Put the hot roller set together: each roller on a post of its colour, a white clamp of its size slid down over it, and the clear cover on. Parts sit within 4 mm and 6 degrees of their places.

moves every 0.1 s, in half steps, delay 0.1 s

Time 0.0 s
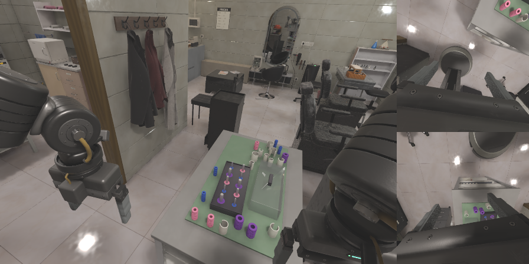C532 R551592285500600500402500522110e553514221 L451595313500600500598500478110e388503294

hold
R500496500 L500496500
R500486500e500488500 L500486500e500488500
R498474499e500474500 L500474500e500472500
R498462499e500460500 L498462499e500460500
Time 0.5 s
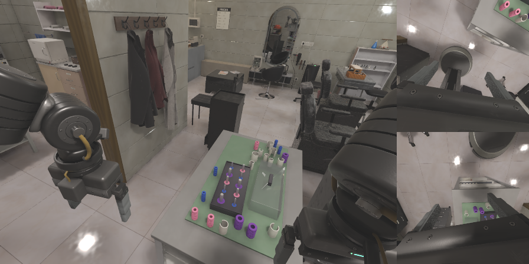C532 R551590285500600500402500522110e552513221 L451593313500600500598500478110e388502293

R498452499e498454499 L498452499e499456497
R500444500e494450500 L500444500e497452497
R500450500e498454499 L500450500e499454497
R500456500e500458500 L498458499e500456500
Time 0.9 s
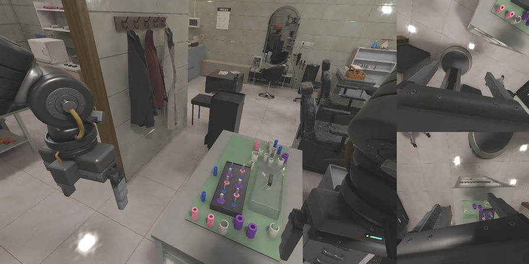C532 R551580285500600500402500522110e552504221 L451582313500600500598500478110e387493293

R500458500e500458500 L500460500e500458500
R500458500e500458500 L500458500e500458500
R500456500e500458500 L500456500e500458500
R500460500e502458501 L498458499e499458502
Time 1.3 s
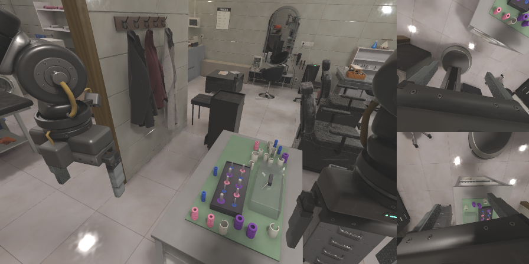C532 R551571285500600500402500522110e552495221 L451573313500600500598500478110e387484293

R500458500e500458500 L498458499e500458500
R500458500e500458500 L500458500e500458500
R500458500e500458500 L500458500e500458500
R498458499e500458500 L500458500e502458501
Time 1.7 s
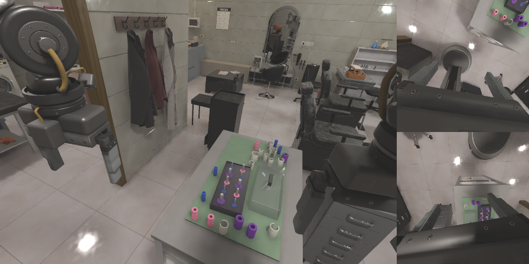C532 R551562285500600500402500522110e552486221 L451565313500600500598500478110e387476293

R498458499e500458500 L500458500e500458500
R498462499e502460501 L500462500e501460503
R500470500e507464503 L500472500e504462506
R500482500e507476503 L500484500e502474505
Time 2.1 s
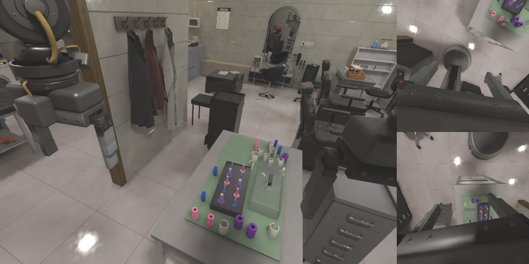C532 R551554285500600500402500522110e552477221 L451556313500600500598500478110e388467293

hold
hold
hold
hold
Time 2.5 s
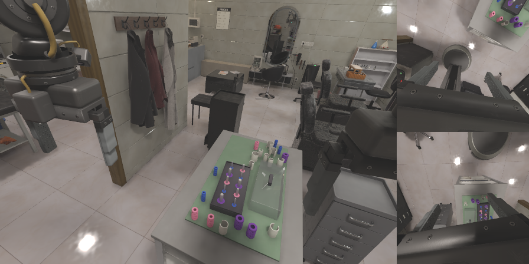C532 R551553285500600500402500522110e553474221 L451555313500600500598500478110e388464294

L498498499
hold
B502500505
B506500513
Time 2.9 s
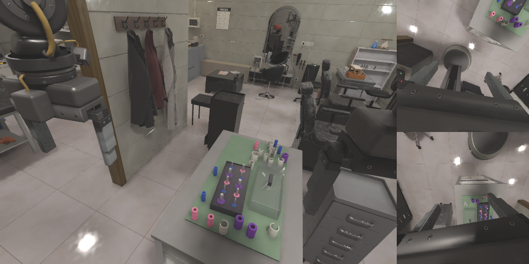C532 R551553285500600500402500522110e553474221 L451555313500600500598500478110e388464294

B511500523
R497500507 B515500532
B519501540
L496500505 B523501549
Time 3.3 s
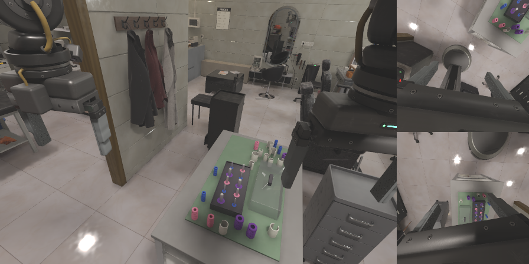C532 R546553299500600500401500515110e553474233 L445555320500600500599500485110e384464295

R498500504 B527501556
B530502561
B533502568
B535502573
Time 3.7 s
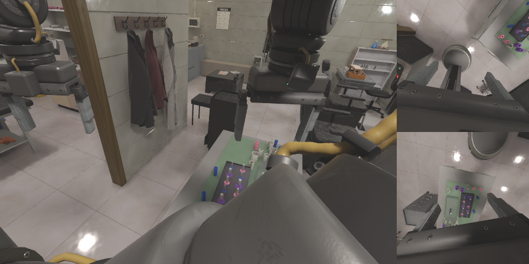C532 R535553327500600500400500500110e551474265 L431555332500600500600500500110e374464299

B537503576
R496498500 B538503581
L496500500 B539503581
B540503582
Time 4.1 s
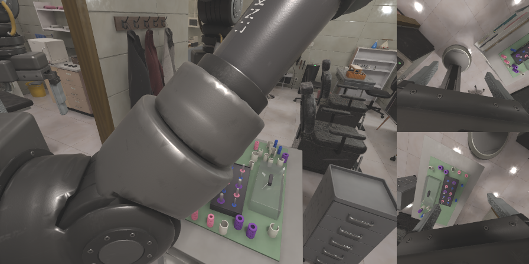C532 R506553371500600500403500474110e539474309 L404555349500600500597500526110e359464302

B540503582
B539503581
B538503578
B535503574
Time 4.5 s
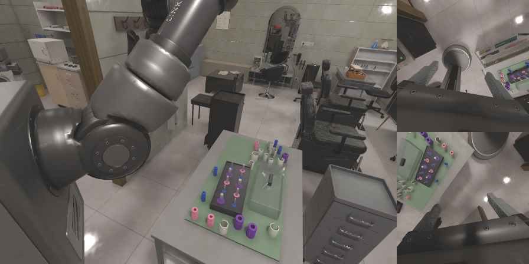C532 R468553403500600500413500452110e515474352 L375555357500600500587500548110e343464301

B534503571
B531503563
B529502557
B525502550
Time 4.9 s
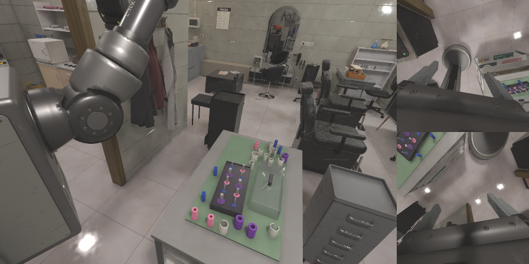C532 R431553423500600500425500434110e487474384 L349555359500600500575500566110e330464297

B521502543
R505498498 B517501536
L503498497 B513501526
R506498496 L505498498 B508501518
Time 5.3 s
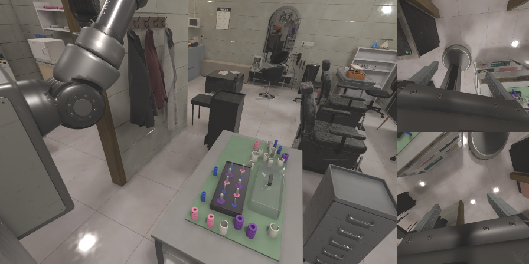C532 R407553431500600500433500426110e466474400 L334555357500600500567500574110e321464293

B504501510
R505500498 B502501503
B505501497
B509501491
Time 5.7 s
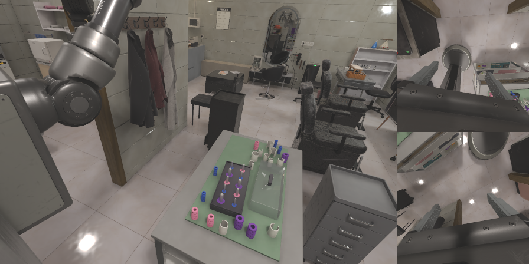C532 R404553432500600500435500424110e461474403 L332555357500600500565500576110e319464292

B514501484
L496502505 B519501477
R498502504 B523500471
B527500465
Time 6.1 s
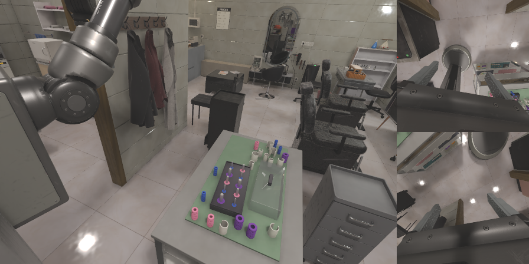C532 R404552436500600500432500427110e460474405 L329555364500600500568500573110e316464298

R504500502 B532499460
L502500501 B536499454
R499500502 B540498450
B544498447
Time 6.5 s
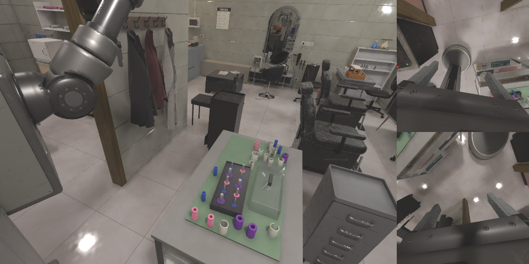C532 R410552444500600500425500434110e462474408 L328555380500600500575500566110e307464315

B548497443
B552497439
B555496437
B557495434
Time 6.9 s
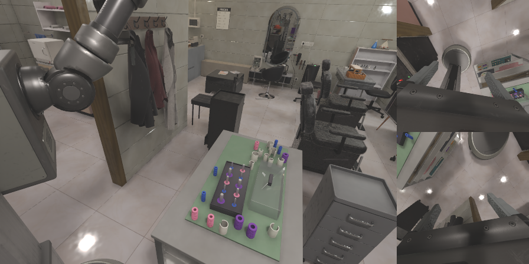C532 R418552454500600500416500445110e465474411 L328555402500600500584500555110e298464343

R502500501 B560495432
B563495432
B566494431
B569494427
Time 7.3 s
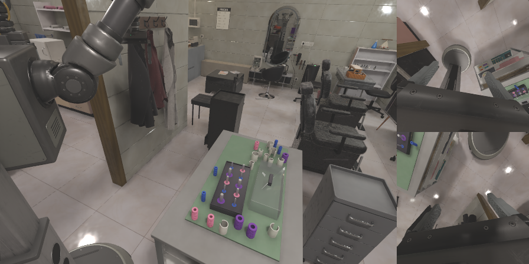C532 R434552467500600500406500465110e470474414 L335555436500600500594500535110e293464380

B571494427
B571494427
B574494424
B574494425
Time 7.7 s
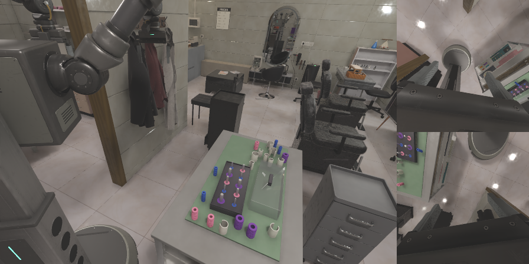C532 R453552477500600500401500488110e476474417 L349555470500600500599500512110e296464424

B575493423
L503500499 B576493421
B577493422
B576494423
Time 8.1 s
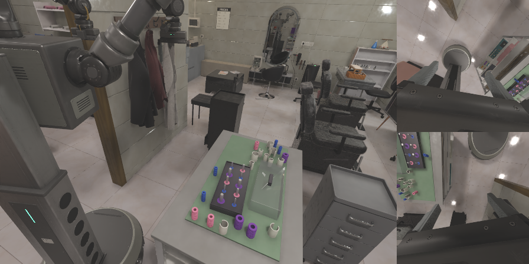C532 R475552482500600500401500512110e482474419 L372555500500600500599500488110e310464469

B576493422
B575493422
R502500496 B575493423
B574494426
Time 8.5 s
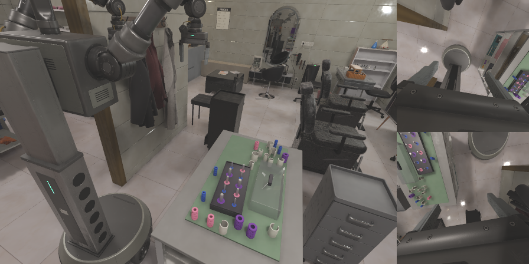C532 R497552483500600500407500536110e490474419 L403555525500600500593500464110e334464510

B572494428
B571494429
B568495432
B568495434
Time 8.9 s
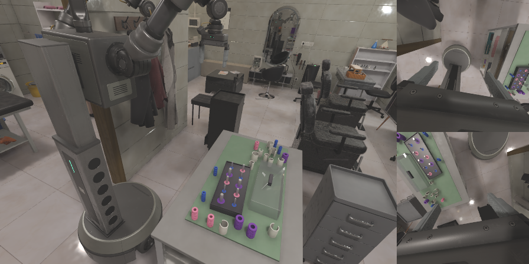C532 R516553479500600500416500554110e496474417 L432555539500600500584500446110e366464542

B564496437
B562496440
B559497443
B556497445
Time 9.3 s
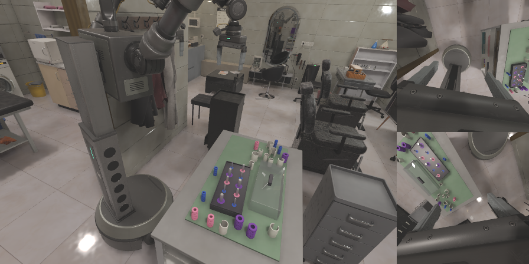C532 R537553469500600500431500572110e502474415 L469555548500600500569500428110e401464564

B552497449
R498500499 B550498452
B547498456
B543498458
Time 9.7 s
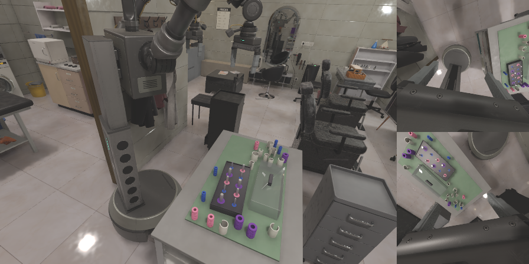C532 R549553461500600500444500583110e506474413 L495555549500600500556500417110e433464577

B539499461
L498498499 B535499468
R496498498 L496498500 B531499471
B527500475
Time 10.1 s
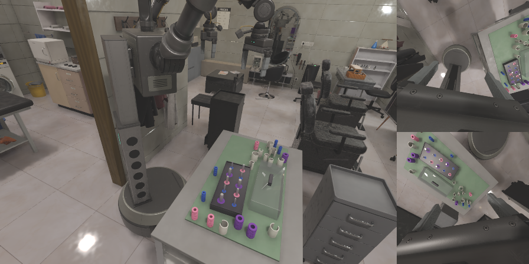C532 R558553452500600500454500589110e509474410 L515555547500600500546500411110e457464582

B522500480
B518500484
R498498504 B514500486
B509500490
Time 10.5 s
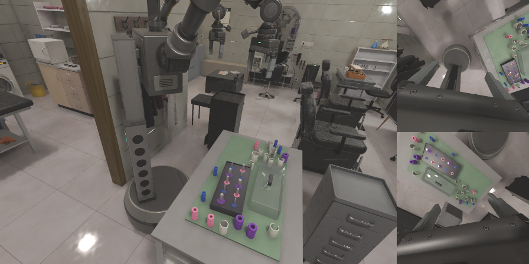C532 R562553449500600500460500592110e511474409 L526555546500600500540500408110e471464584

hold
R496498498
hold
hold
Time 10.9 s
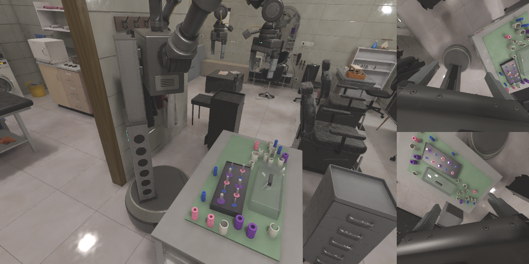C532 R563553448500600500461500592110e512474409 L527555545500600500539500408110e474464585

hold
hold
hold
hold
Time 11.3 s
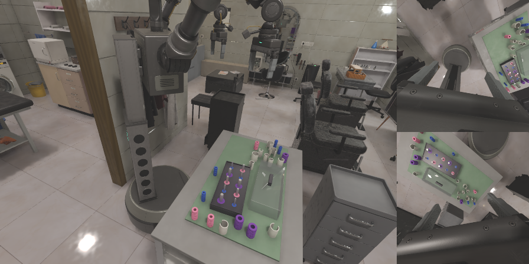C532 R563553448500600500461500592110e512474409 L527555545500600500539500408110e474464585

hold
hold
R501502498
R505504493503500499500
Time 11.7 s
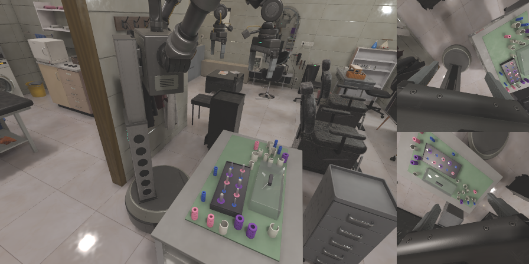C532 R563552448500600500461500592110e512474409 L527555545500600500539500408110e474464585

R509508484507500499500
R510514476510502497500
R513522469512502496500e491530458
R518528462516502493500e487538452
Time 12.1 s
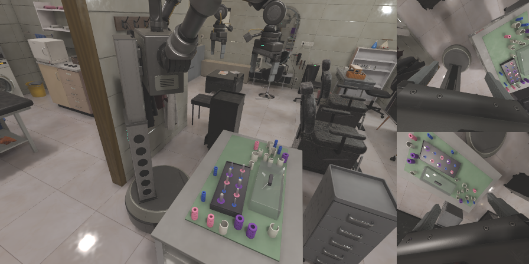C532 R564554445501600504461496592110e512477405 L527555545500600500539500408110e474464585

R521536459518500494500
R522548457518500492500
R521560459520500493500
R522572462522498494500e495584438
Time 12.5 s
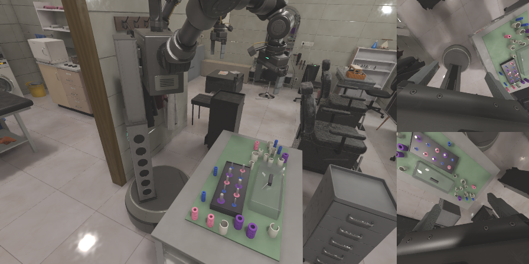C532 R569563435506598518461485591110e510488393 L527555545500600500539500408110e474464585

R524586469522496494500
R524600479522496494500
R522612494522496494500
R518620509521496496500e518628462
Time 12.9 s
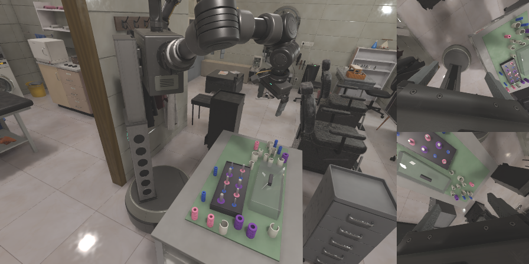C532 R574582430509593535458472586110e510508381 L527555545500600500539500408110e474464585

R515626528522496500500e528636475
R509626547517496505500e540634493
R505622562514496508500e548620509
R501608576510496513500e556608521
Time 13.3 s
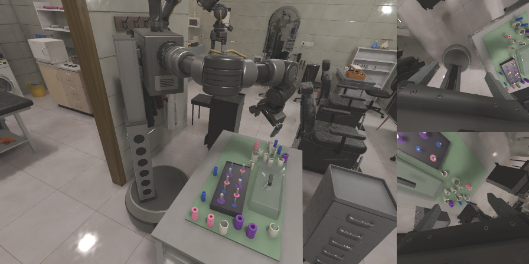C532 R576609436506587548456459580110e516535375 L527555545500600500539500408110e474464585

R498594584505496515500e562588534
R498582590501492513500e572576547
R500568591497488512500e574558556
R498558590491486511500e577546566
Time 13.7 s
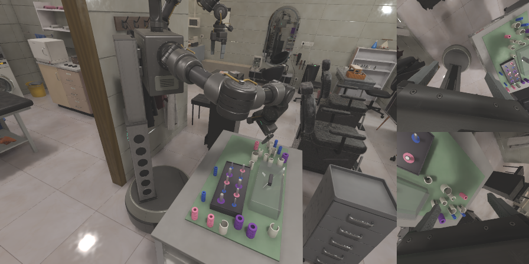C532 R576628454495586551457452576110e528555382 L527555545500600500539500408110e474464585

R501546587488484508500e577526571
R506538580484484502500e577512575
R511528569481482499500e574498578
R513518557477482497500e569486580
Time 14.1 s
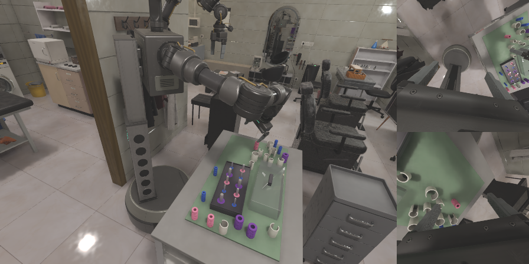C532 R577637470486589544451455575110e545561397 L527555545500600500539500408110e474464585

R519508544476482495500e561474577
R525502534476484490500e551470571
R527496524477484488500e547462569
R530490517477486488500e537454563
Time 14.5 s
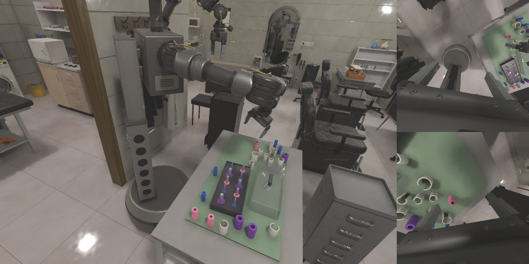C532 R581639480485595527440470574110e558557413 L527555545500600500539500408110e474464585

R533486509477490486500e534454559
R531484504479492487500e527460550
R530482500481492488500e521466543
R528482496483494489500e515466537
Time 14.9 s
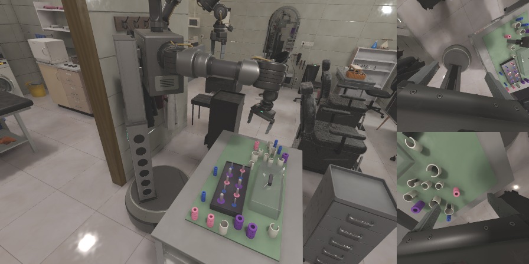C532 R588637482494599509431489572110e565548425 L527555545500600500539500408110e474464585

R522484498487496490500e512470529
R514490497492496493500
R509492499495498496500
hold
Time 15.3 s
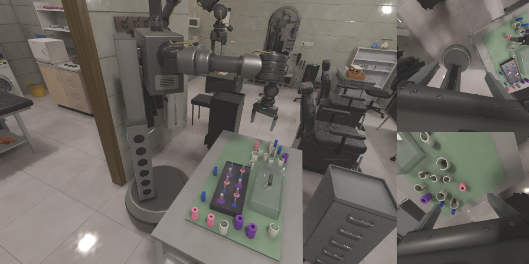C532 R592633482500600501429499570110e567543431 L527555545500600500539500408110e474463585

hold
hold
R497514501500500500460e502496501
R497530501502500501460
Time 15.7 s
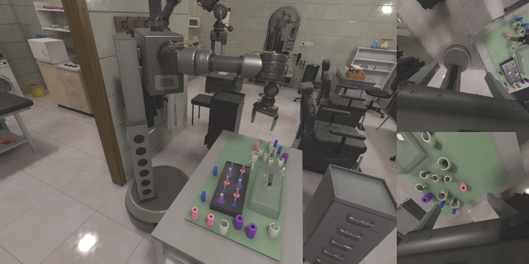C532 R593633481500600500429500570110e567542432 L527555545500600500539500408110e474463585

R498554499502500501460
R500576500500500500460
R500588500500500500461
R499584502
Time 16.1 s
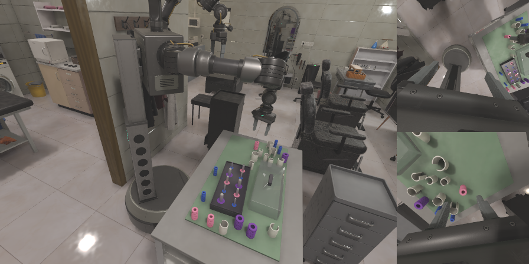C532 R592646482500600500429500570055e568547433 L527555545500600500539500408110e474464585

R500564500
R500542500
R500520500
hold
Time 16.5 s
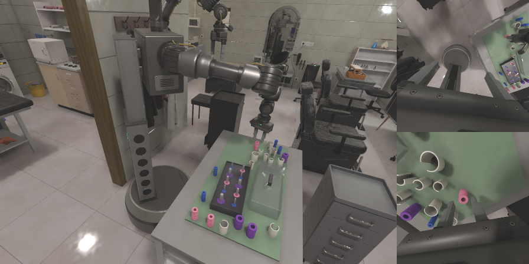C532 R592658482499600500429499570038e568556436 L527555545500600500539500408110e474464585

hold
hold
R497514501e500502504
R497530501498500499500
R497538501
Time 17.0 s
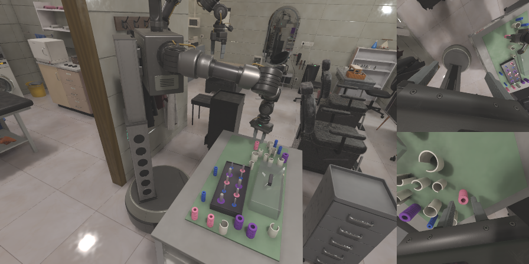C532 R592660482500600501429499570038e568557436 L527555545500600500539500408110e474464585

R499534502500500500484
R500522500
hold
hold
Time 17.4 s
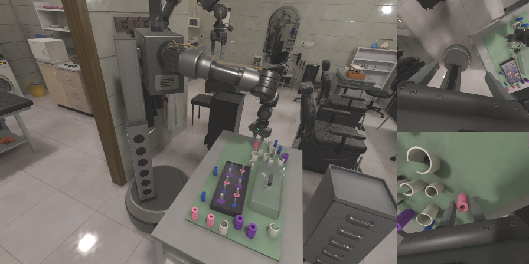C532 R592666482500600500429500570032e568561439 L527555545500600500539500408110e474464585

hold
R499500502
hold
hold
R500500500
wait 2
R500484500
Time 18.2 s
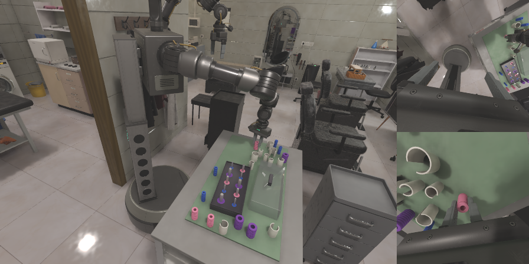C532 R592667482500600500429500570024e568561438 L527555545500600500539500408110e474464585

R497464497500498500500
R490438483500494500500
R480422466500488500500
R467428443500480500500e481446430
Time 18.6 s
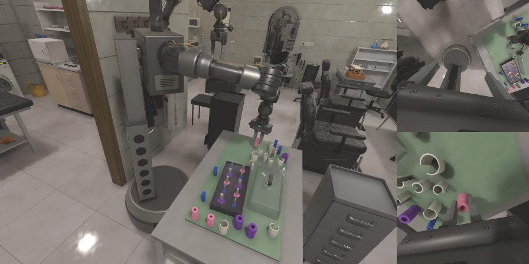C532 R591658479500600500427500568024e567557435 L527555545500600500539500408110e474464585

R456448423500472500500
R448472412500468500500
R445486406500466500500
R445496406499466502500
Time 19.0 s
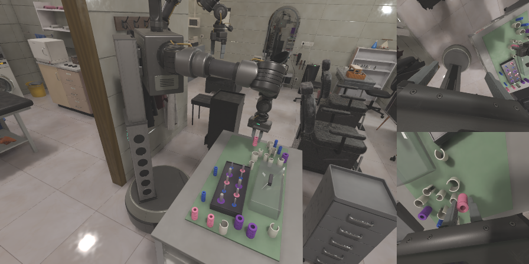C532 R581648463501600500415500552024e561548418 L527555545500600500539500408110e474464585

R446498404499466502500
R445498406500466500500
R445500406500466500500
R447500409500468500500
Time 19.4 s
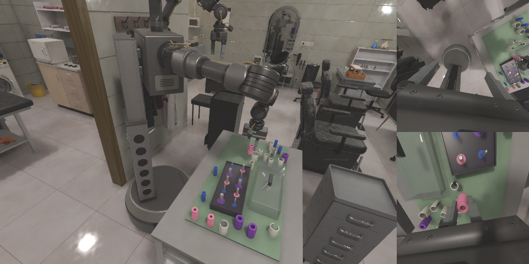C532 R570648444500600500404500530024e548548399 L527555545500600500539500408110e474464585

R451500413500470500500
R463500433500476500500
R473500456497482501500
R487500479
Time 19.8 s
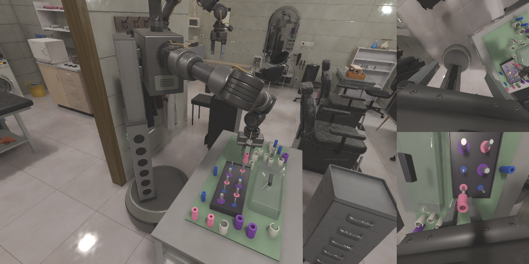C532 R562648429500600501401500512024e532548384 L527555545500600500539500408110e474464585

hold
R500500500500500500500
hold
R500498500
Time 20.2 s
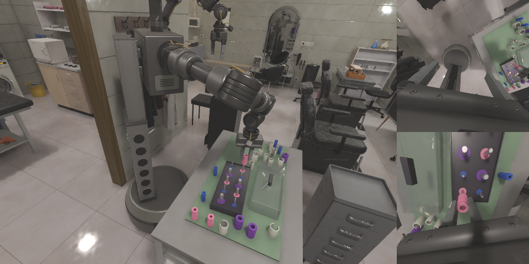C532 R560648426500600500400500508024e530548383 L527555545500600500539500408110e474464585

R502502501
R502512501
R502526501
R502538501
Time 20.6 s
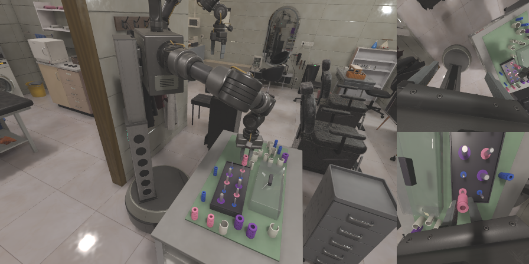C532 R560649426500600500400500508024e530549383 L527555545500600500539500408110e474464585

R500546500
R500546500
R499532502
R500514500
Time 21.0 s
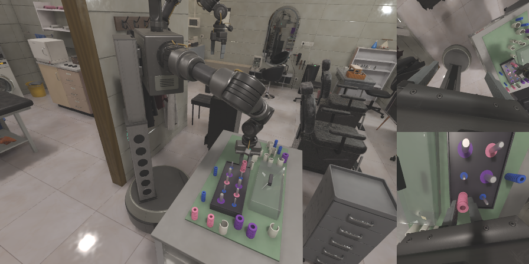C532 R561659426500600500400500508024e534551385 L527555545500600500539500408110e474464585

hold
hold
R500500500500500500512
hold
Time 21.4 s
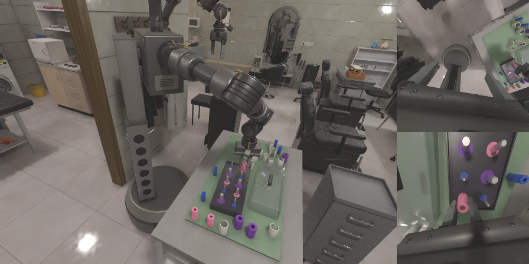C532 R561659426500600500400500508024e534552386 L527555545500600500539500408110e474464585

hold
hold
hold
hold
R499492502
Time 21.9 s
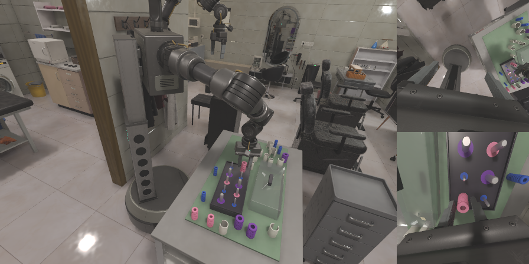C532 R561660426500600500400500508036e534552386 L527555545500600500539500408110e474464585

R499476502
R503452503
R508428506500498500500
R528428520496490500500
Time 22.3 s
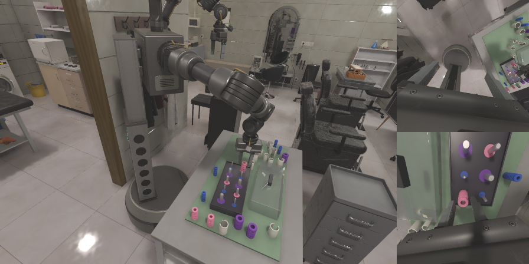C532 R561653426500600500400500508036e533550384 L527555545500600500539500408110e474464585

R557450541491482501500
R580474559488476502495e589484573
R590490565487472501500e595486591
R590496565487472499500e587490594 Le498502499
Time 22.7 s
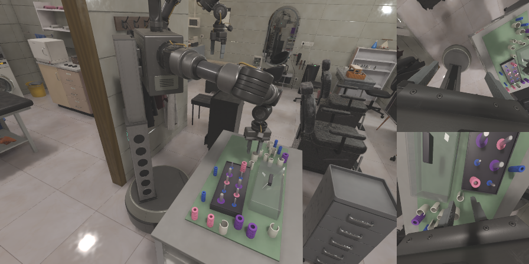C532 R571644433500600496400500497036e541547392 L527555545500600500539500408110e474464585

R585500561488472497500e576494594
R585500561488472497500
R585504561489472495500
R586508564489472495500
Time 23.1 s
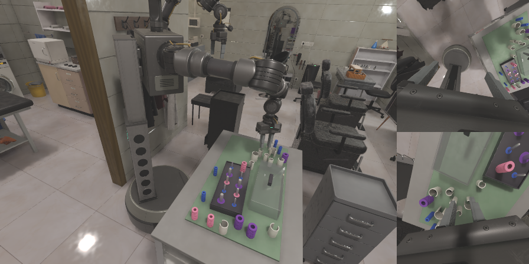C532 R591643448503599486403499474031e558546412 L527555545500600500539500408110e474464584

R589510562489472495500
R587514562489474495500
R585520561490474494500
R580530557490474492500e525522608
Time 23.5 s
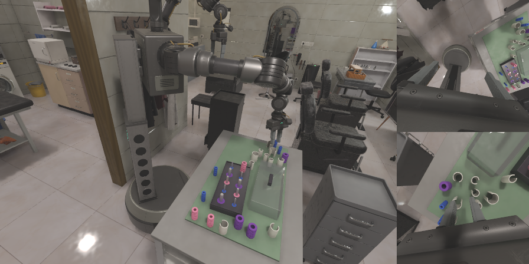C532 R607646460508598480409499458031e568548433 L527555545500600500539500408110e474464584

R574544552492476493500
R559550540494482493500
R532546522497490497500
R514532508
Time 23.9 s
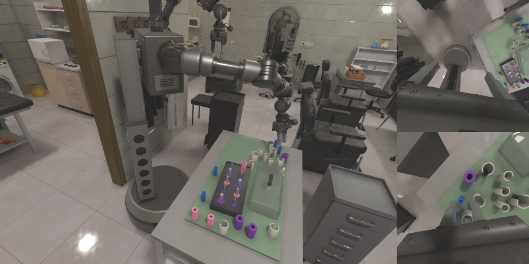C532 R623655471516596477418500443031e571554455 L527555545500600500539500408110e474464584

hold
hold
hold
R500500500
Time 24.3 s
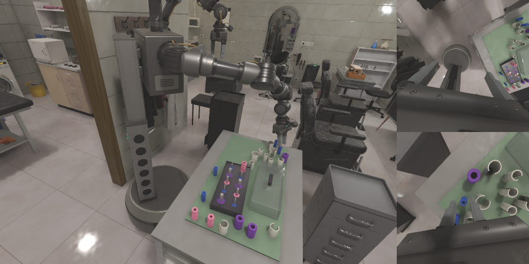C532 R624658471517596477418500442031e571558458 L527555545500600500539500408110e474464585

R500504500498500499500
R500518500
R500532500
R501538498
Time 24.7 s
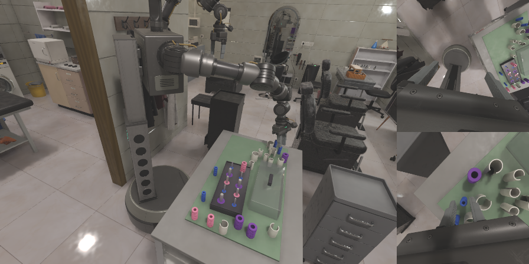C532 R624659472517596476418500442031e571559459 L527555545500600500539500408110e474464585

R498536499500500500484
R499524502
hold
hold
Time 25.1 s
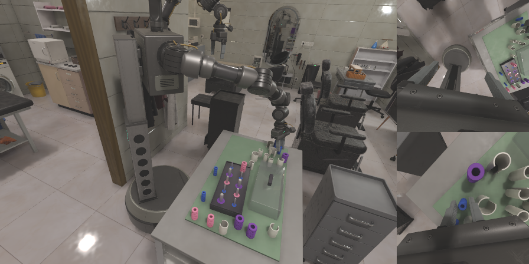C532 R624666472517596476418500442021e570565462 L527555545500600500539500408110e474464585

R500500500
hold
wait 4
R498480499
R497458497
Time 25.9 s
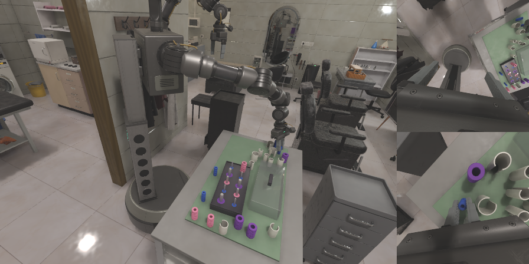C532 R624666471517596476418500442017e570565462 L527555545500600500539500408110e474464585

R487428488
R472412478
R454412459e495422407
R435430443e485434394
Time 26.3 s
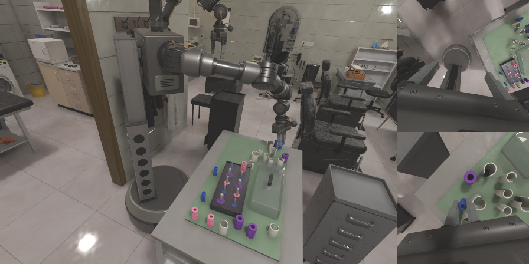C532 R623656470517596476418500442017e571554452 L527555545500600500539500408110e474464585

R420458431e476456389
R414478426e469474392 Le496502498
R408492423e461486395
R408498423e456492402
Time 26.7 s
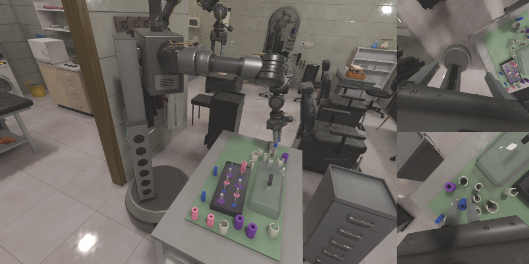C532 R609644458518596476418501442017e567544430 L527555545500600500539500408110e474464585

R410500424e454498407
R410500424e448502410
R410500424e441504411
R412502425e435504415
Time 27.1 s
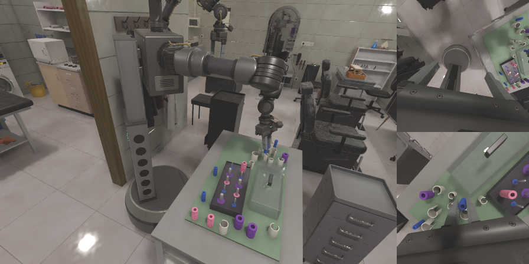C532 R588643440517596476418500442017e557544410 L527555545500600500539500408110e474464584

R412500425 Le502502501
R412500425
R412508425
R419510430
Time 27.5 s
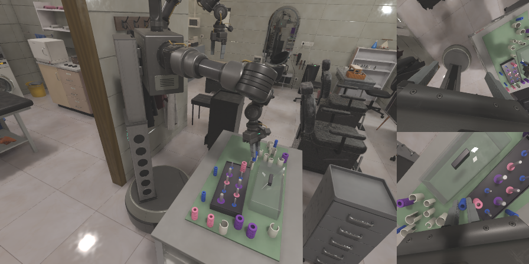C532 R572643426517596476418500442017e542546392 L527555545500600500539500408110e474464585

R438520446
R464524468
R486516488
hold
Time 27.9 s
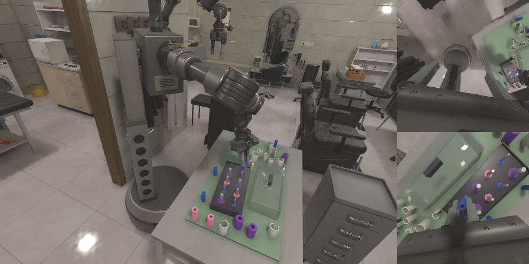C532 R557647413517596476418500442017e528549381 L527555545500600500539500408110e474464585

hold
R500500500
hold
hold
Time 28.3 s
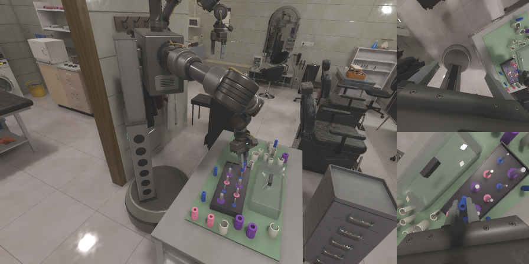C532 R556647413517596476418500442017e527549381 L527555545500600500539500408110e474464585

R502508501
R502518501
R500532500
R498544499
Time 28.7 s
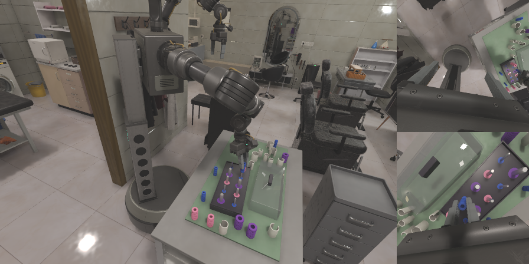C532 R556649413517596476418500442017e528549381 L527555545500600500539500408110e474464585

R500546500
R500542500e508520506
R500524500e503514503
hold
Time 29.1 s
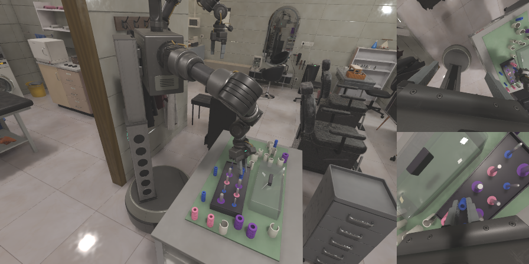C532 R556658413517596476418500442017e531552384 L527555545500600500539500408110e474464585

R500502500
hold
hold
R500500500
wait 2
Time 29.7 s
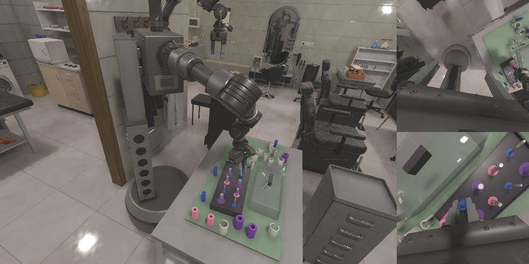C532 R556659412517596476418500442017e531553384 L527555545500600500539500408110e474464585

hold
R500500500500500500512
hold
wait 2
R500494500
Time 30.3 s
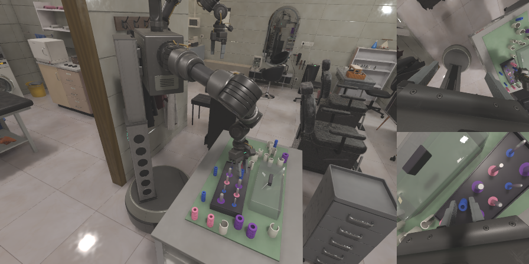C532 R556659412517596476418500442029e531553384 L527555545500600500539500408110e474464585

R499478502
R503458503
R508432506502498501500
R527424518
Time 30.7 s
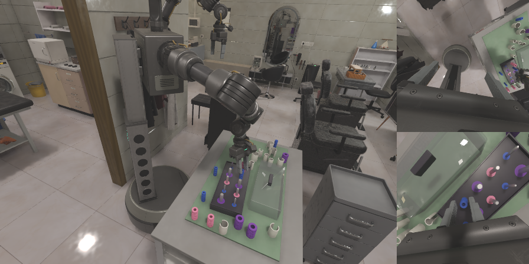C532 R557655413517596476418500442029e530552382 L527555545500600500539500408110e474464585

R557444534502496501500
R583470551503494503515
R595488558503494503500
R595496558503494503500e572492557
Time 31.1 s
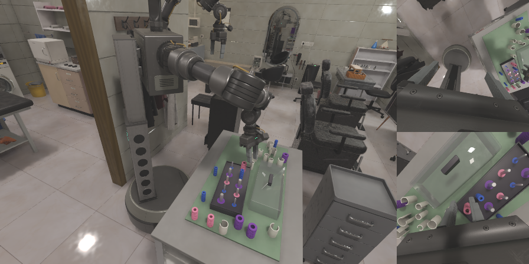C532 R569643421516596479420500439036e534549385 L527555545500600500539500408110e474464585

R593500558505492504500e567490562
R591502557505492504500
R591504557504494502500
R593506558504494502500
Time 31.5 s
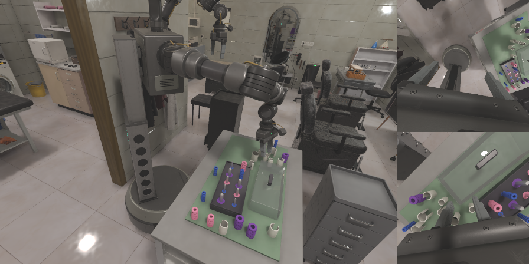C532 R589644432514597483424499435044e548548399 L527555545500600500539500408110e474464585

R594510556504492502500
R592514555505492504500
R591520557505494504500
R588528555504494502500
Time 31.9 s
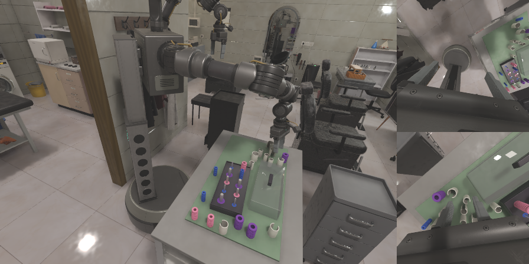C532 R608646444512598486427499432044e559550414 L527555545500600500539500408110e474464585

R579540550502494501500
R566548540502494501500
R540548523
R519536508
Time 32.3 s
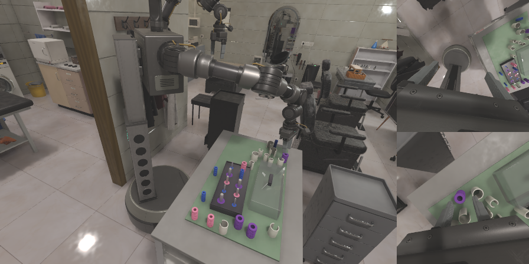C532 R623655454511599489430500429044e568556435 L527555545500600500539500408110e474464585

R503518499
R499504497
hold
hold
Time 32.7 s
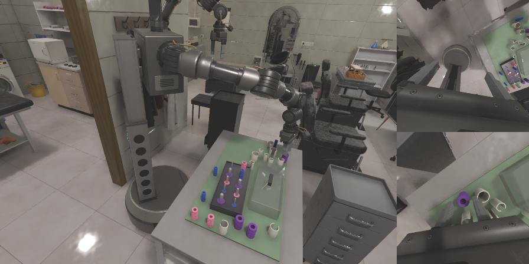C532 R624658454511599489430500429044e568560440 L527555545500600500539500408110e474464585

R500516500
R500532500
R500540500
R502534501500500500484
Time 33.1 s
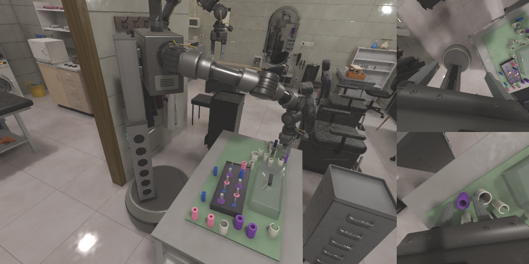C532 R625662455511599489430500429044e568562441 L527555545500600500539500408110e474464585

R500522500
R499510502
hold
hold
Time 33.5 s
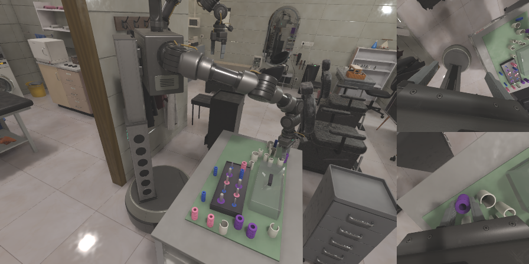C532 R625666455511599489430500429031e568566444 L527555545500600500539500408110e474464585

hold
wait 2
R498482499e503480493
R496458498
R486428492500502500500
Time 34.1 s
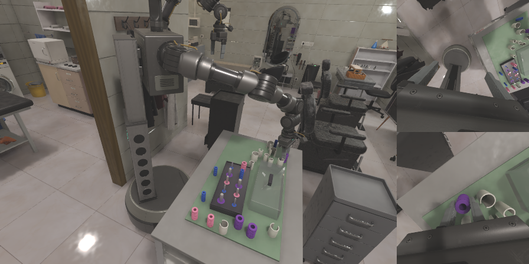C532 R625666455511599489430500429030e568565443 L527555545500600500539500408110e474464585

R469410487502504501500
R443412475502508501500
R422432464500510500500
R406456455500512500500
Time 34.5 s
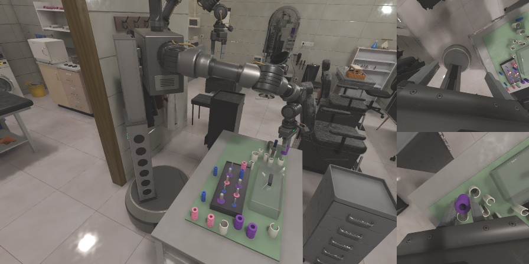C532 R618649452511599489428500431030e566553429 L527555545500600500539500408110e474464585

R398476454499512502500e454482407
R394492452499512502500e452488417
R390498453499514502500
R391498451499514502500
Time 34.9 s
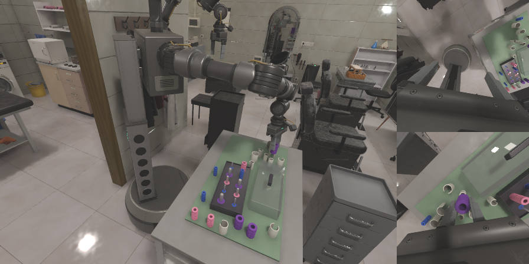C532 R598643443510599488423500437030e556548409 L527555545500600500539500408110e474464585

R392502452502514501500
R392500452502514501500
R392500452499514502500
R392500453499512502500
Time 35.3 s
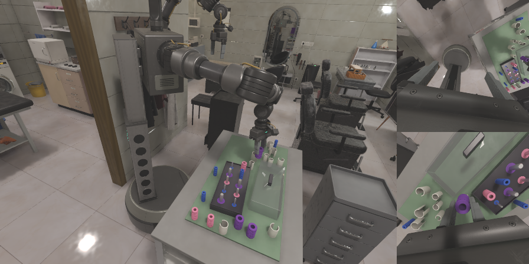C532 R576643432509599487417501445030e544549394 L527555545500600500539500408110e475463585

R392502453499512502500
R395506455500512500500
R402512455500512500500
R425518467499510502500
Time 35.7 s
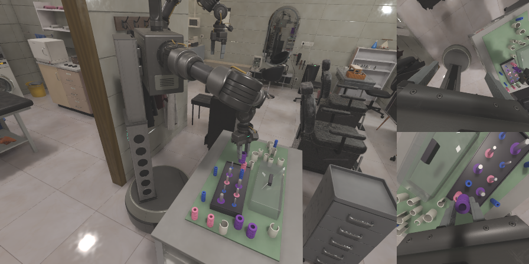C532 R554644423508599486412501453030e529549382 L527555545500600500539500408110e475463585

R456522480499506502500
R483516493
hold
R500500500
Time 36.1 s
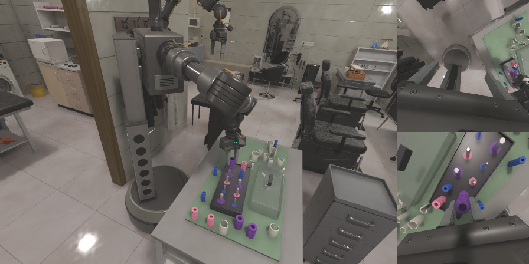C532 R543647418507599486410500457030e522549378 L527555545500600500539500408110e475463585

hold
hold
R500508500
R502520501
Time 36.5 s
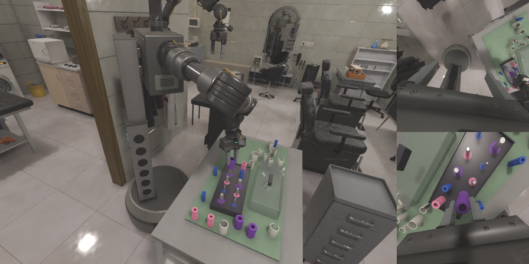C532 R543647417507599486410500457030e522549377 L527555545500600500539500408110e475463585

R502534501
R502542501
R500546500
R500540500
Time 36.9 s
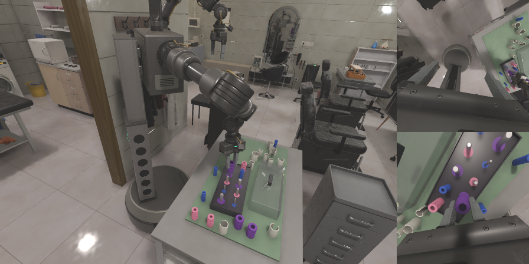C532 R543654417506599485410500457030e524551379 L527555545500600500539500408110e475463585

R500524500
hold
hold
R500500500500500500512
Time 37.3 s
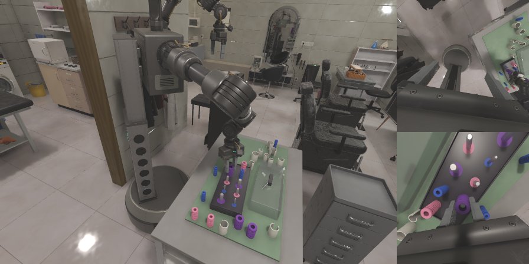C532 R543659417507599485410500457030e526553380 L527555545500600500539500408110e475463585

hold
hold
hold
R500498500
R499484502
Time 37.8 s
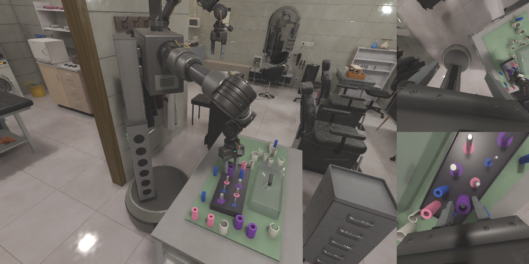C532 R543660417507599485410500457042e526553380 L527555545500600500539500408110e475463585

R497466501502500501500
R492438503
R479422509506500502500
R451444519513500505500
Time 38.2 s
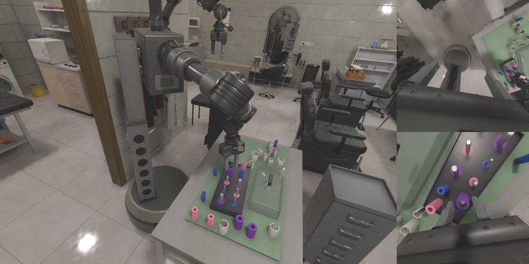C532 R543655417506599486410500457042e523550378 L527555545500600500539500408110e475463585

R427484526518500509489e444496477
R427532526516500509500
R448564522513500505500
R469566511
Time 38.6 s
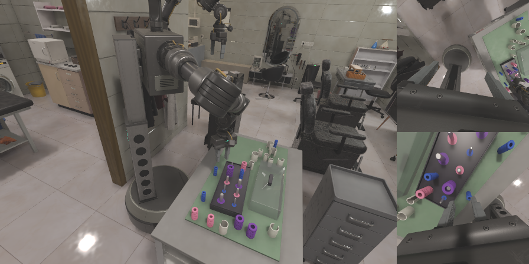C532 R530648422502600496410500457031e514549374 L527555545500600500539500408110e474464585

R490548503504500502500
R497524501
hold
hold
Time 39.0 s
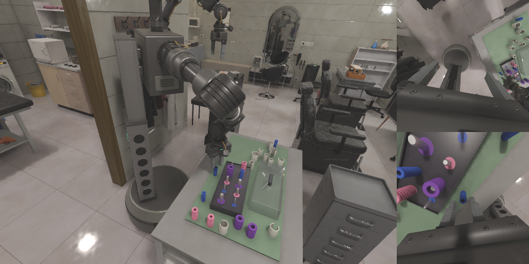C532 R527658424500600500410500457031e517551375 L527555545500600500539500408110e474464585

hold
hold
R500516500
R498532499
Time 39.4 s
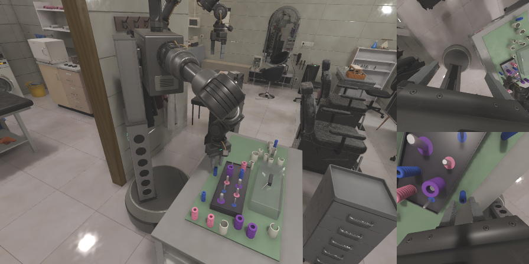C532 R526658424500600500410500457031e517551375 L527555545500600500539500408110e474464585

R498538499
R499532502500500500483
R499522502
hold
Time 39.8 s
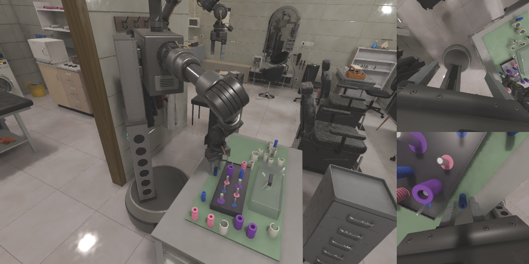C532 R526665424500600500410500457031e521553377 L527555545500600500539500408110e474464585

hold
R500500500
hold
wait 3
R500482500
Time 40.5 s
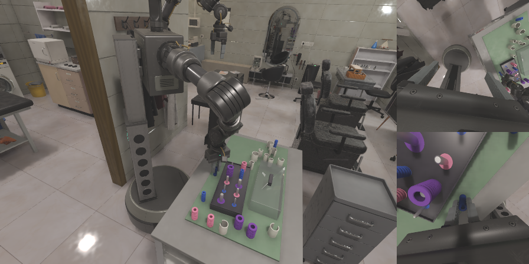C532 R526666424500600500410500457017e522553378 L527555545500600500539500408110e474464585

R502460496
R503434482
R507418462
R514428434
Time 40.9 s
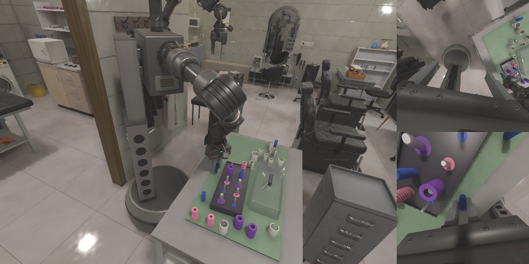C532 R527659422500600500410500457017e515550375 L527555545500600500539500408110e474464585

R519450411
R524476395
R525492396
R520498420
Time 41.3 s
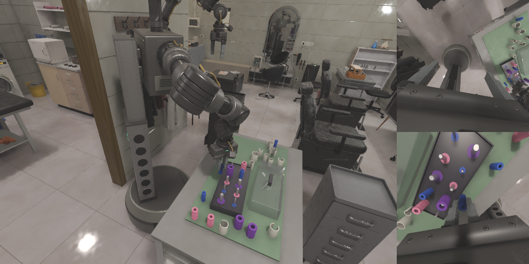C532 R530648406500600500410500457017e496544368 L527555545500600500539500408110e474464585

R511500446
R504500474
R502498490
hold
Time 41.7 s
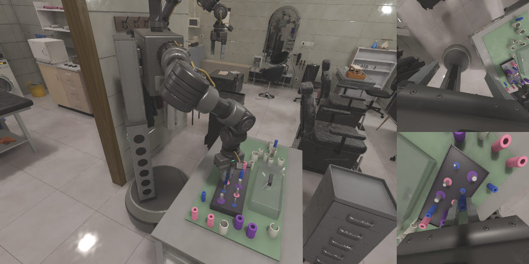C532 R533648393500600500410500457017e491542367 L527555545500600500539500408110e474464585

hold
hold
R502508501
R502520501
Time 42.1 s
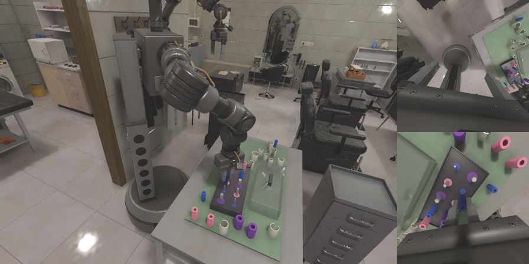C532 R534648393500600500410500457017e491542367 L527555545500600500539500408110e474464585

R502534501
R500542500
R500544500
R500540500
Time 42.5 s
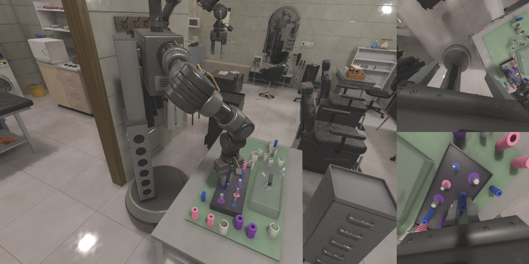C532 R534654393500600500410500457017e495543368 L527555545500600500539500408110e474464585

R500524500
R500510500
hold
hold
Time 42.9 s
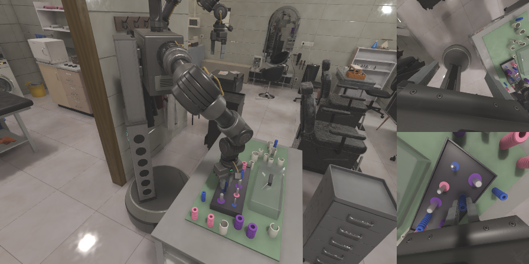C532 R534659393500600500410500457017e499545369 L527555545500600500539500408110e474464585

hold
R500500500500500500512
hold
hold
hold
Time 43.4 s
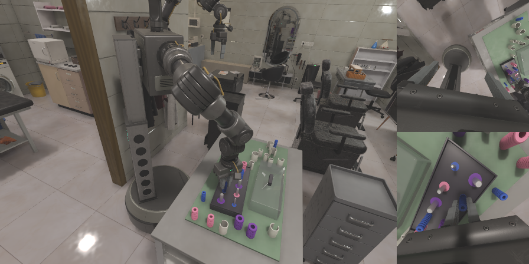C532 R534659393500600500410500457019e499545369 L527555545500600500539500408110e474464585

R500492500
R499478502
R495454496
R484430487e437482489
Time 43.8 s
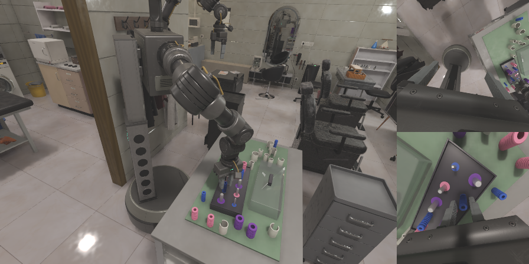C532 R534658393500600500410500457029e498544369 L527555545500600500539500408110e474464585

R465430470e414480488
R442450452
R428474438502500501509
R424494432
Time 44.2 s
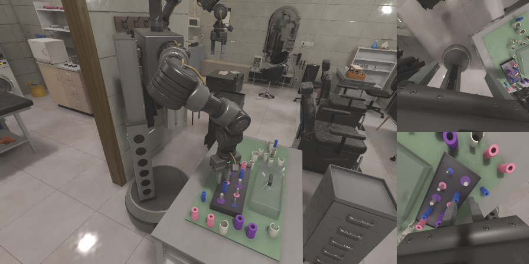C532 R527645387500600500410500457029e482540366 L527555545500600500539500408110e474464585

R424510432e424486506
R424522432e432496507
R430536439e446508506
R441552450e471522503
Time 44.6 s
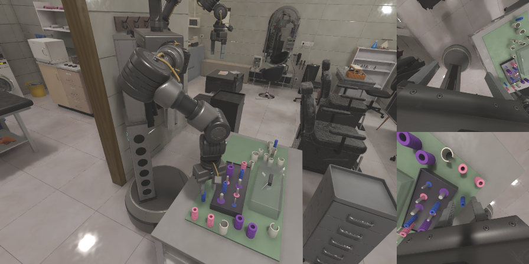C532 R511646373500600501410500457038e465536367 L527555545500600500539500408110e474464585

R459556464e489528500
R480548481e501528498
R494532493e505520498
Re503510499
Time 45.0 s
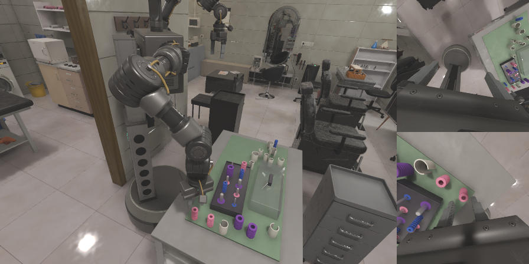C532 R502657365500600501410500457038e461541368 L527555545500600500539500408110e474464585

hold
R497498501
hold
R500502500
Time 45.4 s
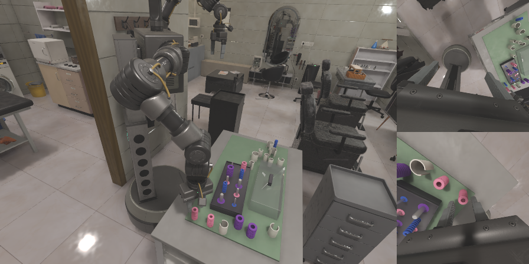C532 R502659364500600501410500457038e462542367 L527555545500600500539500408110e475463585

R500516500
R500530500
R500536500
R500532500499502502483
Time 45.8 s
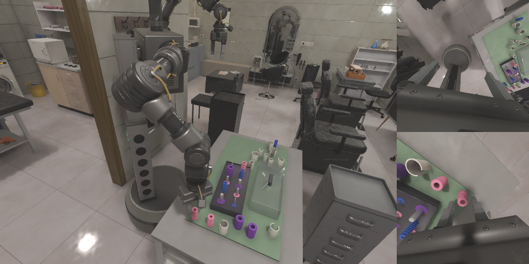C532 R502661364500600501410500457038e463544367 L527555545500600500539500408110e475463585

R499520502
R499508502498500499500
hold
hold
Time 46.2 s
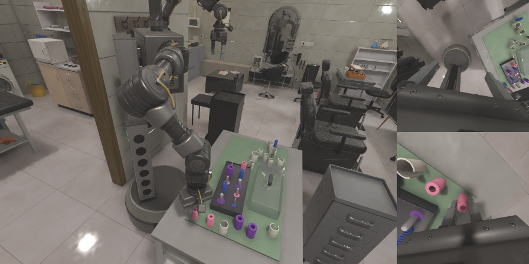C532 R502666364499600500409499458024e465547367 L527555545500600500539500408110e475463585

hold
hold
hold
hold
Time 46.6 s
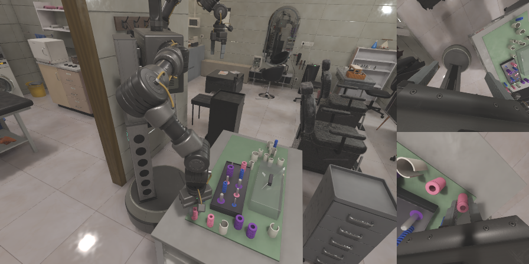C532 R502666364500600500410500457024e465547367 L527555545500600500539500408110e475463585

R500482500
R503458503
R510428513e483456504
R524410527e485448505
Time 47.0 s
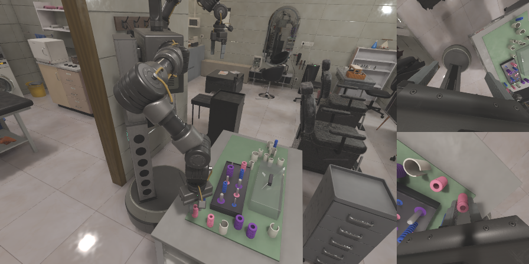C532 R502661365500600500410500457024e464544367 L527555545500600500539500408110e475463585

R541414547e506456502
R559430567e531470498
R571458579e559494494
R578480584502500501500e577512493
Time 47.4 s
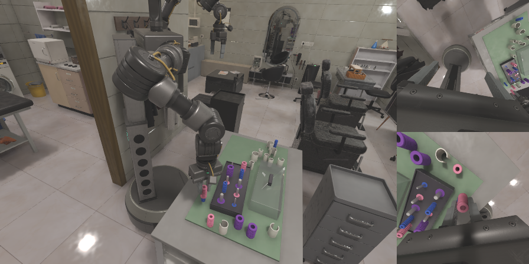C532 R512644376500600499410500457024e464535368 L527555545500600500539500408110e474463585

R581494587e593522495
R580500589e606526500
R576506588e610530506
R574510584
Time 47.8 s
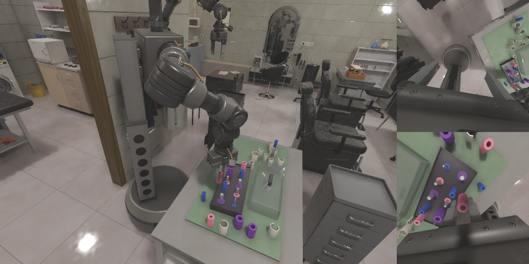C532 R528643394500600500410500457024e483539367 L527555545500600500539500408110e474464585

R556518564
R532524537
R513518516
hold
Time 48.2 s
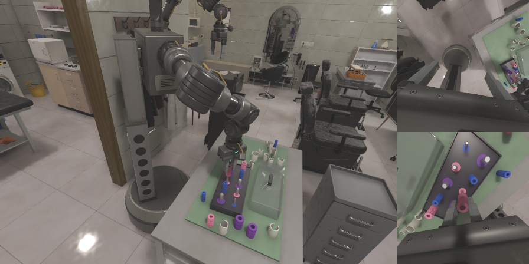C532 R538647405500600500410500457024e501544369 L527555545500600500539500408110e474464585

hold
hold
hold
R500508500
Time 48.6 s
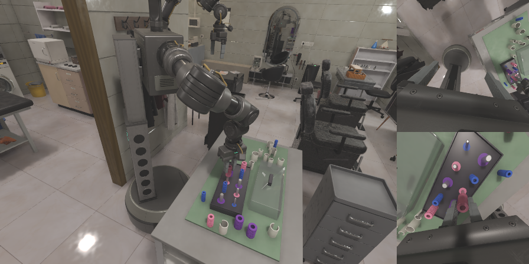C532 R538648405500600500410500457024e502544370 L527555545500600500539500408110e474464585

R498518499
R498532499
R500542500
R500546500
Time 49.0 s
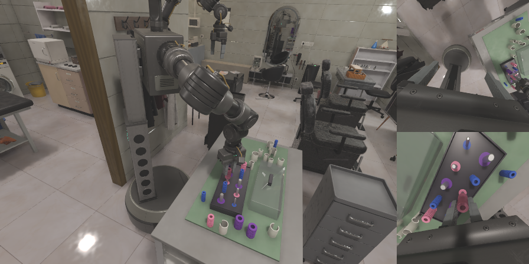C532 R538653405500600500410500457024e504545370 L527555545500600500539500408110e474464585

R500540500
R500524500
hold
hold
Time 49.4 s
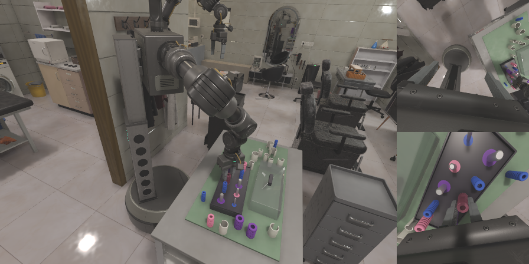C532 R538659405500600500410500457024e509547372 L527555545500600500539500408110e474464585

hold
hold
R500500500500500500512
hold
hold
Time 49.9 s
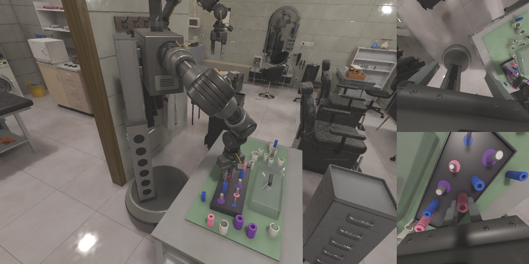C532 R538659405500600500410500457029e509547372 L527555545500600500539500408110e474464585

hold
R500490500
R500472500
R498446499
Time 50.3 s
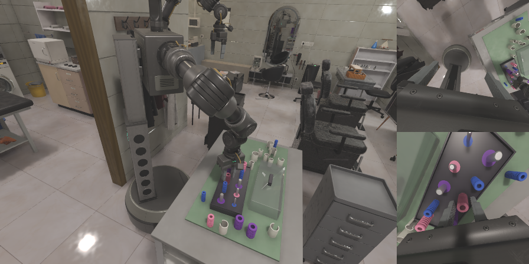C532 R538658405500600500410500457036e508546372 L527555545500600500539500408110e474464585

R493420497
R472424480e428482481
R438456455e406480481
R415492439500500500495e396474485
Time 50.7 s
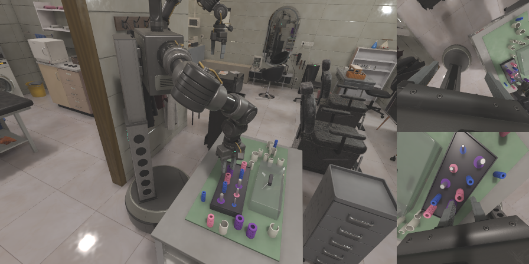C532 R535644402500600500410500457036e498543369 L527555545500600500539500408110e474464585

R407514432e395476492
R416532437e415490497
R427552446e435504499
R447562461e468516500
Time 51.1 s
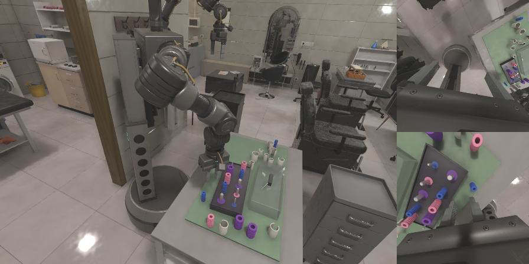C532 R516648389500600500410500457031e477538366 L527555545500600500539500408110e474464585

R472556480e498520499
R490538492e507518499
R498516499
R500502500
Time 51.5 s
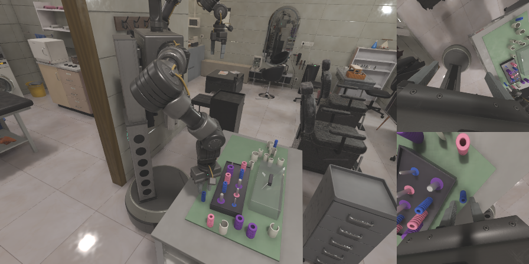C532 R511658385500600500410500457031e474542366 L527555545500600500539500408110e474464585

hold
hold
R500514500
R500530500
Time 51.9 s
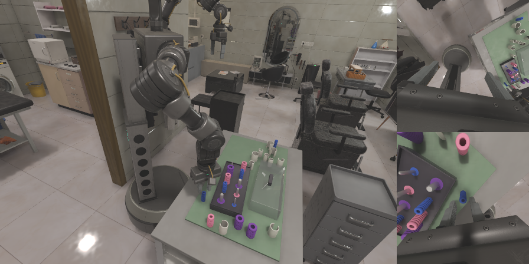C532 R511659385500600500410500457031e474542366 L527555545500600500539500408110e475463585

R502538501
R502534501500500500484
R499520502
R499508502
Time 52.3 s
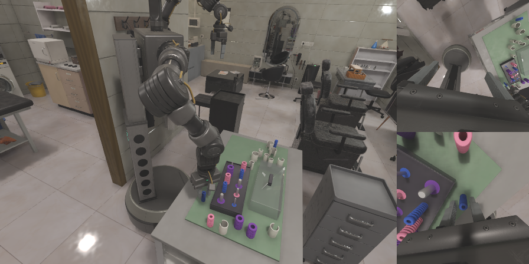C532 R511666385500600500410500457028e479546366 L527555545500600500539500408110e474463585

hold
hold
hold
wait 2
R500486500
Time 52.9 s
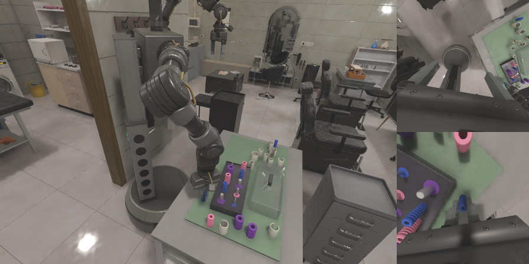C532 R511666385500600500410500457018e480546366 L527555545500600500539500408110e475463585

R500468500
R505442498e470474500
R515424495e470466500 Le500502500
R538422487e488466502
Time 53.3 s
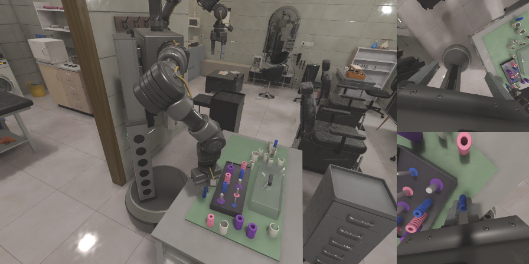C532 R512660385500600500410500457018e476543366 L527555545500600500539500408110e475463585

R560436481e519476501
R581458477e543494500
R592478471e560508501
R594494471e570514503
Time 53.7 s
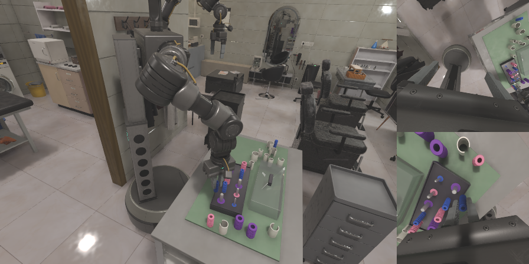C532 R525646381500600500410500457018e478538366 L527555545500600500539500408110e474464585

R587502473e571516505
R564508481e556514506
R539510488e533510503
R518508494e514506502
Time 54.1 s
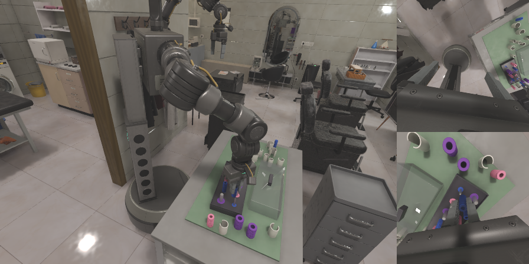C532 R541647376500600500410500457018e491541367 L527555545500600500539500408110e475463585

R505502498
hold
hold
hold
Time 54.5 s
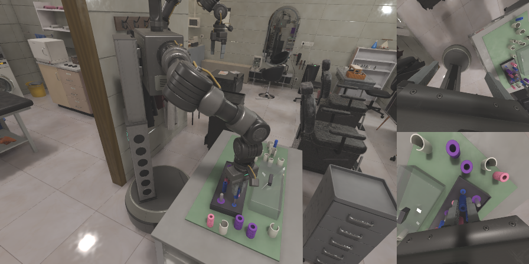C532 R542648375500600500410500457018e493542368 L527555545500600500539500408110e474464585

R500508500
R500518500
R498532499
R500542500
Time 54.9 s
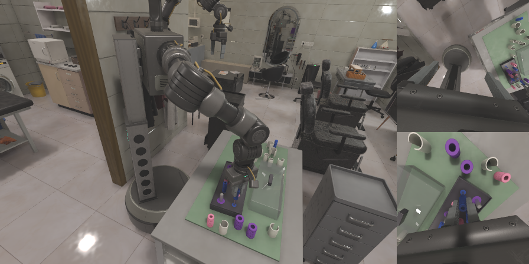C532 R542649375500600500410500457018e494542368 L527555545500600500539500408110e474464585

R499546502
R499540502
R498524499
R498508499
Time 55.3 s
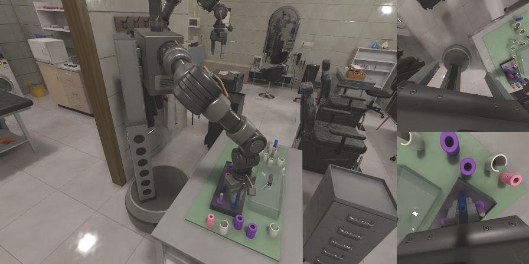C532 R542659375500600500410500457018e500544369 L527555545500600500539500408110e474464585

hold
hold
hold
R500500500500500500512
hold
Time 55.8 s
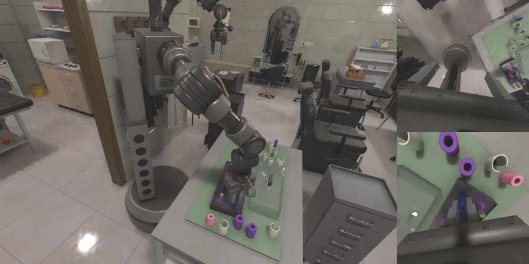C532 R542659375500600500410500457018e500544369 L527555545500600500539500408110e475464585

hold
hold
R500494500
R500482500
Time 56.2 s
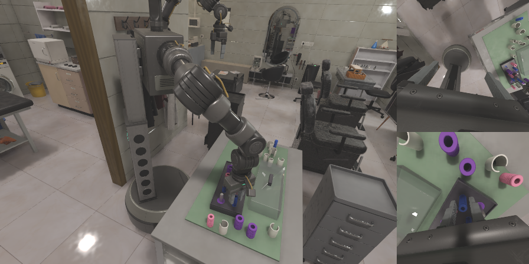C532 R542659375500600500410500457030e500544369 L527555545500600500539500408110e475464585

R501462492
R502444475
R503446451e466488493
R505466429e484500498
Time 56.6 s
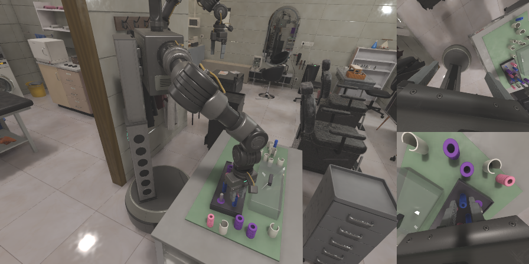C532 R542652373500600500410500457030e496542368 L527555545500600500539500408110e474464585

R507502425500500500515
R506540438
R504556463
R502546484
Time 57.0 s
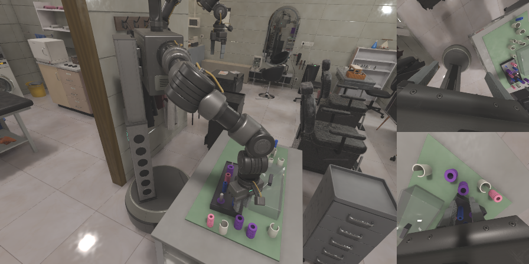C532 R543652359500600501410500457037e496543368 L527555545500600500539500408110e474464585

R500526496
R498510499
hold
hold
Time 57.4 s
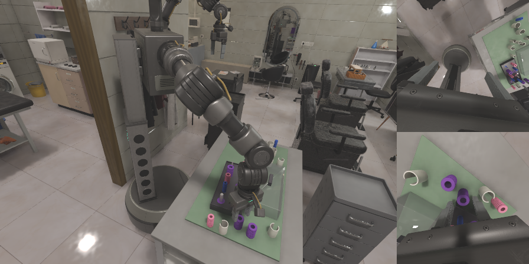C532 R544659357500600500410500457045e501545369 L527555545500600500539500408110e474464585

hold
R499514502
R499530502
R500538500
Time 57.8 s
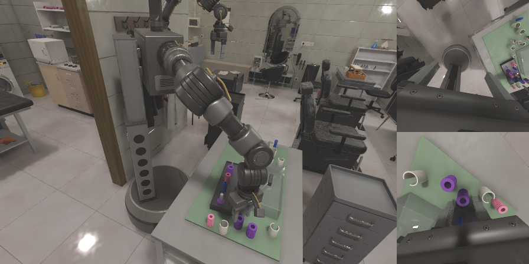C532 R544660357500600500410500457045e502545369 L527555545500600500539500408110e475464585

R500534500500500500484
R500520500
R499508502
hold
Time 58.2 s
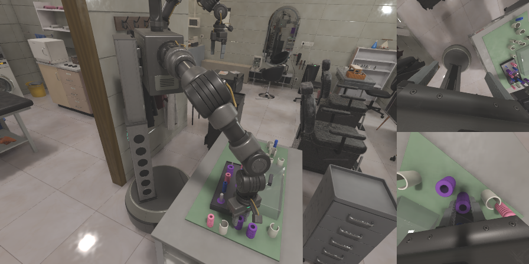C532 R544666357500600500410500457031e507548371 L527555545500600500539500408110e474464585

hold
hold
hold
hold
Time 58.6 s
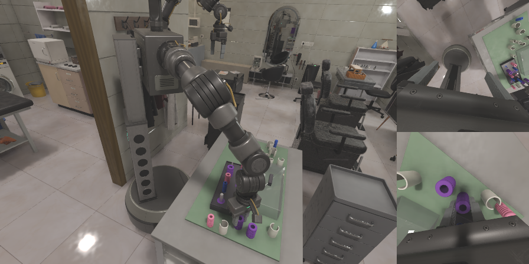C532 R544666357500600500410500457031e507548371 L527555545500600500539500408110e474464585

R500486500
R498466504
R493438512
R483420525
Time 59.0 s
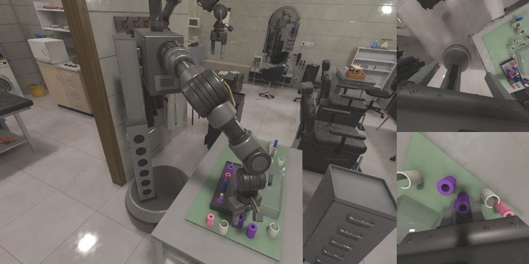C532 R544663357500600500410500457031e504546370 L527555545500600500539500408110e474464585

R469422548
R457442569
R450468581
R450488581
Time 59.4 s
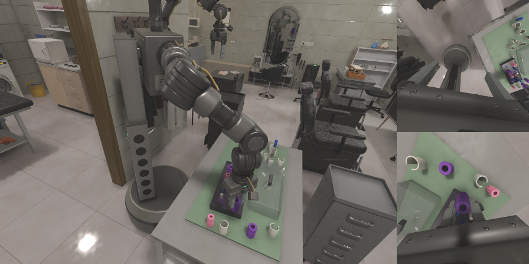C532 R538649366500600500410500457031e490540367 L527555545500600500539500408110e475464585

R460498566
R473500545
R485500522
R494500508
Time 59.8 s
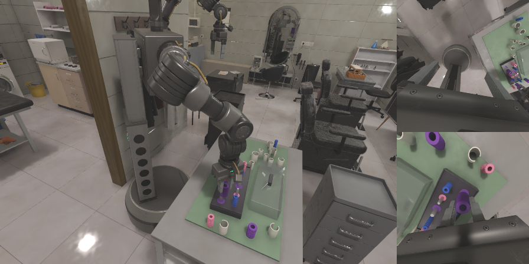C532 R530647379500600500410500457031e485537367 L527555545500600500539500408110e474464585

hold
hold
R500508500
R499518502
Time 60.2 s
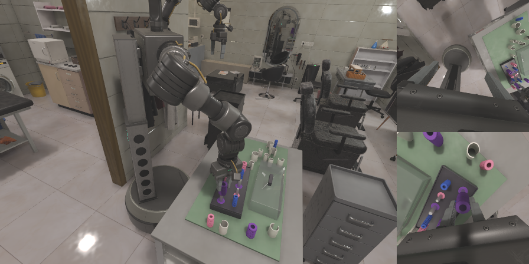C532 R529647380500600500410500457031e485537367 L527555545500600500539500408110e474464585

R499532502
R498544499
R500548500
R500540500
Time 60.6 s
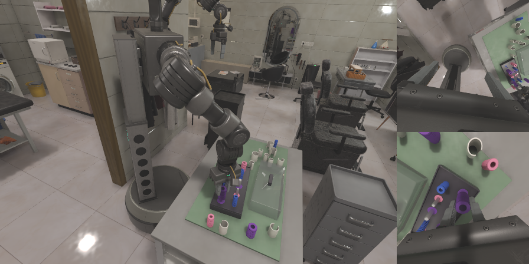C532 R529654380500600500410500457031e488539367 L527555545500600500539500408110e474464585

R500524500
hold
hold
hold
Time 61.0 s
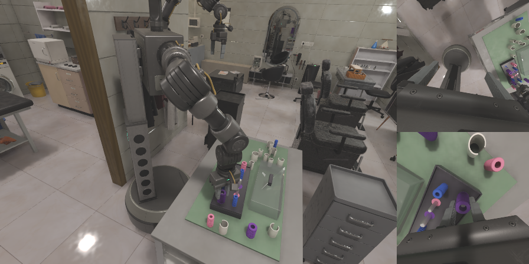C532 R529659380500600500410500457030e492541367 L527555545500600500539500408110e474464585

hold
R499500502500500500512
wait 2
R500500500
R500490500e492502499
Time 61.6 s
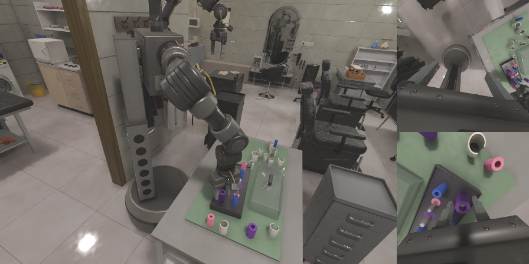C532 R529659380500600500410500457042e492541367 L527555545500600500539500408110e474464585

R500472500e477496497
R495444491e460480497
R485420474e441468497
R473428450e434466499
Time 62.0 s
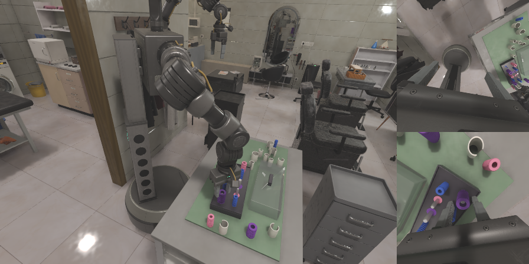C532 R529654380500600500410500457042e487539367 L527555545500600500539500408110e475464585

R456466422e444476501
R452514411499500502496e463492500
R456554417e490518498
R470568440500500500500
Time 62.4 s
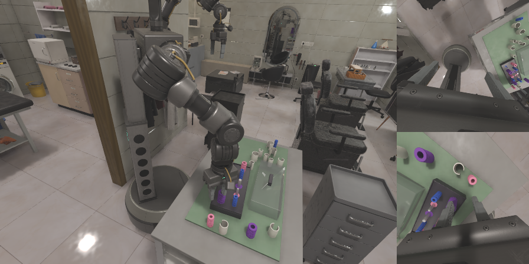C532 R521646366500600500410500457042e476535367 L527555545500600500539500408110e475464585

R486560471
R495538491
R498516499
hold
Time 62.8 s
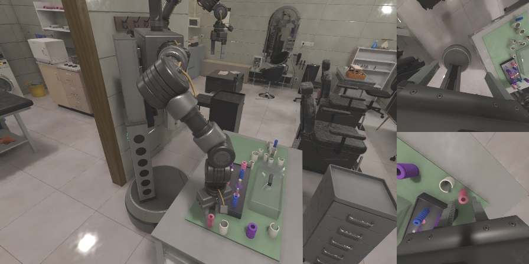C532 R517658357500600500410500457038e479540366 L527555545500600500539500408110e475463585

hold
hold
R500516500
R499530502
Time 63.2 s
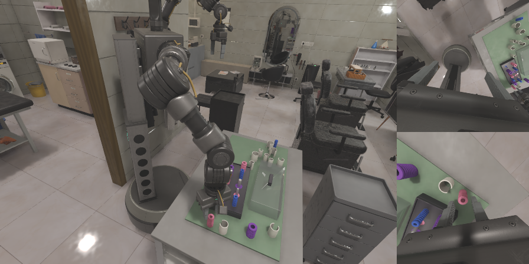C532 R517659358500600500410500457038e479540366 L527555545500600500539500408110e475463585

R501536503
R500532500500500500483
R500522500
R500510500
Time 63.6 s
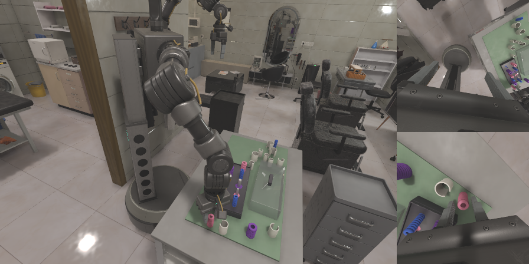C532 R517665358500600500410500457037e483544366 L527555545500600500539500408110e475463585

hold
hold
hold
hold
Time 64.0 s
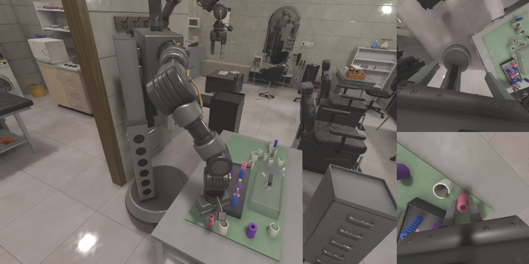C532 R517666358500600500410500457024e484544366 L527555545500600500539500408110e475463585

hold
R500488500
R501470503
R506442507e468472500
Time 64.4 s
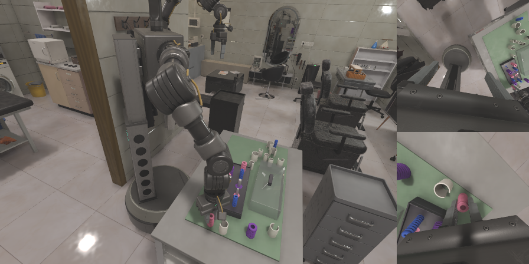C532 R517666358500600500410500457024e483544366 L527555545500600500539500408110e475463585

R513420516e465464501
R528416531e478464502
R544426546e501472503
R558446558e519488501
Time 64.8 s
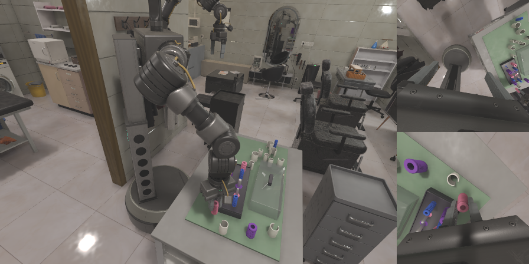C532 R521649362500600500410500457024e477537366 L527555545500600500539500408110e475463585

R566466566e540502501
R571482570e559512503
R572494573e568520504
R570504572e572528508
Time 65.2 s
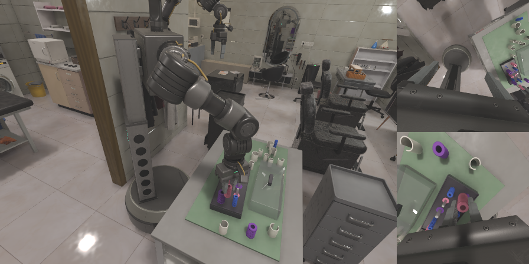C532 R535643375500600500410500457024e485537367 L527555545500600500539500408110e474464585

R563514567
R543520548
R524520527
R510514508
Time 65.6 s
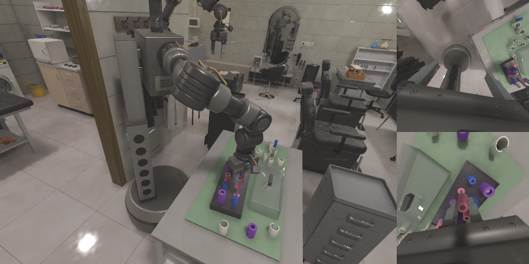C532 R546646387500600500410500457024e498542369 L527555545500600500539500408110e474464585

hold
hold
hold
hold
R499508502
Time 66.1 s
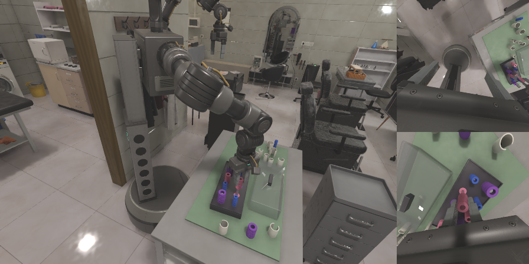C532 R547647388500600500410500457024e501542369 L527555545500600500539500408110e474464585

R499518502
R498532499
R500544500
R500548500
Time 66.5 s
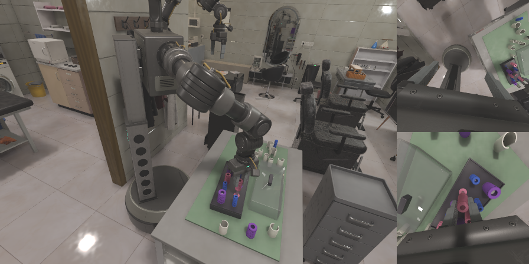C532 R547650388500600500410500457024e502543370 L527555545500600500539500408110e474464585

R500540500
R500524500
hold
hold
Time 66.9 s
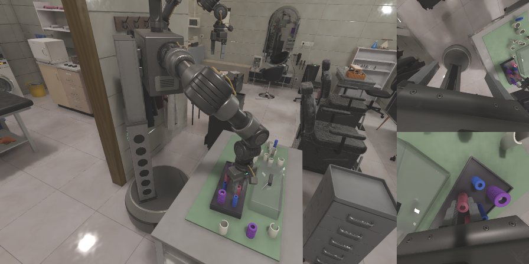C532 R547659388500600500410500457024e507545371 L527555545500600500539500408110e474464585

hold
hold
R500502500500500500512
hold
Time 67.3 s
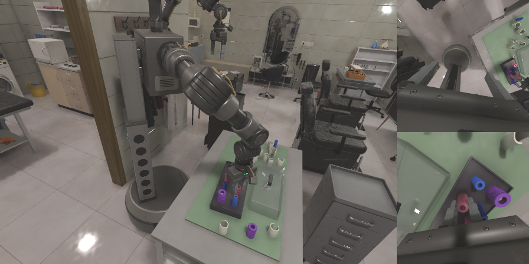C532 R547659388500600500410500457024e507545371 L527555545500600500539500408110e474464585

hold
hold
R500488500
R500470500
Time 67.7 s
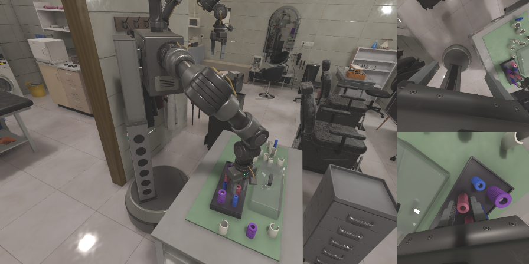C532 R547660388500600500410500457036e507546371 L527555545500600500539500408110e474464585

R501446487
R505424467
R511428437
R516456409e478494495
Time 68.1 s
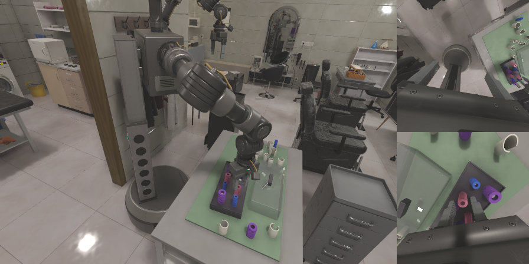C532 R547652386500600500410500457036e501542369 L527555545500600500539500408110e474464585

R519490391500500500509
R523512386
R521532392
R516554407
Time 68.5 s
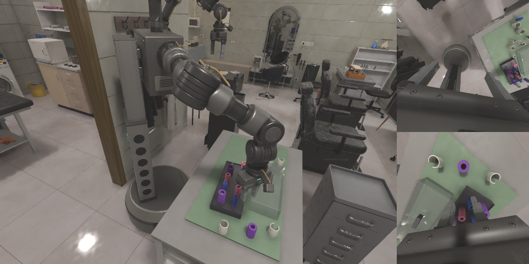C532 R551645364500600501410500457044e500542369 L527555545500600500539500408110e474464585

R511562431
R507556462
R503538486
R501518498
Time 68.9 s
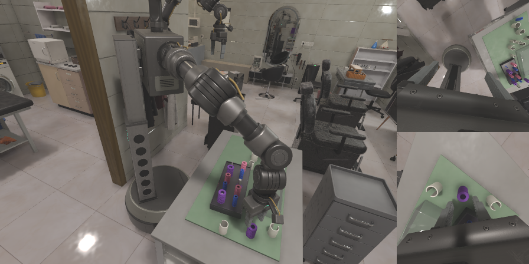C532 R554656349500600501410500457045e511547372 L527555545500600500539500408110e474464585

hold
hold
hold
R499516502
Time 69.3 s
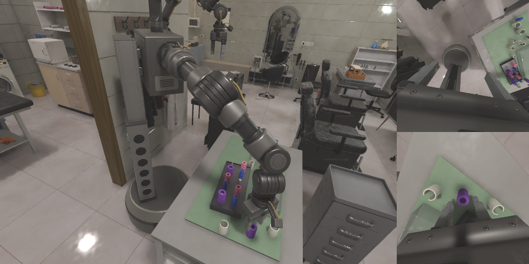C532 R554659349500600500410500457045e512548373 L527555545500600500539500408110e474464585

R499530502
R500538500
R498534499499500502483
R499522502
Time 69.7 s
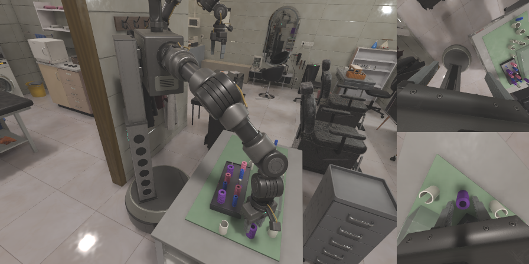C532 R554663349500600500410500457045e515550374 L527555545500600500539500408110e474464585

R500508500500500500500
hold
hold
hold
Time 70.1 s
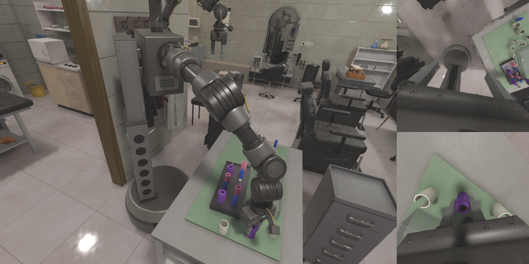C532 R554667349500600500410500457031e517552375 L527555545500600500539500408110e474464585

hold
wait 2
R499480502
R498458506
R499430517500498500500
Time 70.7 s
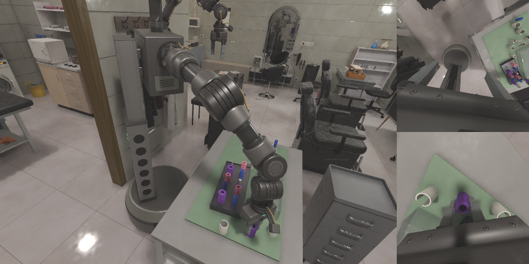C532 R554664349500600500410500457031e516551375 L527555545500600500539500408110e474464585

R499412534500496500500
R497414559500494500500
R494432584500492500500e449476483
R495458602500490500500e463492489
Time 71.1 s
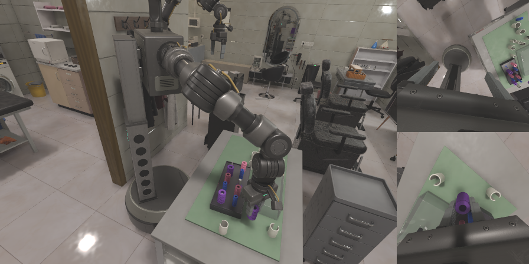C532 R553648358500600500411500454031e505543371 L527555545500600500539500408110e474464585

R495478612502490501500
R496492615502488501500
R496498615502488501500
R494502614502490501500
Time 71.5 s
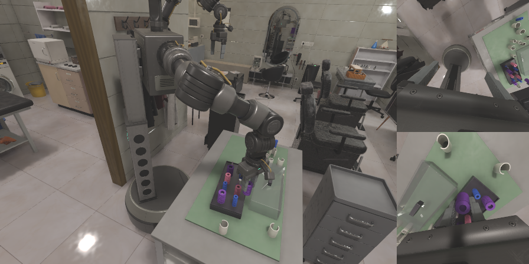C532 R552643378500600500414500449031e501542369 L527555545500600500539500408110e474464585

R495508608502490501500
R497518576
R498526542500496500500
R498520516
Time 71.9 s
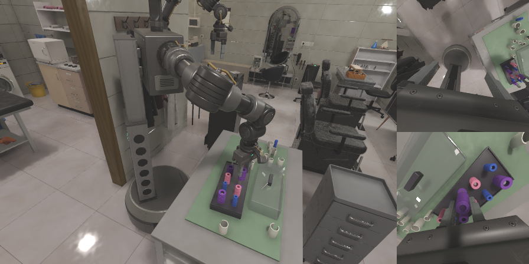C532 R551645399500600500418500443031e507544371 L527555545500600500539500408110e474464585

hold
hold
hold
hold
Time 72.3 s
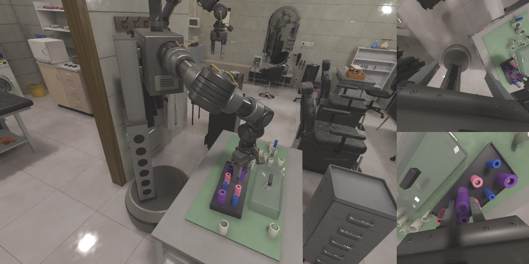C532 R551648401500600500418500442031e509545372 L527555545500600500539500408110e474464585

hold
R502508501
R502520501
R500534500
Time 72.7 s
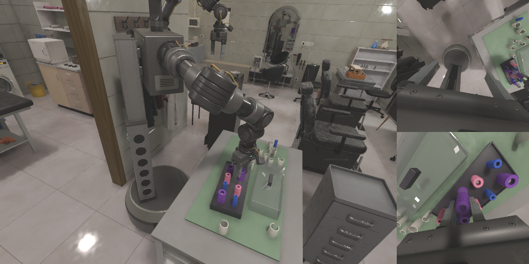C532 R551648401500600500418500442031e510545372 L527555545500600500539500408110e474464585

R499542502
R499546502
R499540502
R500524500
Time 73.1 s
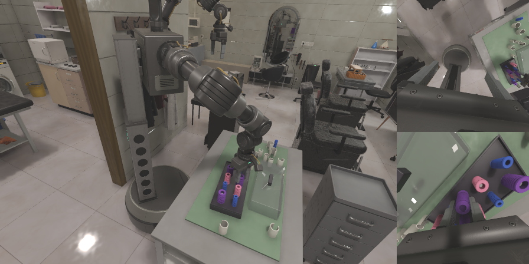C532 R551658401500600500418500442031e514547374 L527555545500600500539500408110e474464585

hold
hold
hold
hold
R500502500500500500512
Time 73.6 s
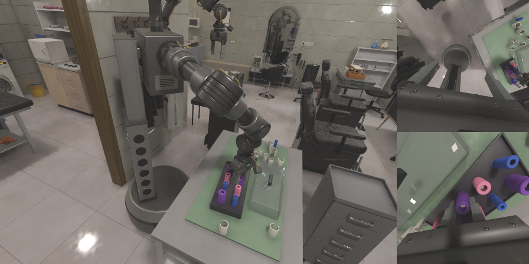C532 R551660401500600500418500442031e515548374 L527555545500600500539500408110e474464585

hold
hold
hold
R500488500
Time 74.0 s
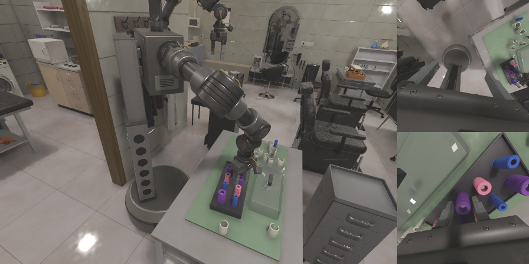C532 R551660401500600500418500442043e515548374 L527555545500600500539500408110e474464585

R500470500
R502444505500498500500
R509418515500496500500
R528420533500488500500
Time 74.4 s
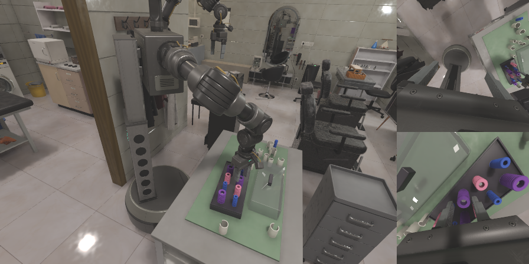C532 R552652401500600500419500442043e513546373 L527555545500600500539500408110e474464585

R552454562498478499500
R571486585496470498489
R581498594494468498500
R579500593497468497500e599524560
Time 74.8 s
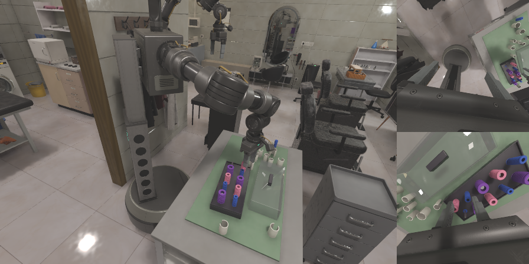C532 R561643412502600499427500431043e520548376 L527555545500600500539500408110e474464585

R575500591497470497500
R575498591498470495500
R573500591497468497500
R577500592498468495500
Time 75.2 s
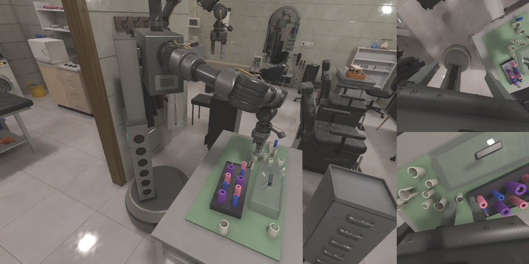C532 R579643434505600497447500415032e539552390 L527555545500600500539500408110e475463585

R577502592498468495500e572506582
R575502591498468495500
R575502591498470495500
R574504593498470495500
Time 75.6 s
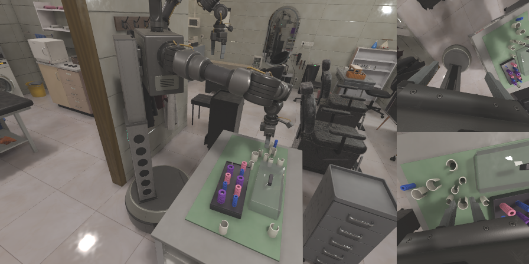C532 R595644453508600497468500405032e554554407 L527555545500600500539500408110e474464585

R575510591500468496500
R576514589500468494500
R574520589500470494500
R570530587500472494500
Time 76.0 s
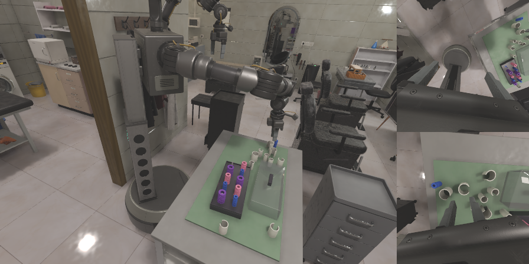C532 R608646470511599499487500401032e565557427 L527555545500600500539500408110e474464585

R566544581500472494500
R553550565500478496500
R533548540500486496500
R514536514
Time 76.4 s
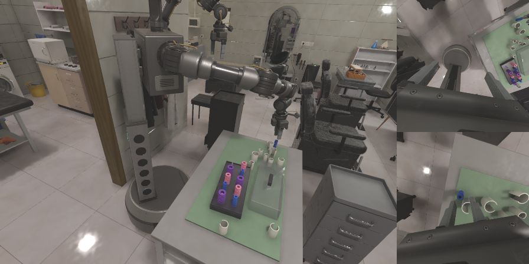C532 R623655488514599501508500400032e569562449 L527555545500600500539500408110e474464585

R504518500501498498500
hold
R498500499
hold
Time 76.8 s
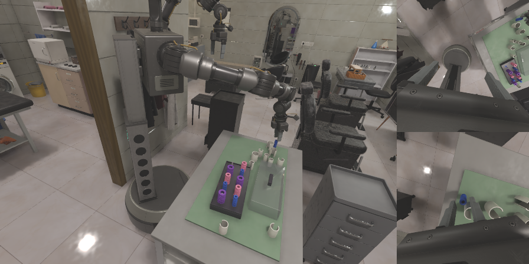C532 R624658488515599502510500400032e569565453 L527555545500600500539500408110e474464585

R500504500
R500516500
R498530499
R498538499
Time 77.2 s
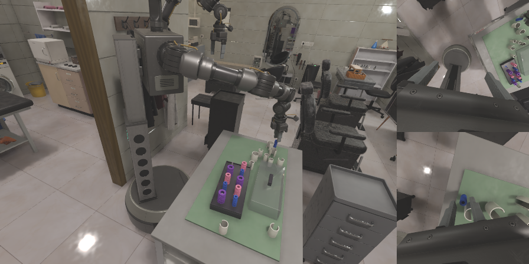C532 R624660488515599502510500400032e569566453 L527555545500600500539500408110e474464585

R500536500500500500483
R500524500
hold
R500500500
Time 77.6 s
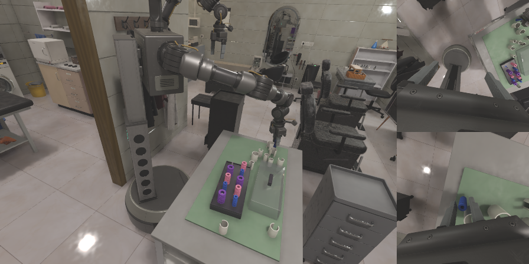C532 R624667488515599502510500400022e568570456 L527555545500600500539500408110e474464585

hold
hold
hold
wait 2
R500482500
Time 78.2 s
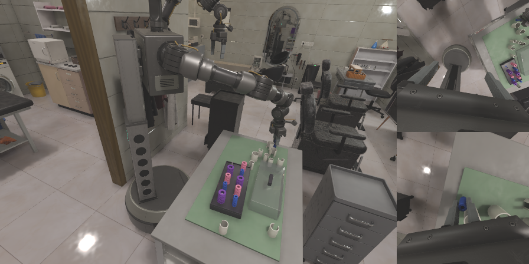C532 R624667488515599502510500400017e568570456 L527555545500600500539500408110e474464585

R498462499
R496432498
R487414490
R462420471e499446424
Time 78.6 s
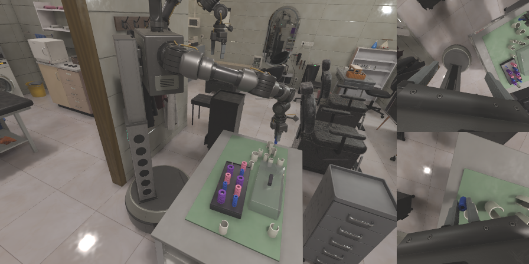C532 R623657488516599502510500400017e569566452 L527555545500600500539500408110e474464585

R435446452e486460401
R418470436
R413484432
R411496433
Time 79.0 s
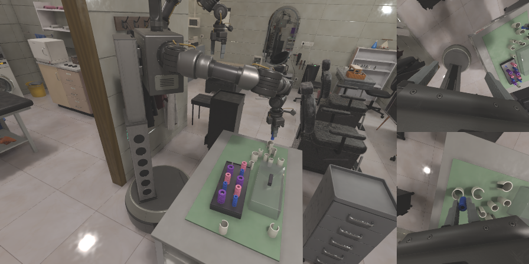C532 R610646478516599502510500400017e567557433 L527555545500600500539500408110e475464585

R410500435
R408502434
R409500432
R411500433
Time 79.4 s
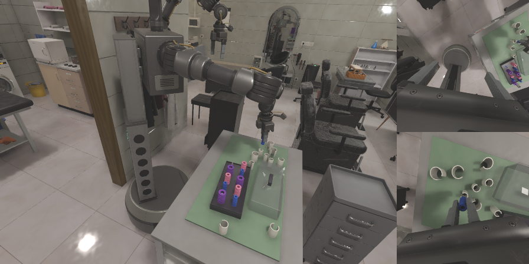C532 R592646464516599502510500400017e558556414 L527555545500600500539500408110e475464585

R411502433
R411502433
R410500435
R412498436
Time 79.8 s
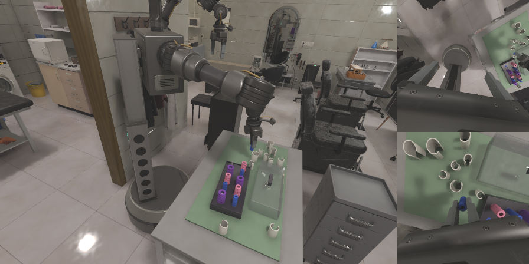C532 R576646452516599502509500400017e546556397 L527555545500600500539500408110e475464585

R413500434
R414502435
R419504439
R438508455
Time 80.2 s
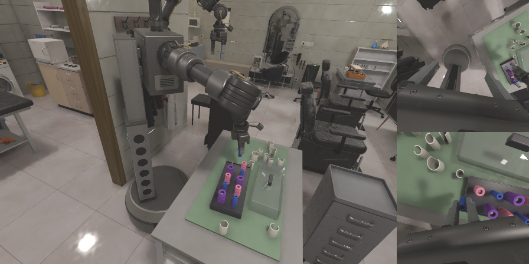C532 R555646436516599502510500400017e531553383 L527555545500600500539500408110e475464585

R460512471
R482508486
R495504496
hold
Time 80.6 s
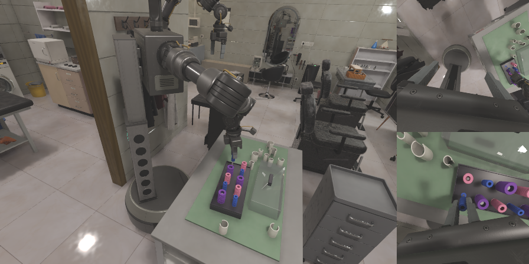C532 R548648431516599502510500400017e522550378 L527555545500600500539500408110e475464585

hold
hold
R499508502
R499518502
R500532500
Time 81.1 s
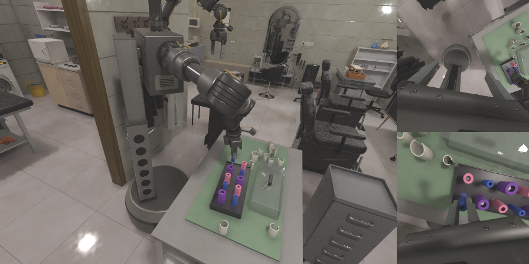C532 R548649431515599502509500400017e522550378 L527555545500600500539500408110e475464585

R502542501
R500546500
R500542500
R500526500
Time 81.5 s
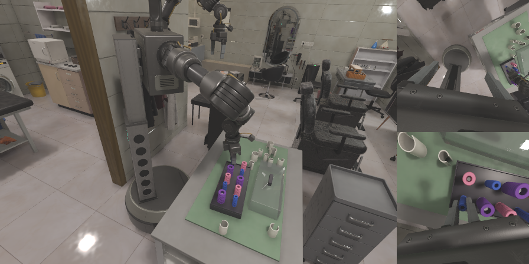C532 R548658431515599502510500400017e524553379 L527555545500600500539500408110e475464585

hold
hold
hold
hold
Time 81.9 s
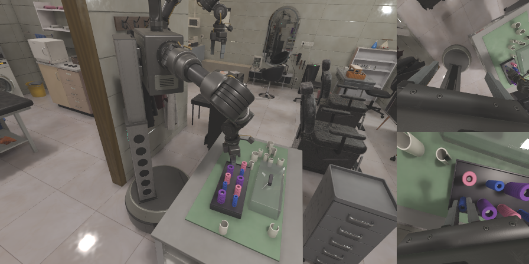C532 R548660431516599501509500400017e525554380 L527555545500600500539500408110e475464585

R500502500500500500507
R499500502500500500512
hold
hold
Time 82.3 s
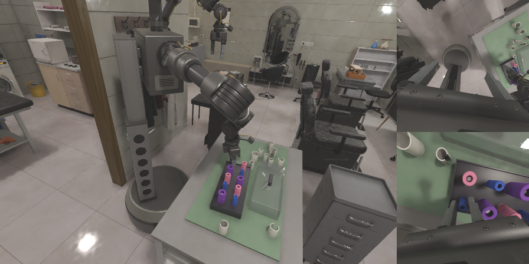C532 R548660431515599501509500400029e525554380 L527555545500600500539500408110e475464585

hold
R500496500
R500482500
R502462501
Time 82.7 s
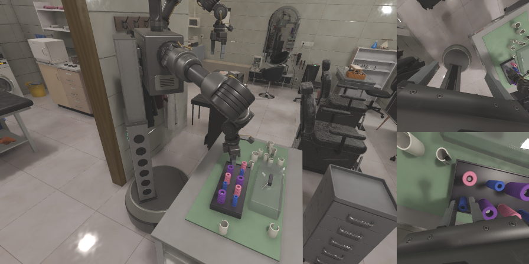C532 R548659431515599501510500400029e525554380 L527555545500600500539500408110e475464585

R508438507500498500500
R521426517499496502500
R548444537500490506500
R573472554499484508508e573506547
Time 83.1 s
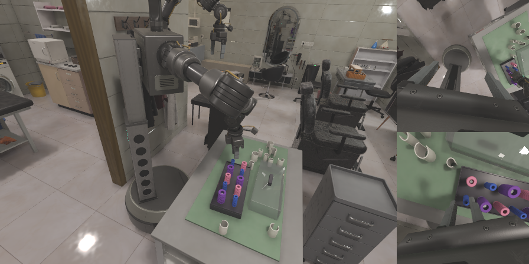C532 R551647433515599502512500401029e524551379 L527555545500600500539500408110e475464585

R587492566498482510500e593512568
R591500568497482507500e591510574
R587508566497480507500e582512575
R586510565497480507500
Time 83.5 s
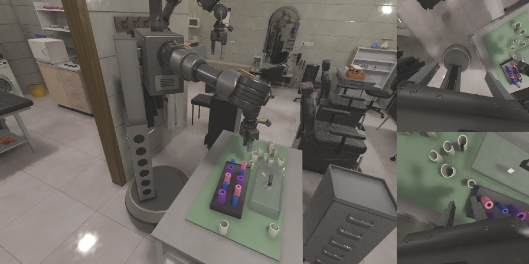C532 R569645446508600502524500403037e540553391 L527555545500600500539500408110e474464585

R584516565497482507500
R583524562497482507500
R575542555497482507500
R565556548498486506500
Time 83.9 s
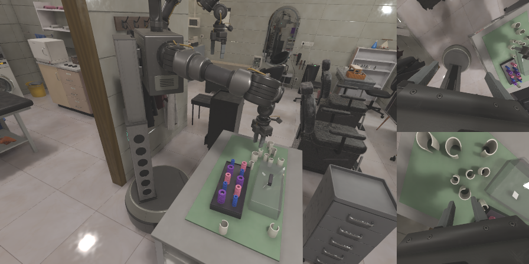C532 R586650459502600501538500407037e555556409 L527555545500600500539500408110e474464585

R540554529499492502500
R518542514
R504524502499498497500
hold
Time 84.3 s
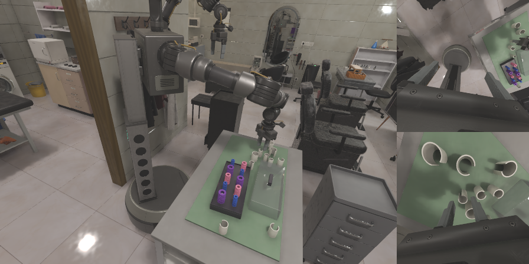C532 R593660465499600500542501409037e561562422 L527555545500600500539500408110e474464585

hold
hold
hold
R500514500
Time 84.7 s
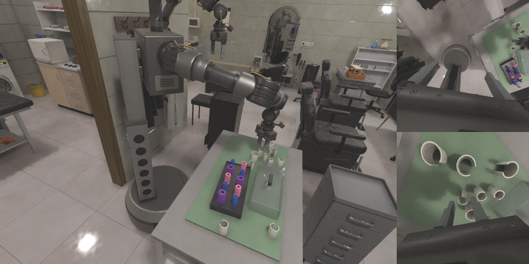C532 R593660465500600500543500410037e562563422 L527555545500600500539500408110e474464585

R500528500
R500536500
R500534500500500500483
R498522499
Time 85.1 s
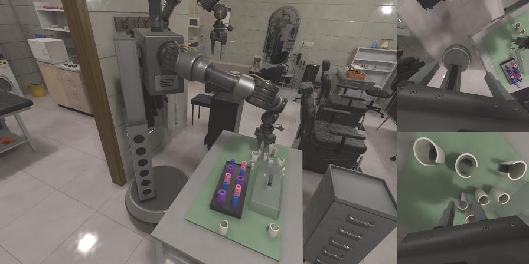C532 R594665465500600500543500410037e562565423 L527555545500600500539500408110e474464585

R500508500
hold
hold
hold
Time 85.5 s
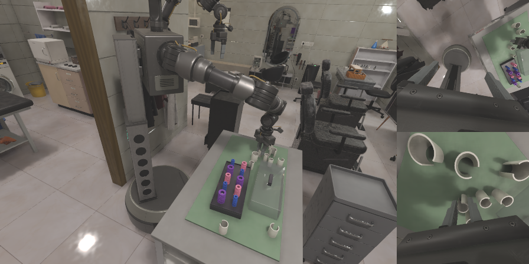C532 R593668465500600500543500410024e561567424 L527555545500600500539500408110e474464585

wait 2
R500486500
R498466499
R493438495
R483420489e493450465
R461420473
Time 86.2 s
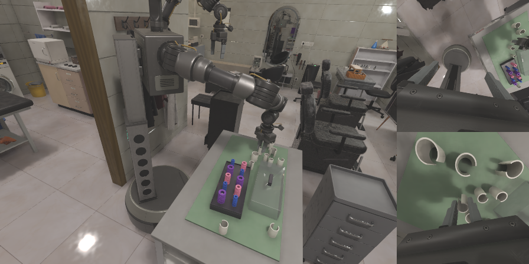C532 R593661465500600500543500410024e561564422 L527555545500600500539500408110e474464585

R441436459
R427458446
R421476440
R417490438
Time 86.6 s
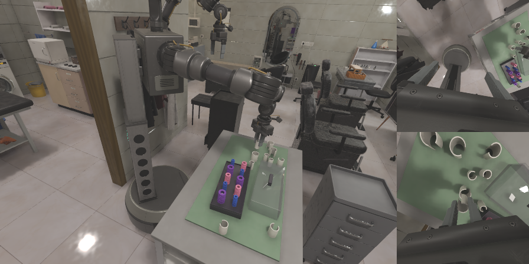C532 R582648457501600500543500410024e555555408 L527555545500600500539500408110e474464585

R417496438
R417500438
R417500440
R417500440
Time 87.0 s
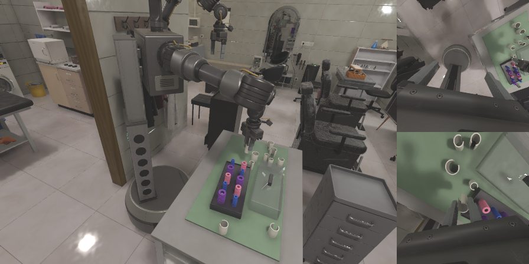C532 R565646444500600500543500410024e543554393 L527555545500600500539500408110e474464585

R422500442
R442500457
R461500473
R483500489
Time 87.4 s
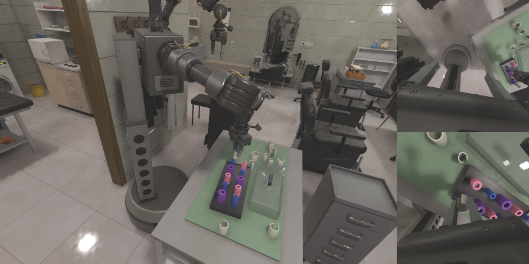C532 R551646433500600500543500410024e529552382 L527555545500600500539500408110e474464585

R495500496
hold
hold
hold
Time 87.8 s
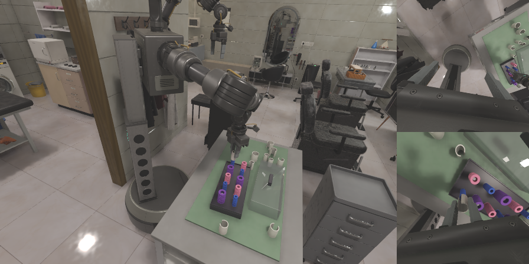C532 R548646431500600500543500410024e527551380 L527555545500600500539500408110e474464585

R499506502
R501514503
R502524501
R500530500
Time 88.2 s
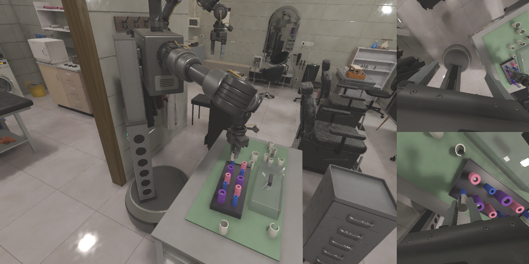C532 R548648431500600500543500410024e527551381 L527555545500600500539500408110e474464585

R498544499
R500554500
R500552500
R500540500e512508507
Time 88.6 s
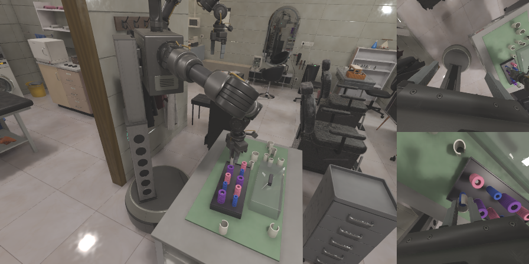C532 R548656431500600500543500410024e529554383 L527555545500600500539500408110e474464585

R500522500
hold
hold
hold
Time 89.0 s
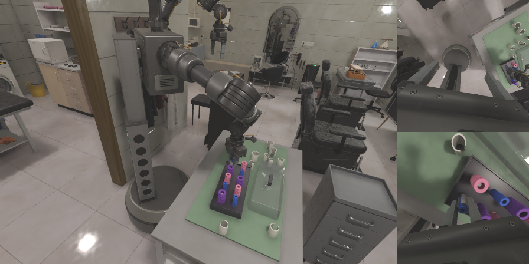C532 R548661431500600500543500410024e531555384 L527555545500600500539500408110e474464585

hold
R500502500500500500510
R500500500500500500512
hold
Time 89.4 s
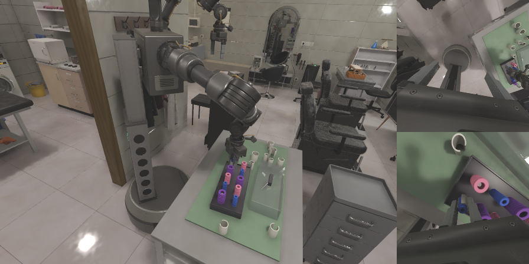C532 R548661431500600500543500410023e531555384 L527555545500600500539500408110e474464585

hold
hold
R499496502
R499482502
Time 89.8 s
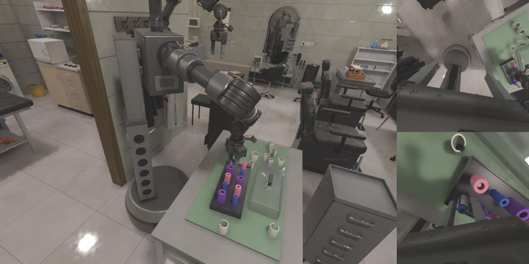C532 R548661431500600500543500410035e531556384 L527555545500600500539500408110e474464585

R503466503500502500500
R515442511500506500500
R530426521500508500500
R554438537500514500500
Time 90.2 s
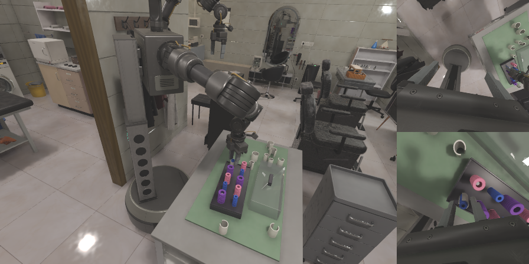C532 R549654431500600500542500409035e530553383 L527555545500600500539500408110e474464585

R572462551500520500515
R583486560499524502500
R587502562499524502500e574506567
R585518561500522500500
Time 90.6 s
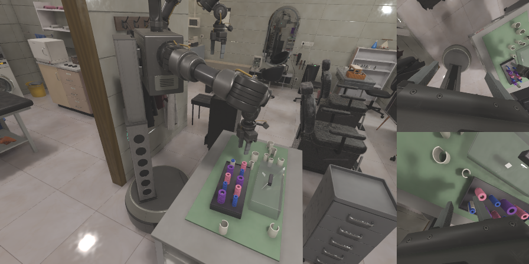C532 R562645441500600500529500404051e540553390 L527555545500600500539500408110e474464585

R582526558499522497500
R568544550498520499500
R556558542500516500500
R535556525501510498500
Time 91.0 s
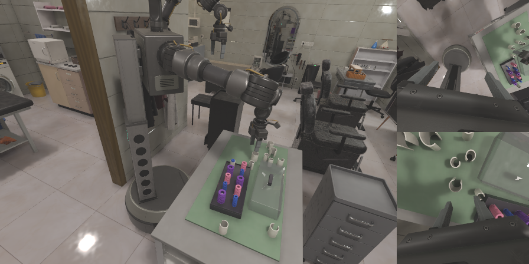C532 R579651453499600500514500401050e553557405 L527555545500600500539500408110e474464585

R517544511
R504524502
hold
hold
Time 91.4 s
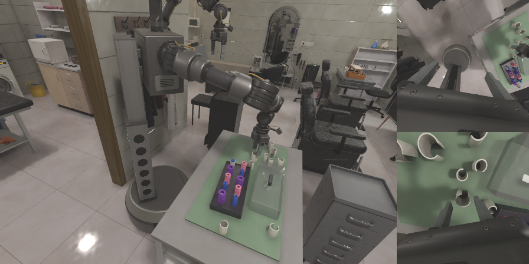C532 R584660456500600500509500400050e556562411 L527555545500600500539500408110e474464585

hold
hold
R500516500
R497530501
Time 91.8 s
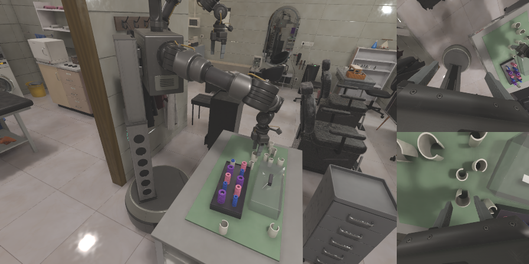C532 R584660456500600500509500400050e556562411 L527555545500600500539500408110e474464585

R497536501
R499532502500500500484
R500522500
hold
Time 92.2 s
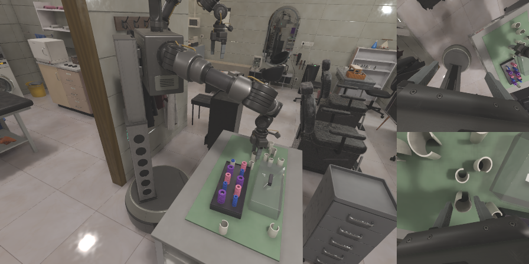C532 R584667457500600500509500400050e556565413 L527555545500600500539500408110e474464585

hold
hold
hold
R500500500500500500497
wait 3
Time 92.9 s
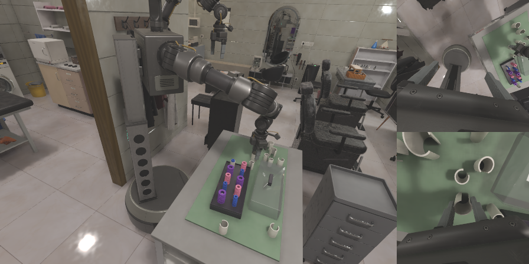C532 R584668456500600500510500400037e556566413 L527555545500600500539500408110e474464585

R498484499
R498466499
R493440495
R484420487500498500500
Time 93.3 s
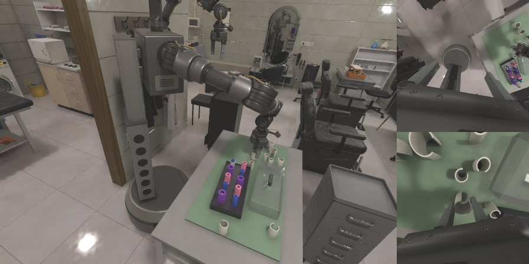C532 R583663456500600500510500400037e556564412 L527555545500600500539500408110e474464585

R467416469500496500500e475450451
R452426454499494502500
R437448442499492502500
R430466434500492500500
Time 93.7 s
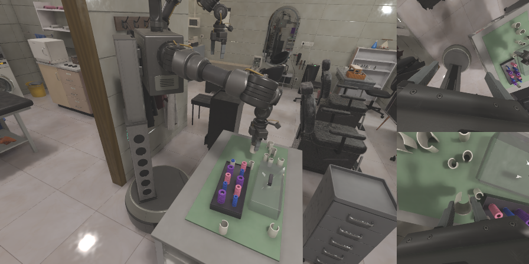C532 R576647449500600500513500401037e551555402 L527555545500600500539500408110e474464585

R425484430500492500500
R424494428499492502500
R423500429499490502500
R425502430500490500500
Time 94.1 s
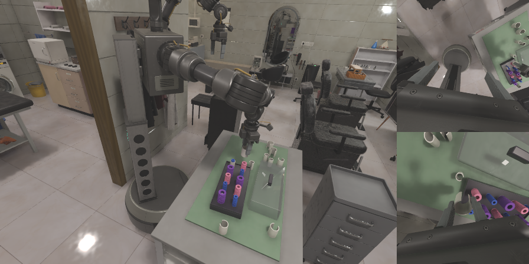C532 R562644436500600500518500402037e536552387 L527555545500600500539500408110e474464585

R427502431502490501500
R431504437502492501500
R448508453499494502500
R467510469
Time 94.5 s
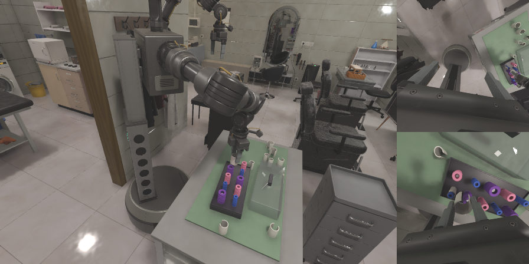C532 R546645421500600500525500403037e519548376 L527555545500600500539500408110e474464585

R486508486
hold
R500500500
hold
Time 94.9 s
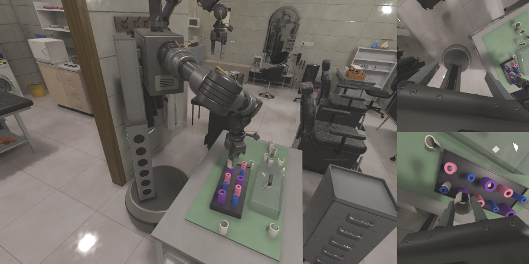C532 R543646418499600500526500403037e514547374 L527555545500600500539500408110e474464585

hold
hold
R499506502
R499514502
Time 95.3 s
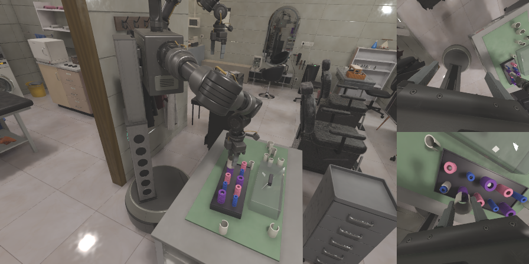C532 R543646418499600500526500403037e514547374 L527555545500600500539500408110e474464585

R499524502
R500532500501498498500
R500544500
R500554500
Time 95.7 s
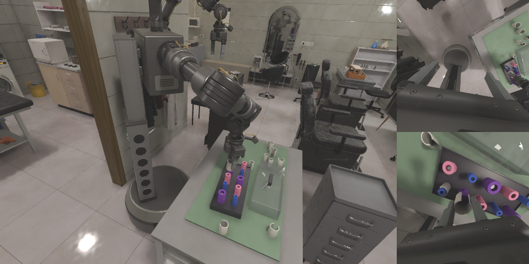C532 R543652418500600500527500404037e516548375 L527555545500600500539500408110e474464585

R500552500
R500540500
R500520500
hold
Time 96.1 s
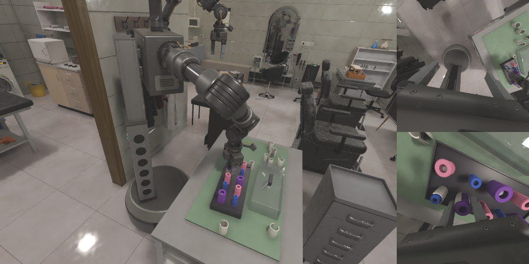C532 R543661418500600500527500404038e520551377 L527555545500600500539500408110e474464585

hold
hold
hold
R500502500500500500507
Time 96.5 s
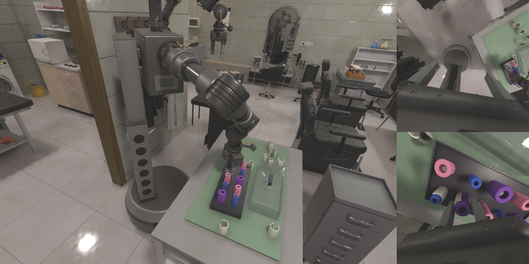C532 R543661418500600500527500404037e520551377 L527555545500600500539500408110e474464585

R500500500500500500512
hold
hold
hold
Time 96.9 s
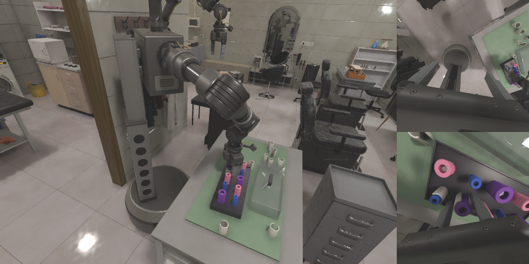C532 R543661418500600500527500404049e520551377 L527555545500600500539500408110e474464585

R499494502
R499480502
R502460501
R505432504500502500500
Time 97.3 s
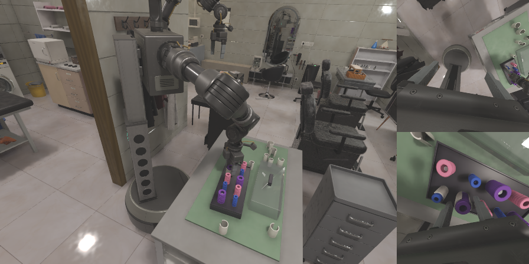C532 R543659418500600500527500404049e520551377 L527555545500600500539500408110e474464585

R513416512
R539438537500506500500
R567474562500510500500
R585496578499512502500e602518557
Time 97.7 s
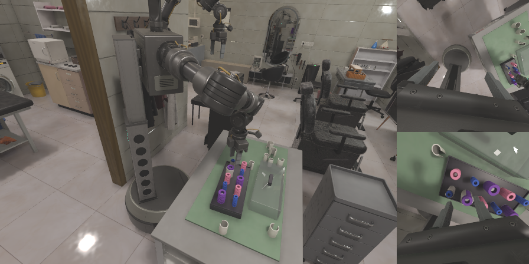C532 R548645423501600500524500403049e518548376 L526555545500600500539500408110e474464585

R588500581499512502500e602514568
R588498581500512500500
R580500578500512500500
R584500580500512500500
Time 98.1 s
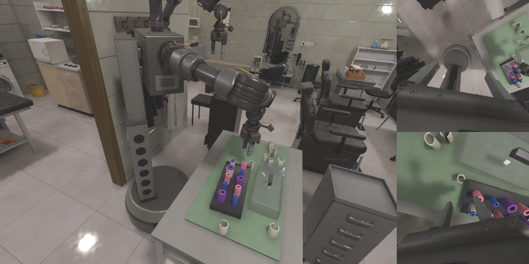C532 R566645440499600500515500401049e538552389 L527555545500600500539500408110e474464585

R584502580498512499500
R584504580498512499500
R585506578501512498500
R583508577501512498500
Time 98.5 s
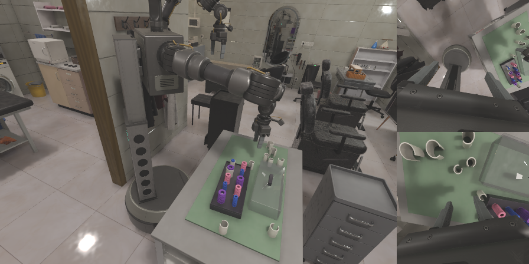C532 R584646456499600500506500400049e554555406 L527555545500600500539500408110e474464585

R583512577501512498500e554504600
R583516577500510500500e547508606
R584522575501510498500e541518610
R576538572499510497500e533528615
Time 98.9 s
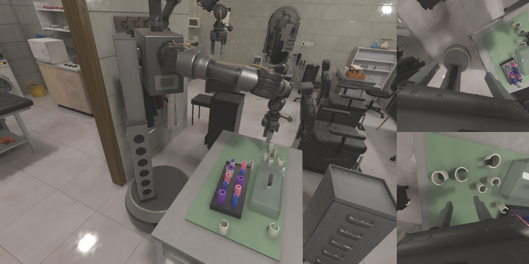C532 R601649472499600500498500400049e565556427 L527555545500600500539500408110e474464585

R567550564499510497500
R547550543
R524542521501504498500
R507526503
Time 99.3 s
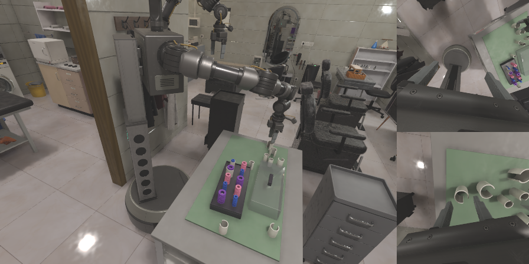C532 R613658484499600500492500400049e569563449 L527555545500600500539500408110e475464585

hold
hold
R500500500
hold
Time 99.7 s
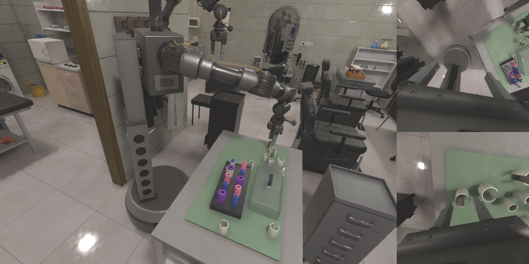C532 R613660484500600500492500400049e569565451 L527555545500600500539500408110e475464585

R499508502
R500522500
R500532500
R500536500
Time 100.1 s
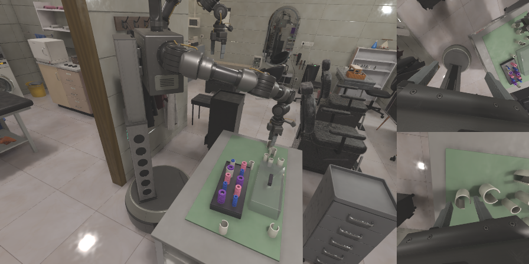C532 R614663484500600500492500400049e569566452 L527555545500600500539500408110e475464585

R500528500500500500485
R500514500
R500504500
hold
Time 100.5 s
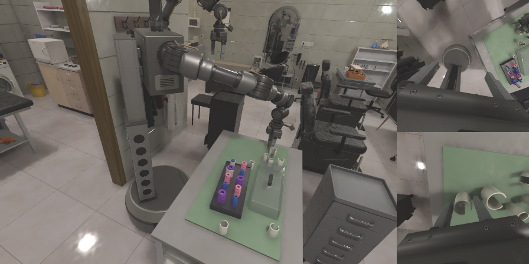C532 R614668484500600500492500400041e568570455 L527555545500600500539500408110e475464585

hold
hold
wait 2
R498480499
R497458497
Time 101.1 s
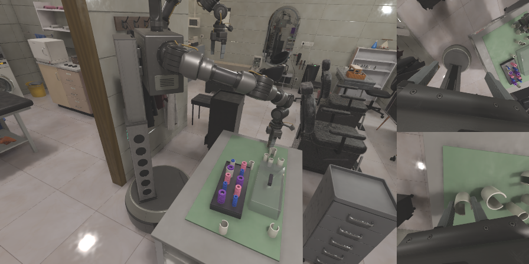C532 R614668484500600500492500400037e568570455 L527555545500600500539500408110e475464585

R490426487500504500500
R479410472499508502500
R464412451500516500500
R448432431500520500500e481446393
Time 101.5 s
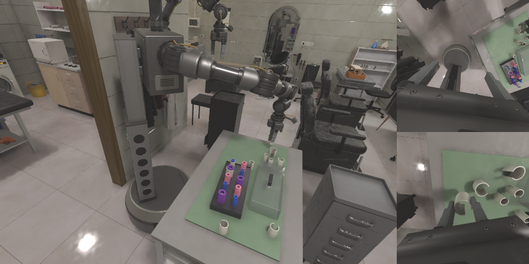C532 R611652480500600500488500401037e569562445 L527555545500600500539500408110e475464585

R435456415499526502500e470458388
R430478408501528503500e459474388
R428492406501528503500e453490394
R428498406499528502500e443496397
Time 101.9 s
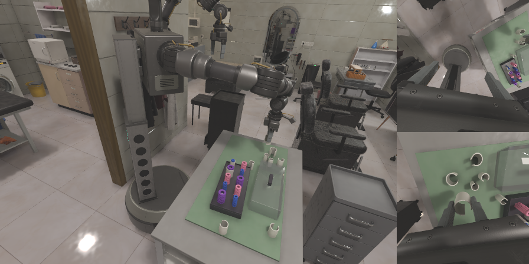C532 R598645463500600500470500405037e563554422 L527555545500600500539500408110e474464585

R428498406499528502500
R428500406500528500500
R428500406500528500500
R428500408499528502500
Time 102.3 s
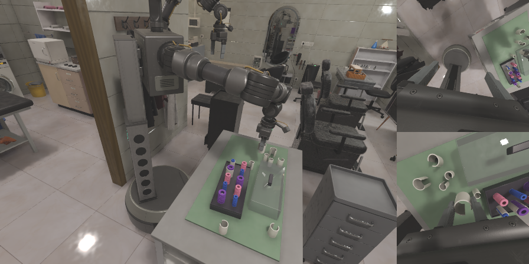C532 R585644445500600500453500411037e550553401 L527555545500600500539500408110e474464585

R428500406499528502500
R428500406500528500500
R430500407500528500500
R430500407500528500500
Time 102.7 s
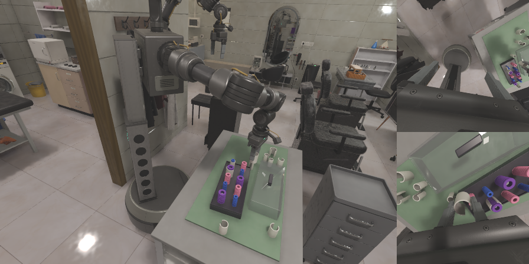C532 R568644423500600500435500424037e533551385 L527555545500600500539500408110e474464585

R430500408499528502500
R432504412500528500500
R449508434500520500500
R466510456500512500500
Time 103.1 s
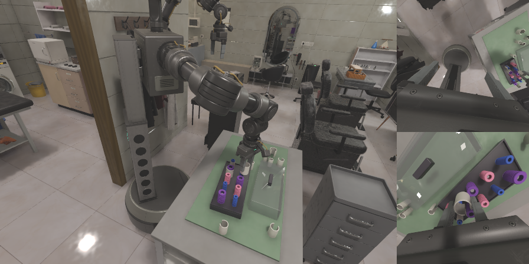C532 R554645404500600500421500439037e514547374 L527555545500600500539500408110e474464585

R485508479500506500500
hold
R500500500
hold
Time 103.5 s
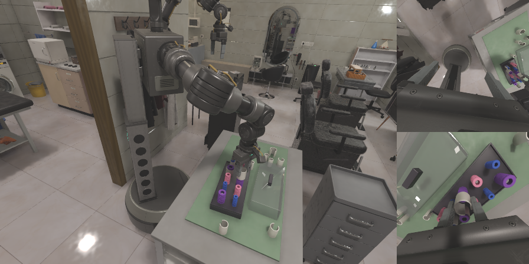C532 R551646400500600500419500442037e508545371 L527555545500600500539500408110e474464585

hold
R500506500
R502516501
R502524501
R502530501
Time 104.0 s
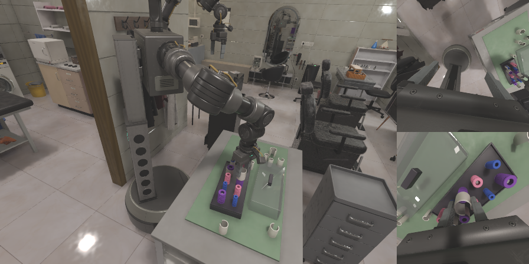C532 R551647400500600500419500442037e509546372 L527555545500600500539500408110e474464585

R500544500
R500556500
R499552502
R500538500
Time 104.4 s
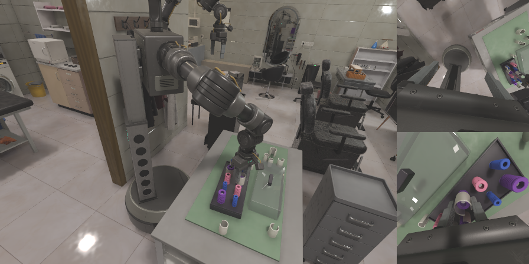C532 R552656400500600500418500442037e513548373 L527555545500600500539500408110e474464585

R500520500
hold
hold
hold
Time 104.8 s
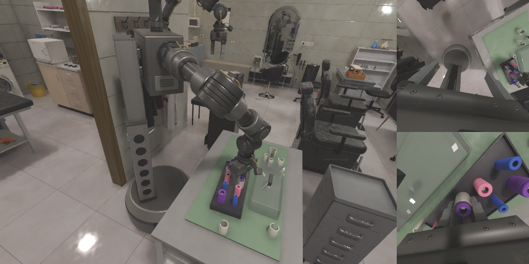C532 R552661400500600500419500442037e515549374 L527555545500600500539500408110e474464585

hold
R500502500500500500510
R500500500500500500512
hold
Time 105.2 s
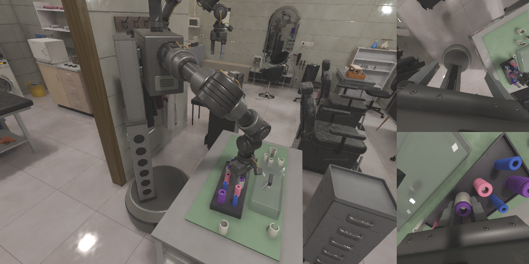C532 R552661400500600500419500442041e515549374 L527555545500600500539500408110e474464585

R499494502
R499480502
R500462500
R500434500
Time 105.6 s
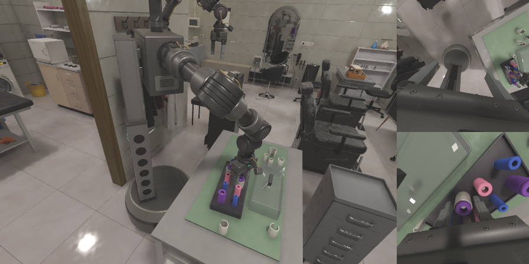C532 R552660401500600500419500442049e515548374 L527555545500600500539500408110e474464585

R506416507
R533436531
R563472556499500502488
R583496573
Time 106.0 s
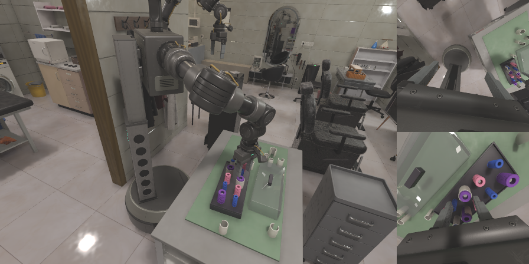C532 R554646403500600500419500442049e511546373 L527555545500600500539500408110e474464585

R587502577e595520548
R584504575
R583502573
R578506573
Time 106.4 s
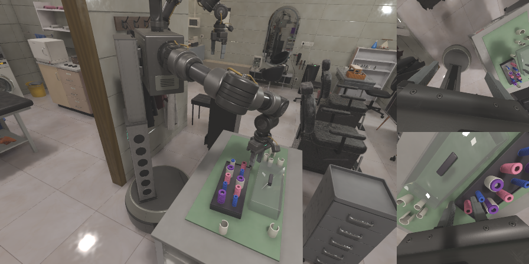C532 R572645418499600500419499442037e530550383 L527555545500600500539500408110e474464585

R580510574
R583518573
R580526569
R573540565e560524581
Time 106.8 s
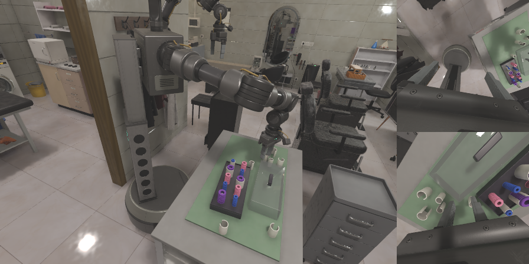C532 R586647431499600500419499442037e547555397 L527555545500600500539500408110e474464585

R562550556e549526576
R539550536e531526556
R517542516e512522529
R505524504
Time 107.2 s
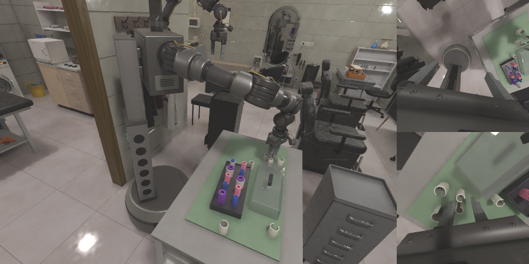C532 R600656444499600500419499442037e557560413 L527555545500600500539500408110e474464585

hold
R500498500501500498500
hold
hold
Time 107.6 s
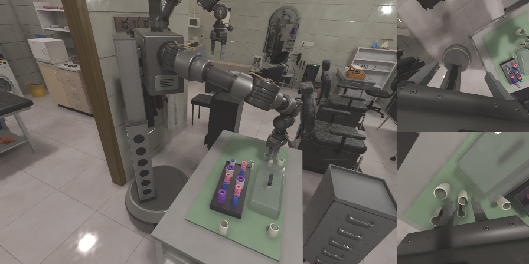C532 R601660445499600500419500442037e558562415 L527555545500600500539500408110e474464585

R500516500
R500530500
R497536501
R499532502500500500484
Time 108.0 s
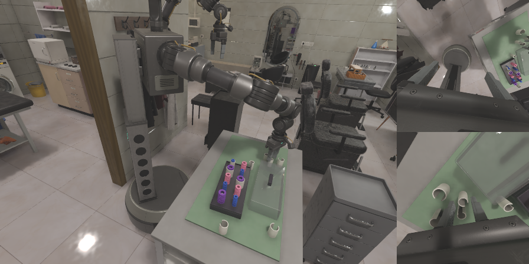C532 R601663445500600500419500442037e558564415 L527555545500600500539500408110e474464585

R500522500
hold
hold
R499500502
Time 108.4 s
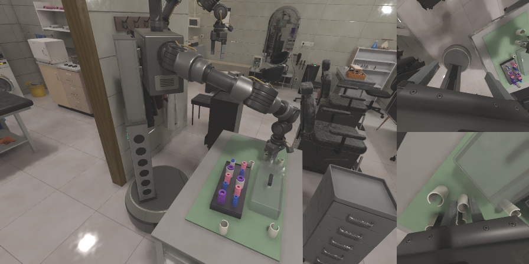C532 R602668445499600500419500442024e558566417 L527555545500600500539500408110e474464585

hold
R500500500500500500497
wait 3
R500480500
R497458497500502500500
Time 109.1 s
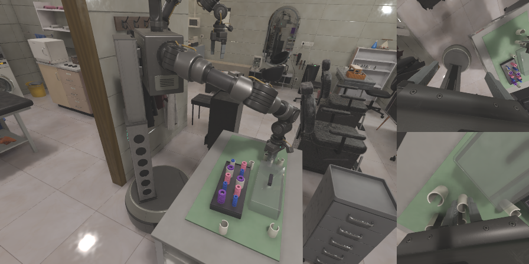C532 R601668445499600500419500442023e558566417 L527555545500600500539500408110e474464585

R489428489500506500500
R476410475500510500500
R459412453500516500500
R443432433500522500500
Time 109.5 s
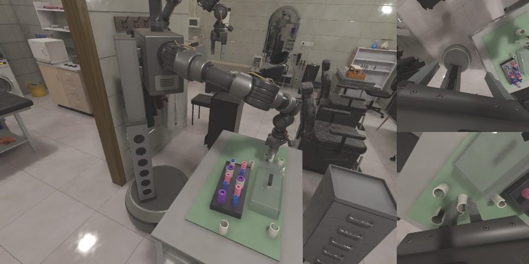C532 R599655443500600500416500445023e556559410 L527555545500600500539500408110e474464585

R431458420500528500500
R425478413499532502500
R422492410499532502500
R424498412500532500500
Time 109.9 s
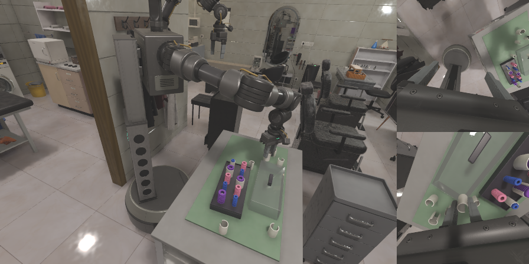C532 R586645427500600500408500462023e542553393 L527555545500600500539500408110e475464585

R422500412500532500500
R422500412501532503500
R424500412501532503500
R424498411500532500500
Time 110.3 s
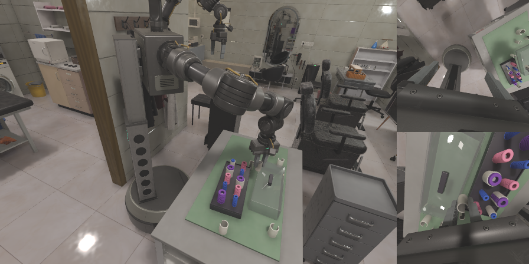C532 R570644409500600500401500484023e524549379 L527555545500600500539500408110e474464585

R424498412500532500500e410476461 Le501500498
R424500412500532500500e412480468
R425502415500530500500
R426504416500530500500
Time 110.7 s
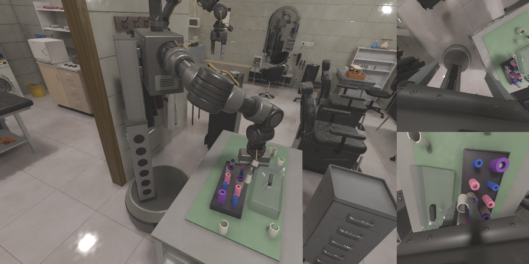C532 R555644390500600500400500507023e506544371 L527555545500600500539500408110e475464585

R444508436500524500500
R464510457500516500500
R484508481
hold
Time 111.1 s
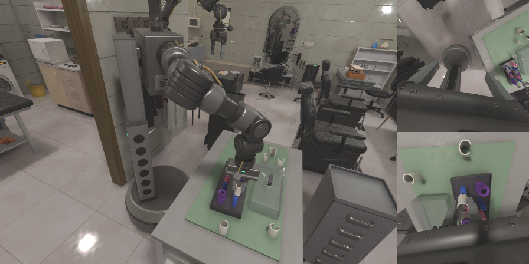C532 R543646376500600501403500525023e494540368 L527555545500600500539500408110e474464585

hold
hold
hold
R500506500
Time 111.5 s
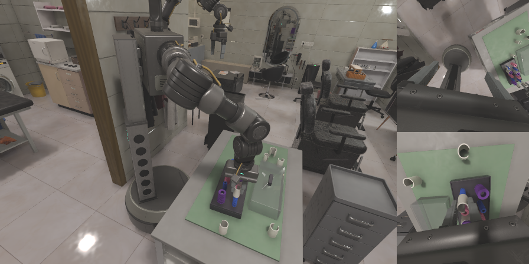C532 R542646375500600500403500525023e493540368 L527555545500600500539500408110e474464585

R502514501
R503524499
R501530498
R498544499
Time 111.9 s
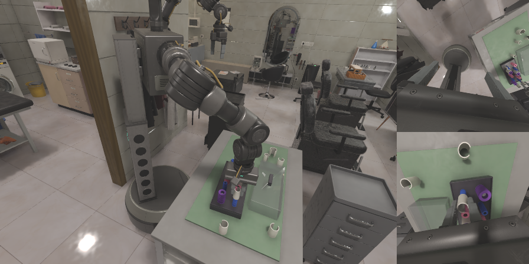C532 R542650375500600500403500525023e495541368 L527555545500600500539500408110e474464585

R499554502
R500552500
R500540500
R500522500
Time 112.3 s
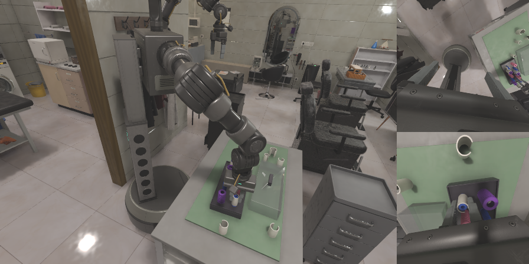C532 R542660375500600500403500525023e501544369 L527555545500600500539500408110e474464585

hold
hold
hold
hold
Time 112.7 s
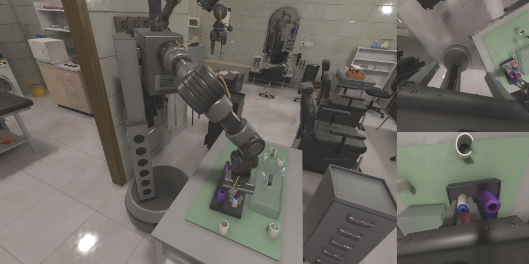C532 R542661375500600500403500525023e502544370 L527555545500600500539500408110e475464585

R502502501500500500507
R502500501500500500512
hold
hold
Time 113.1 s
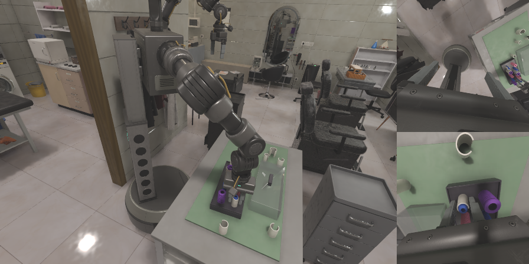C532 R542661375500600500403500525035e502544370 L527555545500600500539500408110e475464585

R499498502
R499494502
R500482500e486502497
R500466500
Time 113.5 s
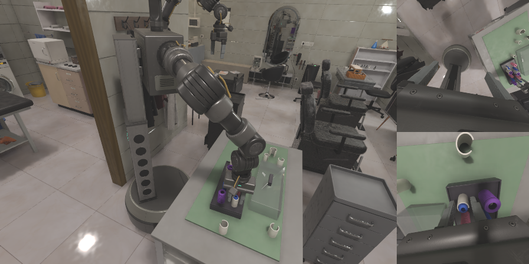C532 R542661375500600500403500525035e502544370 L527555545500600500539500408110e474464585

R502440496
R510422491497500501500
R536434471490500504500
R562462450482500506509
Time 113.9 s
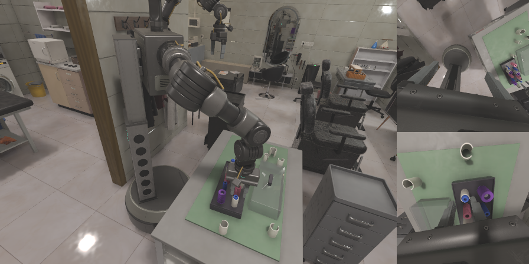C532 R544648374500600499403500525035e496542368 L527555545500600500539500408110e474464585

R580488436478500506500
R586504434478500506500
R586516434478500506500
R578526437479500504500
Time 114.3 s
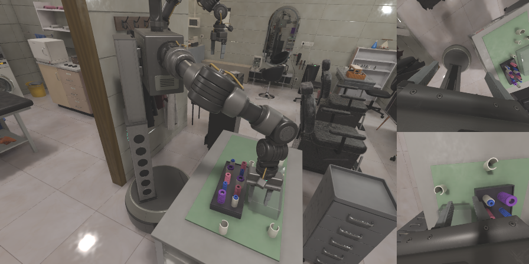C532 R560646361495599485403499525044e509544372 L527555545500600500539500408110e474464585

R568544446481500505500
R555558456483500504500
R536558471488500502500
R517544485
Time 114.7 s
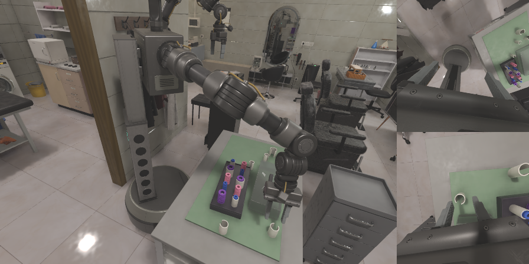C532 R573655351492596473403499526044e528554381 L527555545500600500539500408110e474464585

R504524495
hold
hold
hold
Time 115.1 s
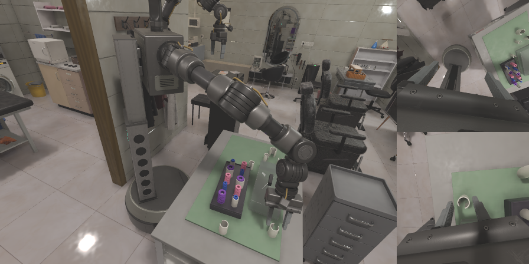C532 R574659349492596472403500526044e532558385 L527555545500600500539500408110e474464585

hold
R500516500
R497532501
R497538501
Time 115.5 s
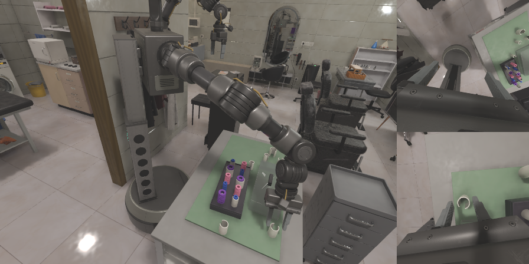C532 R574662349492596472403500526044e532558385 L527555545500600500539500408110e474464585

R500534500500500500483
R502522501
R501510503
hold
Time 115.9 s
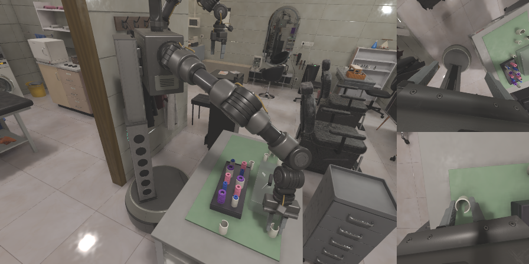C532 R574667349492596472403500526031e534563388 L527555545500600500539500408110e474464585

hold
hold
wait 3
R499488502
R497468503
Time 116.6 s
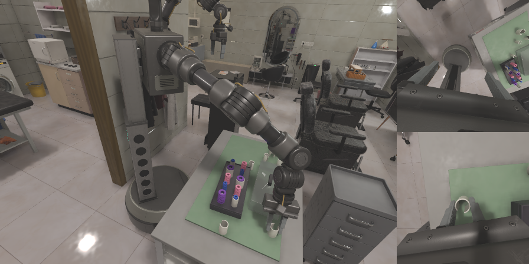C532 R574667349492596472403500526030e534563388 L527555545500600500539500408110e474464585

R493440508
R485420522
R471418540
R457432558
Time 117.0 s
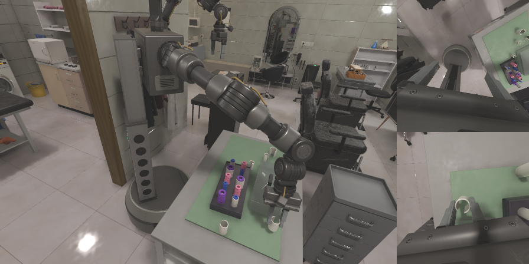C532 R573657352493596472403500526030e529555382 L527555545500600500539500408110e474464585

R447456571
R441474580
R440488583
R439496585
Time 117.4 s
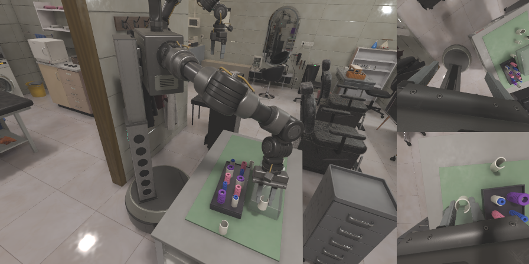C532 R564647363493596471403500525030e518548375 L527555545500600500539500408110e474464585

R440500583
R441500580
R454502563
R471502540
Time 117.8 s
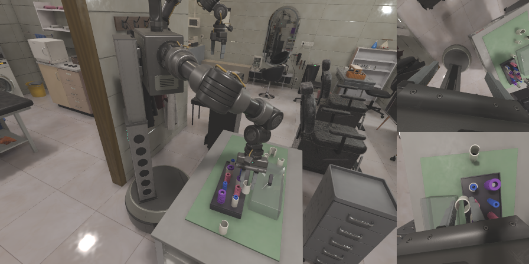C532 R552646380493596471403500525030e514546374 L527555545500600500539500408110e474464585

R485502520
hold
hold
hold
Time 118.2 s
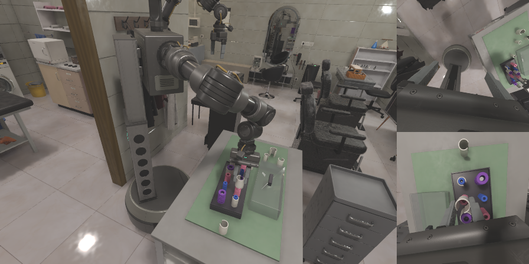C532 R547646387492596472403500526030e515546374 L527555545500600500539500408110e474464585

R499506502
R497516501
R497524501
R500532500
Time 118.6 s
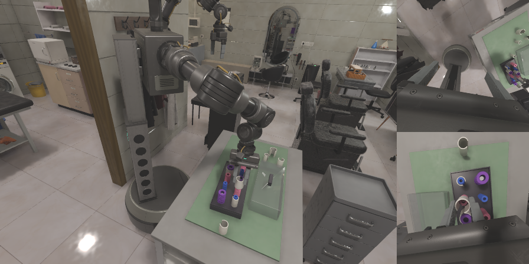C532 R546648387492596472403500526030e515546374 L527555545500600500539500408110e474464585

R502544501
R499554502
R499550502
R500538500
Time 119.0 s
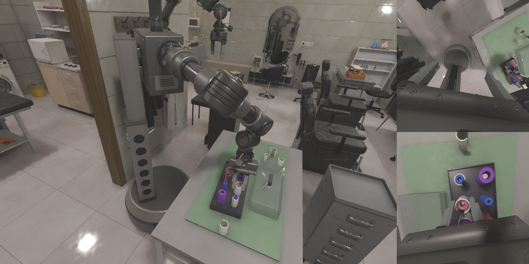C532 R546657388492596472403500526030e519549376 L527555545500600500539500408110e474464585

R500522500
hold
hold
hold
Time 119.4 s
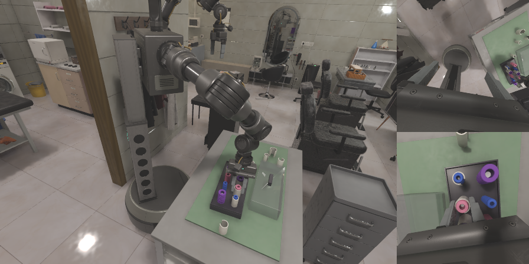C532 R546660387492596471403500526030e521551377 L527555545500600500539500408110e475464585

hold
R500502500500500500510
R500500500500500500512
hold
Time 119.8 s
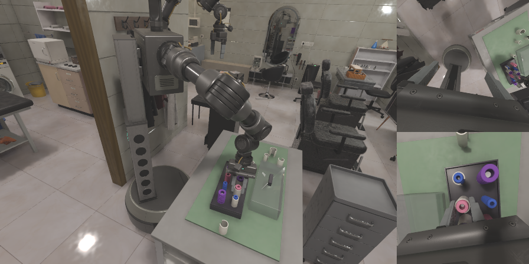C532 R546660387492596471403500526030e521551377 L527555545500600500539500408110e475464585

hold
hold
R499494502
R499478502
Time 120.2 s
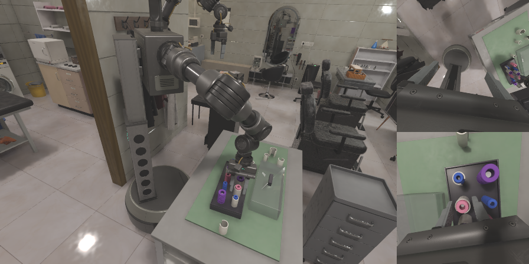C532 R546661387492596472403500526042e521551377 L527555545500600500539500408110e474464585

R501460503
R513438510503500499500
R529426525
R553442545507500499500
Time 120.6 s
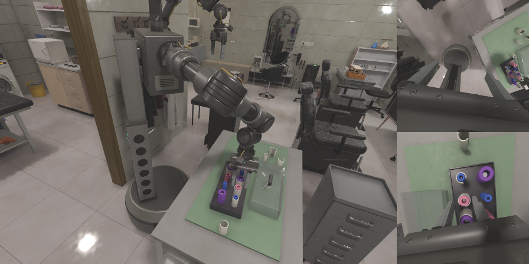C532 R547653388493596472403500525042e518548376 L527555545500600500539500408110e474464585

R577472566509500499500
R590492576510500497500
R594500577510500497500
R592502577510500497500e572522551
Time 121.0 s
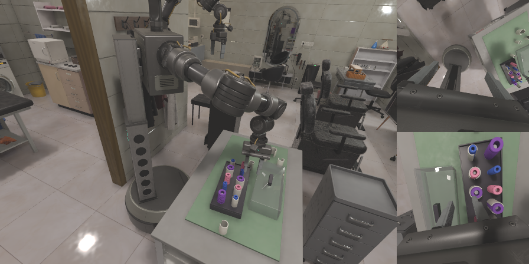C532 R561645400494597478403500525042e526551380 L527555545500600500539500408110e474464585

R589502578512500498500e572510556
R589502578512500496500e573498560
R591504578510500496500e572494566
R592508577510500496500e565498568
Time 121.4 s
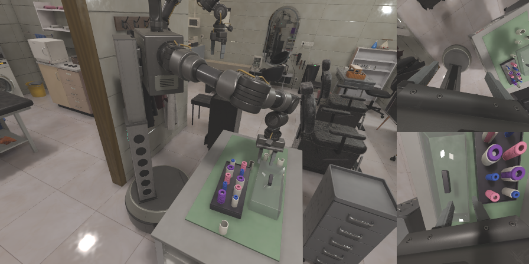C532 R580646416495599486403499526042e541554392 L527555545500600500539500408110e474464585

R592512577510500496500
R589518573510500496500
R588524575510500496500
R583536571510500497500
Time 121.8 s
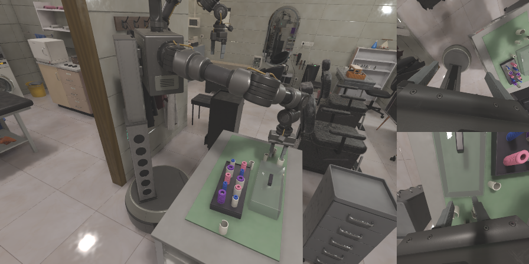C532 R601649434498600494403499526042e554555407 L527555545500600500539500408110e474464585

R573548565508500497500
R550552542505500498500
R526544521503500497500
R507526505
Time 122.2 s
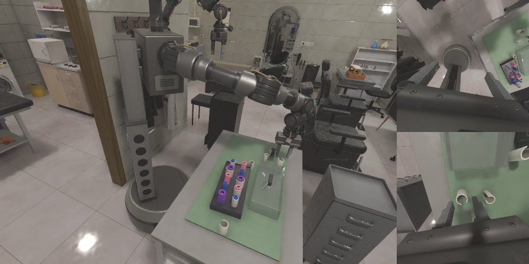C532 R615658446499600500403499526042e563562426 L527555545500600500539500408110e474464585

hold
R499500497
hold
hold
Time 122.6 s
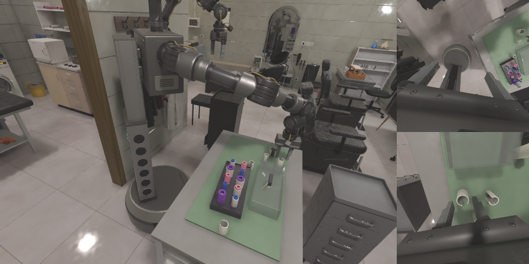C532 R615660446500600500403500526042e564564428 L527555545500600500539500408110e474464585

R500514500
R498530499
R498536499
R500532500500498500485
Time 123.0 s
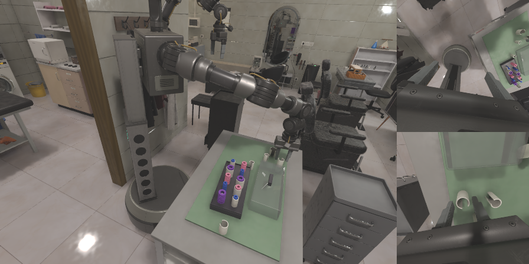C532 R615664446500600500403500526042e564566429 L527555545500600500539500408110e474464585

R500520500
R500510500500500500500
hold
hold
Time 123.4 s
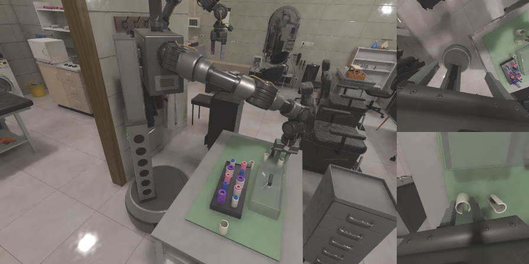C532 R615668445500600500403500525030e564569431 L527555545500600500539500408110e474464585

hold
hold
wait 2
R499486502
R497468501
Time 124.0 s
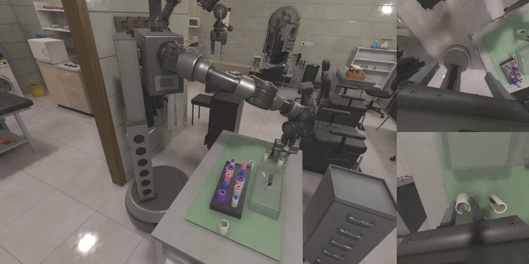C532 R615668445500600500403500525030e564569431 L527555545500600500539500408110e474464585

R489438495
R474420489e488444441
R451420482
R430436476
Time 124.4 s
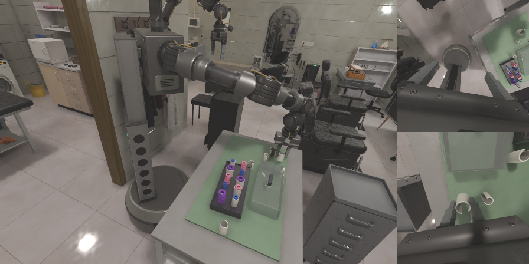C532 R612655444500600500403500525030e562562423 L527555545500600500539500408110e474464585

R413456469
R406472466
R402490464
R402496466
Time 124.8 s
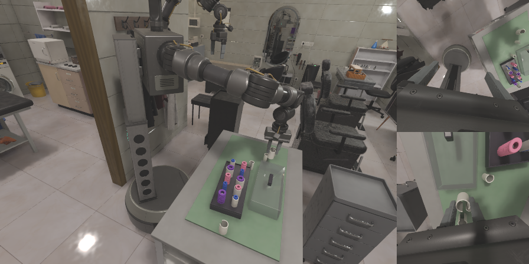C532 R594646438500600500403501525030e552555404 L527555545500600500539500408110e475464585

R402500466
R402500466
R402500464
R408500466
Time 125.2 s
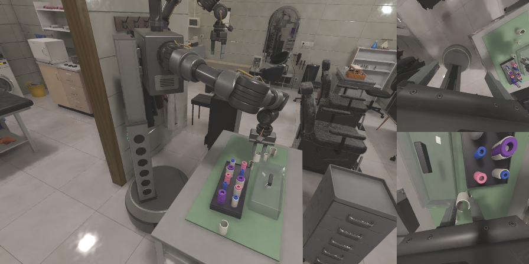C532 R576646431500600500403500525030e539553390 L527555545500600500539500408110e475464585

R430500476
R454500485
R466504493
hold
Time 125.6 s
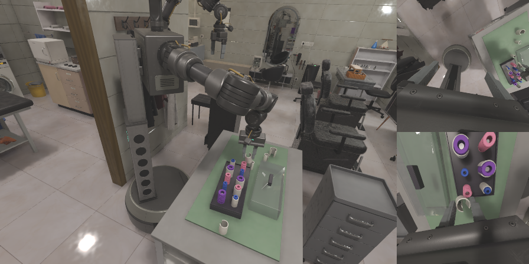C532 R563645426503600500403503526033e529551382 L527555545500600500539500408110e475464585

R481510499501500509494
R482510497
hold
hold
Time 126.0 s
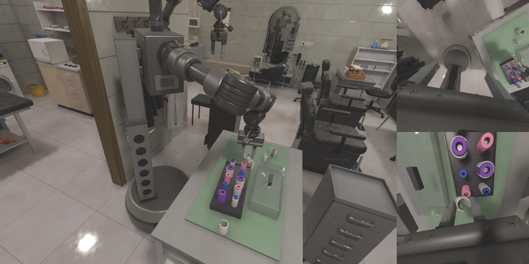C532 R562645426504600500404504526033e527551381 L527555545500600500539500408110e475464585

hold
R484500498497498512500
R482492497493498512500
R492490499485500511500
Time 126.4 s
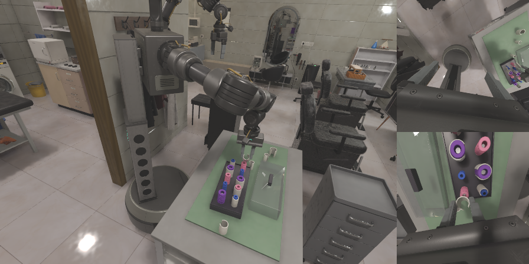C532 R560645425501600499403501526030e527551381 L527555545500600500539500408110e475464585

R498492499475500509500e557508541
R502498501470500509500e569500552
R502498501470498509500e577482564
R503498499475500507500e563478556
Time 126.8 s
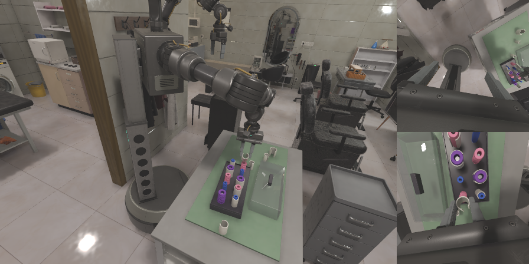C532 R560643425495598483403499525030e537551388 L527555545500600500539500408110e474464585

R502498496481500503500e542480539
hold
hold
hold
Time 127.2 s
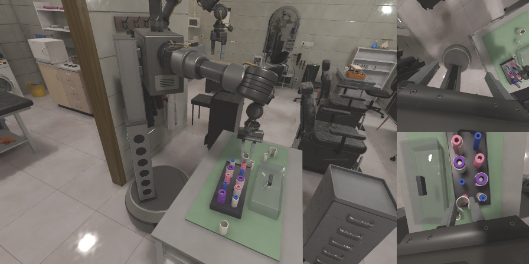C532 R560643425493596472403500525030e546548396 L527555545500600500539500408110e474464585

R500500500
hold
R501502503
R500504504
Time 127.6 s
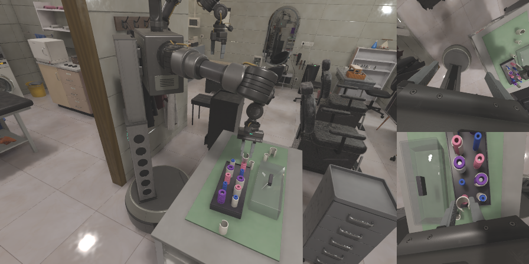C532 R560643425493596472403500525030e546548396 L527555545500600500539500408110e474464585

R500508506e511494511
R500514504e512494513
R501526503e509500510
R500540500e507514509
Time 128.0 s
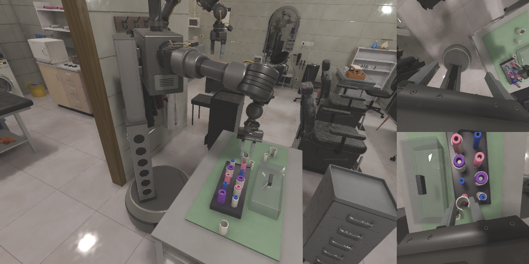C532 R560644426493596471403501525030e548547398 L527555545500600500539500408110e475464585

R498552499
R497562497
R500560496
R500552496
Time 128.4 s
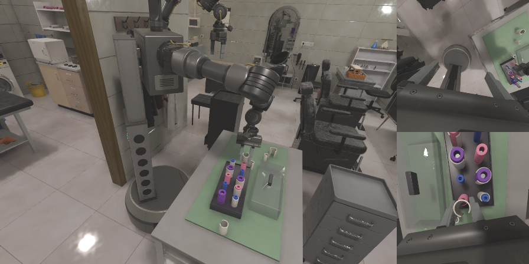C532 R560652426492596472403500525030e550550400 L527555545500600500539500408110e474464585

R498538495
R498522495
hold
hold
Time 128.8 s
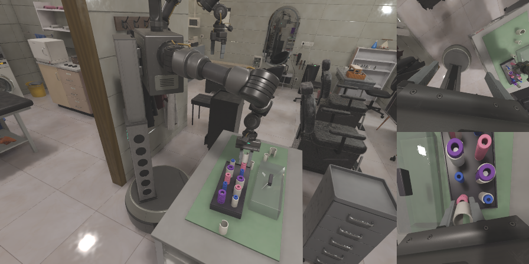C532 R560657427493596472403500525030e550553402 L527555545500600500539500408110e474464585

hold
R498514495499500502504
R498518495
hold
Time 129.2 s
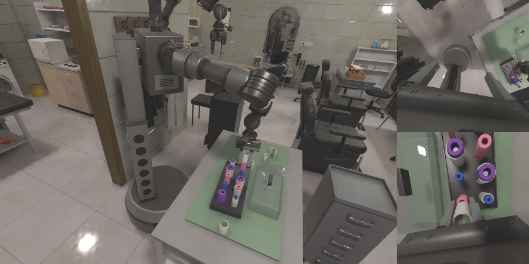C532 R560657427493596472403500525030e551553402 L527555545500600500539500408110e474464585

hold
hold
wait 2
R499508493502500501510
R499502493502500501512
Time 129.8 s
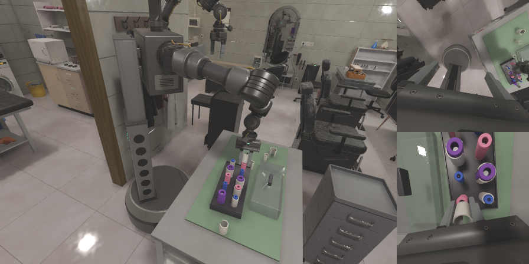C532 R560657427493596472403500525030e551553402 L527555545500600500539500408110e474464585

hold
R500494500
R499478502
R504462506501500498500
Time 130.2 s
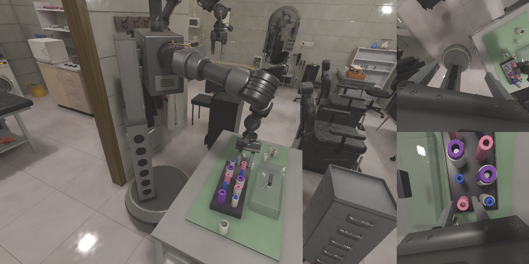C532 R560657426492596472403499525042e550553401 L527555545500600500539500408110e474464585

R523464522513500495500
R546480541526500494500
R559508550535502493500
R560532553536500491495
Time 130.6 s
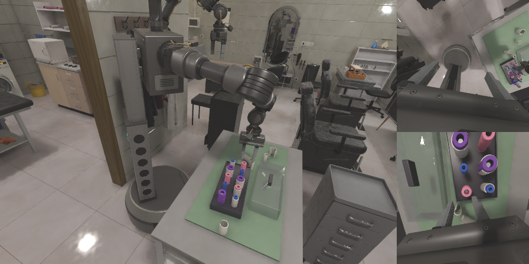C532 R566651431495599484403500525042e547550398 L527555545500600500539500408110e474464585

R543544537525500493500e501516503
R522544520513500495500e507514509
R508528507
R499510502
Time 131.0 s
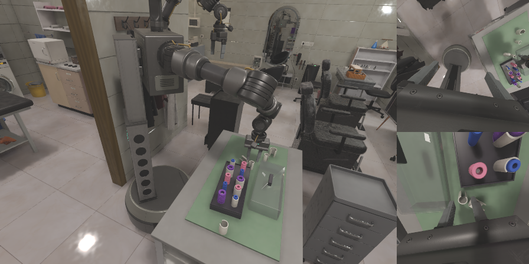C532 R574660438499600499403499525037e547552398 L527555545500600500539500408110e474464585

hold
hold
hold
hold
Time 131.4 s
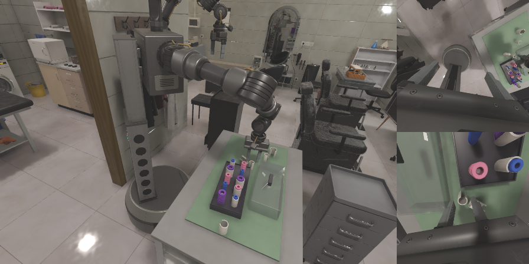C532 R574660438500600500403500525037e547553398 L527555545500600500539500408110e474464585

hold
R500516500
R500530500
R500536500
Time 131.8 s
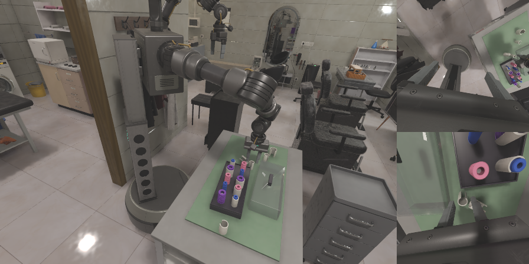C532 R574662438500600500403500525037e548553398 L527555545500600500539500408110e474464585

R500532500500500500484
R500522500
hold
hold
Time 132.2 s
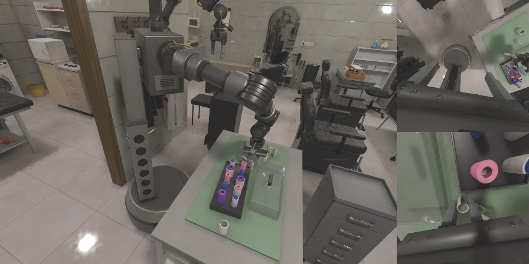C532 R574668438499600500403500525025e549557400 L527555545500600500539500408110e474464585

hold
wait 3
R499486502
R499466502
R502436501
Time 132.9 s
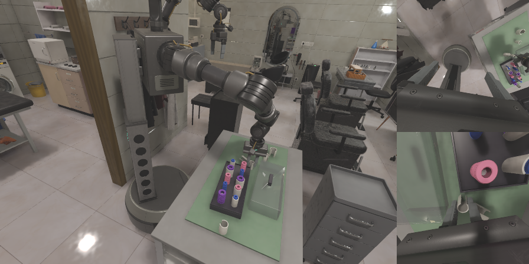C532 R574667438500600500403500525023e549556400 L527555545500600500539500408110e474464585

R497414497
R484412481
R469424459
R452450437
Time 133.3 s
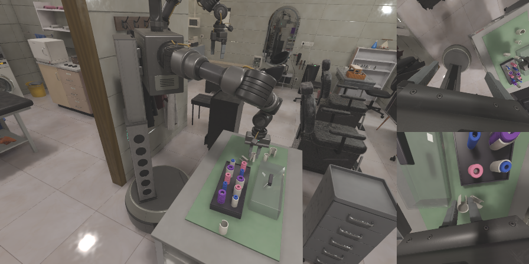C532 R573651437500600500403500525023e544550394 L527555545500600500539500408110e474464585

R443474423
R439494417
R441502422
R454508442
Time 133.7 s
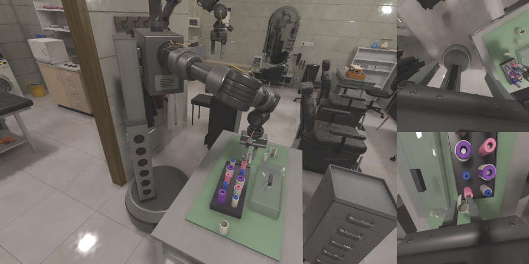C532 R562645422500600500403500525023e527548381 L527555545500600500539500408110e475464585

R471510464
R487508484
hold
hold
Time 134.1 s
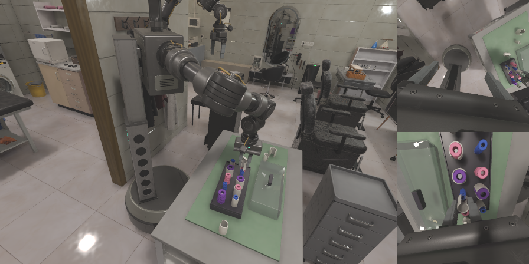C532 R555646413500600500403500525023e518548376 L527555545500600500539500408110e474464585

hold
R499500502
R499504502
R500510500
R502520501
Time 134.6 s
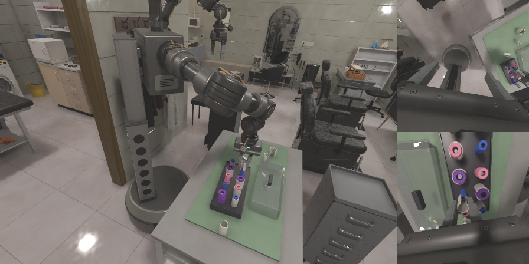C532 R556646413500600500403500525023e518548376 L527555545500600500539500408110e474464585

R500528500
R498538499
R500550500
R500554500
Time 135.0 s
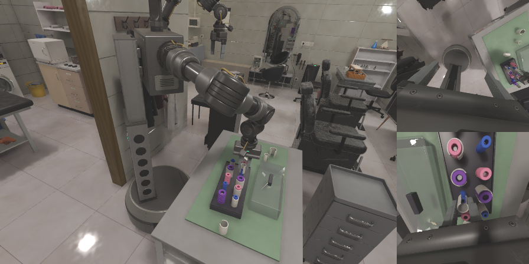C532 R556652413500600500403500525023e520549377 L527555545500600500539500408110e474464585

R500546500
R500530500
hold
hold
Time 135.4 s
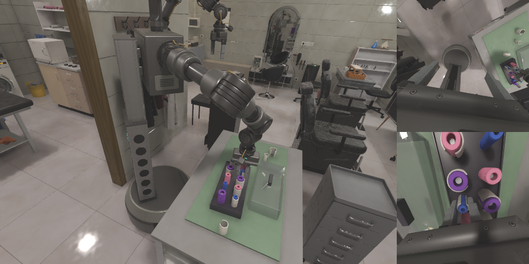C532 R556661413499600500403500525024e525551379 L527555545500600500539500408110e474464585

hold
hold
R500502500502500501507
R500502500502500501512
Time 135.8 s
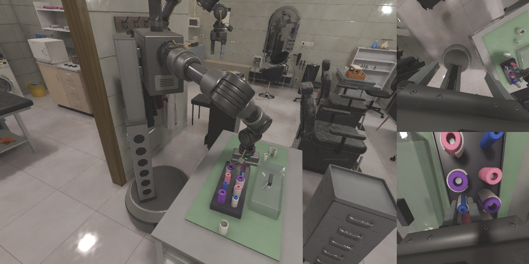C532 R556661413500600500403500525023e525551379 L527555545500600500539500408110e474464585

R500500500
R500500500500500500500
hold
R499496502
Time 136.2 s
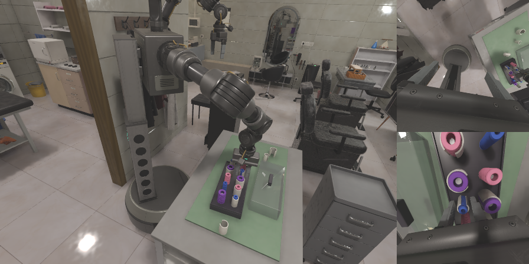C532 R556661413499600500403499525035e524551379 L527555545500600500539500408110e474464585

R499482502
R502464501
R507440505
R515426515
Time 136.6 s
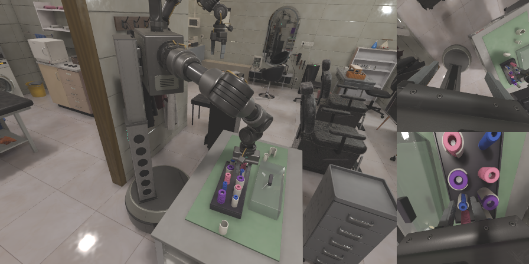C532 R556658413500600500403500525035e523550378 L527555545500600500539500408110e474464585

R538440539
R561466562500500500515
R575486574e591496557
R579496576
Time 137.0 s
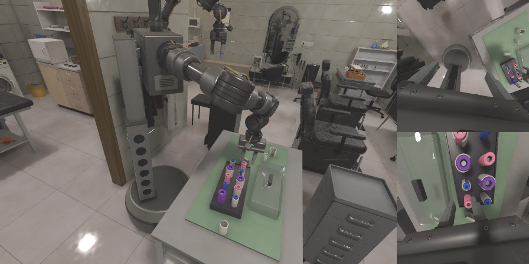C532 R563646420500600500403500525035e527549381 L527555545500600500539500408110e474464585

R580498574
R575500574
R575502574
R575506574
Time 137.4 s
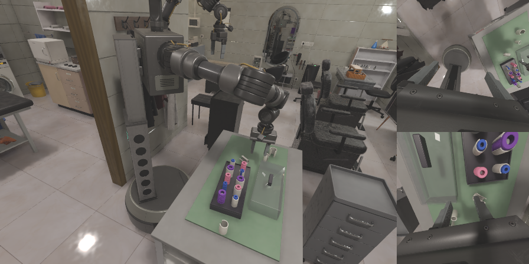C532 R580645436500600500403500525050e545548395 L527555545500600500539500408110e474464585

R577510575
R576514572e560506590
R574518572e555508594
R574524572e551514601
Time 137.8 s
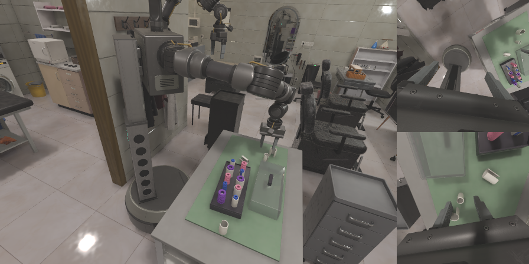C532 R595648451499600500403499525050e558550413 L527555545500600500539500408110e474464585

R568538567e544530603
R558548558
R537550537
R519540517
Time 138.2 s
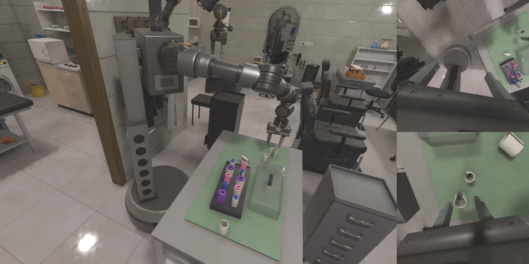C532 R609655465499600500403499525050e567555434 L527555545500600500539500408110e474464585

R506522502
hold
hold
hold
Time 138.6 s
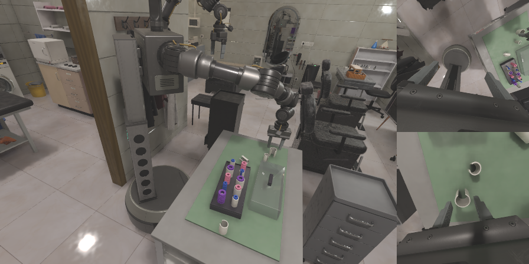C532 R612660468500600500403500525050e568559439 L527555545500600500539500408110e475464585

hold
R500514500
R500530500
R498538499
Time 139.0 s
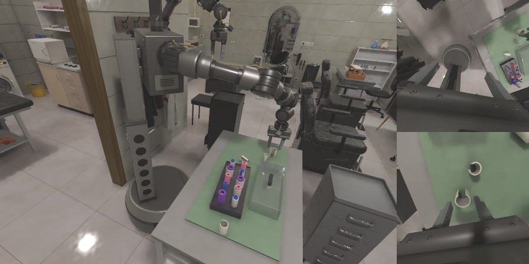C532 R612660468500600500403500525050e568560439 L527555545500600500539500408110e475464585

R500532500500500500484
R499522502
hold
hold
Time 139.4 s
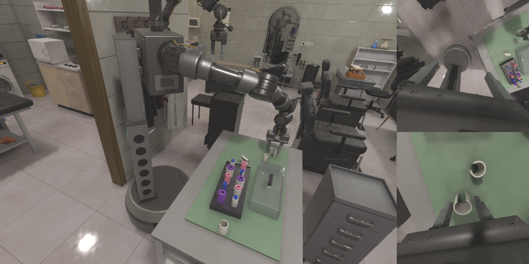C532 R612668468500600500403500525048e568564441 L527555545500600500539500408110e475464585

hold
hold
R500500500500500500497
hold
R500500500
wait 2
R498482499
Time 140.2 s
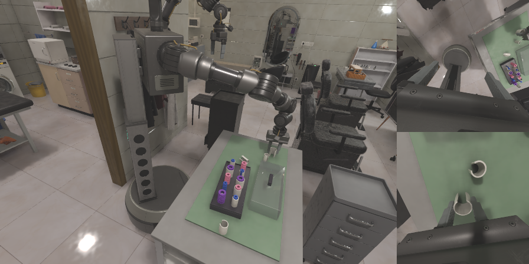C532 R612668468500600500403500525037e568565441 L527555545500600500539500408110e475464585

R497460497
R491432490500498500500
R480414481500494500500
R462414461500490500500e485434425
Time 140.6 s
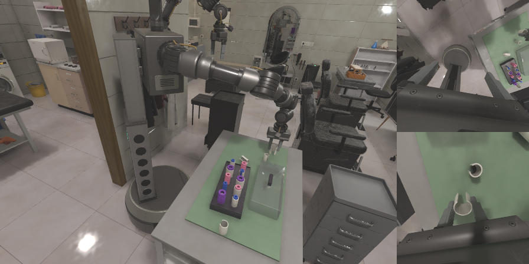C532 R611661467500600500403500525037e567560437 L527555545500600500539500408110e475464585

R446430443499488502500e471444412
R432454429499484502500
R426474422500482500500
R422490421500482500500
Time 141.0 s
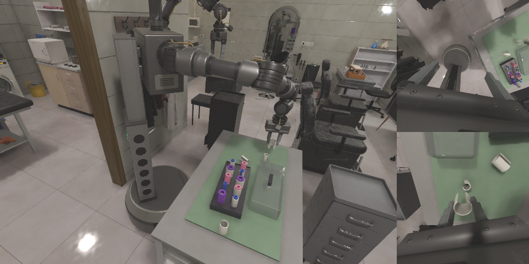C532 R601646456500600500401500516037e562549419 L527555545500600500539500408110e475463585

R424496421500482500500
R422498421499482502500
R422500421501482503500
R422500421501482503500
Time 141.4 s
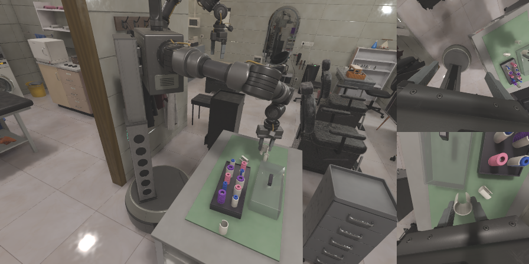C532 R585645439500600500400500503037e549547400 L527555545500600500539500408110e475463585

R423500419500482500500
R421500418500482500500
R422500421500482500500
R423498423499482502500
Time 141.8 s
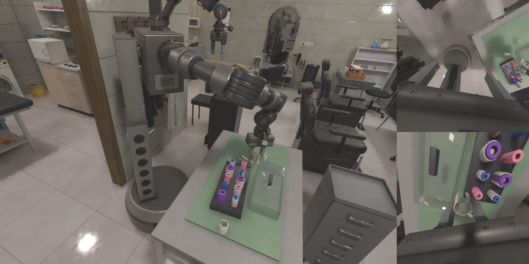C532 R569645422500600500401500490037e532548384 L527555545500600500539500408110e475463585

R424498421499482502500e398508449
R423500419500480500500e389514454
R422500421500480500500
R422500422500482500500
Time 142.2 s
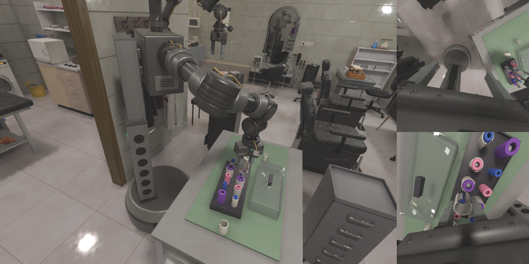C532 R553645406500600500403500476037e510549372 L527555545500600500539500408110e474464585

R422500421500482500500
R424502421500482500500e397500483
R429504425499484502500e409502491
R444508442499488502500
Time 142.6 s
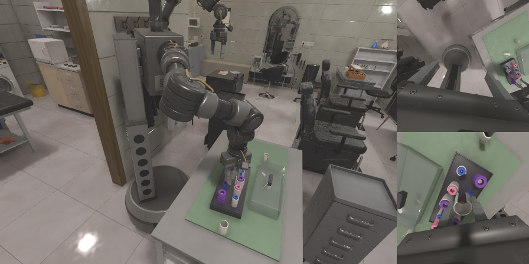C532 R537645389500600501407500463037e488549367 L527555545500600500539500408110e474464585

R465510464498492499500
R483508482498494499500
hold
hold
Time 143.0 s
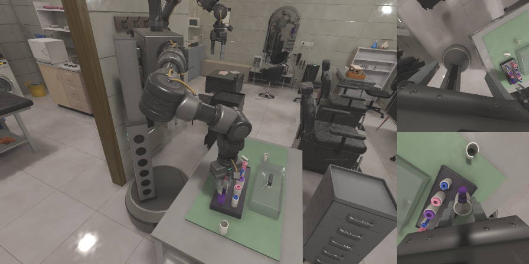C532 R529647380500600500410500457037e477549366 L527555545500600500539500408110e475464585

hold
hold
R500506500
R502514501
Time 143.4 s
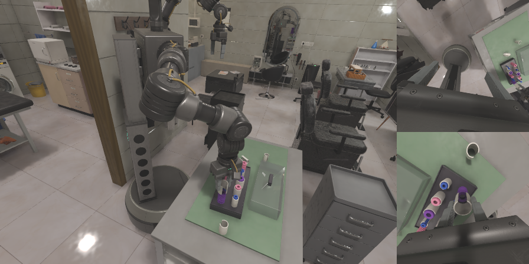C532 R529647380500600500410500457037e477549366 L527555545500600500539500408110e475464585

R502524501
R502532501
R500544500e514518502
R500554500
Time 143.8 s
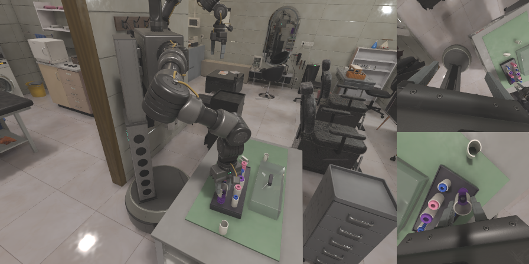C532 R529651380500600500410500457037e479550366 L527555545500600500539500408110e475464585

R500550500
R498538499
R500520500
R499506502
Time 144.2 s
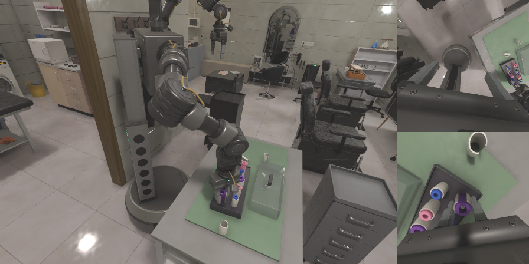C532 R529661380499600500410499457037e483553367 L527555545500600500539500408110e474464585

hold
hold
hold
R499502502502500501507
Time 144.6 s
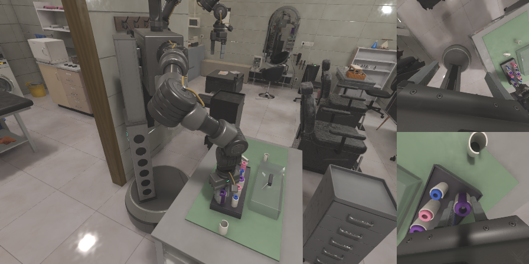C532 R529661380500600500410500457036e484553367 L527555545500600500539500408110e474464585

R499500502500500500512
hold
hold
hold
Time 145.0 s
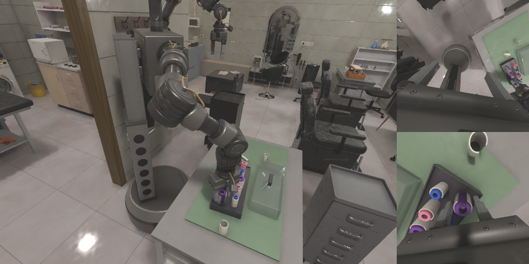C532 R529661380500600500410500457048e484553367 L527555545500600500539500408110e474464585

R500496500
R498484499
R499468497
R500442489e468488498
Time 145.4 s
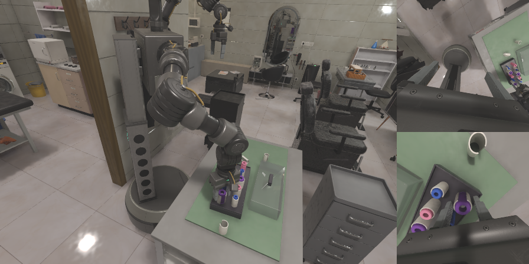C532 R529660380500600500410500457048e483553367 L527555545500600500539500408110e474464585

R499424476
R499436450
R497462423500500500495
R499494407e494496500
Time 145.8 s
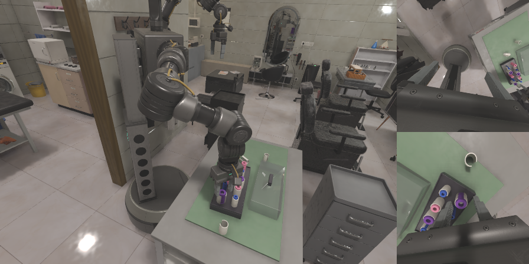C532 R529647373500600500410500457048e477549366 L527555545500600500539500408110e475463585

R500520405e509508499
R500548420
R499564439
R499558465
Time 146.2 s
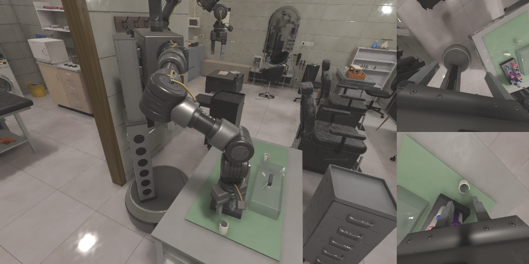C532 R529652355500600500410500457043e478549366 L527555545500600500539500408110e474464585

R500542485
R499520497
hold
R499500502
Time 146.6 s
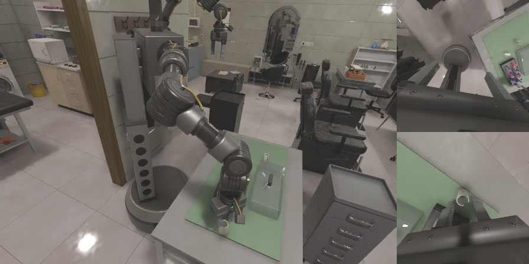C532 R529660352500600500410500457043e483552367 L527555545500600500539500408110e474464585

hold
hold
hold
R500514500
R500528500
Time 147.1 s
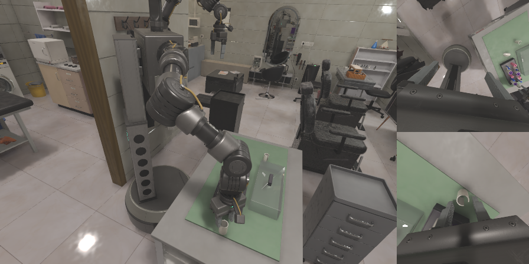C532 R529660352500600500410500457043e482552367 L527555545500600500539500408110e474464585

R500536500
R501534498500500500484e514520503
R500522500
hold
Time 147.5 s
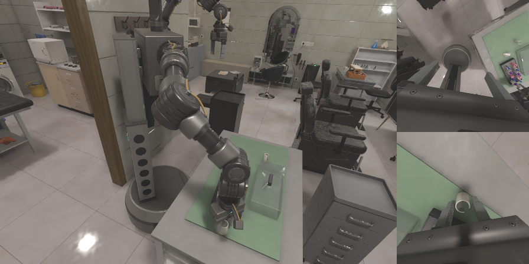C532 R529667352500600500410500457039e486555367 L527555545500600500539500408110e474464585

R499500502
hold
hold
R500500500500500500497
hold
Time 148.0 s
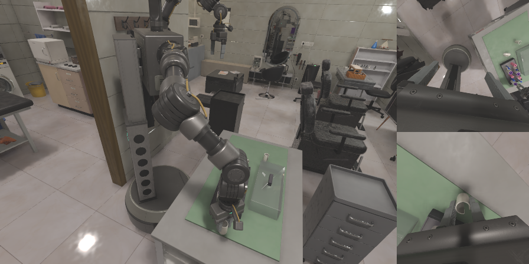C532 R529668352500600500410500457030e486556367 L527555545500600500539500408110e475464585

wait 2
R500480500
R500458504
R501430518
R503410534e461468495
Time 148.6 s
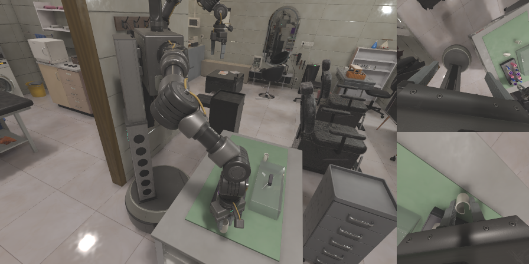C532 R529664352500600500410500457030e484554367 L527555545500600500539500408110e475464585

R511414558e467478497
R516430582
R519456601
R519478612
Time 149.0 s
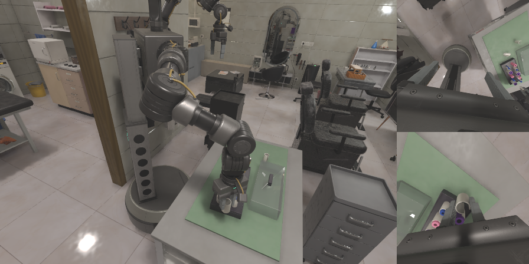C532 R531647363500600499410500457030e477549366 L527555545500600500539500408110e475464585

R520492614e540504501
R522498615e550512503
R520502614
R520504610502500501500
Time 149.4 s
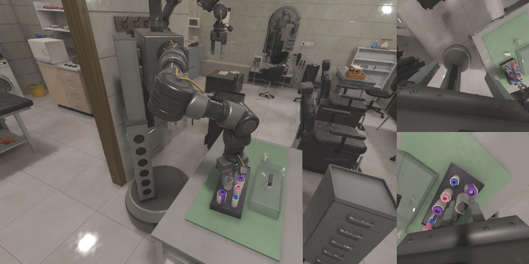C532 R534644383500600499410500457030e484549367 L527555545500600500539500408110e474464585

R513508585
R510510556
R505508526
R501504509
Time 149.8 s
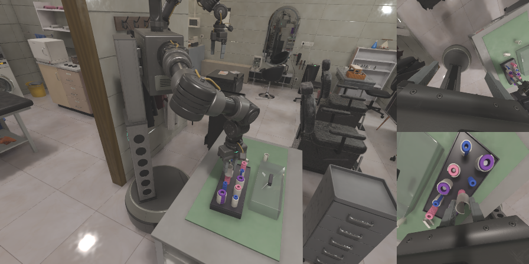C532 R538646404500600499410499457030e498549369 L527555545500600500539500408110e474464585

hold
hold
R500498500
R500502500
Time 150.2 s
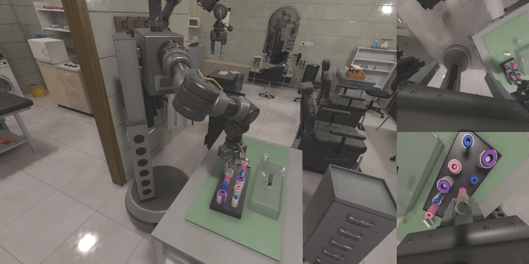C532 R538646405500600500410500457030e499549369 L527555545500600500539500408110e474464585

R500510500
R498520499
R500526500
R500538500
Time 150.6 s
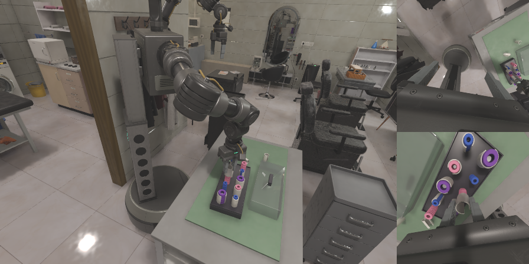C532 R538648405500600500410500457030e500549369 L527555545500600500539500408110e474464585

R500550500
R498552499
R498544499e535496510
R500530500e529496510
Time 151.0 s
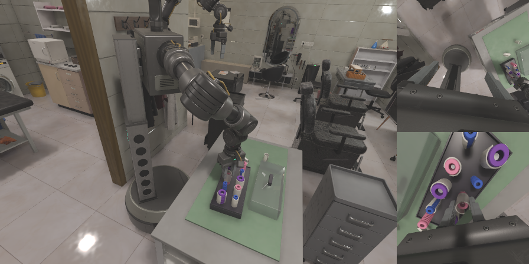C532 R538658405500600500410500457030e505549371 L527555545500600500539500408110e474464585

R499514502
hold
hold
hold
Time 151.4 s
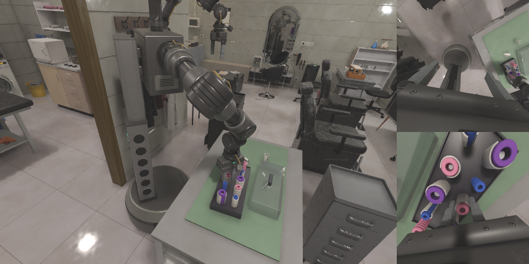C532 R538661405500600500410500457030e509549372 L527555545500600500539500408110e475464585

R500502500500500500507
R499500502500500500512
hold
R500496500
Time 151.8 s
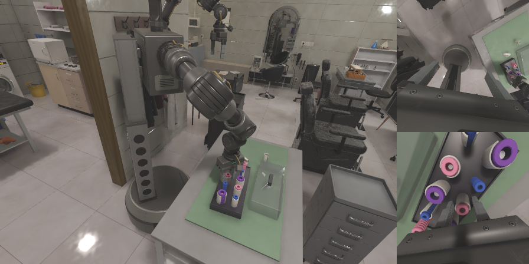C532 R538661405500600500410500457042e509549372 L527555545500600500539500408110e475464585

R500482500
R502464501
R506440507500502500500
R518424514500504500500
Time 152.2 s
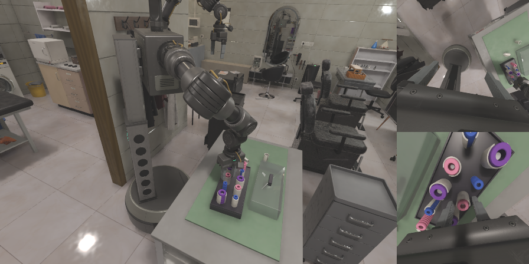C532 R538656405500600500410500457042e506548371 L527555545500600500539500408110e474464585

R544438535500508500500
R566466555500510500495
R582488568499512502500
R586496570499514502500
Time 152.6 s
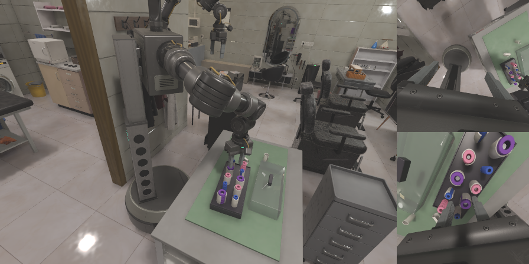C532 R548645413500600500407500462042e510548372 L527555545500600500539500408110e474464585

R584500569500514500500
R580500568500514500500
R580502568500514500500e591502563
R582504568500514500500
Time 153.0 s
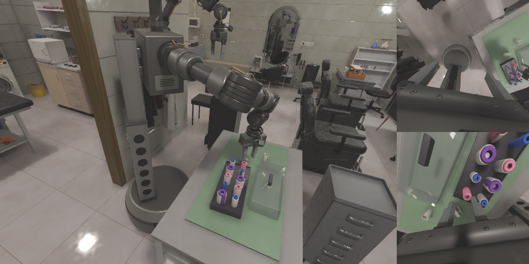C532 R565646428499600500404499472037e531549383 L527555545500600500539500408110e475464585

R585508567501514498500
R582514568500514500500
R581520566500512500500
R577526564501512498500
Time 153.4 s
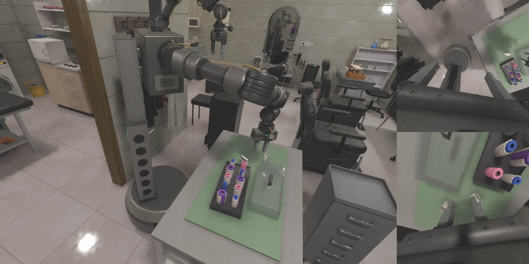C532 R581647440499600500402499481037e548551398 L527555545500600500539500408110e474464585

R573538560499512497500
R561548551498510499500e547528580
R540548534500506500500e528522557
R520538515501504498500
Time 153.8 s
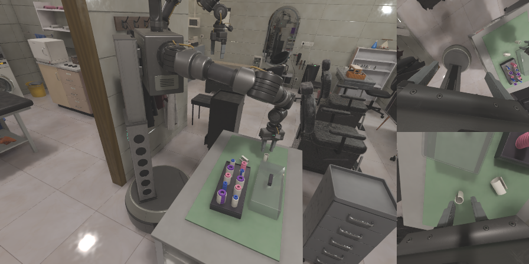C532 R597656454499600500401499490037e559556415 L527555545500600500539500408110e474464585

R506522502
hold
hold
hold
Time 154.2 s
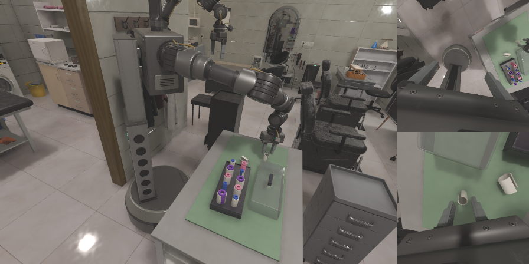C532 R598660455500600500400500491037e561558419 L527555545500600500539500408110e475463585

hold
R500514500
R500528500
R498536499
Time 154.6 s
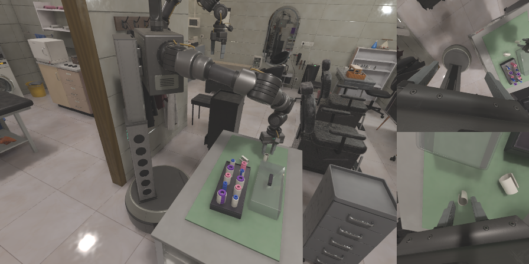C532 R598662455500600500400500491037e561559419 L527555545500600500539500408110e475463585

R500532500500500500483
R499522502
hold
R500502500
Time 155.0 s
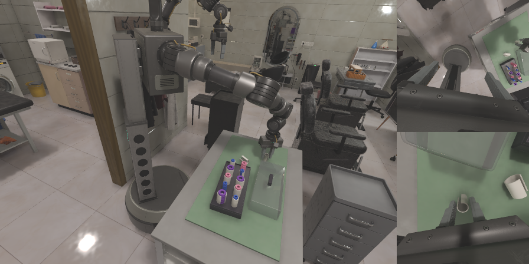C532 R598668455500600500400500491025e561563422 L527555545500600500539500408110e475463585

hold
hold
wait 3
R498482499
R497460497
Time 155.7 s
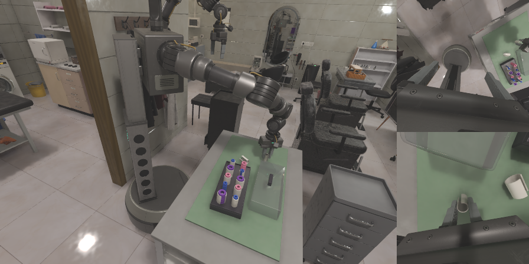C532 R598668455500600500400500491023e561563422 L527555545500600500539500408110e475463585

R489430489500502500500
R476410479500504500500
R456412460500506500500
R439430443499508502500
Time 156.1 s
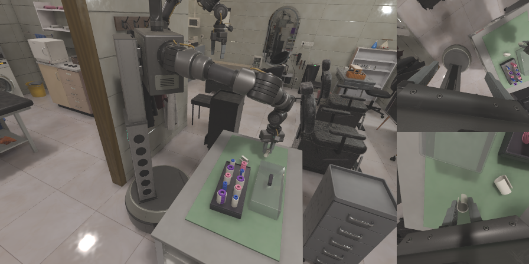C532 R597658453500600500400500492023e559556414 L527555545500600500539500408110e475463585

R426456428499512502500e440470415
R419476424501514503500e433478416
R415492422501512503500
R415498422500512500500
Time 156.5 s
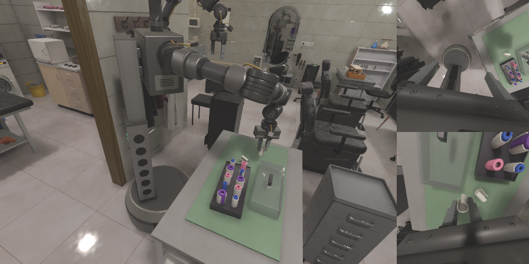C532 R582645439500600500400500500023e547549397 L527555545500600500539500408110e475464585

R415500422500512500500
R417498423500514500500
R417500423499514502500
R416500420499514502500
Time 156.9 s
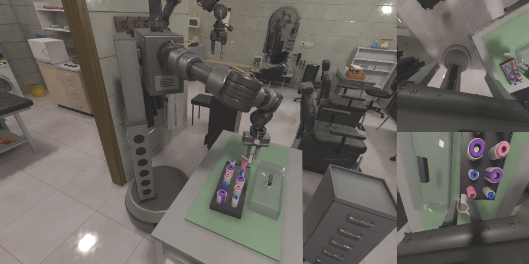C532 R565644423500600500400500509023e528549382 L527555545500600500539500408110e474464585

R416500420500512500500
R415500422500512500500
R415502422500512500500e389492465 Le500498500
R422504427499512502500e395492472
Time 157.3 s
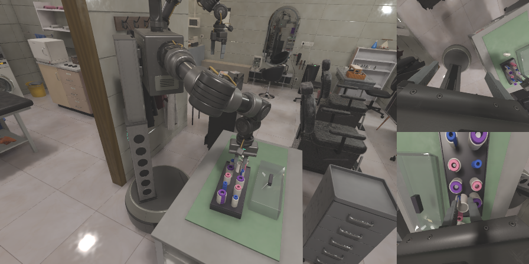C532 R547644406500600500402500518023e506547371 L527555545500600500539500408110e474464585

R440508445500510500500e420496484
R461510463
R482508482
R495502496499502502500
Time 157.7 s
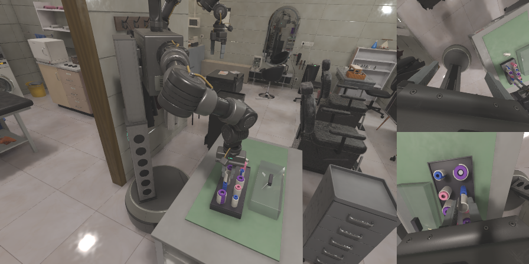C532 R534646394500600500403500525023e489546367 L527555545500600500539500408110e474464585

hold
R502500501500500500500
R500500500
hold
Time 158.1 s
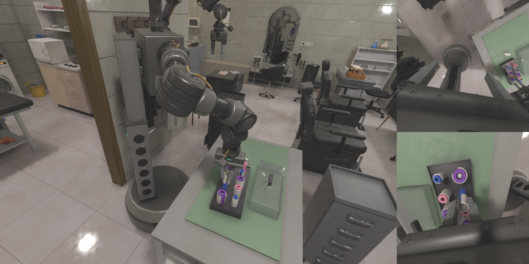C532 R534646393499600500403499526023e489546367 L527555545500600500539500408110e474464585

R500502500
R500510500
R500520500
R500526500
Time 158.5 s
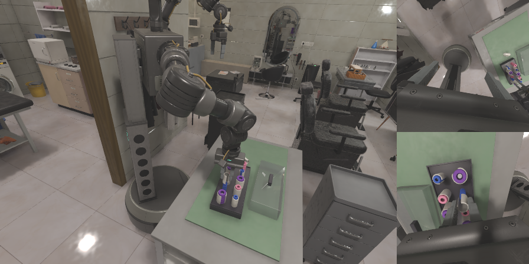C532 R534647393499600500403499525023e489546367 L527555545500600500539500408110e474464585

R500536500
R500550500
R500554500
R500546500
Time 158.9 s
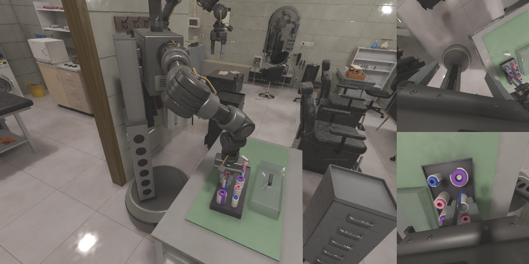C532 R534653393499600500403499525023e494547368 L527555545500600500539500408110e474464585

R500530500
R500514500
hold
hold
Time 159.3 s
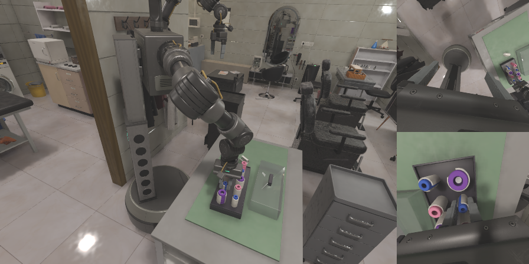C532 R534661393499600500403499525024e498547369 L527555545500600500539500408110e474464585

hold
R500502500500500500510
R500500500500500500512
hold
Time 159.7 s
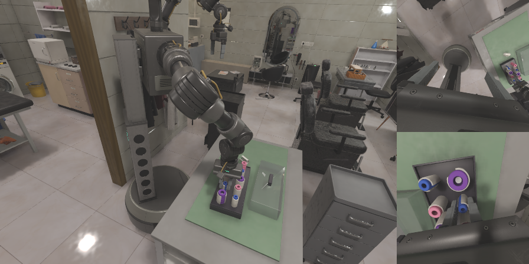C532 R534661393500600500403500525023e498548369 L527555545500600500539500408110e474464585

R500494500
R500478500
R500460500
R506436502
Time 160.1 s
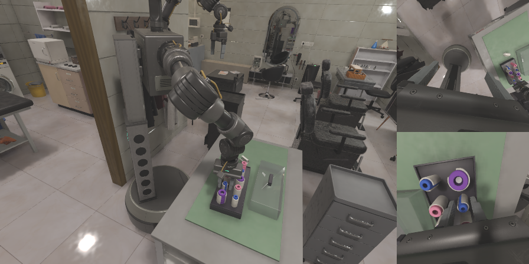C532 R534660393500600500403500525035e497547368 L527555545500600500539500408110e474464585

R518422503500502500500
R555444509500506500500
R591480516500508500496
R613500520499510502500
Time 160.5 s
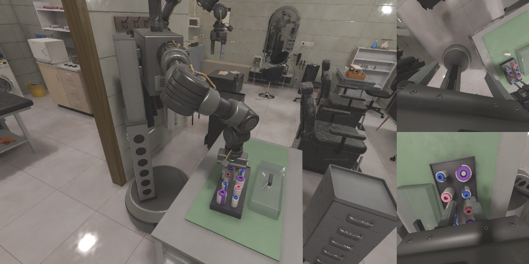C532 R538646393500600500404500527035e494545368 L527555545500600500539500408110e474464585

R617502520499510502500
R613500518500510500500
R611500520500510500500
R609504519498510499500
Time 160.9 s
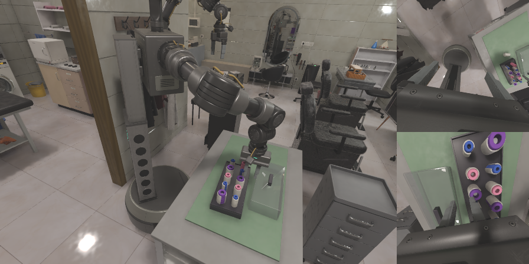C532 R562647397499600500406499534031e515548374 L527555545500600500539500408110e474464585

R603512518499510497500e587508551
R577520512499508497500
R549524507
R519518501
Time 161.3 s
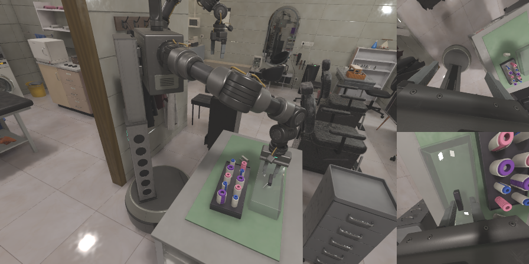C532 R581648401500600500408499540031e532550384 L527555545500600500539500408110e475463585

hold
R496498498500500500500
R497498501
hold
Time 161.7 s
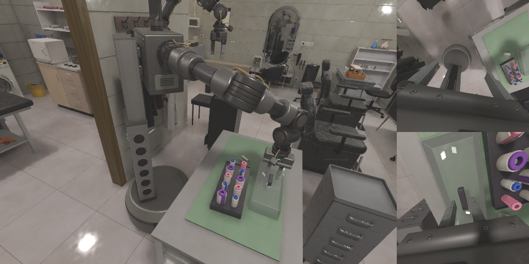C532 R585651401500600500409500541031e535551386 L527555545500600500539500408110e475463585

R500500506498498499500
R495500513496494500500
R488498525492486503500
R481498540487476505500
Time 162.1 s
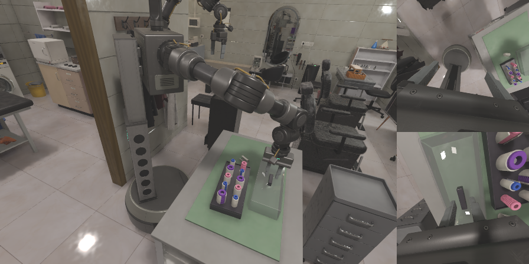C532 R585651403500600499408500539031e535551386 L527555545500600500539500408110e475463585

R479498552482470506506
R477498556481468505500
R479500556479468504500e541498536
R479500556479468504500
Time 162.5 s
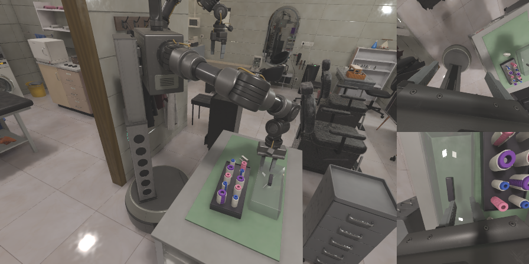C532 R581651412497599487402500520037e540552391 L527555545500600500539500408110e475463585

R480498554480468502500
R479500556480468501500e547502554
R479502556478470500500e555492566
R481502557479470498500e559490578
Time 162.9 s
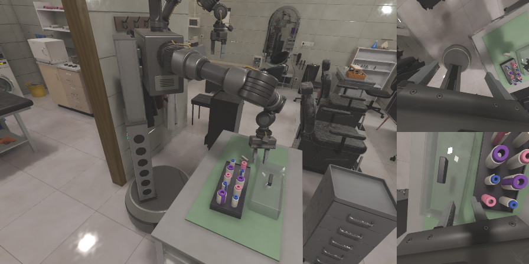C532 R577651422500597474400500500037e549552400 L527555545500600500539500408110e474464585

R482504555479468498500e558494586
R482506555480468496500e556494594
R481510557480468496500e555502609
R481512557481470494500e551506624
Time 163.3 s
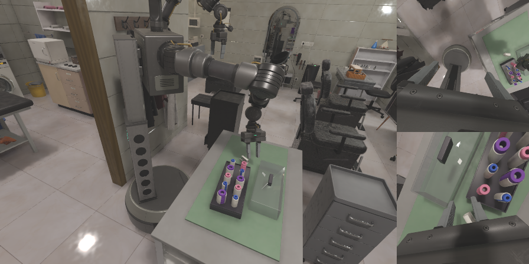C532 R573652434509591461403500477037e561550418 L527555545500600500539500408110e474464585

R481522557481470492500e543516637
R485530557481470492500e532528643
R487538547485474494500e516542619
R490540530491484496500e505544573
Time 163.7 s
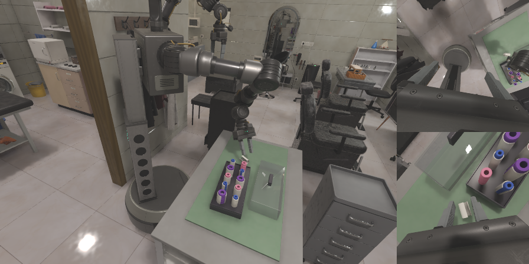C532 R569656447525584451411500454037e570553446 L527555545500600500539500408110e474464585

R495530513496492498500e499530534
R499516502
R500504500
hold
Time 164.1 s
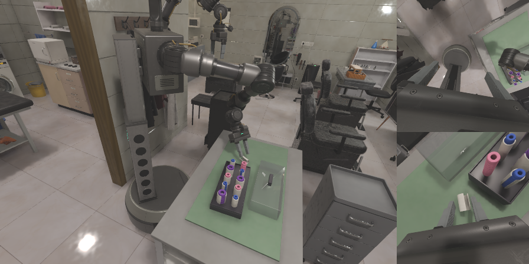C532 R568662451531581450415499447037e570560456 L527555545500600500539500408110e474464585

hold
hold
hold
R501518498
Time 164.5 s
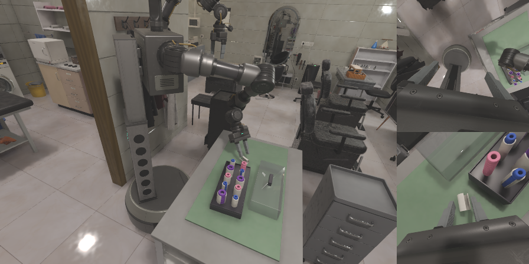C532 R567662451531581450415499447037e570560456 L527555545500600500539500408110e474464585

R501538498
R498546499
R499542502500500500490
R499528502
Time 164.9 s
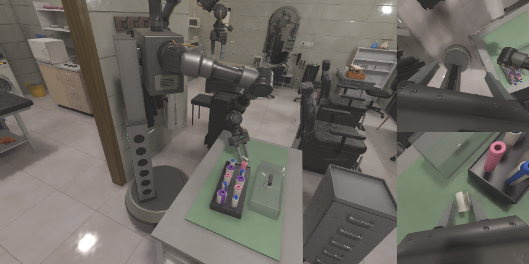C532 R568667451531581450415499447037e570565457 L527555545500600500539500408110e474464585

R500512500
hold
hold
hold
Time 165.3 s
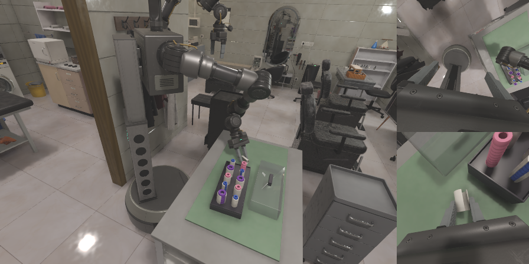C532 R568671451531581450415499447030e569567457 L527555545500600500539500408110e475464585

hold
hold
R498488499
R499470502502500501500
R501450507509498504500
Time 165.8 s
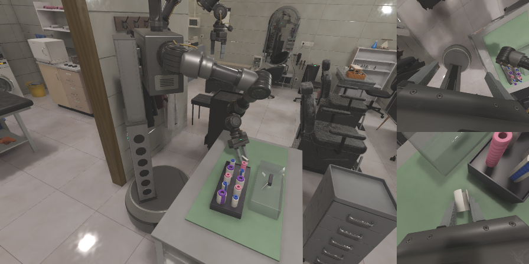C532 R567671451531581450415499447030e569567457 L527555545500600500539500408110e474464585

R500446515516496509500
R497460523524496516500
R498482527528494520500
R499496530530492521500e479484398
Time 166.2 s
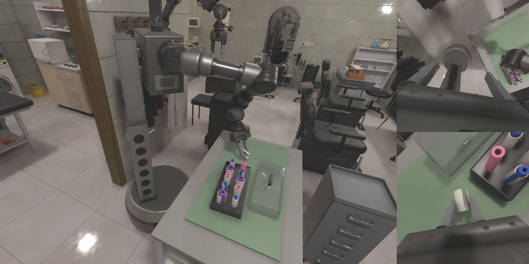C532 R568662453528586457416500445030e570556447 L527555545500600500539500408110e474464585

R499500530530492521500e472500395
R499500530530494521500e467510402
R497500529532494522500e467504422
R497502529531492524500
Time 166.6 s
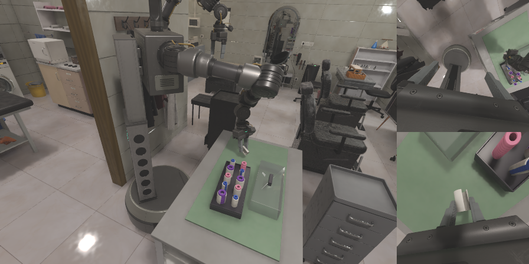C532 R567661460514597480420499441030e565555427 L527555545500600500539500408110e474464585

R499500530530492523500
R498500532530492523500
R496500531530492523500
R496498531529492525500
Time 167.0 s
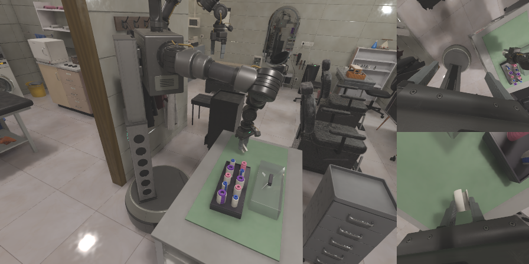C532 R567661466498600502423499436030e560555417 L527555545500600500539500408110e474464585

R495498528529494525500
R497496529527494524500
R497498529527494524500
R497496529526492526500
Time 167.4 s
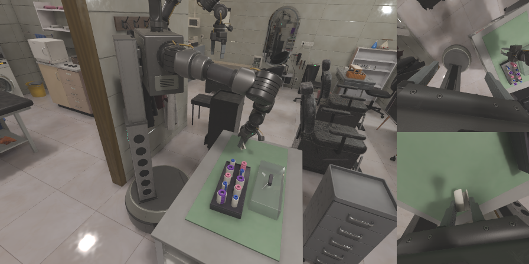C532 R566661472482597519426500433030e558556414 L527555545500600500539500408110e474464585

R496496526528492527500
R495496528528492527500
R495496528526494526500
R496496526524494527500
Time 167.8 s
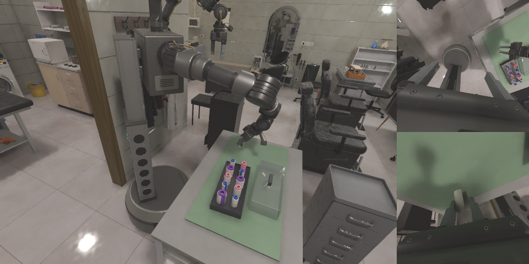C532 R565660477463586535430500428030e559560416 L527555545500600500539500408110e474464585

R498498527525492528500
R496504526525492528500
R496510524522494524500
R498522516515496517500
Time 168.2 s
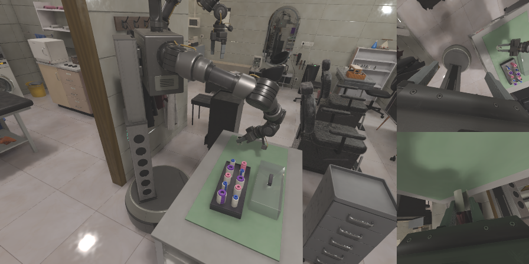C532 R564660484444567548435500424030e562566425 L527555545500600500539500408110e474464585

R499528508507498509500
R499522502
hold
hold
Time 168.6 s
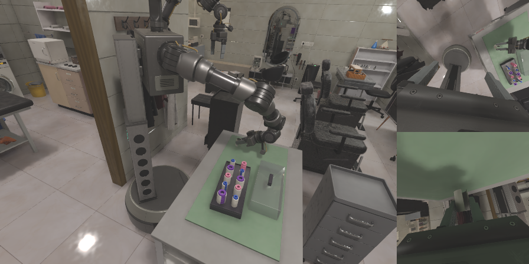C532 R564664486437559551436500423030e563573433 L527555545500600500539500408110e474464585

hold
R500504500
R500512500
R499516502
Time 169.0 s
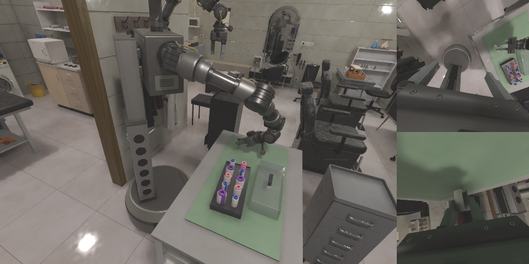C532 R564665486438559551436500423030e563573433 L527555545500600500539500408110e474464585

R500514500
R500508500
hold
hold
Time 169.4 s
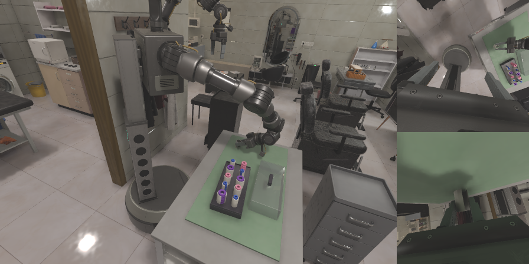C532 R564667486437559552436500423030e563575435 L527555545500600500539500408110e474464585

hold
R500502500500500500508
R500500500500500500513
hold
hold
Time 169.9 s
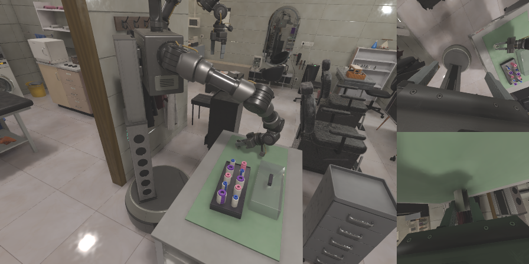C532 R564667486437559552436500423030e563575435 L527555545500600500539500408110e474464585

hold
R498496499
R499484502497502497500
R499470502494504493500
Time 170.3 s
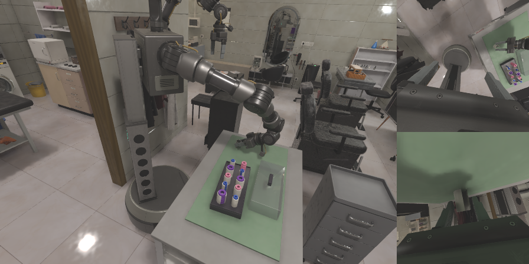C532 R564667486438559551436500423043e563575434 L527555545500600500539500408110e474464585

R500466500488508487500e493456448
R500470500482512480500
R502478501478514476500
R504486502475516477500
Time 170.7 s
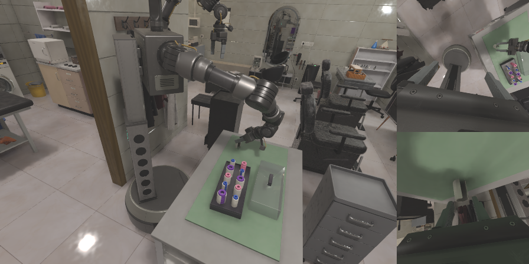C532 R564661486448570549431500428043e562567425 L527555545500600500539500408110e474464585

R504492502475516477500
R502496501475516477500
R503500499474516479500
R503500499472516478500
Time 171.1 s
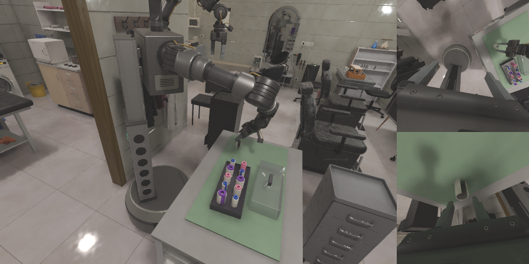C532 R565659486467586539423500436043e559562417 L527555545500600500539500408110e475464585

R501502498472516480500
R501502498472516480500
R501502498471514482500
R501502498471514482500
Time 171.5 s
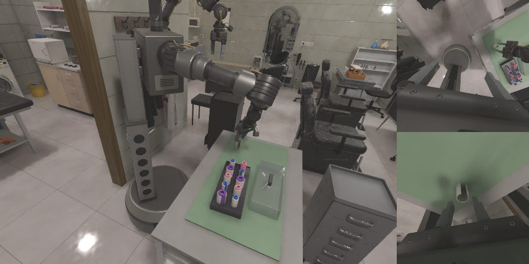C532 R565660486482595526417500445043e560560419 L527555545500600500539500408110e474464585

R502502496470516483500
R500502496472514484500e524494557
R501500498479510489500
R501500498485508494500
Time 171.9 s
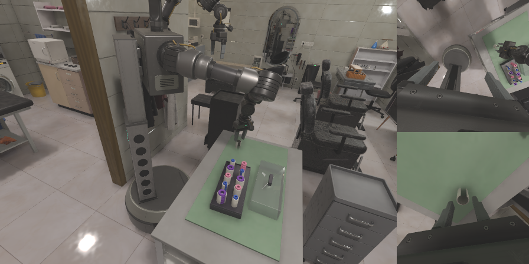C532 R565660485497600505411500455043e565559428 L527555545500600500539500408110e474464585

R501500498493504497500
hold
R498500499498500499500
hold
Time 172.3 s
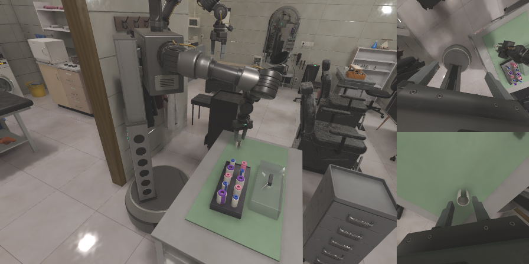C532 R565660485500600500410500457043e566559433 L527555545500600500539500408110e474464585

hold
hold
R500514500
R500530500
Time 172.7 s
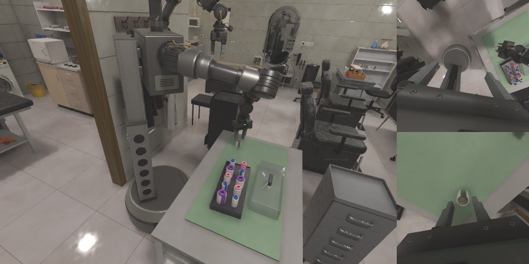C532 R565660485500600500410500457043e567559433 L527555545500600500539500408110e474464585

R498536499
R497534501500500500485
R499522502
hold
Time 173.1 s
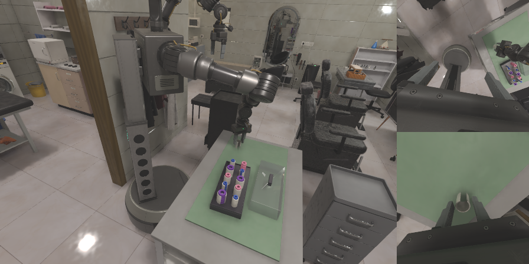C532 R565667485500600500410499457043e566563434 L527555545500600500539500408110e474464585

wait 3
R500500500500500500497
hold
hold
R500484500
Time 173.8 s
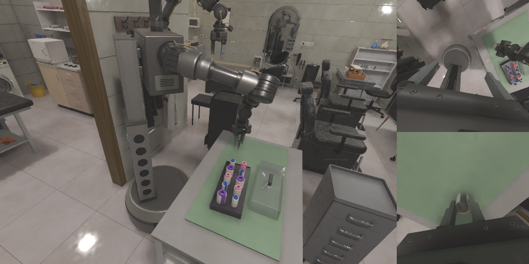C532 R565668485500600500410500457030e566564435 L527555545500600500539500408110e474464585

R499466497
R499438487500504500500
R496420472500508500500e495442459
R495420448500512500500
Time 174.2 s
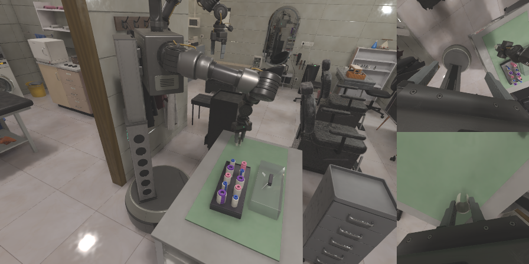C532 R565661484500600500409500458030e566560432 L527555545500600500539500408110e474464585

R494438426500518500500
R492460408500524500500
R492476399500526500500
R490488399499526502500
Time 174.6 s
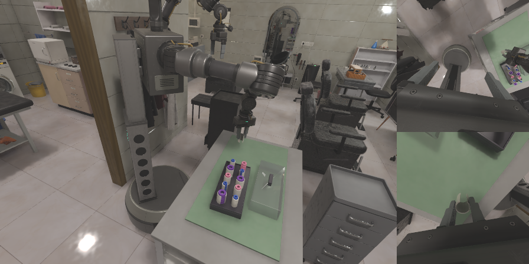C532 R564648470500600500405500470030e560550416 L527555545500600500539500408110e474464585

R491496397499526502500
R491500397500526500500
R489500396500526500500
R490500399500526500500
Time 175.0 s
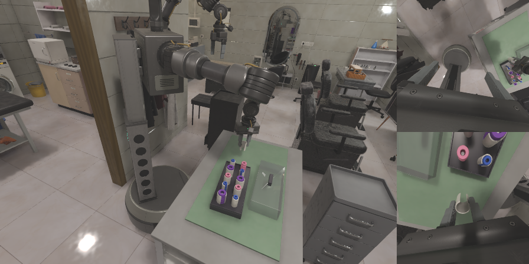C532 R562646448500600500401500488030e546549397 L527555545500600500539500408110e474464585

R492500404498524499500
R494500426498520499500
R496500453499514502500
R498500478
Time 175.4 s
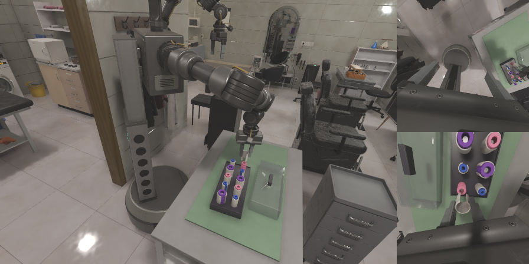C532 R561646430500600500400500504030e532549384 L527555545500600500539500408110e474464585

hold
R500498500498500499500
hold
hold
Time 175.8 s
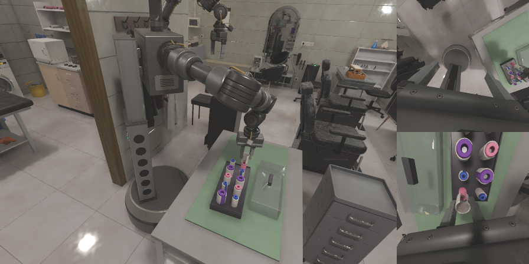C532 R560646426499600500400499508030e530549382 L527555545500600500539500408110e474464585

R500508500
R500516500
R500524500
R500532500
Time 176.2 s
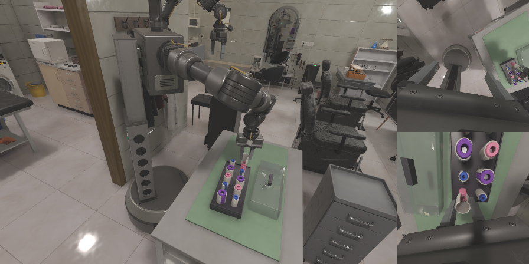C532 R560648426499600500400499508030e530549383 L527555545500600500539500408110e474464585

R500544500
R500554500e519508512
R500550500e520508515
R500538500
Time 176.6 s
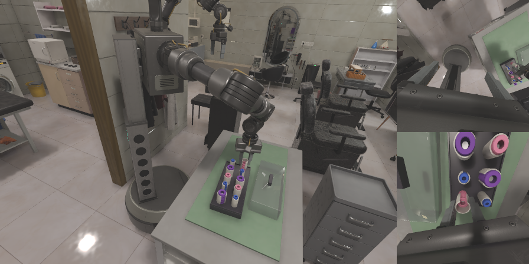C532 R560656426499600500400499508030e533551385 L527555545500600500539500408110e474464585

R500520500
hold
hold
hold
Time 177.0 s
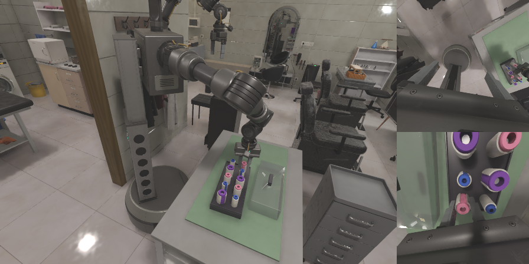C532 R560661426500600500400500508030e535552386 L527555545500600500539500408110e474464585

hold
R498502499500500500507
R498500499500500500512
hold
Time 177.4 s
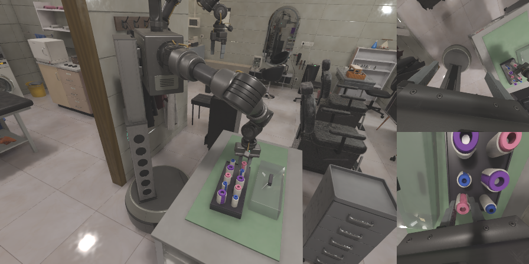C532 R560661426500600500400500508030e535552386 L527555545500600500539500408110e474464585

hold
hold
R500496500
R502484501
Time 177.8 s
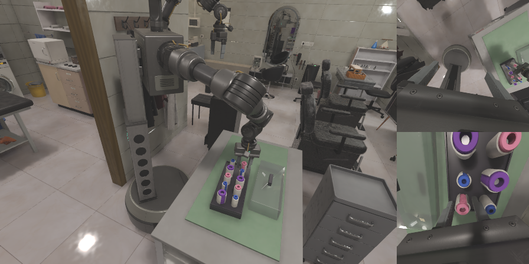C532 R560661426500600500400500508042e535552386 L527555545500600500539500408110e474464585

R502470501
R504448495500502500500
R512436487500506500500
R533452466500514500500
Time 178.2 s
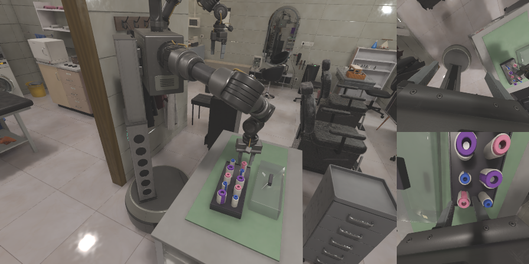C532 R561653425500600500400500509042e533550384 L527555545500600500539500408110e474464585

R558480444500522500490
R569496431500526500500
R572502430500528500500
R569502431500528500500
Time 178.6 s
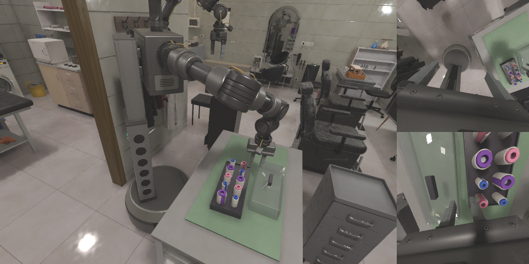C532 R573649414500600500403500524032e530549383 L527555545500600500539500408110e474464585

R563504437498524499500
R545508454498518499500
R528510473498512499500
R512508487
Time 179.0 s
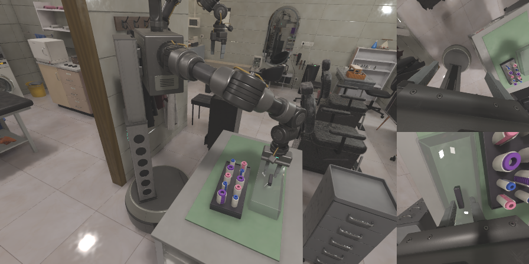C532 R584650402499600500408499539032e534550386 L527555545500600500539500408110e474464585

R504502495
hold
hold
hold
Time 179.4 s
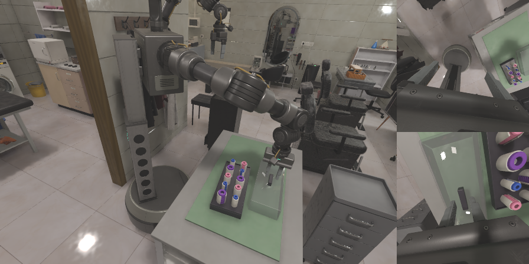C532 R585651401500600500409500541032e535550386 L527555545500600500539500408110e474464585

R499512502e505494504
R499524502e510500508
R500528500
R498528499
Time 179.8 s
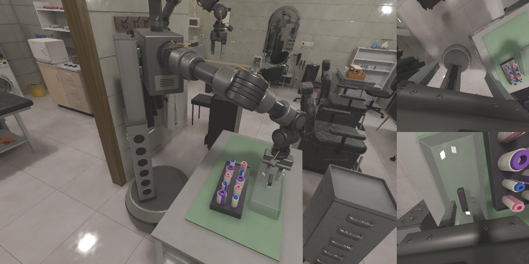C532 R585654402500600500409500541032e536550387 L527555545500600500539500408110e474464585

R500516500
R500506500
hold
R497500501500500500478
hold
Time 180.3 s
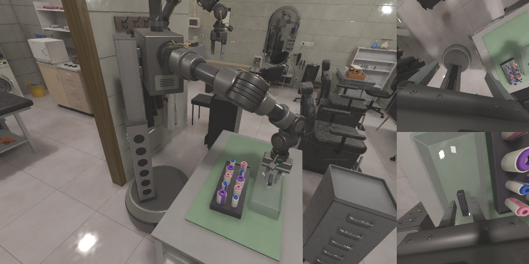C532 R585657401500600500409500541032e537551388 L527555545500600500539500408110e474464585

hold
hold
hold
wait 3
R500484500
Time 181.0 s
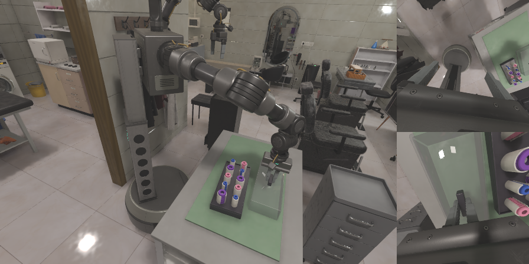C532 R585657401500600500409500541015e537551388 L527555545500600500539500408110e474464585

R500466500
R495438502
R484416502
R464410503500498500500
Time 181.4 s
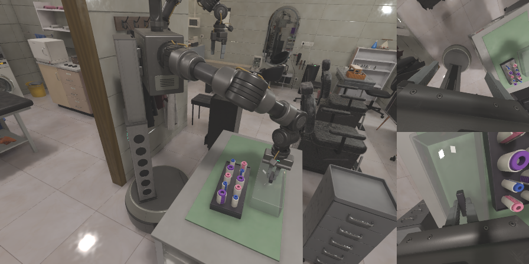C532 R585651401500600500409500541015e535549386 L527555545500600500539500408110e474464585

R445418503
R426438502500496500500
R412456503502496501500
R403476505502494501500
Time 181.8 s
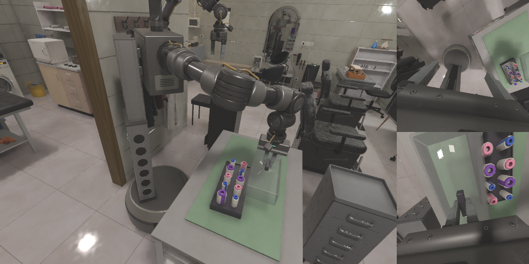C532 R574634402500600500408500539015e523547378 L527555545500600500539500408110e474464585

R398490506
R400502507499496502500
R407512505499496502500e435486480 Le499500502
R436518504e458476487
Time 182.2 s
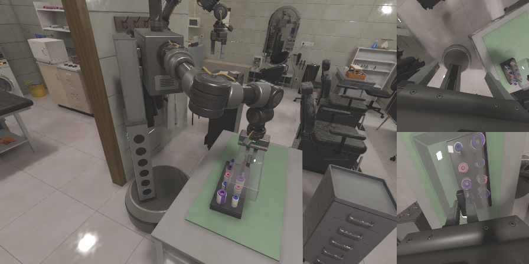C532 R554631403500600500407500536015e506548371 L527555545500600500539500408110e475464585

R462520502502498501500e479482493
R486514503e493492497
Re498496499
hold
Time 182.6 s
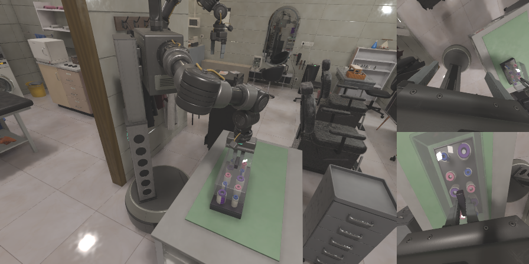C532 R545635403500600500406500534015e500545369 L527555545500600500539500408110e475463585

hold
hold
hold
R499516497498500499500
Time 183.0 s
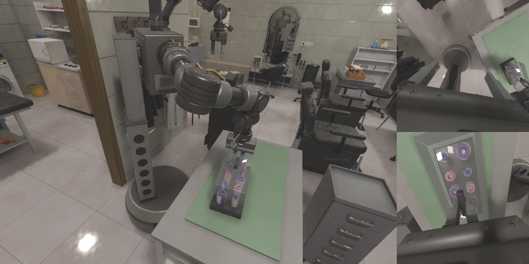C532 R545635403500600500406500534015e500545369 L527555545500600500539500408110e475463585

R500534496496500498500
R499548497495500496500
R497550501495500496500
R497540503
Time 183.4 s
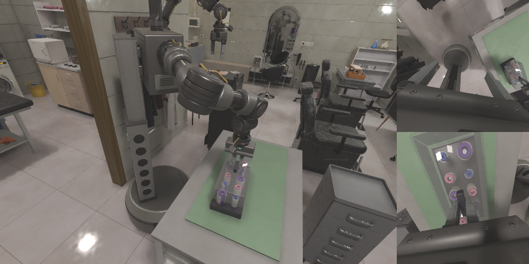C532 R545642402501600498406502534015e502545370 L527555545500600500539500408110e475463585

R497522503
R498508506
R497502507
hold
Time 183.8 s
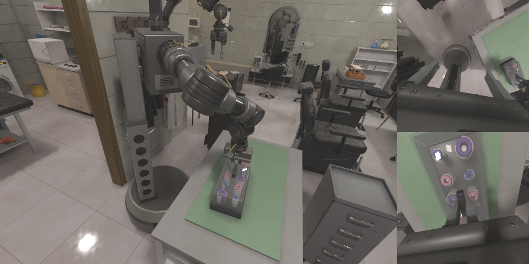C532 R544648403502600497406503534015e505545370 L527555545500600500539500408110e475463585

R499502502
R500506500504500502500
R501508498505500504500
R502510496505500504500
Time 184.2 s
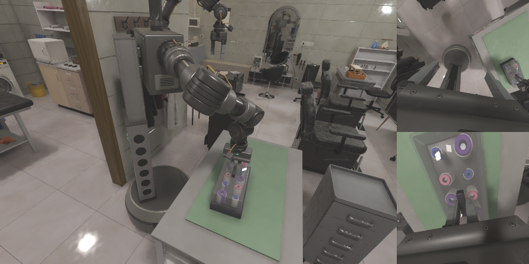C532 R544649404502600498406502534015e506546371 L527555545500600500539500408110e475463585

R502510496
hold
hold
hold
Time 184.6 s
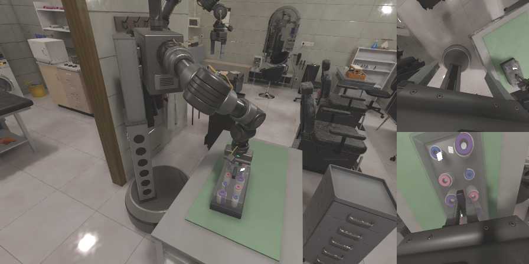C532 R545650403500600500406500534015e506546371 L527555545500600500539500408110e475463585

R501504498500500500510
R501500498500500500512
hold
hold
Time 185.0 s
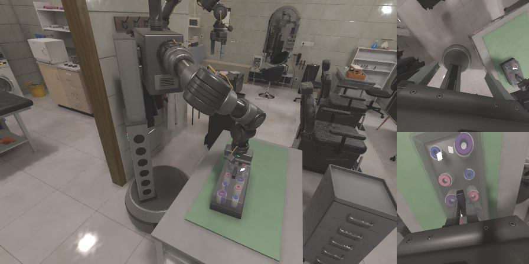C532 R545650403500600500406500534015e506546371 L527555545500600500539500408110e475463585

hold
R500494500
R500480500
R499462502500500500533
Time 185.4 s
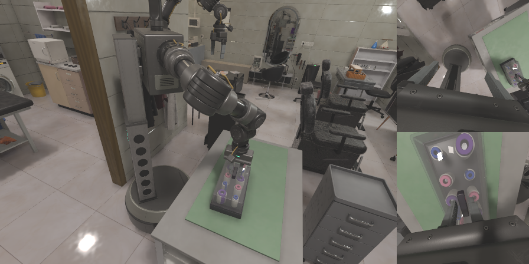C532 R545650403500600500406500534027e506546371 L527555545500600500539500408110e475463585

R496432505
R487410510
R467416528e471478492 Le500502500
R447438545e482468497 Le500504500
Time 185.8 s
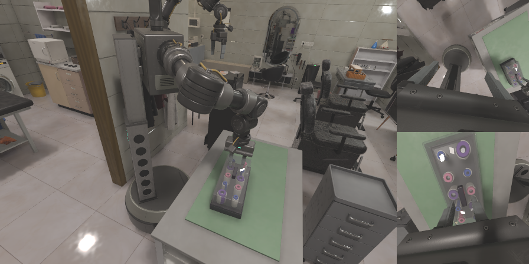C532 R544637404500600500406500534045e500544369 L527555545500600500539500408110e475463585

R447466545e492468499
R460486535e501478503
R479498519
hold
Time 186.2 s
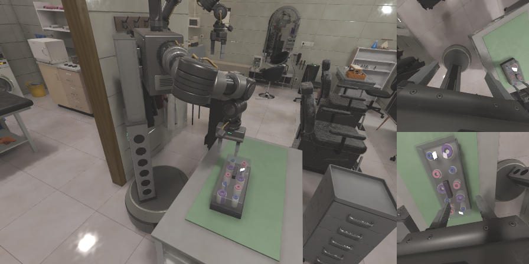C532 R534628412500600500406500534060e498538369 L527555545500600500539500408110e475464585

hold
hold
hold
hold
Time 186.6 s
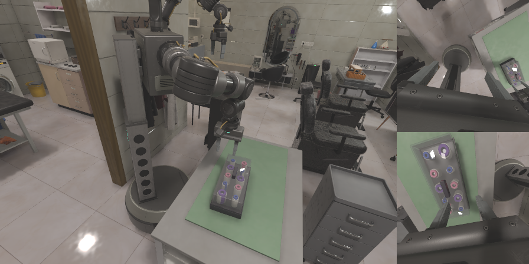C532 R533628412500600500406500534060e498538369 L527555545500600500539500408110e475464585

hold
hold
hold
hold
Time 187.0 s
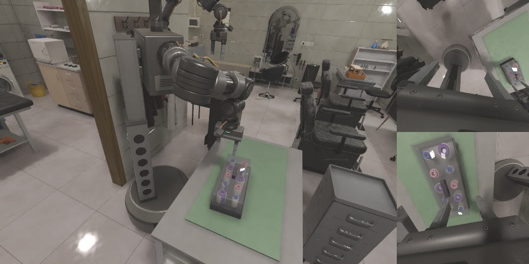C532 R533628413500600500406500534060e498538369 L527555545500600500539500408110e475464585

hold
hold
hold
hold
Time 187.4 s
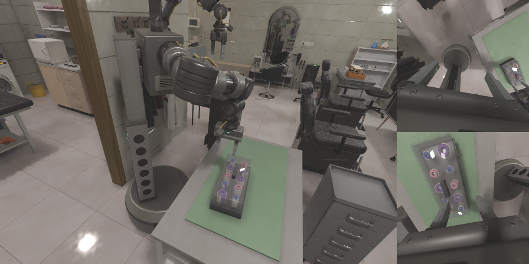C532 R533628413500600500406500534060e498538369 L527555545500600500539500408110e475464585

done
